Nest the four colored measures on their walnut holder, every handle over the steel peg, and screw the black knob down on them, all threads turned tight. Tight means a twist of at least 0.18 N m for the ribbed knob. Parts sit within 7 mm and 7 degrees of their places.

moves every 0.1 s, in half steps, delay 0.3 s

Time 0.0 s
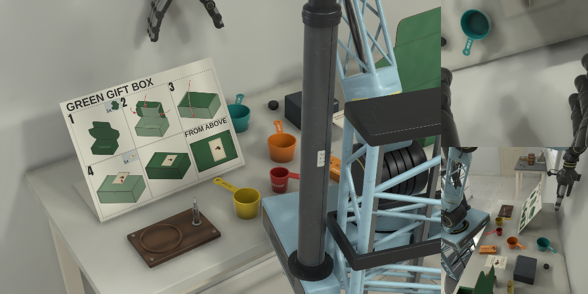C533 R471659650500600500403500476152t500408676i530590678m500590678r470590678e554577570

hold
B496500503
B485500510
B469499520
B455499530
R498496493 B445498537
B439498541
B437498543
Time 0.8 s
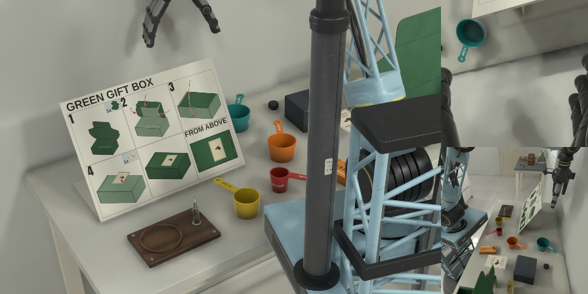C533 R466659634500600499404500471152t500408676i530590678m500590678r470590678e553577558

B440498540
R502500501 B447498536
B459499527
B473499517
R503502508
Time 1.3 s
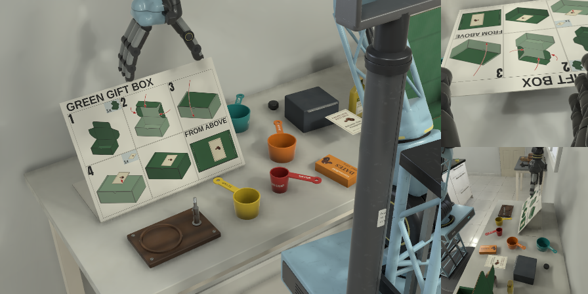C533 R458659588500600500409500458152t500408676i530590678m500590678r470590678e554577525

hold
hold
R500500500
hold
hold
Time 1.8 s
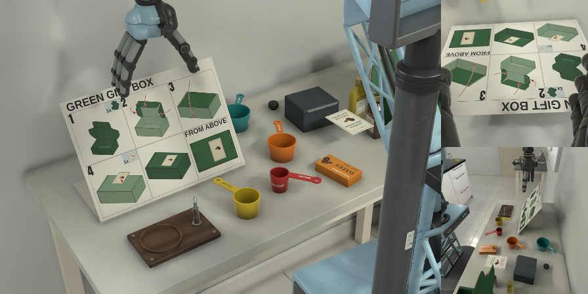C533 R458659579500600500410500456152t500408676i530590678m500590678r470590678e556577518

hold
hold
R507500511500508500500t500502500i500498500m500498500r500498500
R516502527500520500500t500506500i500494500m500494500r500494500
R531506553499542502500t500509500i500491500m500491500r500491500
R543508576499560504500t500510500i500490500m500490500r500490500
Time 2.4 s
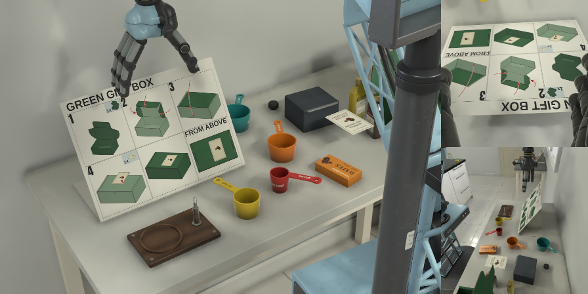C533 R458659579500600500410500456152t500408676i530590678m500590678r470590678e556577518

R554508597499576504500t500510499i500490499m500490499r500490499
R564508610502586504500t500508499i500490499m500490499r500490499
R567510615502592504500t500507500i500490500m500490500r500490500
R567512615502592504500t500506500i500490500m500490500r500490500
R567512615502590504500t500507500i500489500m500489500r500489500
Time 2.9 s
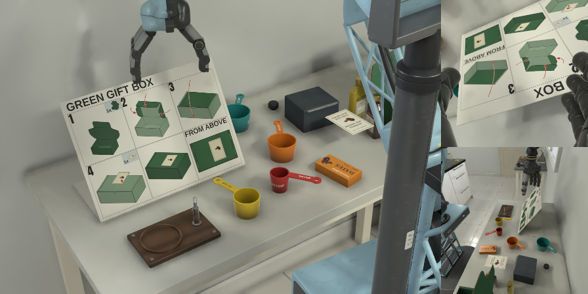C533 R467660596498600499400498501131t500421676i530575678m500575678r470575678e557579523

R566512617503590503500t500508499i500488500m500488500r500488500
R567510615505592504500t500508499i500488500m500488500r500488500
R564512616506592502500t500508499i500489500m500489500r500489500
R566512614506592502500t500509500i500489500m500489500r500489500
R564512616504590501500t500510500i500495500m500495500r500495500
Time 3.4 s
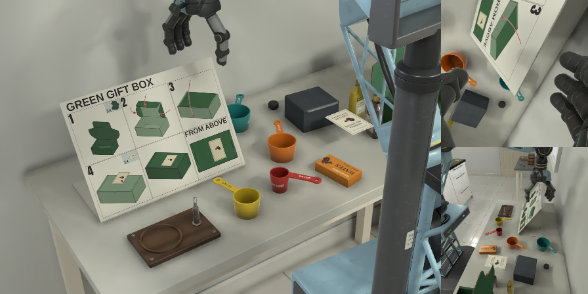C533 R484663625496600503432495573105t500431676i530559678m500559678r470559678e557583532

R563510614506590500500t500511500i500495500m500495500r500495500
R559510609506586500500t500511500i500496500m500496500r500496500
R551512591506572500500t500510500
R541514569504554498500t500503500
R525524542504534498500t500512499i500492499m500492499r500492499
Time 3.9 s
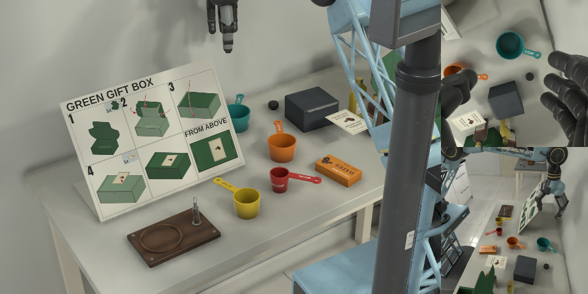C533 R501666654500600508505492600081t500444676i530548678m500548678r470548678e552595546

R509540521503516500500t500502500i500499500m500499500r500499500
R503564505t500506500i500498500m500498500r500498500
R502582501t500498501i500504501m500504501r500504501
R500594500
R498596499500500500500t500498500i500502500m500502500r500502500
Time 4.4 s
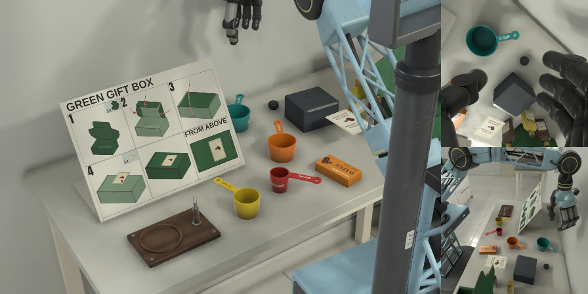C533 R508673666504599509539490591064t500454675i530542678m500542678r470542678e550602553

R500598500
R500596500
R500590500
R500576500
R501554498
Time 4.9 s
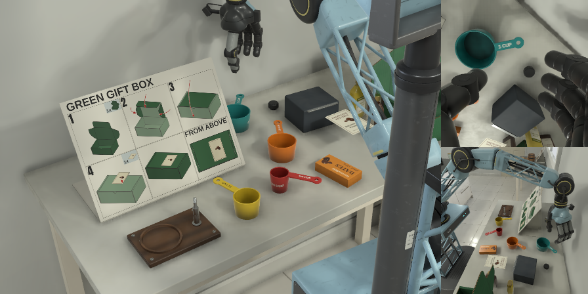C533 R508696667504600509539490592068t500453676i530545678m500545678r470545678e548605555

R500534500
R500514500
R500504500
hold
hold
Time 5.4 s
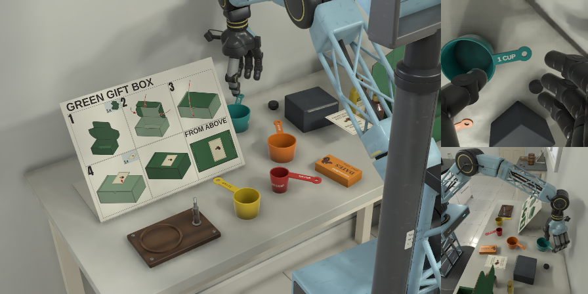C533 R508711666504599509539490592068t500453676i530545678m500545678r470545678e546608557

hold
R500506500
R500514500
R498530499
R498544499
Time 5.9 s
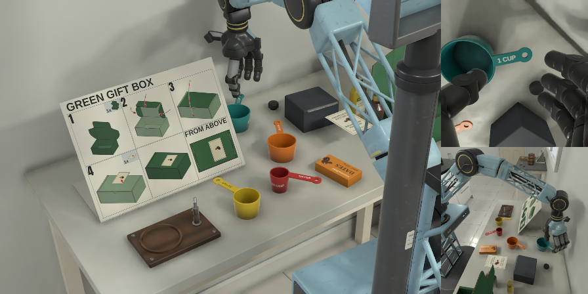C533 R508712667504599509539490592068t500453676i530545678m500545678r470545678e546608557

R498552499
R500550500
R500536500
R500522500
R501510498
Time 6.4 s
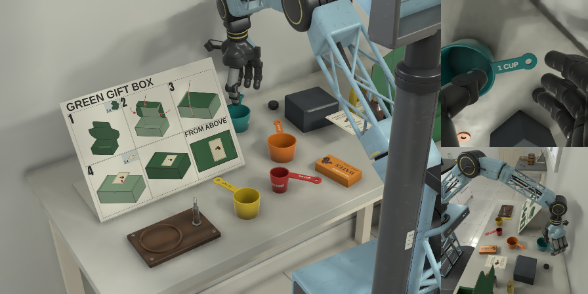C533 R508721666504599509539490592069t500453676i530545678m500545678r470545678e545611560

hold
R500500500
Rt500502500i500498500m500498500r500498500
Rt500505500i500495500m500495500r500495500
Rt500509500i500491500m500491500r500491500
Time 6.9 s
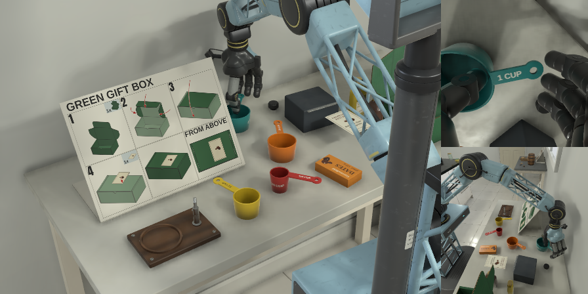C533 R508725666504599509539490592068t500453676i530545678m500545678r470545678e544612560

Rt500506500i500499500m500499500r500499500
Ri500498500m500498500r500498500
Rt500505499i500498499m500497499r500498499
Rt500506498i500496499m500495499r500496499
R500490500t500506499
R500476500t500506499i500496500m500495500r500497500
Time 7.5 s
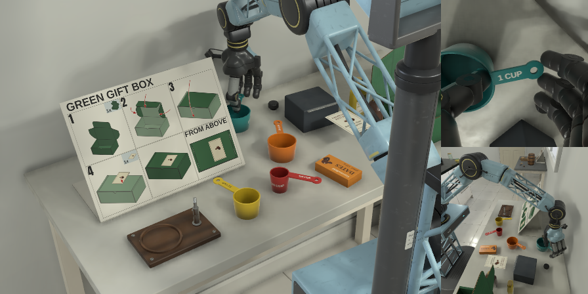C533 R508725666504599509539490592057t500460676i530539678m500539678r470538678e544612560

R500454500t500506499i500495500
R501440498m500494500
R501444498t500507499m500494499r500499500
R500462500
R500484500
R500494500
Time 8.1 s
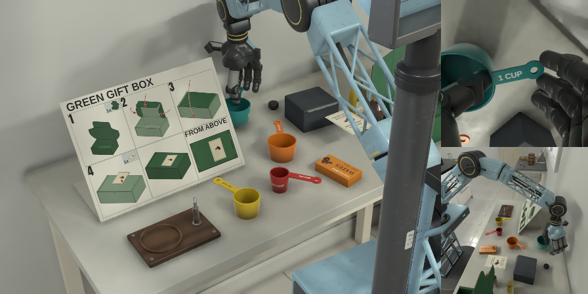C533 R508716666504599510539489591055t500460675i530538678m500538678r470535677e546608558

hold
hold
hold
R500488500
R500472500
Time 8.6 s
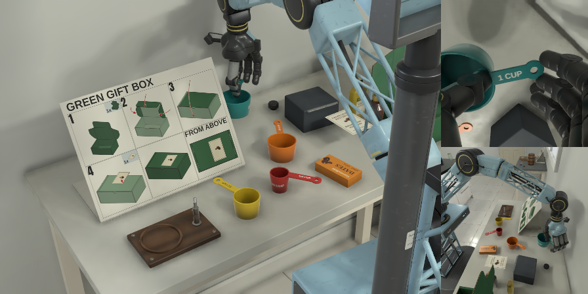C533 R508713666504599510539490592054t500460676i530538678m500538678r470534677e546608557

R500444500
R501422498
R507408492500502500500
R515412479498504499500
R534430458498508499500
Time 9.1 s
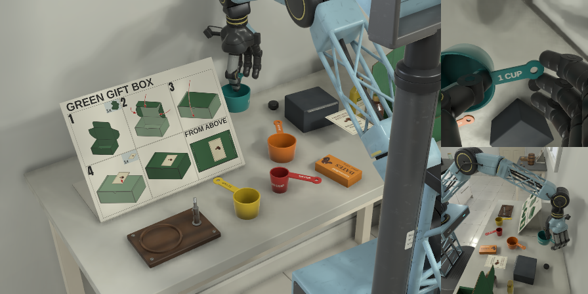C533 R508703666504599510539490591054t500460676i530538678m500538678r470534677e547605555

R549456434498512499500
R563478411500516497500
R569492395498520496500
R566498386497520497500
R562500379497520497500
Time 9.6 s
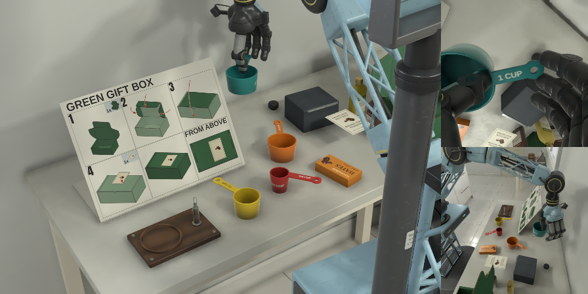C533 R517688654505599510546489588054t500460676i530538678m500538678r470534677e553591542

R551498375497520497500
R540500371497522497500
R528500369497522497500
R517500367495520496500
R500498365495520496500
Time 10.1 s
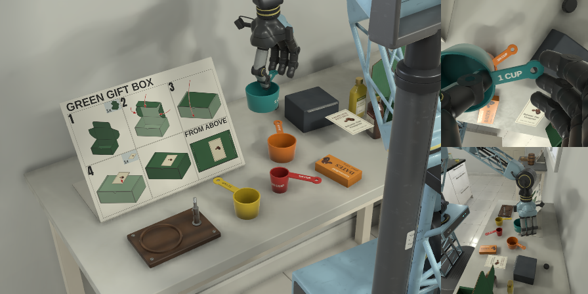C533 R531688624508599508561489578054t500460676i530538678m500538678r470534677e563575518

R485498366495520496500
R470498369497522497500
R456500373497522497500
R443500380496520499500
R430500385494520498500
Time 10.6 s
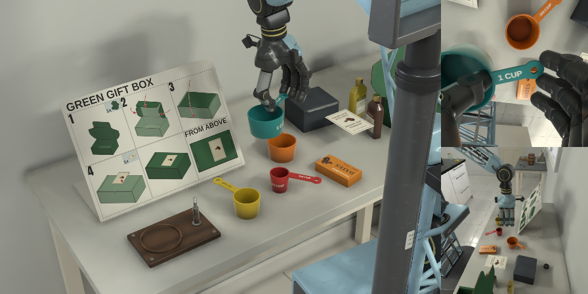C533 R530688590512599505574488566054t500461676i530538678m500538678r470534677e572567497

R421498390494520498500
R411500395496520499500
R406500404496520499500
R404500410496520499500e476504506
R398500416496520499500e470506514
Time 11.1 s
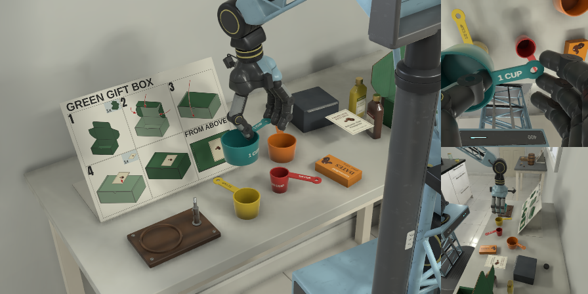C533 R513688562514599501584488552054t500461676i530538678m500538678r470534677e575565488

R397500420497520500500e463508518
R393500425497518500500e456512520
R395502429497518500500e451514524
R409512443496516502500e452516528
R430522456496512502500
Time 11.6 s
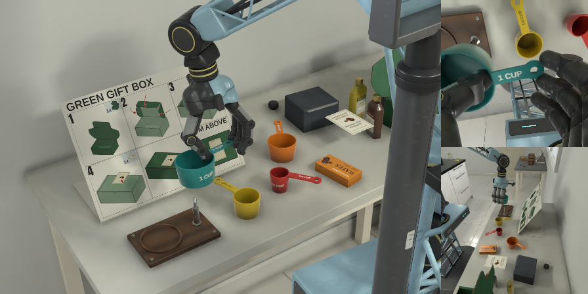C533 R489688541515599497592487537054t500461676i530538678m500538678r470534677e567567490

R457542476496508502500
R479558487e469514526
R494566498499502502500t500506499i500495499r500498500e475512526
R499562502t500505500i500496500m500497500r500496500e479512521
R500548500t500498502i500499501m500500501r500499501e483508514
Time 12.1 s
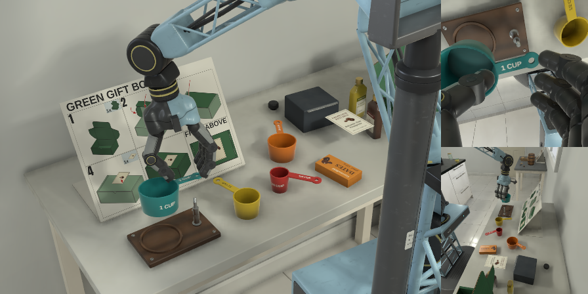C533 R473696531515599494595487529045t500465675i530535678m500534677r470534677e556571496

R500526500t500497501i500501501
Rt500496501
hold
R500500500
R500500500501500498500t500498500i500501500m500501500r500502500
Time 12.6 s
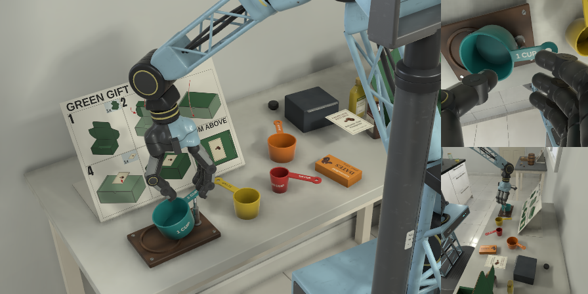C533 R473706531515599493595488529044t500466676i530533678m500533678r470533678e552572500

R502498501505498494500t500495500i500505500m500505500r500505500
R504496501513494488500t500492500i500508500m500508500r500508500e490504499
R510494503524490478500t500489500i500510500m500511500r500510500e483508504
R512492505532488472500t500492500i500508500m500508500e475510510
R509494505529490475500e474512512
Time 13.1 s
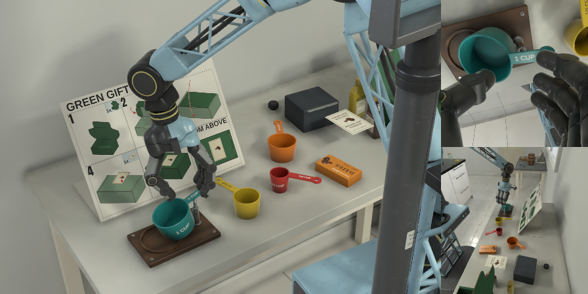C533 R473705531519598498594483529053t500461676i530537678m500537678r470537678e551573500

R505496504523494483500e478510507
R505498504513496490500
R502498501t500499500
hold
hold
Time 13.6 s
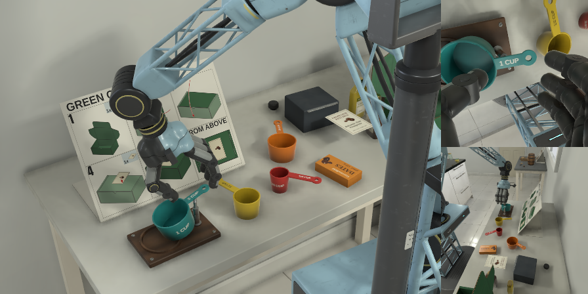C533 R476704533534592519587461530068t500454676i530545678m500545678r470544678e546575501

hold
R503504500
R504512501498502499500
R507522504
R508532507496504499500
R510536506
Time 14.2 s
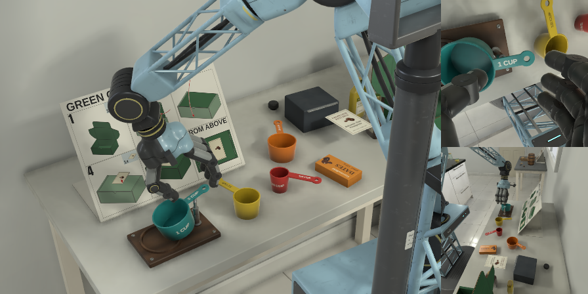C533 R476705533535592519587461530068t500453676i530545678m500545678r470544678e546575502

R510536506
R507528504
R506518502
hold
hold
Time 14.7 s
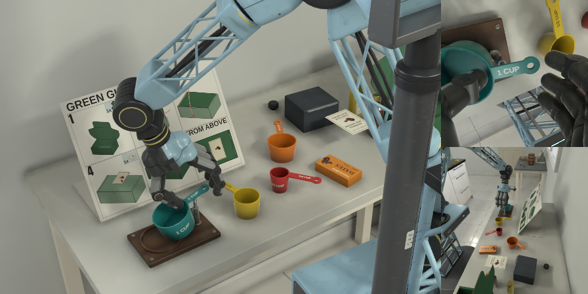C533 R478713534536592517587461529068t500453676i530545678m500545678r470544678e543577505

hold
Rt500503500i500496500m500496500r500496500
Rt500507500i500493500m500493500r500493500
R500500500t500510500i500490500m500490500r500490500
Rt500505500i500495500m500495500r500495500
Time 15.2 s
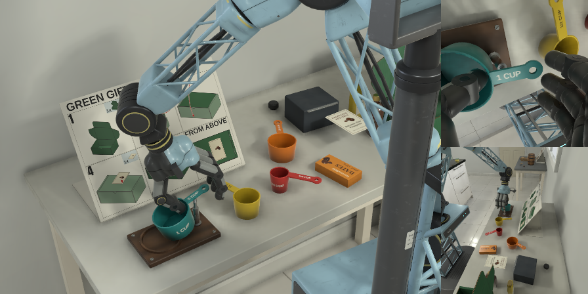C533 R479714535536592517587461529068t500453676i530544678m500544678r470544678e543578505

Rt500501500i500499500m500495500r500495500
Rt500502500i500498500m500499500r500500499
Rt500506499i500496499m500498499r500498499
Rt500509498i500495499m500497499r500498499
R500498500
R500494500i500495499m500495499r500498500
R498488499i500494499
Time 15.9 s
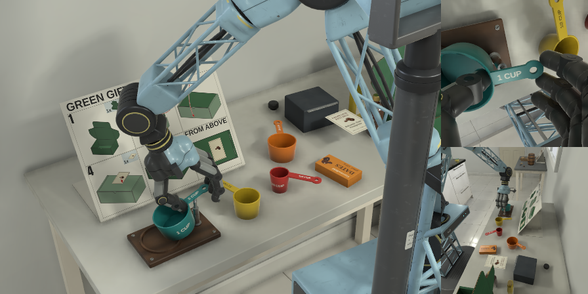C533 R479714535536592517587461529055t500459676i530538678m500538678r470535678e543578505

R497480497497500503500t500507499
R495476496493500508500
R491474495487502512500
R488478492484504515500
R485484493480504517500
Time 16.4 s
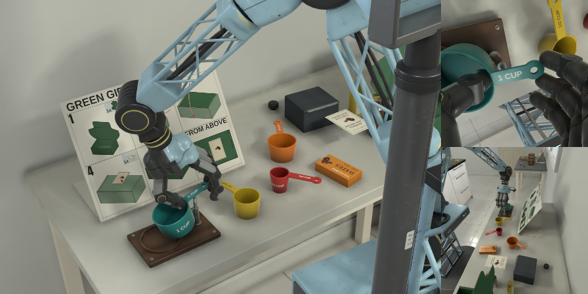C533 R478711534535592516588462530054t500460676i530538678m500537678r470533677e545576504

R487490491480504517500
R487492491482506518500
R490494494484506515500
R494496495488504511500
R496498499
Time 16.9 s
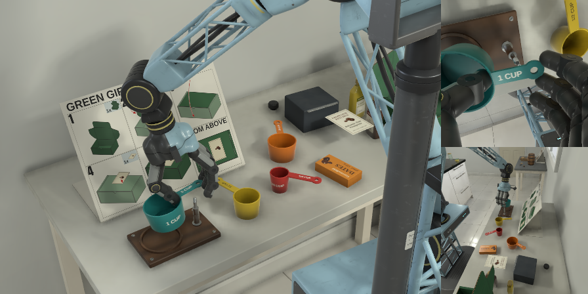C533 R475707532522597501592478532054t500460676i530538678m500537678r470533677e552574505

R498498499497500503500
hold
hold
R500500500
hold
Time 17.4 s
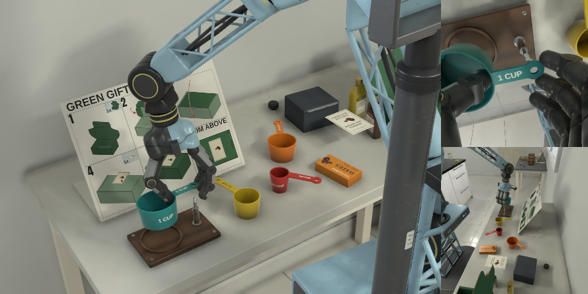C533 R473707531516599494594487531054t500460676i530538678m500537678r470533677e554573505

R500504500
R500508500499502502500
R498516499
R500520500499502502500
R501524498
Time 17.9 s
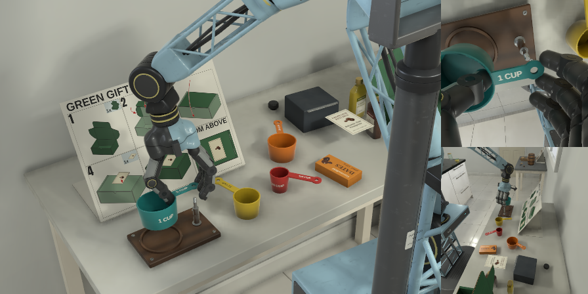C533 R473708531515599494594487530054t500460676i530538678m500537678r470533677e553573505

R500524500
R500518500
R500512500
R501512498
R500514500
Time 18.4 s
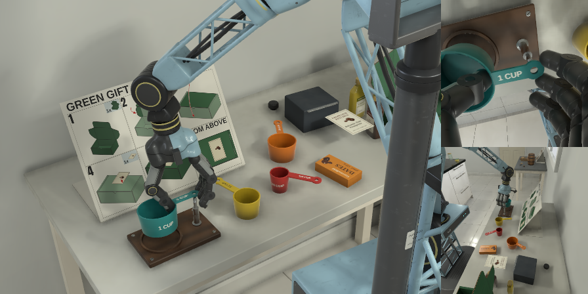C533 R473713530515599493595488530054t500460676i530538678m500537678r470533677e551575507

R500514503
R499512504
R500512503
R499514502
R500514500503498503500
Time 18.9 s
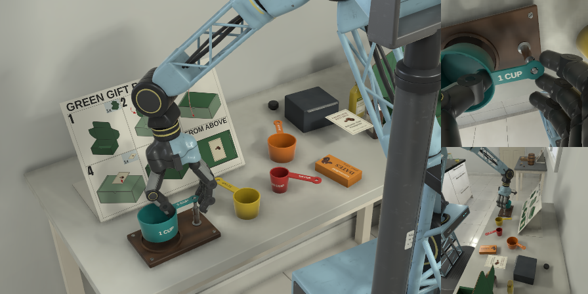C533 R473716531515599493595488529054t500460676i530538678m500537678r470533677e550576509

R501516498508498507500
R503518497512496510500
R502518494513494509500t500505499i500496499m500497500
R501512496t500502500i500498500m500499500
R501504498503498503500t500499500i500501500m500501500e504498501
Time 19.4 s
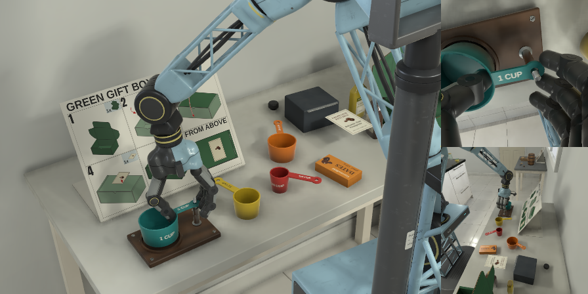C533 R473721530512599498595490530054t500460676i530538678m500537678r470533677e549576508

Rr500501500e506500505
Rt500499500m500501500r500502500
Rt500499500i500501500m500501500
Rt500497500i500503500m500504500r500504500
Rt500493500i500506500m500506500r500508500
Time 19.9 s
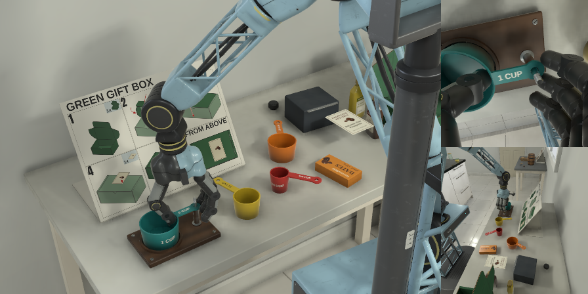C533 R473722530509600502594491532057t500459676i530540678m500539678r470533677e550575507

Rt500494500r500509501
Rt500497500i500502500m500502500
hold
Ri500499500
hold
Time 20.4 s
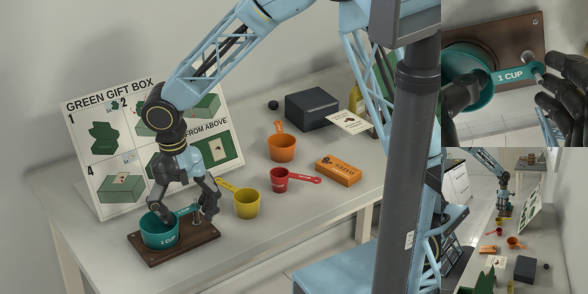C533 R473722530509600502594491532067t500454676i530545678m500544678r470542678e550575507

hold
R500488500
R500472500
R501444498
R503422500t500498500i500501500m500502500r500502500
R508408507500498500500t500496500i500503500m500504500r500504500
R517410514500492500500
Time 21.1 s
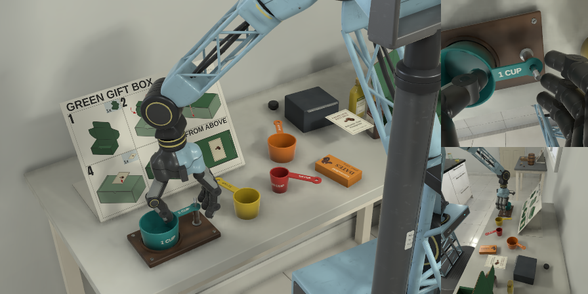C533 R473717530509600502594491532067t500454676i530544678m500544678r470543678e553573504

R534430534501482498500m500502500
R554454554501470498500t500499500
R574480577498460499500
R587492593498452499500
R590498601500448500500
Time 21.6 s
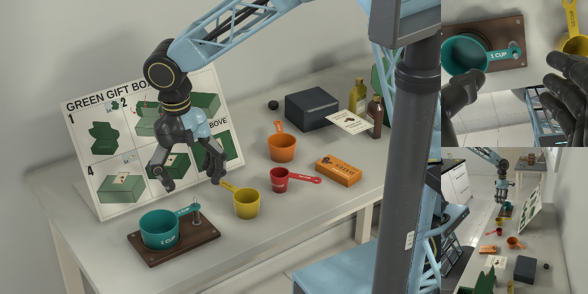C533 R479698536508600504590491542074t500450676i530547678m500547678r470547678e565568496

R586500605501448498500
R582500607501448498500
R580500613501448498500
R576500615503448500500
R570500618503448500500
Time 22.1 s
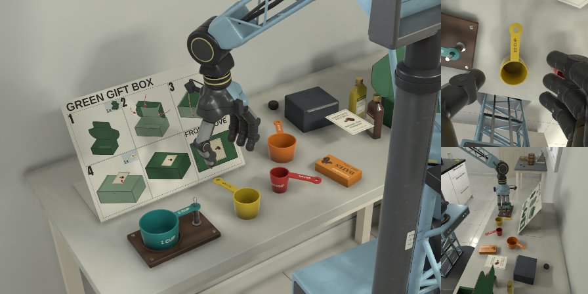C533 R501697561506600506564492577074t500450676i530547678m500547678r470547678e574566496

R564500618501448498500e517510551
R561500623500448500500e516512561
R558500626500448500500e515516568
R554500628502448501500e514520573
R545502623503450500500e516526574
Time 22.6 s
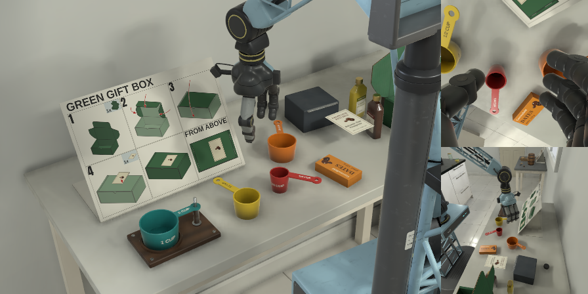C533 R518697590502600508524492597074t500450676i530547678m500547678r470547678e578568506

R540504616503452500500
R531518595501460498500
R521534571502472501500
R510552540502484501500
R504560517
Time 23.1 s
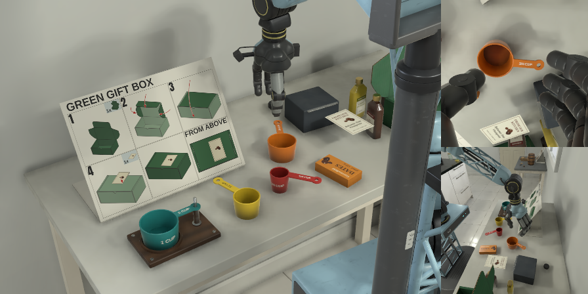C533 R529698619499600508482492598074t500450676i530547678m500547678r470547678e582575525

R500552503
R498536499
R500516500
hold
hold
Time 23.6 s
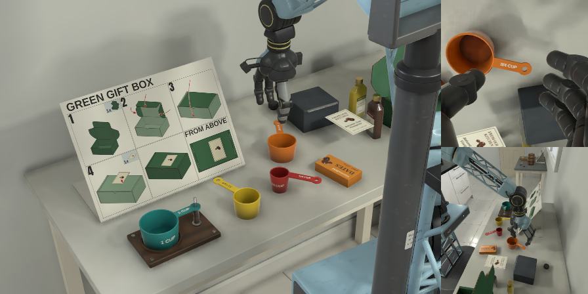C533 R530710625498600508475492596074t500450676i530547678m500547678r470547678e582580535

hold
hold
R498508499
R498516499
R498532499
R498544499
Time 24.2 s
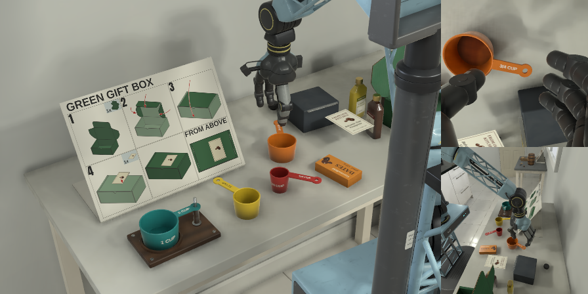C533 R530711625497600508475491596074t500450676i530547678m500547678r470547678e581580535

R500552497
R498550499
R500536500
R500526500
hold
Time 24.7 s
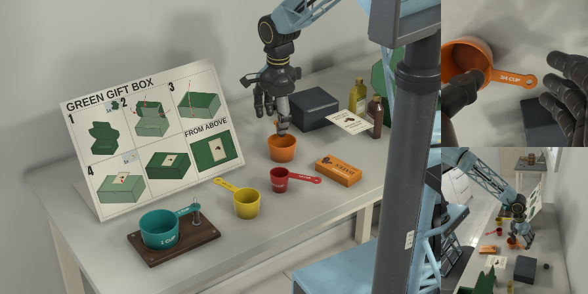C533 R530722625498600508475492596074t500450676i530547678m500547678r470547678e580583540

hold
hold
Rt500504500i500496500m500497500r500496500
Rt500507500i500493500m500493500r500493500
Rt500510500i500490500m500490500r500490500
Rt500505500i500495500m500495500r500495500
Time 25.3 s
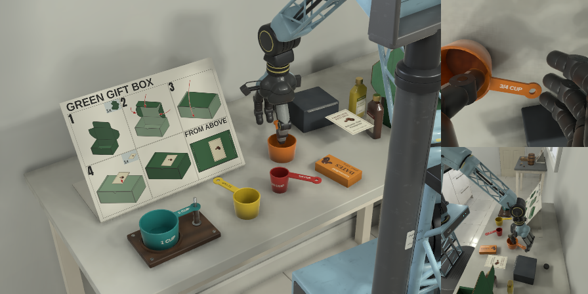C533 R530725625498600508475491596074t500450676i530547678m500547678r470547678e579584541

Rt500499500i500495500m500495500r500499500
Rt500502500i500499500m500499500r500498500
Rt500506499i500498499r500496499
Rt500509499i500498499m500498500r500495499
R500494500
R500484500t500508499i500498500m500496499r500494499
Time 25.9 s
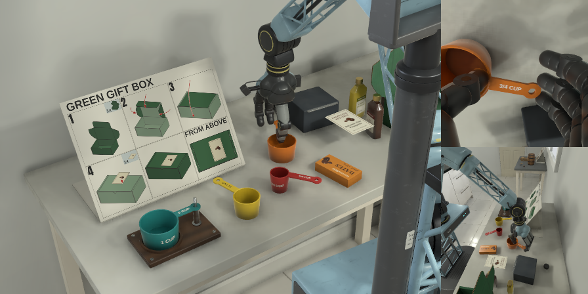C533 R530725625498600508475491596060t500457676i530537678m500540678r470541678e579584541

R500466500r500493499
R501448498
R501442498
R502454501
R502474501
R499490502
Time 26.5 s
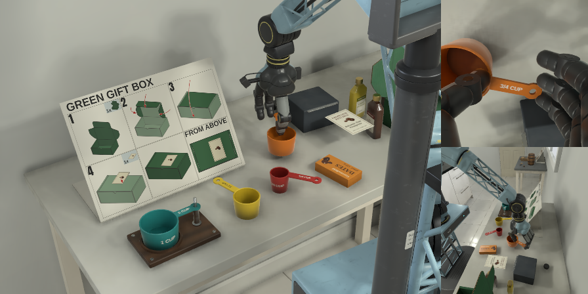C533 R530716624497600509475491596058t500458676i530535678m500539678r470541678e580581536

hold
hold
hold
R501488498
R501472498
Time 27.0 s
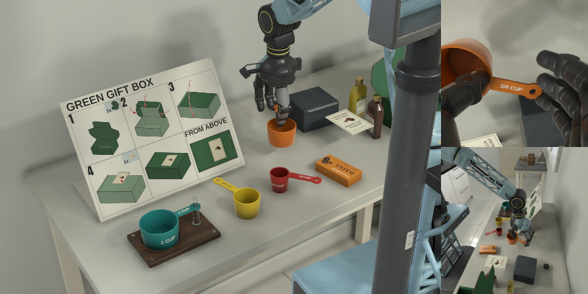C533 R530713625497600508475491596058t500458676i530535678m500539678r470541678e581580535

R500446500e511486478
R500426500e512482471
R495412493498502499500e510480461
R490410481500506497500e502478454
R473430458500514497500
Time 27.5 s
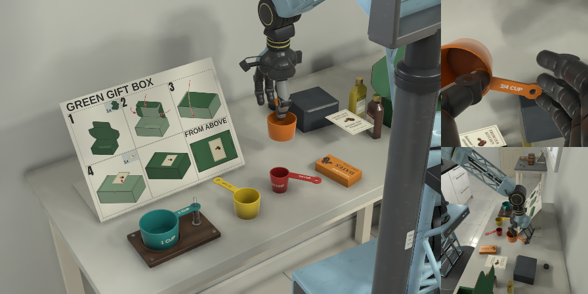C533 R530703624497600509475491596058t500458676i530535678m500539678r470541678e582577531

R457452437500522497500
R441478412497530497500
R431492399498534496500
R428500391498536496500
R426500389498536496500
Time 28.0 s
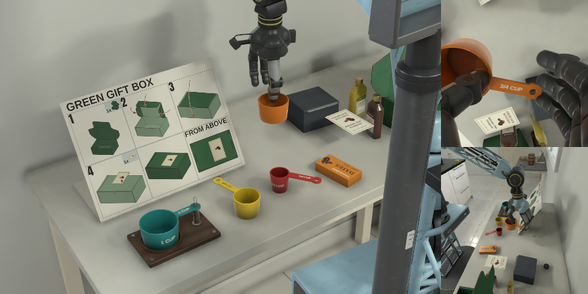C533 R522688613500600509489491599058t500458676i530535678m500539678r470541678e580572518

R428500391497536497500
R426500392497536497500
R425500391495536496500
R426500389495538496500
R426500389497538497500
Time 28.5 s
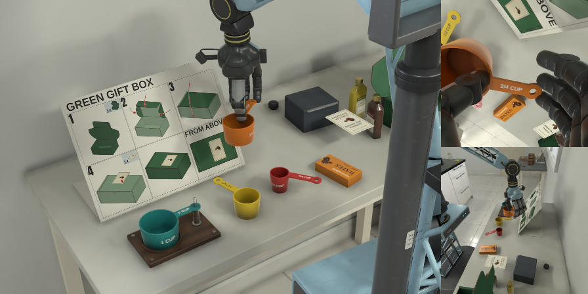C533 R504688585506600507521492598058t500458676i530535678m500539678r470541678e574569507

R428498391496536499500
R425498391496536499500
R426500392494536498500
R429502395494536498500
R437506404496532499500
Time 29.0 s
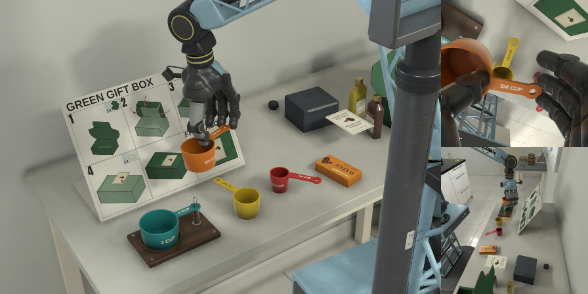C533 R486688558510599502550493586058t500458676i530535678m500539678r470541678e567569502

R449516425496526499500e475508508
R463530445497518500500
R481550473497510500500
R492562488
R500564497
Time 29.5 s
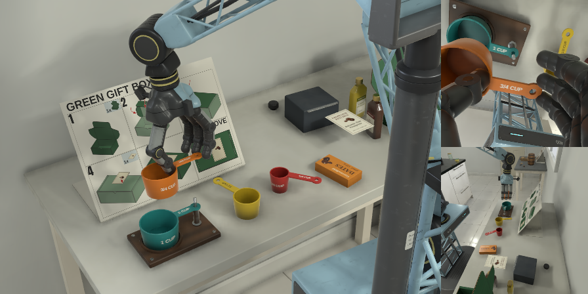C533 R471691536512599497570493571058t500458676i530535678m500539678r470541678e560571502

R500558500499500502500
R502542501
R502526501
R502512501
hold
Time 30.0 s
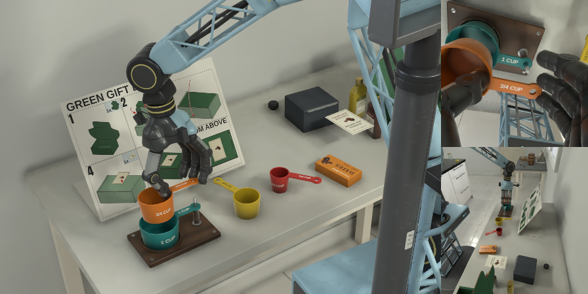C533 R470706534512599496572494570058t500458676i530535678m500539678r470541678e554574507

hold
hold
R500504500
R499512502
R499524502
R500530500498502499500
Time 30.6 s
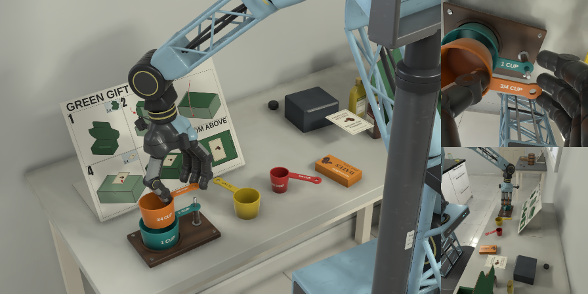C533 R470707534512599496572494570058t500458676i530535678m500539678r470541678e553574507

R500528497
R498522499
R500516500
R500514500
R499512502
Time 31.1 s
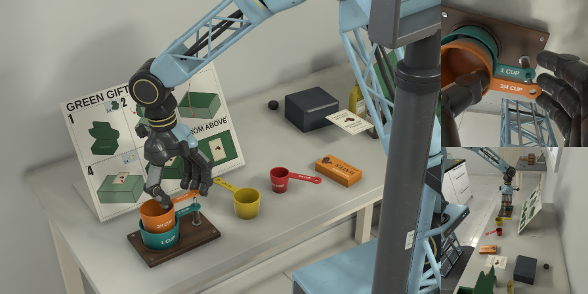C533 R470713535513599495572494569058t500458676i530535678m500539678r470541678e550576510

R499512502
R500512503
R499514502
R500512500505498504500
R501512498508496507500
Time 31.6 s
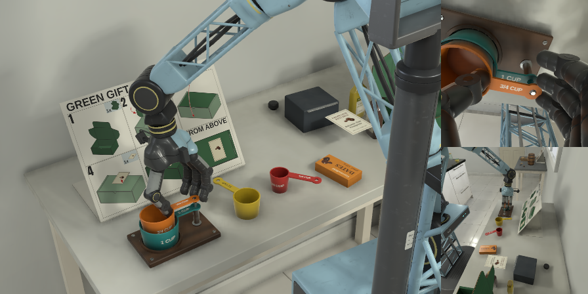C533 R470717535513599495572494569057t500458676i530535678m500538678r470541678e548577511

R503510497511494509500
R502512494513494509500t500506499m500499500r500494499
Rt500502500r500498500
Rt500499500m500501500r500501500
Ri500501500
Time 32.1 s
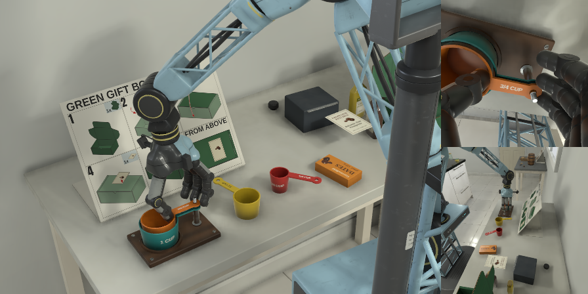C533 R470720535509600501571493571057t500458676i530535678m500538677r470542678e549576508

Rt500499500i500502500m500501500r500501500
Rt500499500m500502500r500501500
Rt500497500i500504500m500504500r500503500
Rt500493500i500508500m500508500r500506500
Rt500494500i500509500m500506500
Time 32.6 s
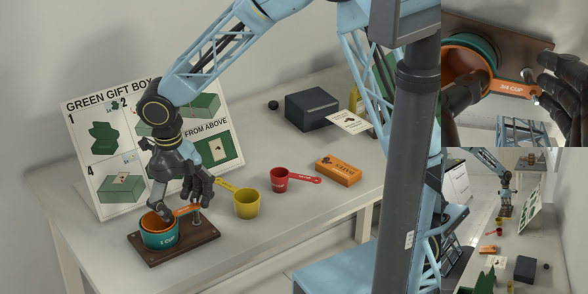C533 R470721534507600504570492571060t500456676i530536678m500539678r470544678e549576507

Rt500497500r500502500
Rr500499500
Rr500498500
Ri500502501
hold
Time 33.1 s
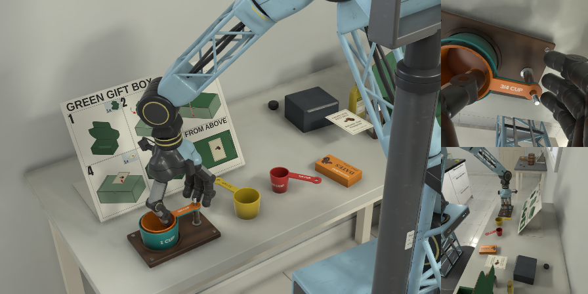C533 R470721534507600504570492571072t500451676i530545678m500546678r470549678e549576507

Ri500501500
hold
R500494500
R500482500
R500460500
R502434501
R505414504500494500500t500497500i500504500m500504501r500503500
R511408509500486500500t500496500m500505501r500504500
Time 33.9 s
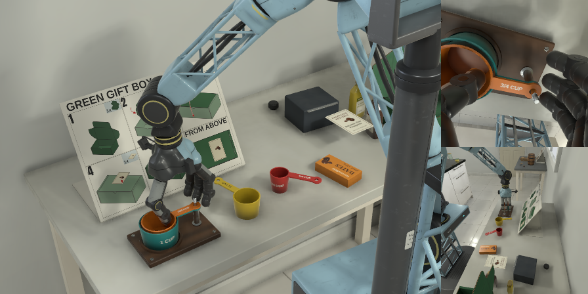C533 R470718534507600504570492571072t500451676i530547678m500546678r470547678e551574506

R524426521500468500500m500504500
R537452537500448500500
R548474546500434500500
R551488549500430500500
R549494547500432500500
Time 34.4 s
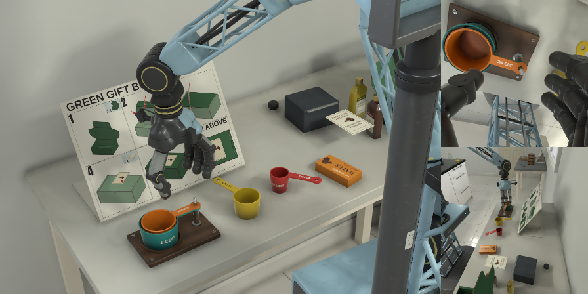C533 R473699537505600505558493581079t500448676i530550678m500550678r470550678e563569498

R549500547500432500500
R548500546500434500500e533494499
R549502544500434500500e531494500
R548502546500434500500
R544508543500436500500
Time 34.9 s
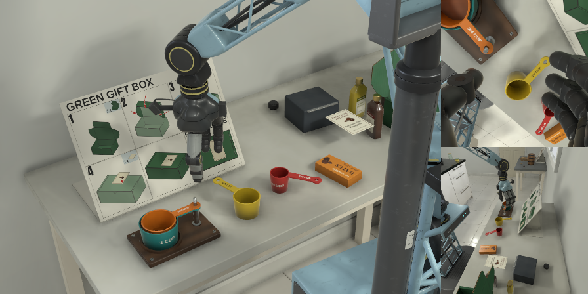C533 R485697549501600507503493600080t500448676i530550678m500551678r470551678e572567497

R541520541500440500500
R534538534500452500500
R521556521500472500500
R509560508500488500500
R502548501
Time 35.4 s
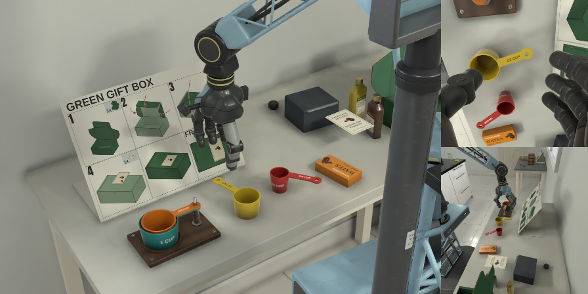C533 R496700559496600506450493586080t500448676i530550678m500551678r470551678e576567499

R500528500
R501512498
hold
hold
hold
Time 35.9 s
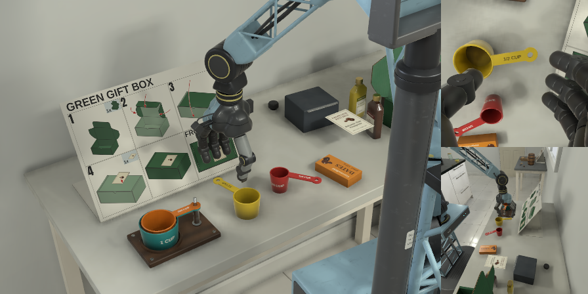C533 R498711561496600505443494582080t500448676i530550678m500551678r470551678e574569505

R499506502
R499514502
R499530502
R500542500
R500552500
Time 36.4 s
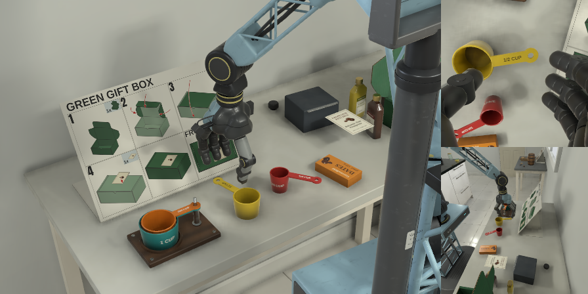C533 R498712561496600505443493582080t500448676i530550678m500551678r470551678e573569506

R500550500
R500538500
R500522500
R500510500
hold
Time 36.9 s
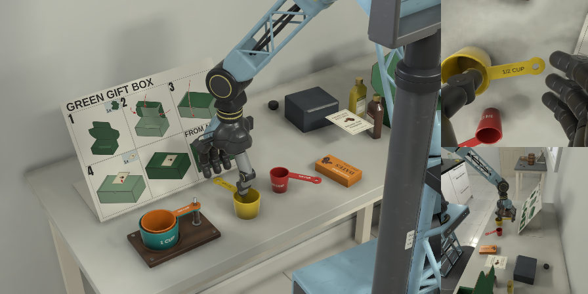C533 R497723561496600505443494582080t500447676i530550678m500551678r470551678e569572513

hold
Rt500502500i500498500m500498500r500499500
Rt500505500i500495500m500495500r500495500
Rt500509500i500491500m500491500r500492500
Rt500505500i500495500m500495500r500490500
Rt500505500i500495500m500495500r500495500
Rt500501500i500499500m500499500r500500499
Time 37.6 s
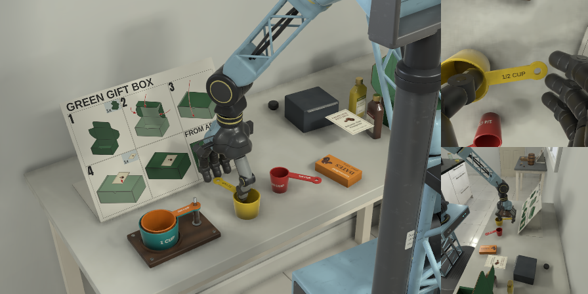C533 R497725561496600505443493582075t500450676i530548678m500548678r470548678e568572514

Rt500504499i500498500m500498500r500500499
Rt500507499i500497500m500497500r500498499
R500498500t500508499i500496500m500496500r500497500
R500490500
R500476500t500508499i500494499m500494499r500497500
R502456501
R501442498
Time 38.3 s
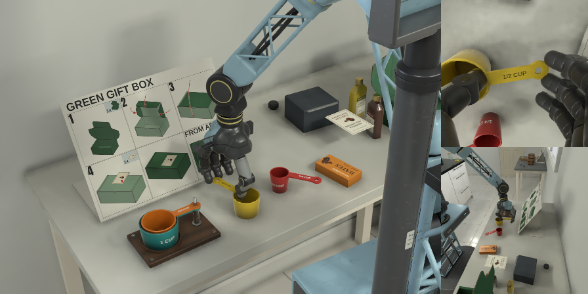C533 R497725561496600505443493582067t500454676i530544678m500545678r470541678e568572514

R500446500
R498464499
R502484501
hold
R500498500
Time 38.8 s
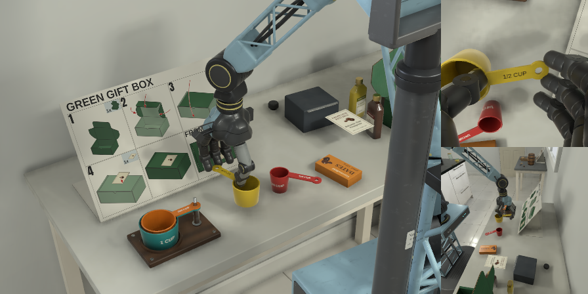C533 R498713561496600506443493582066t500455676i530543678m500544678r470538678e573569506

hold
R500500500
R501494498
R500482500
R500458500
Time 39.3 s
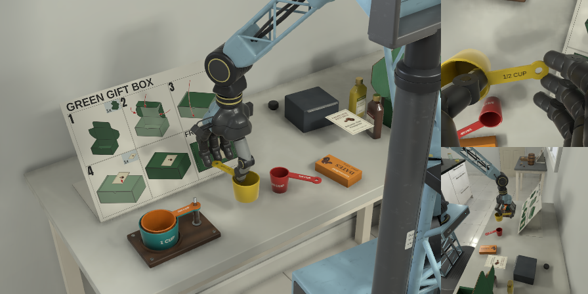C533 R497712561496600505443493582066t500455676i530543678m500544678r470538678e573569506

R502432501
R498412496501504498500
R492408491501514498500
R483424480501532498500
R475452471500550497500
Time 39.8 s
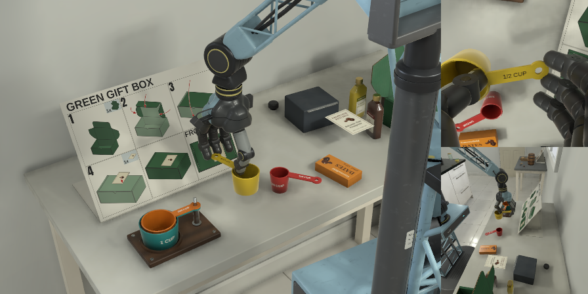C533 R498702561496600506443493582066t500455676i530543678m500544678r470538678e577566498

R469474463500562497500
R466488460501566496500
R466494460501568496500
R466500460501568496500
R464502462500570497500
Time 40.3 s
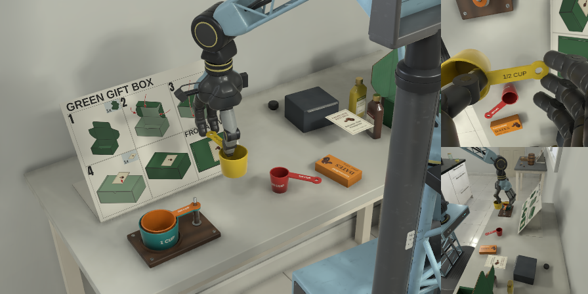C533 R492688555500600508477493597066t500455676i530543678m500544678r470538678e576565492

R466500457498572496500
R464500456498572496500
R461500456498574496500e473510522
R461500453497578497500e470510522
R461500456497582497500e470510519
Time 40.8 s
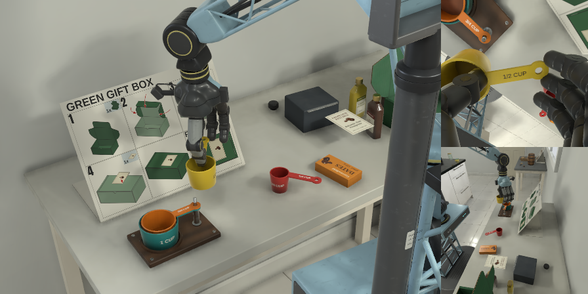C533 R484688545509599505536492593066t500455676i530543678m500544678r470538678e570567495

R464508456497578497500
R467518461497568497500
R475536471496550499500
R485554484497528500500
R495564493499512502500
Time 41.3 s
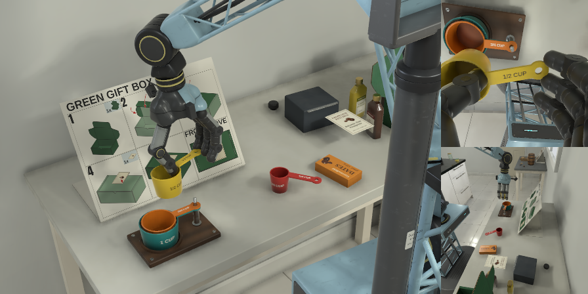C533 R474689533513599497586491550066t500455676i530543678m500544678r470538678e562569499

R501564498
R501552498500500500500
R500536500
R500520500
hold
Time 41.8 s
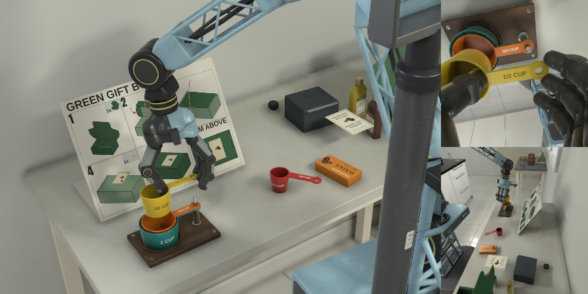C533 R472703530512599493594491533066t500455676i530543678m500544678r470538678e556573505

hold
hold
hold
R500504500
R500512500
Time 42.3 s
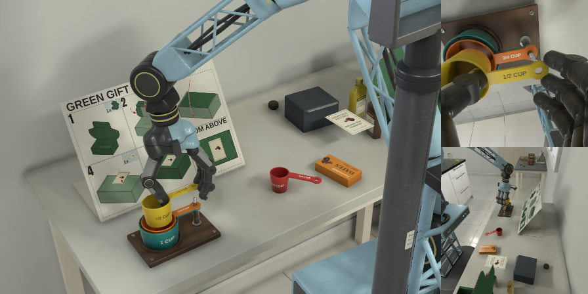C533 R472707530513599493594490533066t500455676i530543678m500544678r470538678e555573506

R500524500
R500530500
R500526500
R500518500
R500514500
R500516500
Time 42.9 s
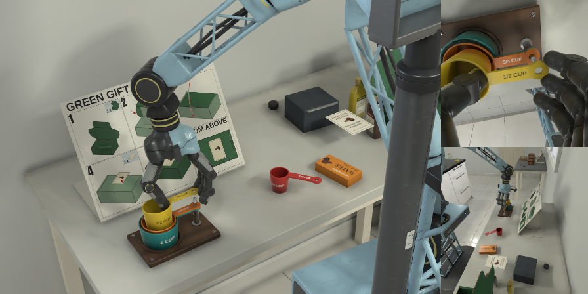C533 R472712530513599493594490533066t500455676i530543678m500544678r470538678e552575508

R500514500
R499512502
R499512502
R499514502
R500512500505498504500
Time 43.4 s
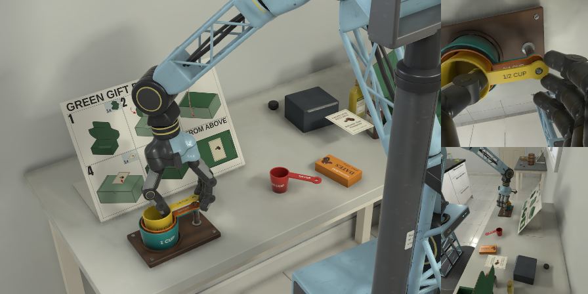C533 R472715530513599493594490533066t500455676i530543678m500544678r470538678e550576509

R503508497508498507500
R504506495511496509500
R504508495512496508500t500505500i500497500m500494500
R503506497510496506500t500502500i500499500m500498500
Rt500499500i500501500m500501500
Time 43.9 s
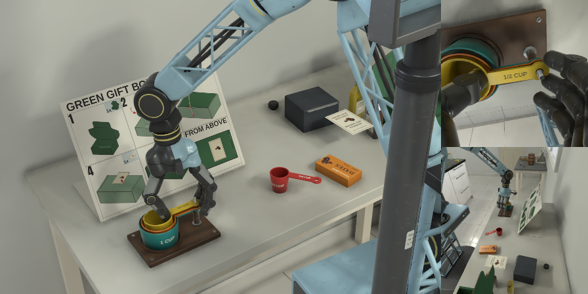C533 R472718530510599497594492534067t500455676i530543678m500545678r470538678e551575507

Rr500501500
Rt500499500i500501500m500501500r500502500
Rt500499500i500501500m500501500
Rt500497500i500503500m500503500r500504500
Rt500493500i500507500m500507500r500508500
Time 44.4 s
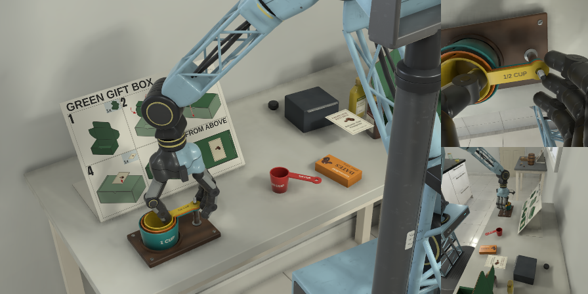C533 R472719530506600502593493535070t500454676i530544678m500546678r470539678e552574505

Rt500494500r500509500
Rt500497500i500503500m500503500
Rt500499500m500499500
Rm500497500
hold
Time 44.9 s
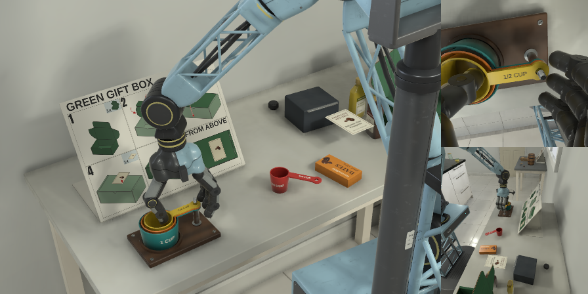C533 R472719530507600502593493535082t500448676i530551678m500553678r470548678e552574505

hold
R500490500
R500476500
R500452500
R502432501t500498500i500501500m500501500r500503501
R510418503500504500500t500495500i500505500m500505500r500506501
R523418510498508499500
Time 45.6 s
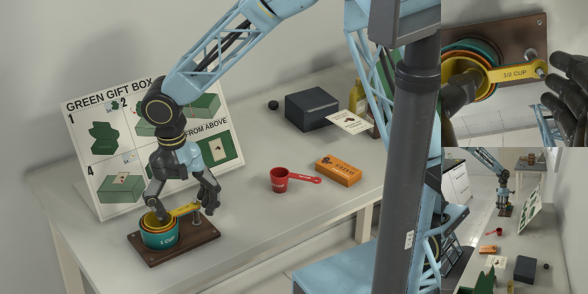C533 R472716530506600502593493535079t500448676i530551678m500550678r470549678e554573503

R544436522498516499500
R565458535498524499500i500501500
R590480546500534500500
R606492551500540500500
R615498556500544500500
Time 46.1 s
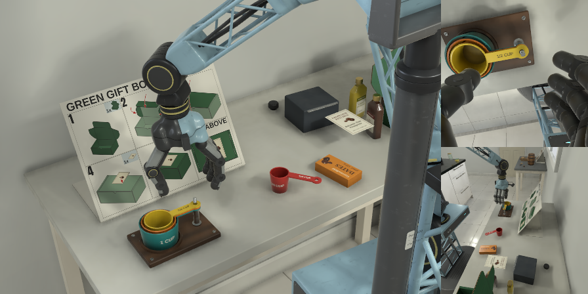C533 R478699533506600502596493528087t500444676i530555678m500554678r470554679e566567494

R615500556500544500500
R615500556501544498500
R616500555500544497500
R615500556500544497500
R613500555501542498500
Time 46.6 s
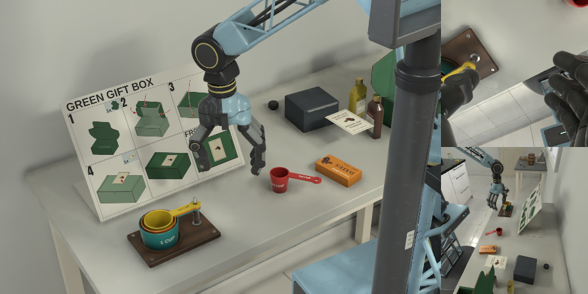C533 R504697545505600499600495493088t500443676i530555678m500555678r470554679e579564486

R606502551501540498500
R597508546501536498500
R575524538500528497500
R553538527501520498500
R528554513501512498500
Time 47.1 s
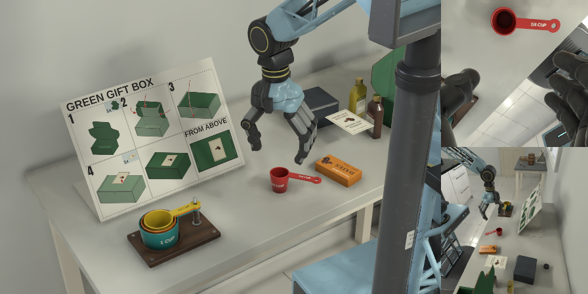C533 R532697559505600497590495457088t500443676i530555678m500555678r470555679e585563482

R512558505
R502546501
R498530499
R498514499
hold
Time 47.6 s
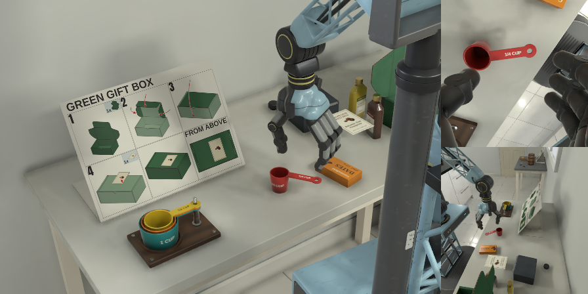C533 R542708563505600496584494446088t500443676i530555678m500555678r470555679e583564490

hold
hold
R500506500
R499516502
R499532502
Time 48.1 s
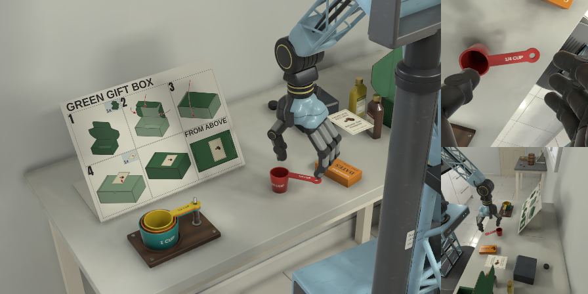C533 R542711563505600497584494446088t500443676i530555678m500555678r470555679e582565491

R500544500
R500550500
R500548500e488510542
R500536500
R502524501
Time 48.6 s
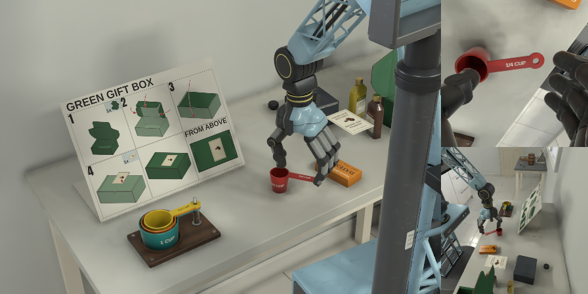C533 R542719563505600497584494446088t500443676i530555678m500555678r470555679e579566497

R500510500
R500504500
hold
Rt500502500i500498500m500498500r500499500
Rt500505500i500495500m500495500r500495500
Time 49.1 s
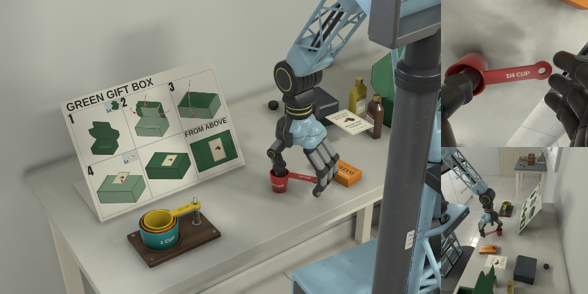C533 R542725564505600497584494446088t500443676i530555678m500555678r470555679e578567502

Rt500509500i500491500m500491500r500492500
Rt500505500i500495500m500495500r500490500
Rt500505500i500495500m500495500r500495500
Rt500501500i500499500m500499500r500500499
Rt500504500i500498500m500498500r500501500
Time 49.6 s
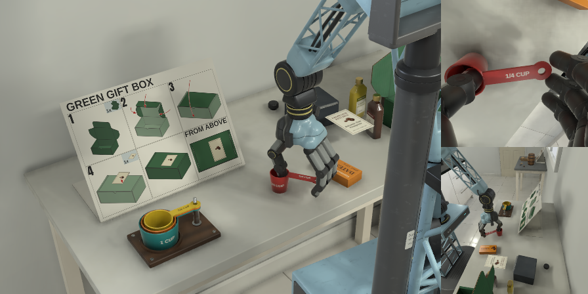C533 R542725564505600497584494446077t500449676i530549678m500549678r470548679e578567502

Rt500507500i500497500m500497500r500499500
R500498500t500508499i500496500m500496500r500497500
R500490500t500508499i500495500m500495500
R500476500i500494500m500494500r500497500
R500456500t500507499m500493499
R500442500
R500448500
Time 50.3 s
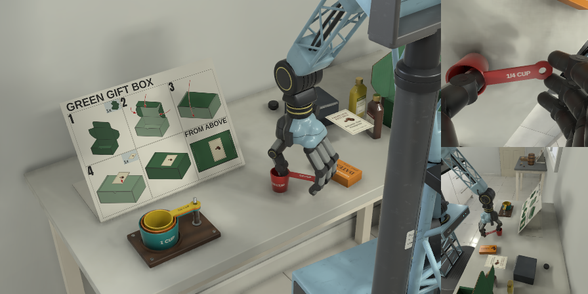C533 R542723563505600497584494446075t500451676i530548678m500549678r470544678e578567500

R500464500
R500484500
hold
hold
hold
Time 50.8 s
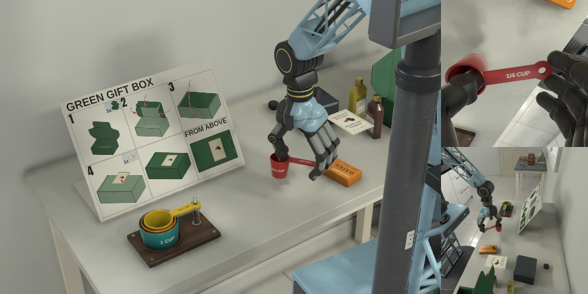C533 R542713563505600497584494446074t500450676i530548678m500548678r470543678e582565492

R500488500
R500474500
R502448501
R500428500
R494414498500498500500
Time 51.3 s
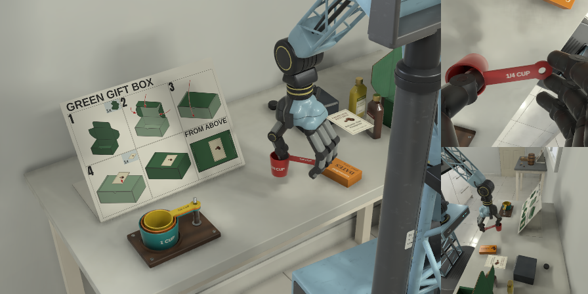C533 R542710563505600497584494446074t500450676i530548678m500548678r470543678e583565491

R482414490498494499500
R459430480497486500500
R437450469497476500500
R410476457497466500500
R394492449494460500500
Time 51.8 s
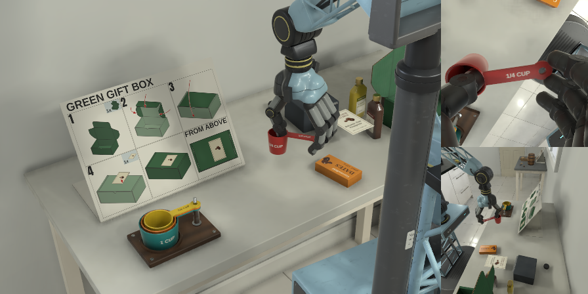C533 R538691562505600497586494450074t500450676i530548678m500548678r470543678e587563479

R385500444494456500500
R382502444494456500500
R382500444496456502500
R382502444496456502500
R382500444496456502500
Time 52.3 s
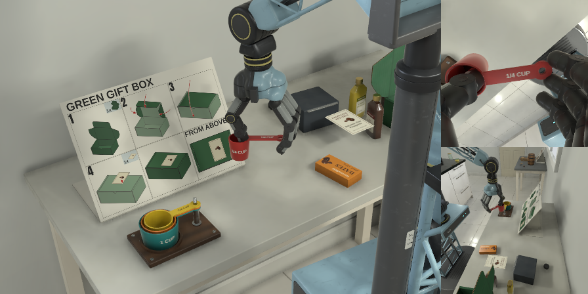C533 R513688549507600496598492482074t500450676i530548678m500548678r470543678e582564483

R384500442494456500500
R388502446494458500500
R400506451496462502500
R422518462496470502500
R444530473497480500500
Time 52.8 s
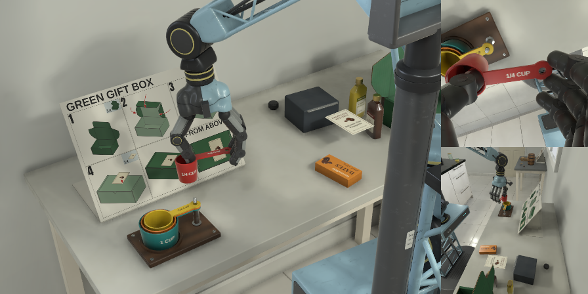C533 R484688535510599495598491520074t500450676i530548678m500548678r470543678e570566493

R469550487499488502500
R487560494
R500564497
R502556501
R502542501
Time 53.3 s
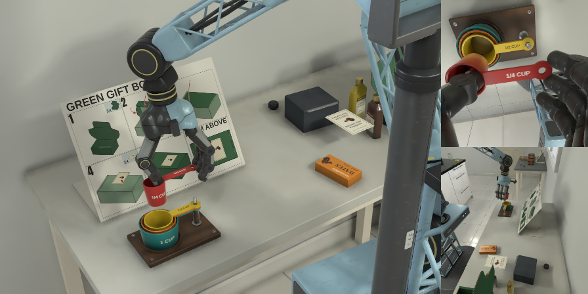C533 R471697529511599495593492536074t500450676i530548678m500548678r470543678e559571500

R502524501
R501510498
hold
R500500500
hold
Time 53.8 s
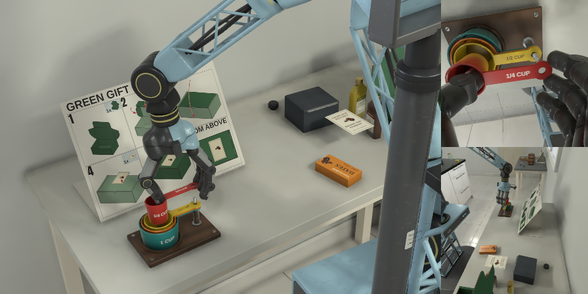C533 R471707529510599495593492536074t500450676i530548678m500548678r470543678e555572503

hold
R502504501
R502512501
R502524501498500499500e490508518
R500530500e487510521
R502528501
R500520500
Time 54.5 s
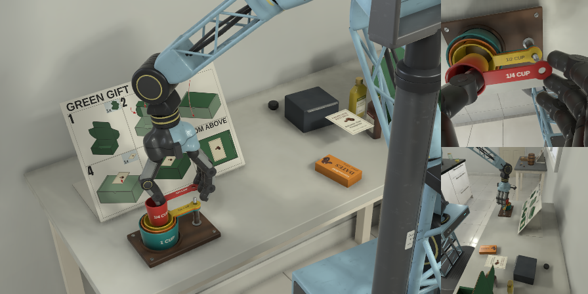C533 R471708529510599495593492536074t500450676i530548678m500548678r470543678e554573505

R500514500
R499514502
R499514502
R499512502
R499512502
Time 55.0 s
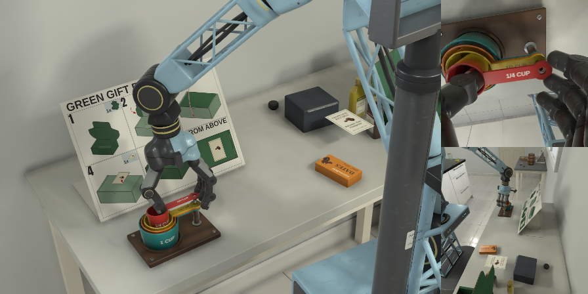C533 R471714530511599495593492536074t500450676i530548678m500548678r470543678e552575507

R499514502502500501500
R501512498509496508500
R505508494516492511500t500506499i500496499m500495500
R505502494515494510500t500502500i500499500m500498500
R503502497t500499500i500501500m500499500
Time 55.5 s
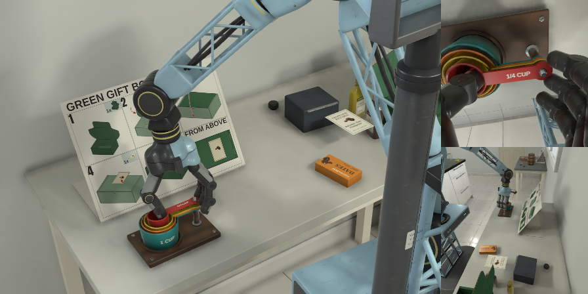C533 R471718530510599495593492536075t500451676i530547678m500549678r470543678e550575508

Rm500501500r500501500
Rt500499500i500501500r500502500
R501500498t500499500i500502500m500501500
Rt500497500i500504500m500503500r500504500
Rt500493500i500507500m500507500r500508500
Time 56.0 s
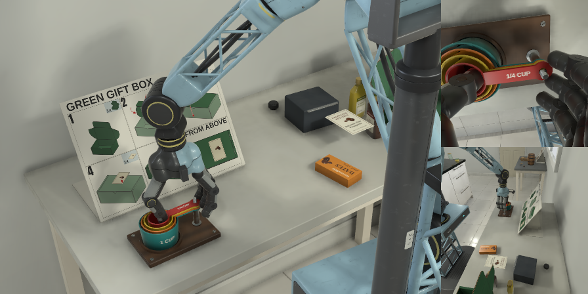C533 R471719529505600503592494538077t500449676i530548678m500550678r470543678e552573504

Rt500494500r500510500
Rt500497500i500503500m500503500
Ri500500499m500499500
Ri500499500m500498500
hold
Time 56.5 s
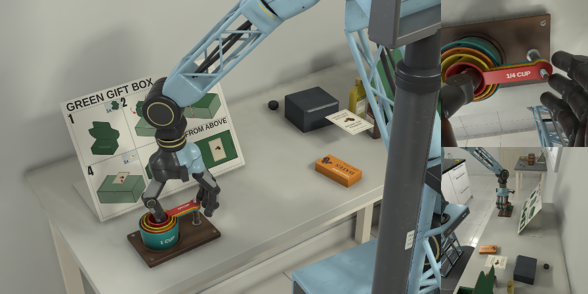C533 R471719529505600503592494538089t500444676i530555678m500556678r470552678e552573504

hold
R500488500
R500474500t500502500i500498500m500498500r500498500
R500446500t500505500i500495500m500495500r500495500
R503426503500498500500t500509500i500492500m500491500r500492500
R512416510500492500500t500511500i500490500m500489500r500489500
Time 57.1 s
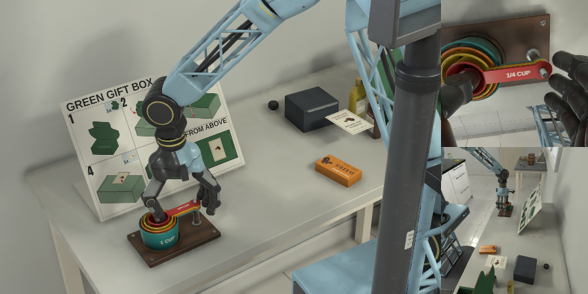C533 R471716529505600503592494538087t500444676i530554678m500554678r470554678e554573503

R524422521500484500500t500512500i500489500m500488500r500489500
R543444542500470500500t500512500i500488500m500489500r500488500
R560466562500456500500t500501500i500499500m500499500r500499500
R574486579500446497500t500504499i500498499m500498499r500497499
R576496586500442497500t500502500i500497500m500498500r500498500
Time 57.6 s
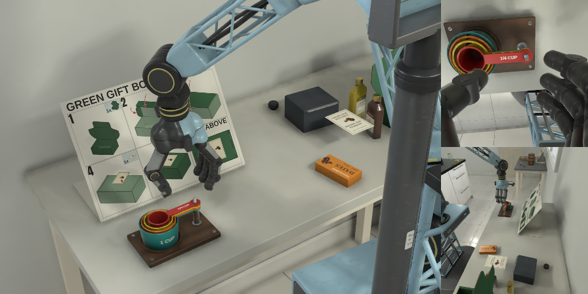C533 R476698533504600504587495548059t500457676i530540678m500540678r470540678e565568495

R574500589501440498500t500505500i500495500m500495500r500495500
R568500593500440500500t500505500i500495500r500496500
R567500594501442498500t500501500i500499500m500500501r500499500
R563500599501442498500t500504500i500498500m500498500r500498500
R559500600501440498500t500501500
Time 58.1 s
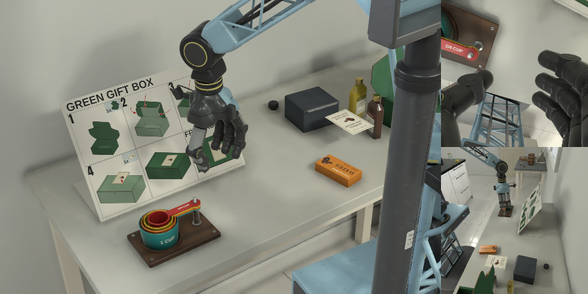C533 R494697554501600505554495584050t500462676i530535678m500536678r470535678e574566495

R555498605501440498500t500503500
R554500609501438498500t500500501e513510553
R551500612501438498500t500500501e515514563
R550500617501436498500t500499500
R546500618501434498500
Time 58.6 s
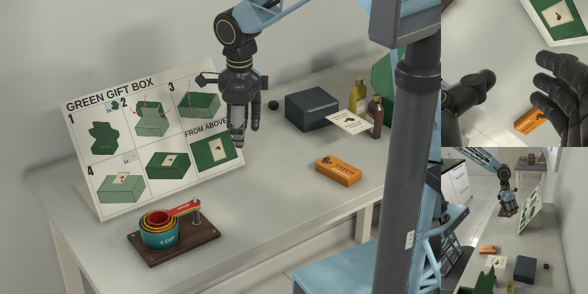C533 R508697580499600505504495600046t500465676i530534678m500534678r470533678e577568503

R545500623501432498500
R541500627500432500500
R537500629500432500500
R534502629501432498500
R533500628503432500500
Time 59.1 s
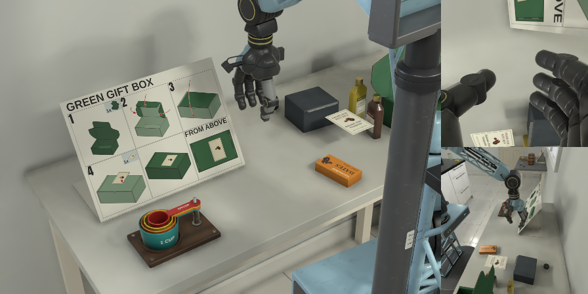C533 R520697610497600504449495586047t500464676i530533678m500534678r470533678e581574523

R528500627503434500500
R525500624503438500500
R521500620503438500500e505564586
R519500619502438501500e499570584
R516504614503440500500e499576584
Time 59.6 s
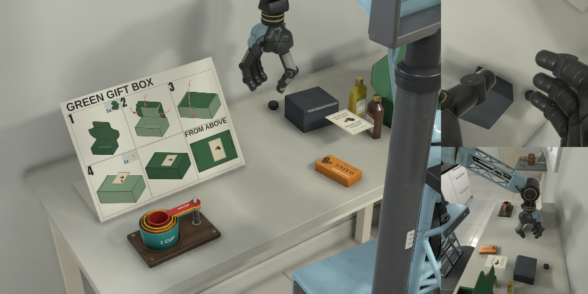C533 R528697642495600501410495544047t500464676i530533678m500534678r470533678e586587547

R515510608503446500500
R510522590503454500500
R505540565503468500500
R501558535501480498500
R500566513
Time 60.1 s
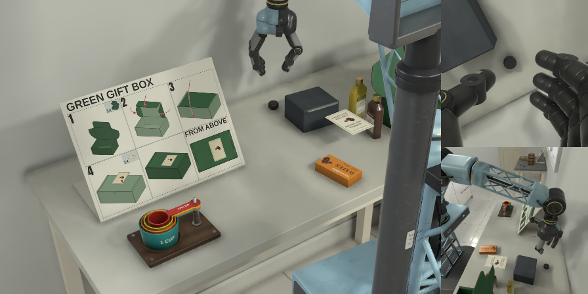C533 R532698669494600499400494496047t500464676i530533678m500534678r470533678e587607568

R499562502
R498546499
R500526500
hold
hold
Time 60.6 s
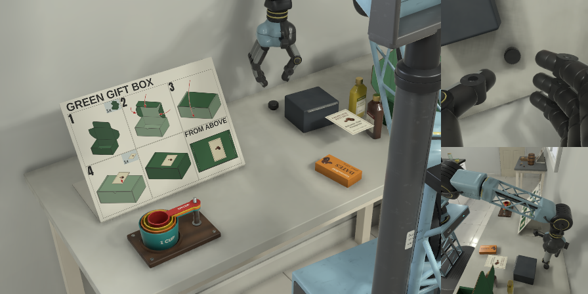C533 R532713674495600499401495487047t500464676i530533678m500534678r470533678e586615574

hold
hold
R500508500
R500516500
R501532498
R500542500
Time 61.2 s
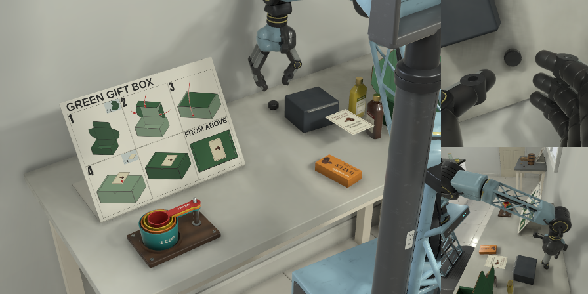C533 R532714674495600499401495487047t500464676i530533678m500534678r470533678e586615575

R501552498
R500556500
R500556500
R500550500
R500536500
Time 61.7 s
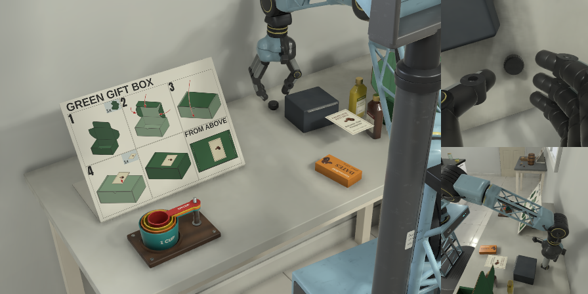C533 R532725674495600499401495487047t500464676i530533678m500534678r470533678e586619577

R501524498
R500512500
hold
hold
Rt500503500i500496500m500497500r500497500
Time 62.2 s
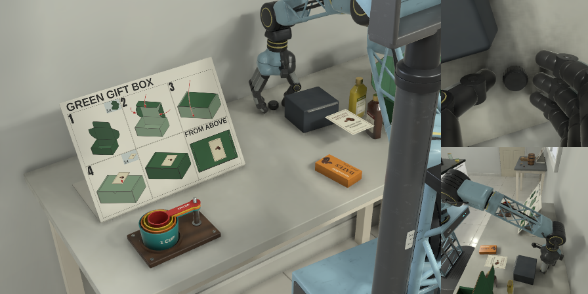C533 R532734674495600499401495488047t500464676i530533678m500534678r470533678e586622579

Rt500507500i500493500m500493500r500493500
Rt500510500i500490500m500490500r500490500
Rt500511500i500495500m500489500r500490500
Rt500505500i500495500m500495500r500495500
Rt500501500i500499500m500501500r500499500
Rt500510496i500495498m500495498r500497498
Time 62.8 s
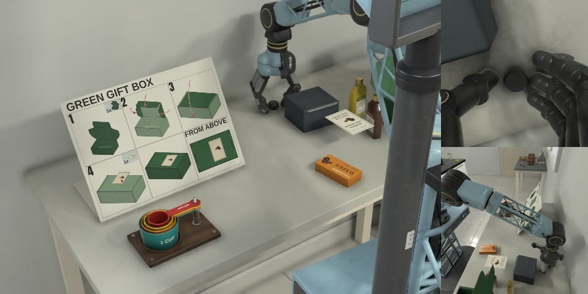C533 R532734674495600499401495487033t500470676i530526678m500527678r470526678e585622579

Rt500520492i500490496m500489496r500491496
Rt500527488i500486495m500484494r500487495
Rt500523490m500482494r500490497
R500494500t500519492i500493498m500477493r500493498
R500484500t500515494i500497500m500473492r500496500
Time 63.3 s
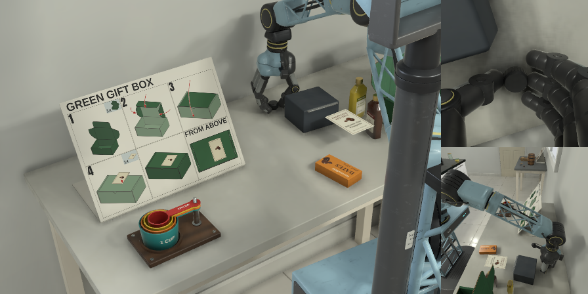C533 R532734674495600499401495487026t500478674i530518675m500527678r470517675e585622579

R500464500t500513496i500499501m500473492r500499501
R500446500t500511496i500501501m500476493r500501501
R500442500t500509497i500502501m500480495r500502501
R500454500t500507498i500504502m500483496r500504502
R500474500t500504499i500505502m500484496r500505502
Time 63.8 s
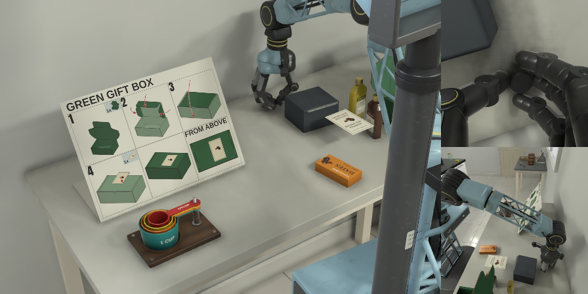C533 R532729674495600499401495487025t500482673i530509674m500530679r470509674e586619577

R500490500t500502500i500505502m500485497r500505502
Rt500501500i500504502m500487497r500504502
Rt500501499i500504501m500489497r500504501
Rt500502500i500503501
R500498500t500501500i500503501m500493498r500503501
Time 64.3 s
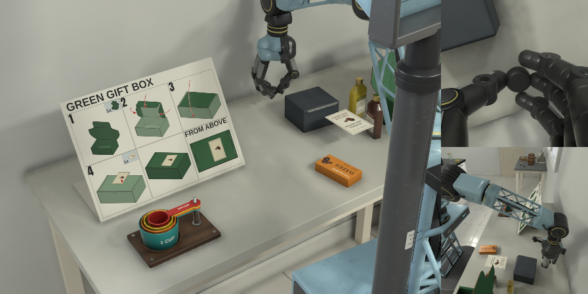C533 R532721674495600499401495487026t500478675i530514676m500527679r470514676e586617576

R500488500t500503499m500491497
R500474500t500506498i500500499m500490498r500500499
R500446500m500491498r500499500
R500424497t500507498i500499500m500491498
R499408489500496500500t500508497i500499500m500490497r500498500
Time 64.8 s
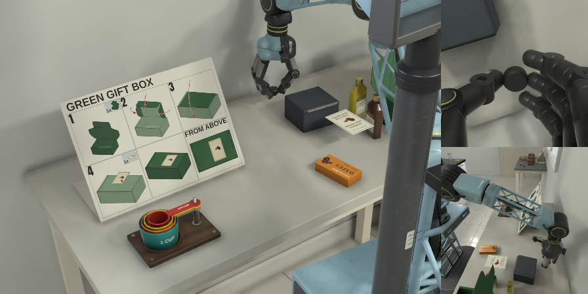C533 R532720674495600499401495487027t500475676i530518678m500525678r470518678e586616575

R497412476500488500500t500509497i500498500
R491430452500476500500t500508498i500499500
R487454426500462500500t500506498m500491497e506438447
R479478398500450500500r500501500e496426431
R474492380498440499500t500505498i500501500e497424424
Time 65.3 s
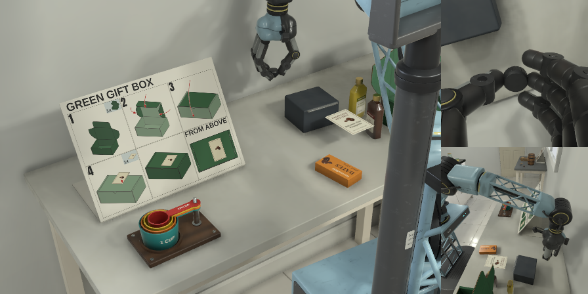C533 R532701671495600499402495482026t500476676i530517677m500525679r470516677e586607568

R472500370498436499500t500504499m500491498e497432424
R472500373497434500500e494438424
R467500372497434500500t500506498m500490497
R462498372497434500500t500507498i500499500
R462500372497436500500
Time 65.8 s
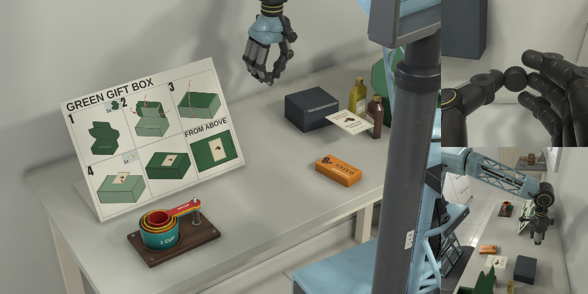C533 R526697644496600498421495439027t500475676i530517677m500525679r470517677e586589549

R459498375497436500500e495462438
R455498374498434499500
R451498376498434499500
R449500378497434500500t500506498i500501500m500491497
R448500379497436500500
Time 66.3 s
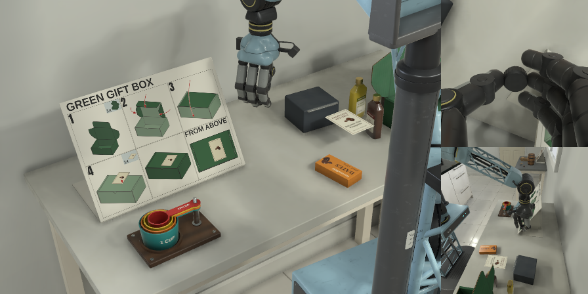C533 R517697612498600495466495406026t500475676i530516677m500525679r470517677e585578533

R444500378497436500500t500505498
R441500378498434499500m500490497
R440500383498434499500t500506498
R439500384497434500500t500508498i500499500m500489497r500499500
R436500384497436500500t500509498i500498500
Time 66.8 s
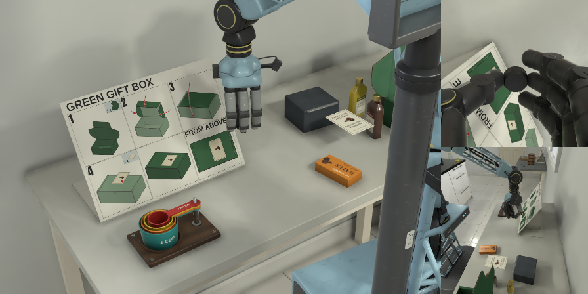C533 R503697581501600495522495403026t500475676i530517677m500525679r470517677e583573521

R433500387497436500500r500498499
R432500389498438499500m500490497
R435502397498442499500t500506498i500501500m500490497r500501500
R447514418499452502500t500504499m500491498
R460524442499464502500t500503499i500503500m500492498r500503501
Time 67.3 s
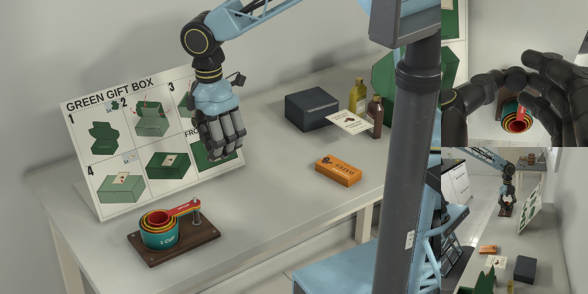C533 R487697552505600496571494430026t500476676i530516677m500525679r470515677e578572518

R478526468499480502500t500502499m500493498
R489520485i500502501
R498512496499498502500t500504499m500491498
Rt500507498i500499500m500491497r500499500
Rt500509497i500497499m500490497r500498499
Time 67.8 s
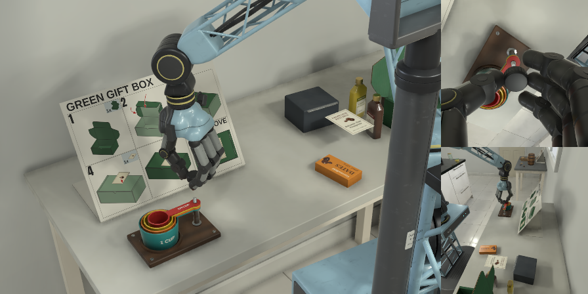C533 R477701536506600498590493457027t500475676i530518677m500525679r470518677e572575522

hold
Rt500507498i500499500m500492498r500499500
R500502500
R500504500m500490497
R501512498t500506498m500491497
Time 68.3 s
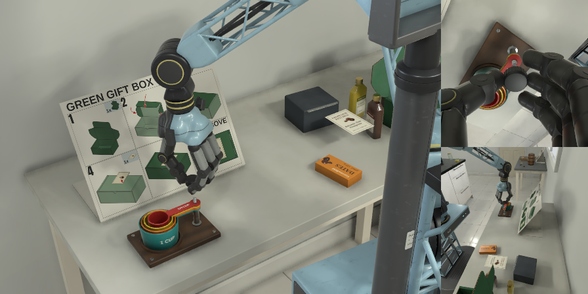C533 R477702536506600497590494457026t500476676i530517677m500525679r470516676e572575522

R503520500t500505499r500501500
R503526500t500504499i500501500m500492498
R503528500
R501524498t500504499
R500518500
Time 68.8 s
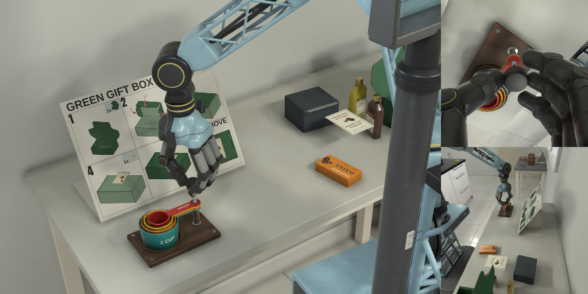C533 R477705536506600497590494457026t500476676i530517677m500525679r470517677e571576524

R500512500
R500512500
R501510498
R500506500
hold
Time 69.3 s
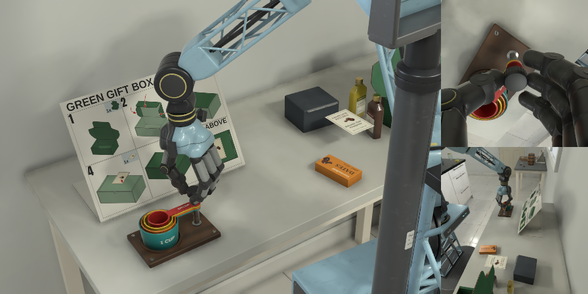C533 R477710536506600497590494457027t500475676i530518677m500525679r470517677e569577527

hold
R500504500
R500510500500504500500
R500508500500526500500
R502504501500552500500
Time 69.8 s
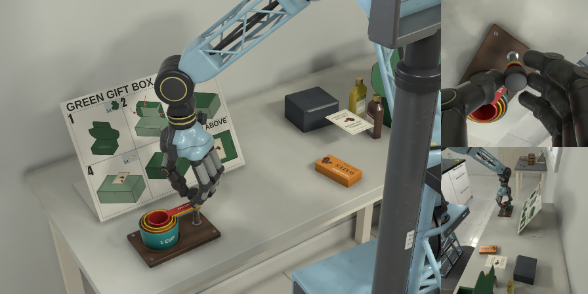C533 R477712536506600497590494457027t500475676i530518677m500525679r470517677e569578527

R502500501500582500500
R502502501500600500500
R503500503500608500500
R504500501500608500500
R503502500500606500500m500493498
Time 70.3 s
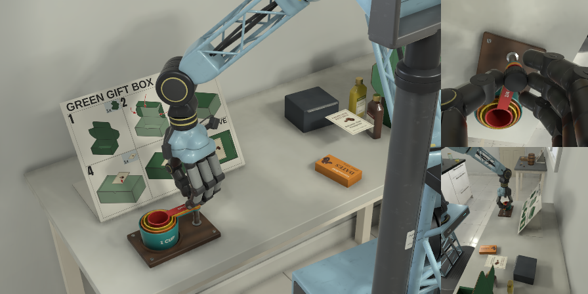C533 R477713536504600495558493419026t500475676i530518677m500525679r470517677e567576522

R503500500500604500500
R503500500502602501500
R504500498502598501500
R504500498500596500500
R504502498499594502500m500491497
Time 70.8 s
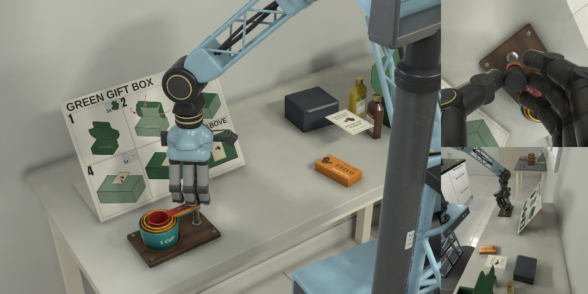C533 R478713536498600494470494405026t500475676i530518677m500525679r470517677e566572512

R503500497499592502500m500492498
R503500497500590500500
R503500497500588500500
R501500496500586500500
R501500496500584500500
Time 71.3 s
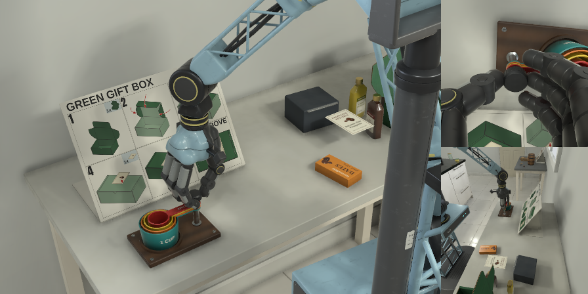C533 R478713536494600497410493457027t500475676i530518677m500525679r470517677e565570504

R501500496500584500500
R501500496500584500500
R500500497500584500500
R500500497500584500500t500503499m500492498r500501500
R498498496500584500500i500501500m500493498
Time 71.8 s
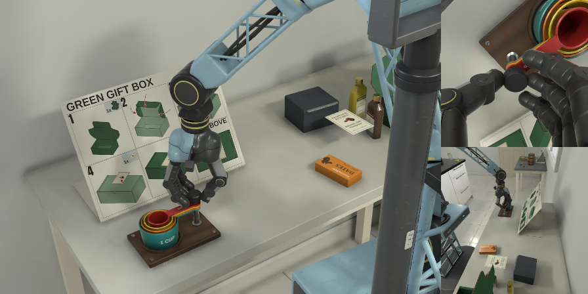C533 R478713535494600502405493529027t500476676i530518677m500525679r470517677e564569499

R498498496500584500500
R500498497500584500500
R498498499500584500500
R498498499500584500500t500504499i500499500m500491497r500499500
R498500499500580500500m500490497
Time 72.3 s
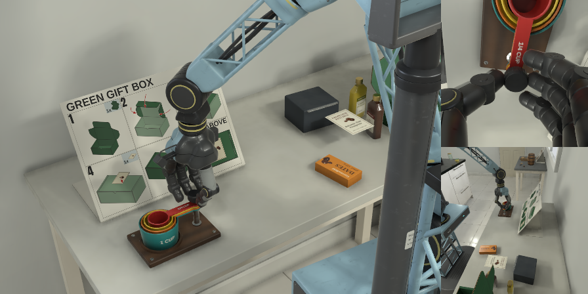C533 R478713535497600506449494586027t500476676i530519677m500526679r470518677e561569495

R498498499500576500500t500505498e493502505
R498498499500574500500t500504499m500491498
R498498499500576500500t500503499
R497498497500576500500m500492498r500501500e492504506
R497498500500578500500i500501500m500492497
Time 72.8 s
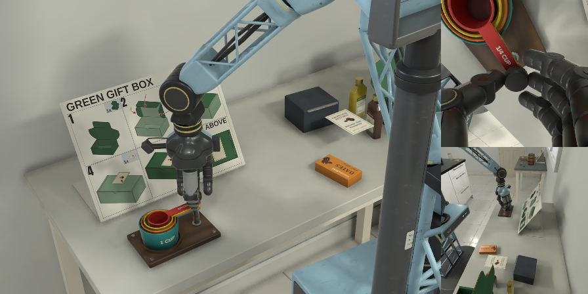C533 R478713535501600506515494599026t500476676i530518677m500525679r470517677e559569495

R499498502500580500500t500502499m500492497e494504510
R498498499500582500500m500493498
R499498502500582500500t500503499m500491497e495502509
R499498502500580500500t500505499i500499500m500489497r500499500
R499498502500580500500t500507498i500498500r500498500e497502510
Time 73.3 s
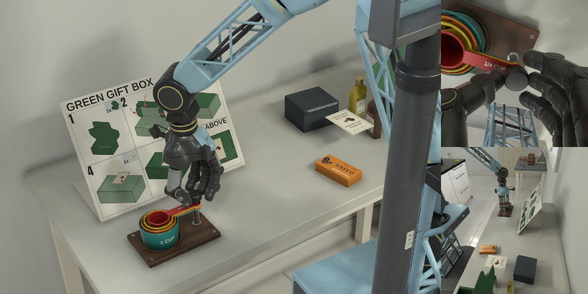C533 R477713535505600504575493566027t500476676i530519677m500526679r470518677e556570496

R500498500500580500500t500506498m500491497
R500498503500578500500t500502499i500500499m500496499r500500499
R500498500500570500500t500501500i500501500m500499500r500501500e500502506
R503498500500526503500t500499500m500501500
R504498501500474506500i500502501r500502501
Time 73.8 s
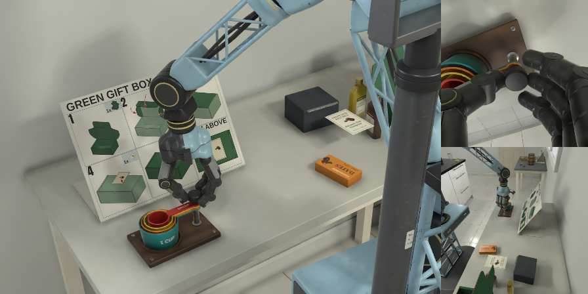C533 R477713536507600500600493503026t500476676i530517677m500526679r470516677e555571497

R504498498500432506500i500502500r500502500
R503498500500412503500t500498500i500503500m500502500r500503500
R503500500500404500500t500494499i500507500m500505499r500507500
R501500498500402500500t500490499i500511501m500507499r500511501
R501500498500404500500t500491499i500511501r500511501
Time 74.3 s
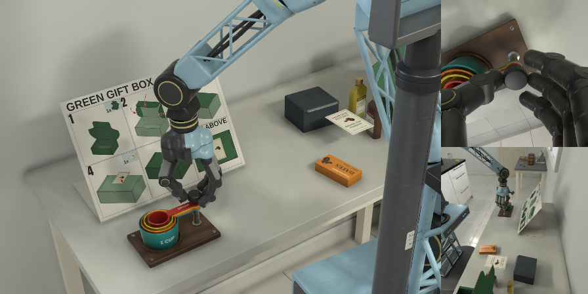C533 R477712535504600501597496526030t500474677i530520677m500527679r470519677e558570498

R500498500500406500500t500495500m500502500r500508501
R500498500500406500500t500499500i500504500
R503500500500406500500
R503500500500408500500
R503500500500410500500r500501500e514500517
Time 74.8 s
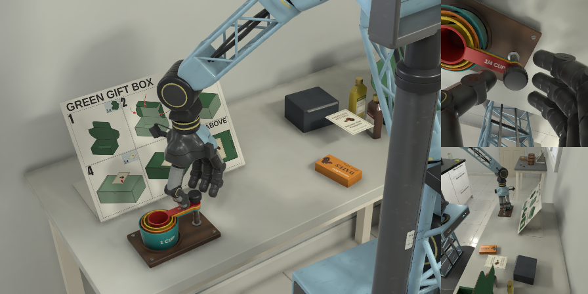C533 R477712535502600503546496589045t500465676i530532678m500533679r470531678e560570500

R500500500500410500500
R502500501500410500500m500500499
R500500500500410500500
R500500500500410500500
R502500501498410499500
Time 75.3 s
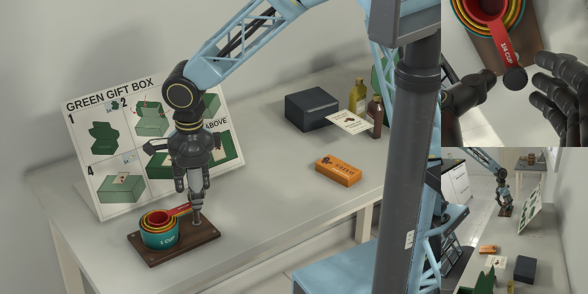C533 R478712535499600503468496595044t500465676i530532678m500533678r470532678e564570504

R502500501501410498500
R502500501500408500500
R502500501500408500500e515506531
R500500503500410500500
R500500503500408500500
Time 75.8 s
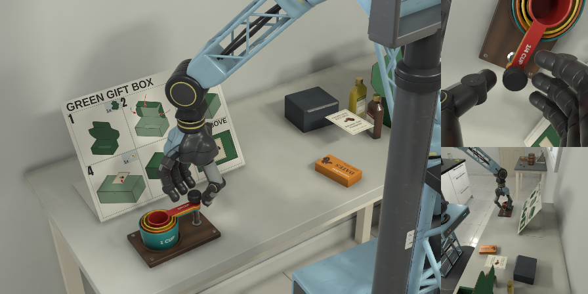C533 R478712535497600502410496544044t500465676i530532678m500533678r470533678e567570508

R500500500501406498500
R502500501501406498500
R500500500498404499500
R499500502498402499500e518520555
R499500502500398500500
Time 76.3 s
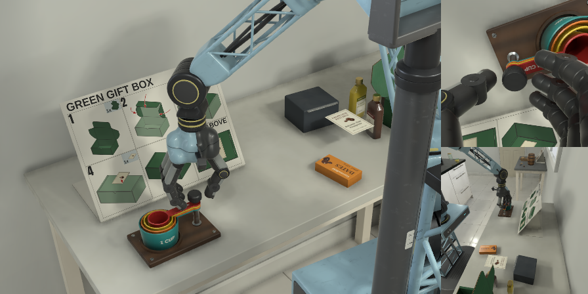C533 R478712536497600499406497465044t500465676i530532678m500533678r470533678e570573516

R499500502500396500500
R500500500500392500500
R499502502500390500500i500499500r500499500e517536572
R500500500500390500500t500503500i500497500m500497500r500497500
R500500500501390498500t500505499m500498500r500497499
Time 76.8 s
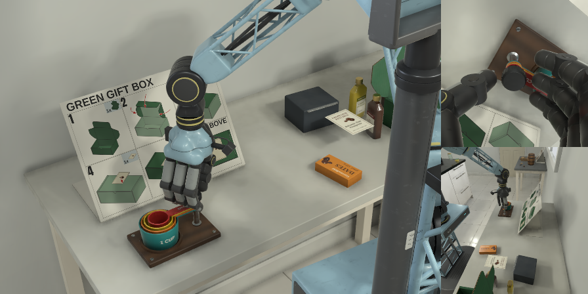C533 R478712536499600497469496405044t500465676i530532678m500533678r470533678e574578531

R498500499501390498500t500501500i500499500m500500501r500499500
R498500499500390500500t500501500i500499500m500500501r500499500e510554577
R497500500500396500500t500508498i500495499m500495499r500495499
R499502502500412500500t500501501i500498500m500497500r500498500
R498502499501436498500t500504501i500495500m500495500r500495500
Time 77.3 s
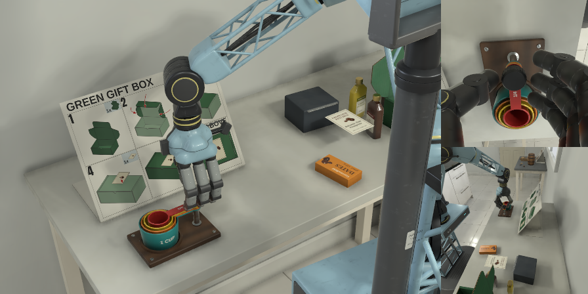C533 R477712536502600497560497420041t500468675i530530678m500532678r470530678e578589549

R498500499501466498500t500503501i500496500m500496500
R500500500500488500500t500504500i500496500m500495500r500496500
R500500500t500505500i500496500m500499500r500496500
Rt500505500i500496500r500496500
R500500500500502500500t500509497i500497499m500494498r500496499
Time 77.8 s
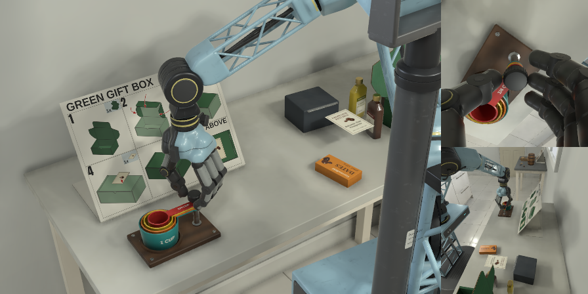C533 R477712536503600499591497458030t500473676i530524678m500527678r470525678e579596558

R501500498500522500500t500518492i500492497m500488496r500492497
R503500500500548500500t500524489i500489496m500483495r500489496
R503498500500578500500t500522490i500491497m500484495r500492497
R504498498500598500500t500522491i500494498m500482495r500494498
R504496498500610500500
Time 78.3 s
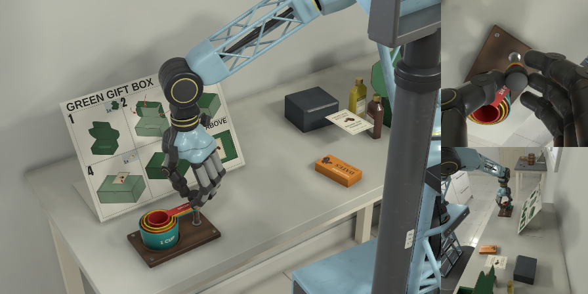C533 R477713536503600498583497445025t500478675i530515675m500526678r470516675e579594555

R505496497500612500500t500519492i500499500m500483495r500499500
R505496497500614500500t500517493i500501501r500501501e492454427
R505498494502614501500t500515494i500502501m500484495r500502501
R504498493502612501500t500514495i500503501m500485496r500503501
R502496494502610501500t500513495i500503501m500486496r500503501
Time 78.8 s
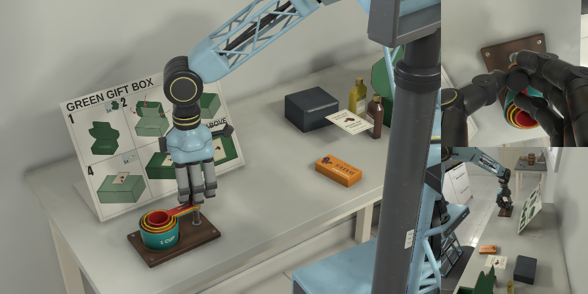C533 R478713537501600496508496400025t500479675i530510674m500527678r470511674e576583539

R502498494499608502500t500513495
R502498494499606502500i500502501m500487497r500502501
R500498494500602500500
R500498494500600500500
R498498496502598501500
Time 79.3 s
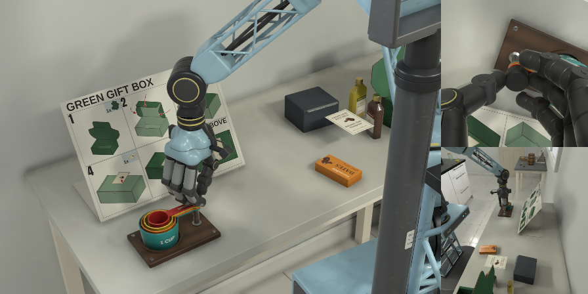C533 R478713536497600497424496435025t500478675i530513675m500526678r470514675e572575522

R498496496502596501500t500512496
R497498495500594500500t500511496
R497498497500594500500m500488496e488494474
R497498497500592500500i500501500r500501500
R497498497500592500500
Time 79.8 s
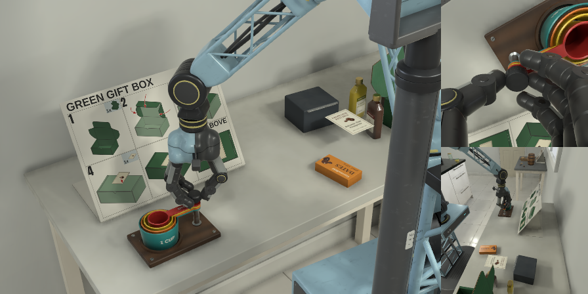C533 R479713536497600500401497513025t500478675i530514676m500526679r470514676e568571511

R497498497500592500500
R497496497502592501500
R496496499502592501500t500513495i500499500m500487496r500499500
R497498500500592500500
R497498500500592500500t500514495i500498500m500485496r500498500
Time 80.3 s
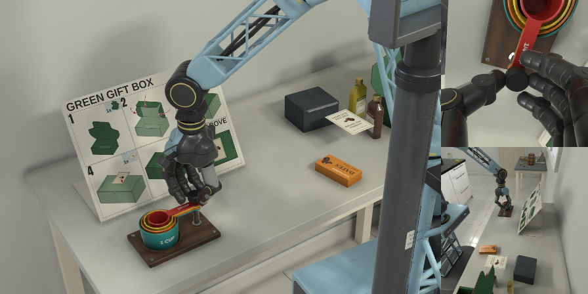C533 R478713535498600503440497580026t500478675i530515676m500526678r470515676e565570505

R497496500500590500500
R497496500500590500500t500513496m500486496
R497498503500592500500t500511496i500501500m500486496r500501500
R499498504502594501500t500509497m500488497
R500498503502594501500t500507498i500503501m500490497r500503501
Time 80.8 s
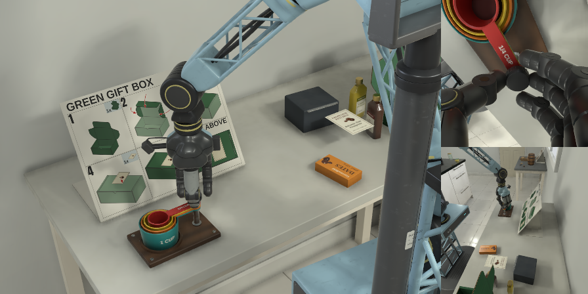C533 R478713535501600503514497599025t500479675i530513676m500527679r470514676e561570501

R500498503500594500500t500506498i500503501r500503501
R500498503500594500500t500506498m500489497e491502498
R500498503500596500500
R502498501500598500500
R502498501500594500500t500505498m500494498
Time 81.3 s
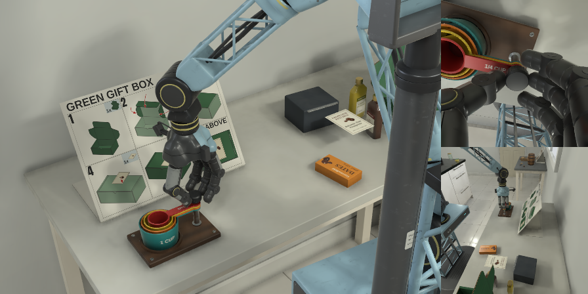C533 R477713535503600502582496557026t500477676i530516676m500527679r470516676e558570499

R502498501500582500500t500501500m500499500
R502498501500552500500t500500499m500501500
R503500500500500500500t500500499i500501500m500502500r500501500
R503500500500452500500t500500499i500502500r500502500
R504500498500420500500t500499500i500502500m500502500
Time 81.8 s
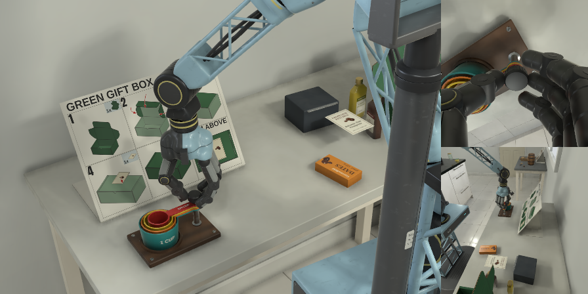C533 R477713536504600500599496489028t500475676i530516677m500527679r470517677e556571498

R503498497500406500500t500497500i500505500m500504500r500505500
R501498498500402500500t500492500i500510501m500507500r500510501
R500498500500404500500t500489499i500513501m500507499r500512501
R500500500500406500500t500493500i500510501m500504499r500510501
R501500498500406500500t500497500m500501500
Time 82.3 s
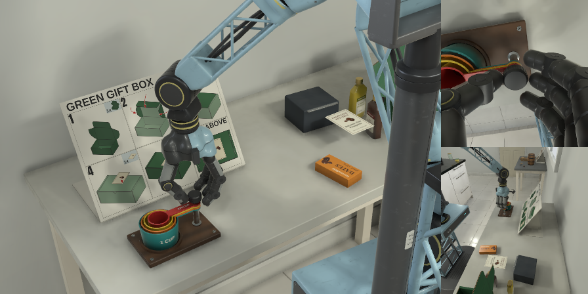C533 R478713535503600502587496549037t500472676i530522677m500531679r470522677e558570499

R503500500500406500500m500498500e517500514
R503500500500408500500i500502500
R502500501500408500500m500498500
R500500500500408500500
R500500500500410500500
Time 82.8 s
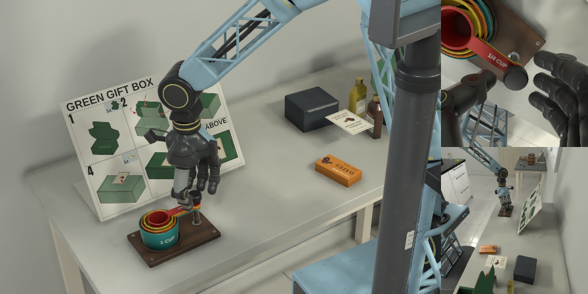C533 R478713535501600503523496597046t500465676i530532678m500534678r470532678e561570502

R503500500500410500500
R503498500500410500500
R502500501500410500500
R500500503500410500500e512504526
R502500501500410500500
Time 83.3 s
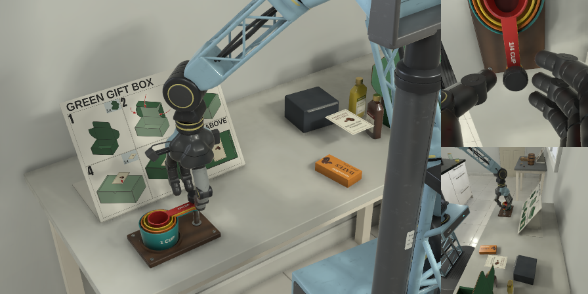C533 R478713535498600503447496585045t500465676i530533678m500533678r470532678e564570504

R502500501500410500500
R500500500500410500500
R499500502501408498500
R502500501501408498500
R502500501498406499500e515512544
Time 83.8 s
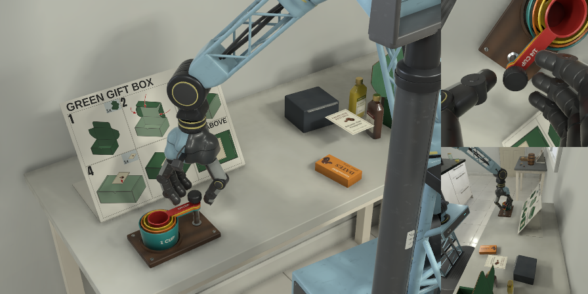C533 R478713535496600501402496522045t500465676i530533678m500533678r470532678e568571510

R502500501498404499500
R500500503500402500500
R499500502500400500500e517520554
R499500502500398500500
R497502503500394500500
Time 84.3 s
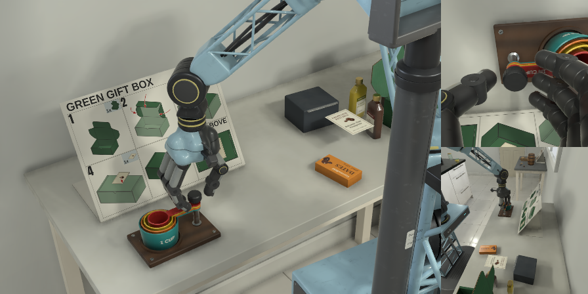C533 R478713536497600498418496442045t500465676i530533678m500533678r470532678e571574520

R498500499501392498500
R498500499501390498500t500502500i500498500m500497500r500498500e517538572
R500500500500390500500t500501500i500500501m500499500r500500501
R500500500500390500500t500510498i500496499m500495499r500496499
R498500499500390500500t500502500i500498500m500498500r500498500
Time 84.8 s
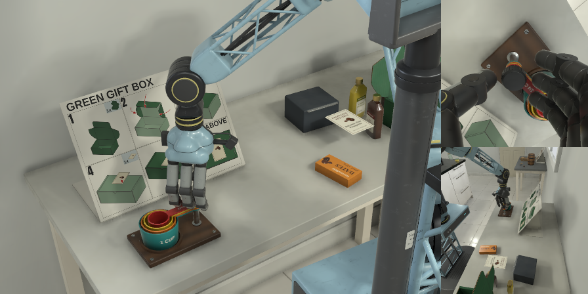C533 R478713536500600497497497400044t500465676i530533678m500532678r470532678e575581536

R497502500501390498500t500506498i500496499m500496499r500496499
R499502502501402498500t500499501i500501501m500500501r500501501
R497500500500420500500t500502501i500498501m500497501r500498501
R498500499500452500500t500502501i500495500m500496500r500496500
R500500500500480500500t500504501i500495500m500494500r500495500
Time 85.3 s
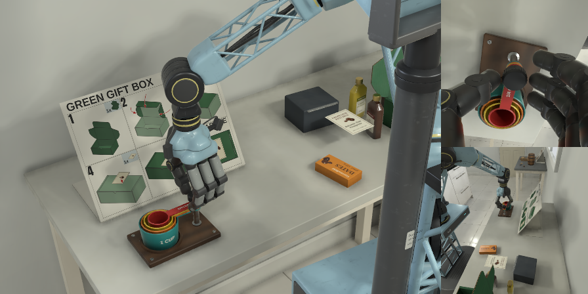C533 R477713536503600498579497439034t500471675i530529678m500528678r470528678e579593553

Rt500505500i500495500m500498499r500494500
Rt500505500i500495500r500495500
Rt500501500i500495500r500496500
R500500500498510499500t500509497i500496499m500493499r500496499
R500500500498534499500t500519493i500492497m500487497r500492497
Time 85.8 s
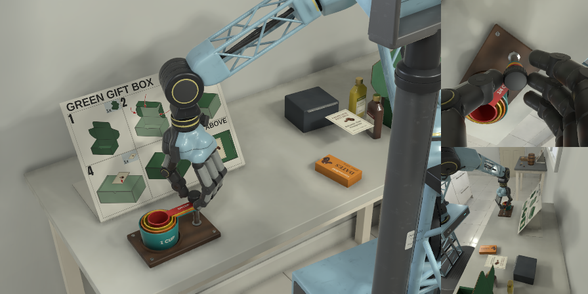C533 R477713536503600499591497458029t500474676i530524678m500527678r470523678e579596557

R502500501500562500500t500526488i500490495m500483495r500489495
R503498500500588500500t500522491i500492497m500484495r500492497e495458448
R504498498500604500500t500520492m500482495r500495499
R505498497500612500500t500518493i500499501m500483495r500499501
R505498497502614501500t500515494i500501501m500484495r500501501
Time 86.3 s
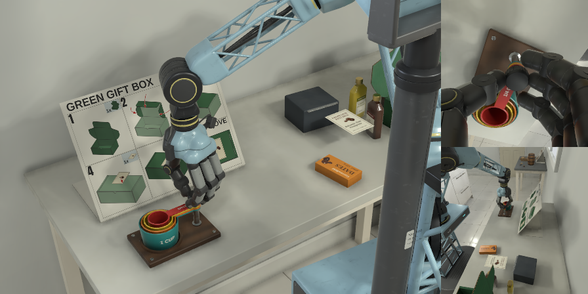C533 R477713536502600497569496427025t500478675i530513674m500527679r470512674e578591551

R504498495500614500500t500514495i500503501m500486496r500503501
R504498495500612500500t500511496i500504501m500488497r500504501
R502500494500610500500t500509497m500489497r500504501
R502498494502610501500i500503501m500488497e485470434
R501500496502606501500
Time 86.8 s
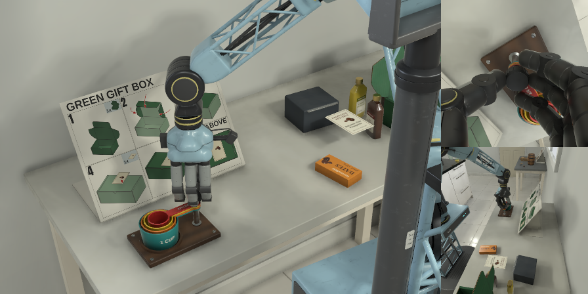C533 R478713537500600496479496402026t500478675i530514675m500527679r470513675e574580533

R501500496500602500500t500512496i500500501
R501500496500600500500i500499500m500488497
R501500496499598502500t500513496r500499500
R500498494500596503500
R498500496500594500500t500511496
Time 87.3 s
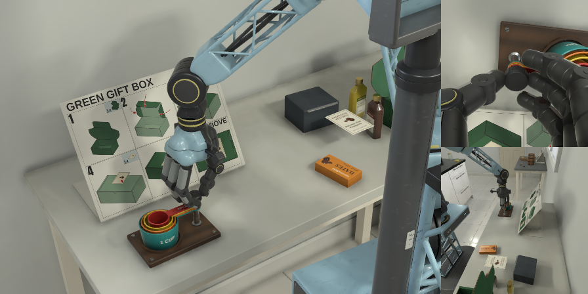C533 R478713536497600498410497457026t500477676i530516676m500526679r470515676e570573518

R498500496500594500500t500510496i500501500r500501500
R497500497500592500500t500509497m500489497
R497498497500592500500t500508498r500502501
R497500497500590500500
R497500497500592500500t500509497
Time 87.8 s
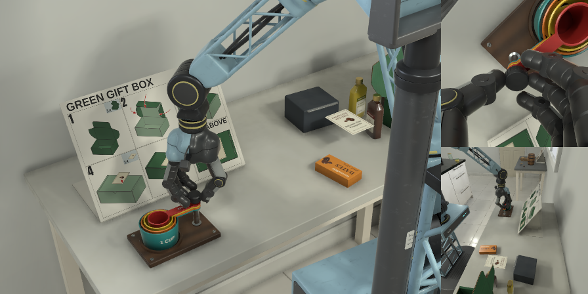C533 R478713535497600501407497536026t500477676i530516676m500527679r470515676e567571509

R498500499502592501500t500509497
R497500500500592500500t500508497i500501500m500490497
R497500500500590500500t500507498i500502501r500501500
R497500500500590500500t500506498
R497498500502590501500e491500492
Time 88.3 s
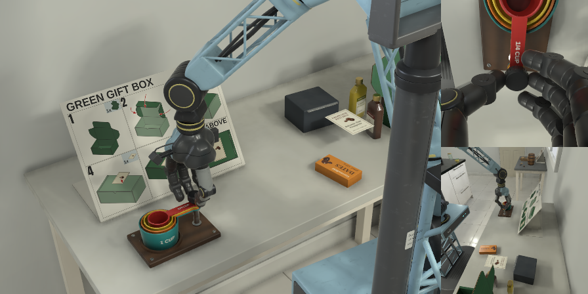C533 R478713535499600503461497592026t500477676i530517676m500527679r470516677e563570503

R499500502502592501500
R499500502500592500500
R499500502500594500500t500508497m500490497
R499500502500594500500
R500500500500594500500t500509497i500499500m500489497r500499500
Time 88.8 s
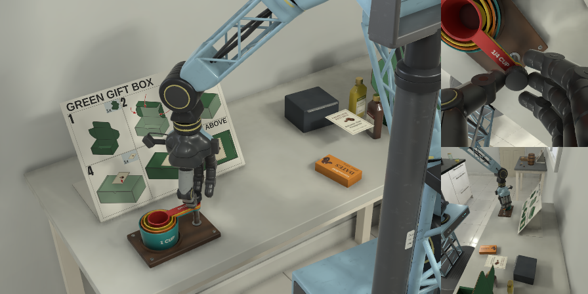C533 R477713535501600503538496592026t500477676i530518677m500526679r470517677e560570501

R502500501500594500500t500510497m500488497
R502500501500596500500r500498500
R502500501500596500500t500508497m500490497
R502500501500588500500t500504499m500496499r500500499
R502500501500574500500t500501500m500499500r500501500
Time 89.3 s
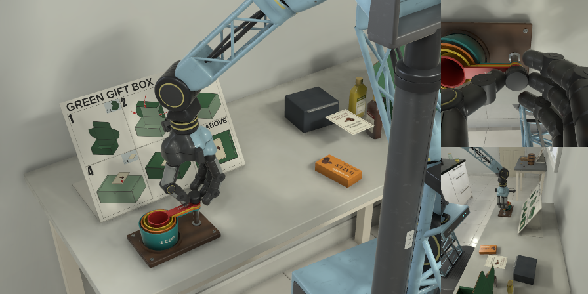C533 R477713535503600501594496535026t500477676i530518677m500526679r470516677e557570499

R503500500500528500500t500500499i500501500m500501500r500502500
R504500498500474500500t500500499i500502500
R504500498500432500500t500499499m500501499r500502500
R503500497500412500500t500499500i500503500m500503500r500503500
R501500498500402500500t500495500i500507501m500506500r500508501
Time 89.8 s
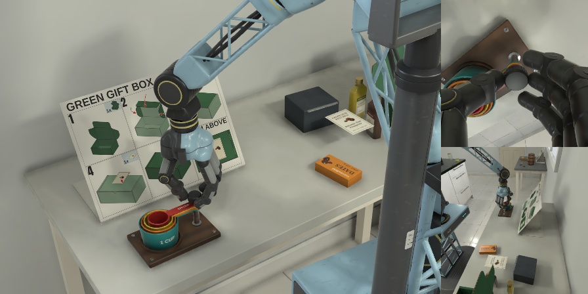C533 R477713536504600500600496496029t500475676i530518677m500527679r470517677e556570497

R501498498500402500500t500491500i500511501m500508500r500512501e514500515
R501498498500404500500t500490499i500511500m500506499r500512501
R502500501500406500500t500494499i500508500m500502499
R501500498500406500500t500498500m500499499
R500500500500406500500m500498500
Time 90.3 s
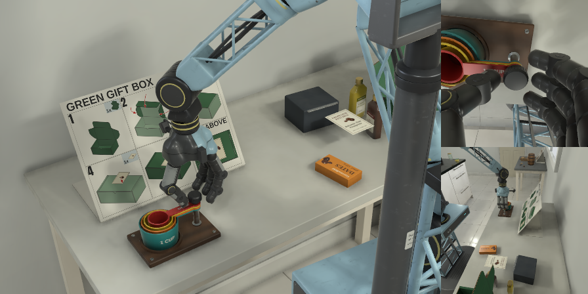C533 R478713535503600502572497569044t500467676i530528678m500534679r470528678e559570500

R503500500500408500500r500501500
R502500501500410500500
R502500501500410500500
R500498500500410500500
R501500498500410500500
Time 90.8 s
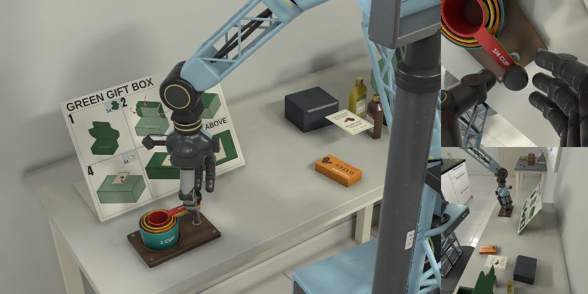C533 R478713535500600503499497600045t500465676i530532678m500533678r470532678e562570502

R500500500500410500500e516502521
R502500501500410500500
R502500504500410500500
R502500501500410500500
R502500501500410500500
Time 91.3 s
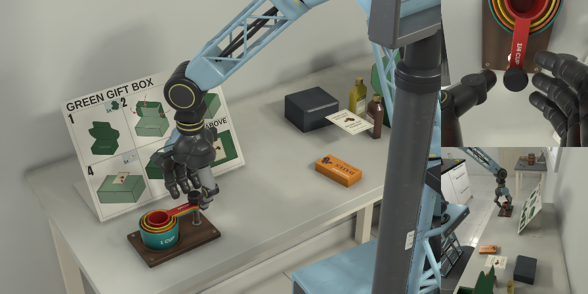C533 R478713535497600503429496570045t500465676i530532678m500533678r470532678e565570506

R502500501500408500500
R502500501501408498500e513508537
R500500500501406498500
R499500502500406500500
R499500502498404499500
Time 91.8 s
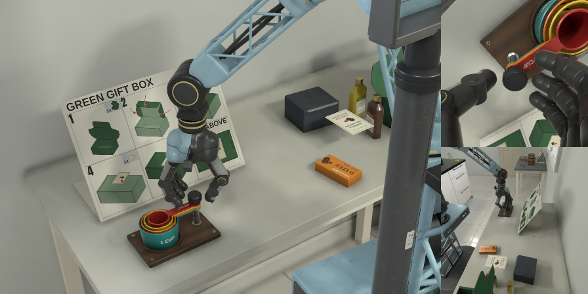C533 R478713535496600500400496498045t500465676i530532678m500533678r470532678e568572513

R499500502498402499500
R499500502500398500500
R500500500500396500500
R500500500500392500500e519532567
R499502502500390500500t500501500m500499500
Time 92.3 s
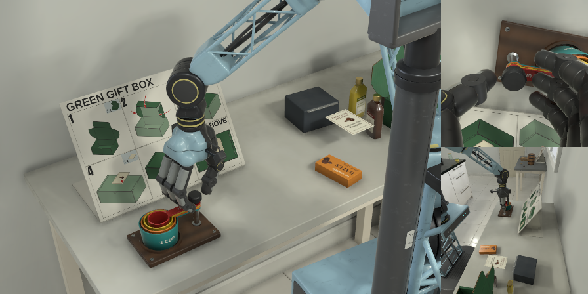C533 R478713536498600497436496423045t500465676i530532678m500533678r470532678e572575524

R500502503500390500500
R498500499501390498500t500508498i500496499m500496499r500496499
R498500499501390498500t500503500i500498500m500497500r500497500
R498500499500388500500t500508498i500497499m500496499r500496499e512552576
R500500500500396500500t500499501i500501501m500500501r500501501
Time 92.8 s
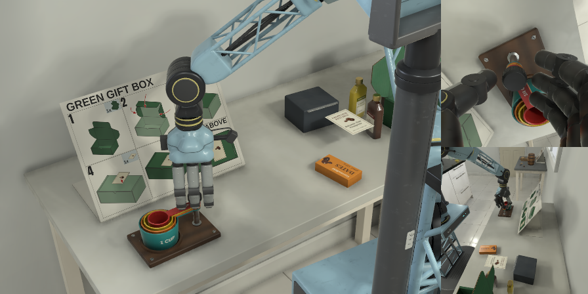C533 R478713536501600497526496403042t500467676i530532678m500532678r470532678e577584541

R497500500500412500500t500502501i500498501m500498501r500498501
R497500500501436498500t500503501i500495501m500495501r500495501
R498500499500466500500i500491500r500495500
Rt500505500i500495500m500494500r500494500
Rt500505500i500495500m500499499r500495500
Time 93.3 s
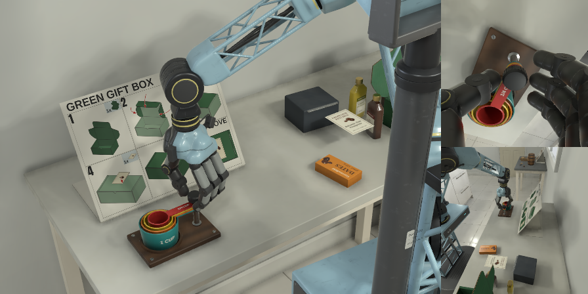C533 R477713536503600498588497453034t500471676i530529678m500528679r470528678e579595556

Rt500507498i500497499m500495498r500496499
Rt500517493i500492497m500489496r500492497
R500500500500520500500t500525488i500488495m500483494r500488495
R502500501500548500500t500524489r500491496
R503498500500578500500t500523490i500493498m500481494r500493498
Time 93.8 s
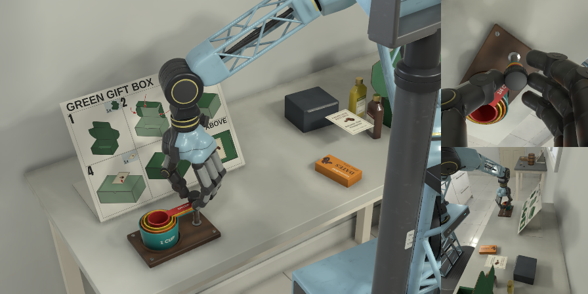C533 R477713536503600498590497457027t500476675i530520677m500526678r470520677e579596557

R506498500500598500500t500521491m500480494
R507498498500610500500r500499500e493452434
R505498497500614500500t500519493i500501501m500481495
R505498497500614500500t500517494i500502501m500482495r500502501
R505498494500614500500t500516494i500503501m500483495r500503501
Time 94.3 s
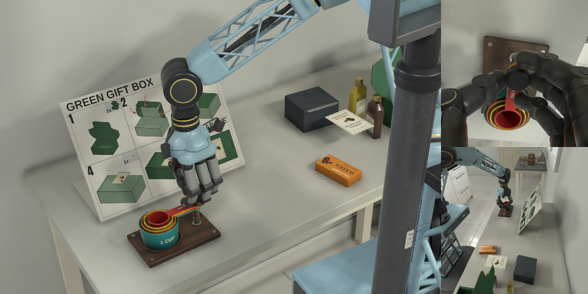C533 R477713536502600497545497411025t500479674i530509673m500527678r470510674e577587546

R505498494500612500500t500514495i500503501m500484496r500503502
R504498495502610501500t500513495i500503501m500486496r500503501
R502498494502608501500t500512495
R502498494499606502500t500511496i500502501r500502501
R501500496499602502500
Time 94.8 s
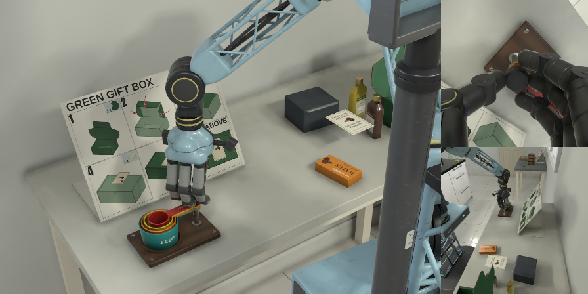C533 R478713537499600497453497412025t500478675i530513675m500526679r470513675e573577528

R500498494500600500500t500513495r500501500
R500498494500598500500t500514495i500499500m500485496r500499500
R498498496500596500500
R498498496500594500500
R498498496500594500500
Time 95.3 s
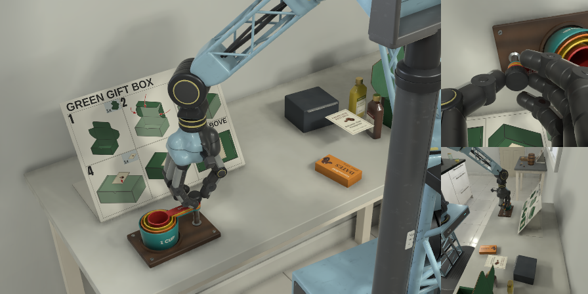C533 R478713536497600499402497480025t500477675i530514676m500526679r470515676e569572515

R498498496502594501500t500512496i500501500m500486496r500501500
R497498497502592501500t500511496e490496478
R495498496500592500500t500510497
R496500499499592502500i500501501m500486496r500501500
R496498499500592500500
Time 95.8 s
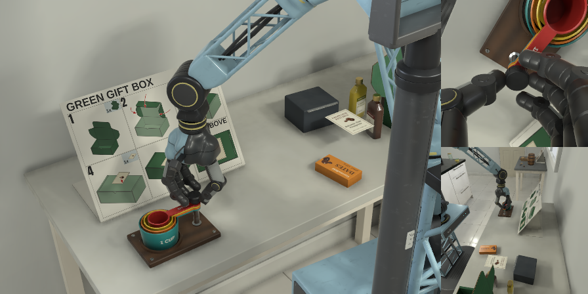C533 R478713535497600502418497557026t500478675i530514675m500527679r470514676e566570507

R496498499502592501500
R496500499500592500500t500510497
R497498500500592500500
R497500500500594500500t500508497i500501500m500488497r500501501
R497500500502594501500
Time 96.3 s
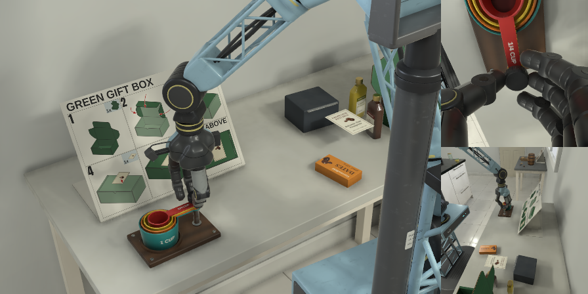C533 R478713535500600503482497598026t500478675i530515676m500526679r470515676e563570503

R499500502502594501500t500507497m500489497
R499500502500594500500t500506498i500501500m500488497r500501500
R499500502500594500500
R500500503500594500500t500508498
R500498503500596500500t500509497m500487496r500499500
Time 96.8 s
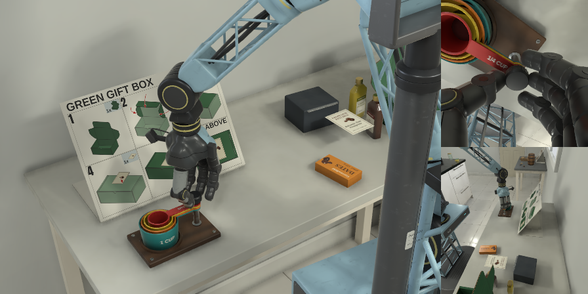C533 R477713535502600503560496580026t500477675i530516676m500526679r470516677e559570500

R500500503500596500500t500510497i500499500
R500500503500592500500t500506498m500492498
R502500501500582500500t500501500i500499500m500499500r500501500e497500497
R502500501500554500500t500499500i500501500m500501500
R503500500500500500500i500502500r500502500
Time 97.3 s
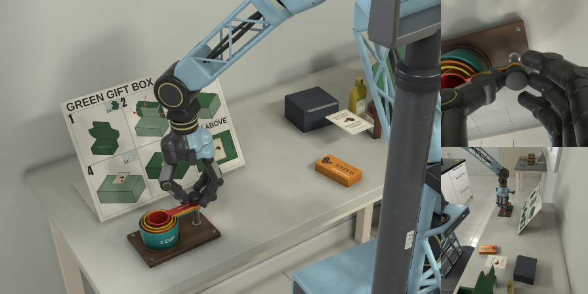C533 R477713536504600500599496511026t500477676i530516676m500526679r470516677e556571497

R504500498500452500500m500501500r500502500
R504500498500420500500t500500499i500502500m500501500r500502500
R503498500500406500500t500497499i500505500m500504500r500505500
R501498498500402500500t500493499i500511501m500506499r500510501
R500498500500404500500t500489499i500513501m500507499r500512501
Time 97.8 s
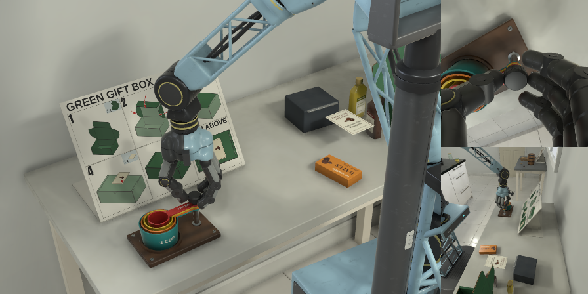C533 R477713536503600500598496517031t500474676i530517677m500527679r470518677e557571498

R501500498500406500500t500492500m500503499r500510501
R501500498500406500500t500497501i500506501
R501500498500406500500m500499500
R500500500500406500500
R502500501500408500500e514500517
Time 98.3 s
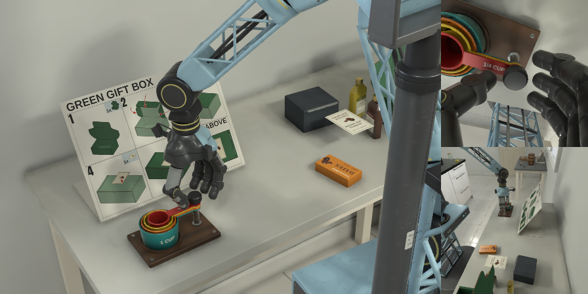C533 R478713535502600503553497585046t500464675i530531678m500533678r470531678e559570500

R502500501500410500500r500501500
R502500501500410500500
R501500498500410500500
R500500500500410500500
R502498501500410500500
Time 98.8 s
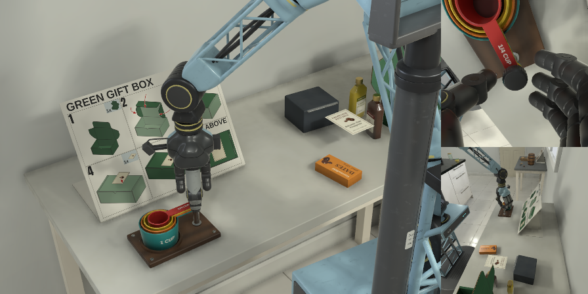C533 R478713535499600503476496597044t500465676i530532678m500533678r470532678e563570503

R502500501500410500500
R502500501500410500500
R502500501500410500500e515506531
R502500501500408500500
R502500501500408500500
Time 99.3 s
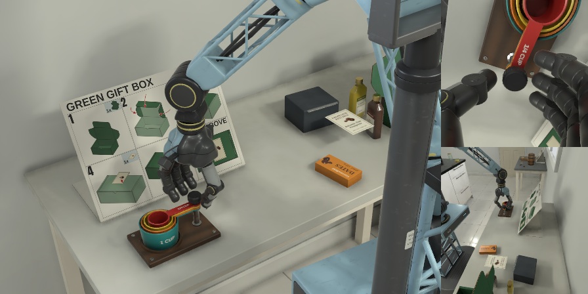C533 R478713535497600502414496551044t500465676i530532678m500533678r470533678e566571507

R500500500500408500500
R499500502501406498500
R500500503501404498500
R500500503498404499500
R499500502498400499500e517522557
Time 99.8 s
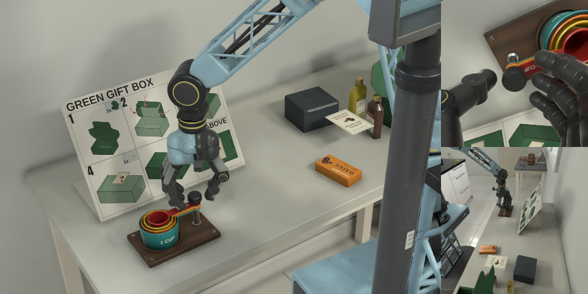C533 R478713535496600499404496473044t500465676i530532678m500533678r470533678e569572515

R499500502500396500500
R500500500500394500500
R500500500500392500500
R499502502500390500500t500503500i500498500m500497500r500498500e516538574
R499502502500390500500t500504499m500498500r500499500
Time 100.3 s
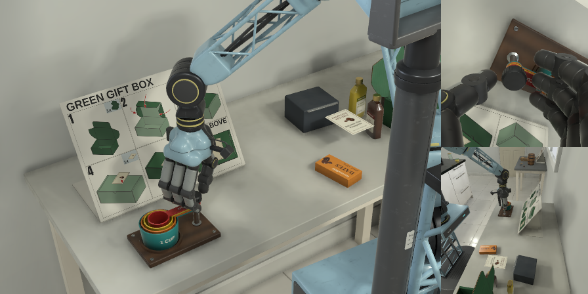C533 R478713536498600497460496408044t500465676i530532678m500533678r470533678e573578529

R500500500501390498500t500502500
R498500499501390498500t500503499m500498499r500499500
R498500499500390500500t500501500i500499500m500498500
R499500502500402500500t500504500i500496500m500495500r500496500
R500500500500420500500t500507500i500492500m500492500r500493500e504544554
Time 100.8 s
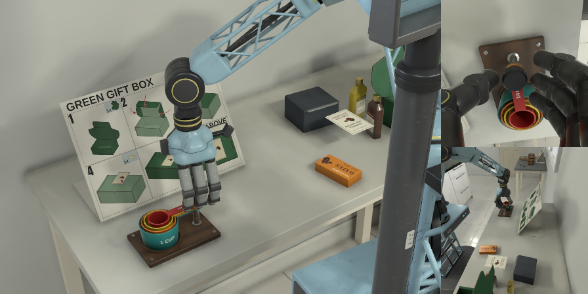C533 R478713536502600497552497415039t500468676i530530678m500531678r470531678e577588546

R498500499501452498500t500510500i500490500m500490500r500490500
R498502499500480500500t500510500i500490500m500498500r500489500
R498500499t500499500i500495500m500501499r500495500
Ri500496500m500500499r500495500
Rt500509497i500497499m500492498r500498499
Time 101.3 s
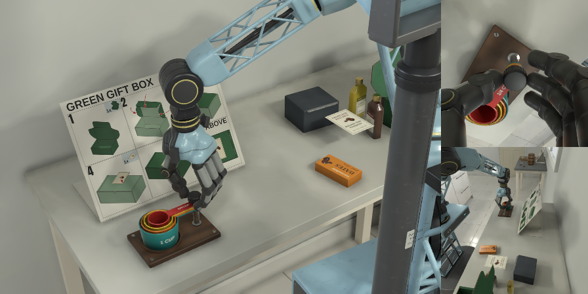C533 R477713536503600499591497458027t500475676i530520678m500526679r470522678e579596557

R500500500500510500500t500521492i500492496m500487496r500492497
R500500500500534500500t500530487i500487494m500482494r500488495
R503498500500564500500m500481494
R506498500500590500500i500494498m500480494
R507498498500604500500t500525489m500479494
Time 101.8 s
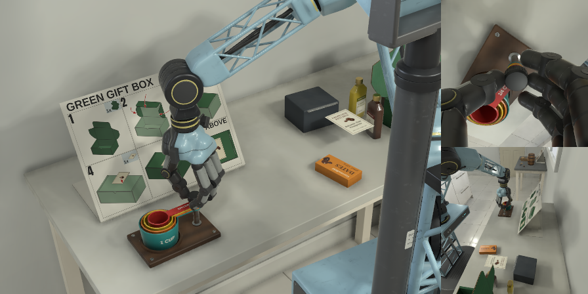C533 R477713536503600498586497450025t500478675i530511675m500527678r470512675e578595556

R505498497500612500500
R507498495500614500500
R505498494500614500500m500478493
R504498493500612500500
R504498493500612500500t500524489
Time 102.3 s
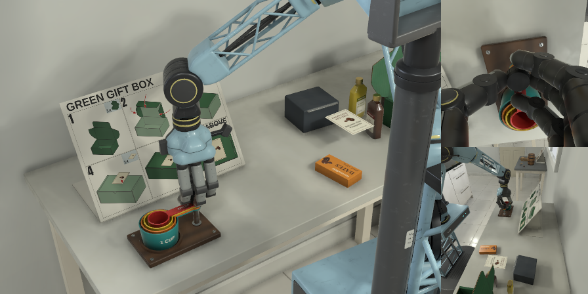C533 R477714537501600497517496402024t500480675i530505673m500527679r470506673e576583540

R504498493502610501500e488470434
R501498493502606501500
R499498492502604501500
R498496493500602500500
R498496493500598500500
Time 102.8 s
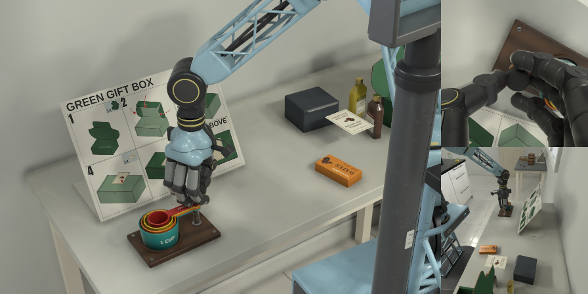C533 R479714537498600497430497428024t500480675i530505673m500527679r470506673e572575524

R495498493500596500500
R495496493502596501500
R494496495502594501500
R494496495500594500500
R494498498500594500500
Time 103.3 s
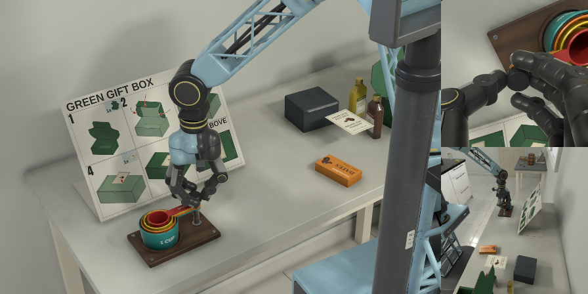C533 R479714536497600500400497504025t500480675i530505673m500527679r470506673e568572512

R493498499500594500500
R493496499502594501500t500523490
R494498500500594500500
R496498502500594500500
R498498506500594500500
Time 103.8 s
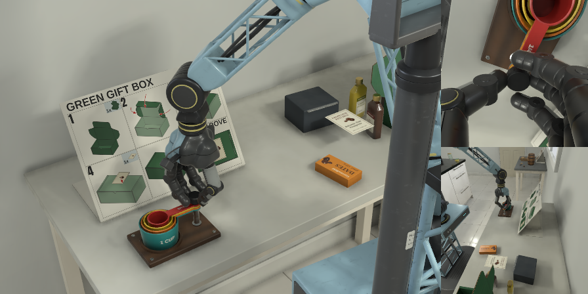C533 R478713535498600502433497574025t500480675i530505673m500528679r470506673e565570505

R496496505502594501500t500520491i500501501r500501501
R498496506502594501500
R498496506502596501500t500519492e492502493
R498496506500598500500t500518492r500501500
R493498508500598500500i500501500m500478492
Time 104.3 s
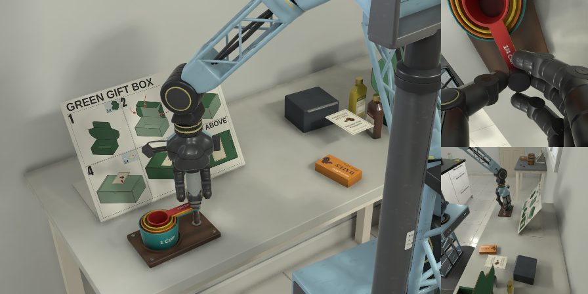C533 R478714534500600503505497600025t500481675i530506673m500529679r470507674e561570501

R495498509500598500500r500501500
R499496507500598500500t500517493
R503496505500598500500t500518492
R502496507502600501500t500520491i500499500m500477492
R499496510502600501500t500522490i500497499m500477492r500498499
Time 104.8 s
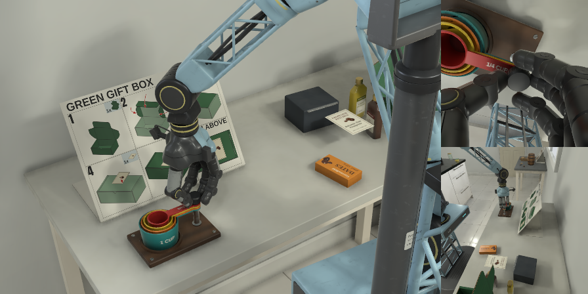C533 R477714535503600502576496565025t500480675i530507674m500528679r470508674e558571500

R502496510500592500500
R505496507500578500500i500499500r500498500
R507498501500552500500t500522491
hold
R506498505500508500500t500521491
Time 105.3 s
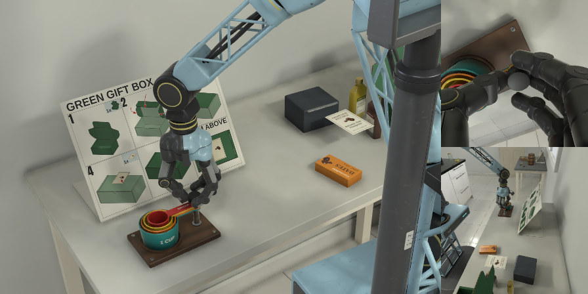C533 R476714535503600499600497493025t500480675i530504673m500528679r470507673e556571497

Rt500520492i500501500m500478492r500501500
Rt500518493m500478493
Rt500511496m500487496
Rt500502499i500499500m500498499r500499500
Rt500500499i500500501m500501500r500499500
R506498505t500500499i500501500r500501500
Rt500500499m500501500
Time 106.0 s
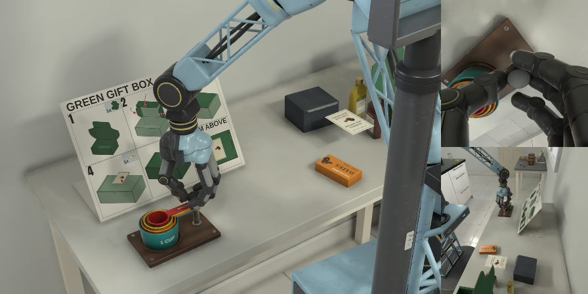C533 R476713535503600499598497483025t500479676i530505673m500528679r470507674e556571497

Ri500502500m500501500r500502500
Rt500498499i500505500m500504499r500505500
Rt500494500i500515503m500506500r500514503
Rt500489500i500521504m500509500r500520504
Rt500489500i500519503m500506499r500518503
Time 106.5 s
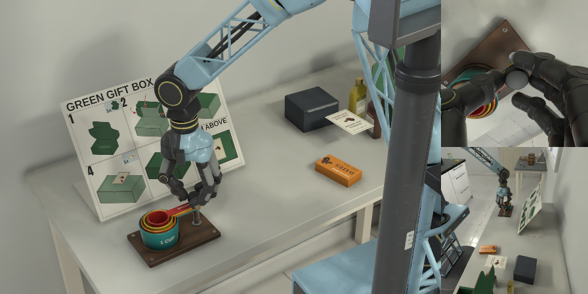C533 R477713536503600500598497482031t500475675i530507674m500530679r470509674e556571497

Rt500495500i500512502m500502499r500512502
Ri500506501m500499499
R500496500t500498500i500506501m500501500r500506501
R500486500t500495500i500508500m500505500r500508500
R500466500t500492500i500510500m500507500r500509500
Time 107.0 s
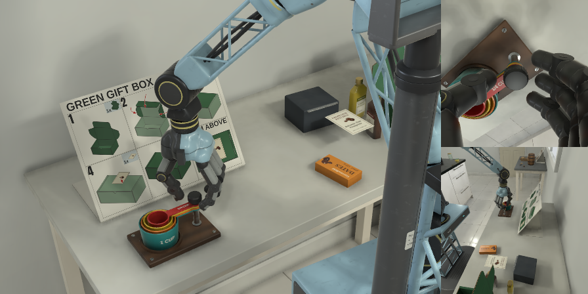C533 R477713536503600500598497482048t500465675i530530678m500537678r470530678e556571497

R502442501m500505500r500507500
R503422500m500502500
R500410500m500499500
R500406500
R500410500
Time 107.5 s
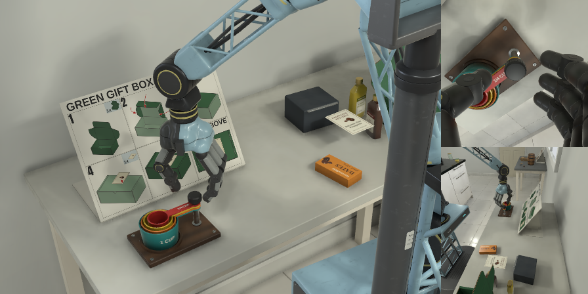C533 R477703536503600500598497482061t500458675i530540678m500542678r470540678e561569493

R502422501
R500442500
R500468500
R500486500
hold
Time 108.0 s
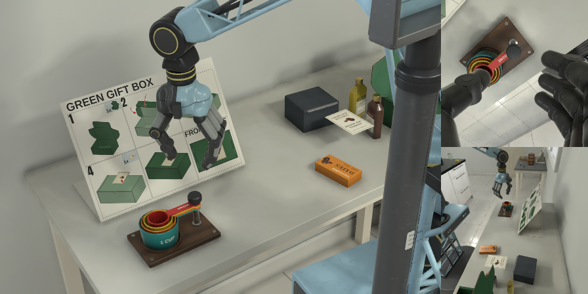C533 R477682536503600500598497482060t500457675i530540678m500541678r470540678e569566487

hold
hold
hold
hold
hold
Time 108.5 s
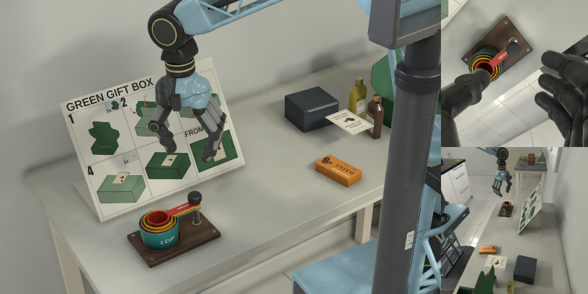C533 R477681536503600499598497482060t500457675i530540678m500541678r470540678e570566487

hold
hold
hold
hold
hold
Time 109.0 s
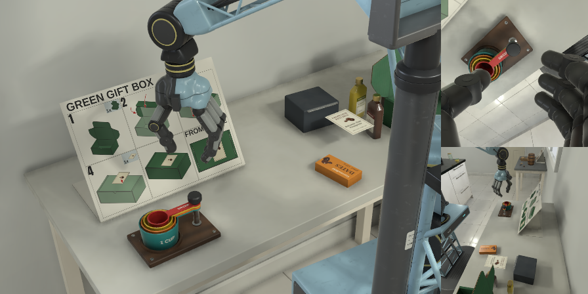C533 R477681536503600499598497482060t500457675i530540678m500541678r470540678e570566487

done
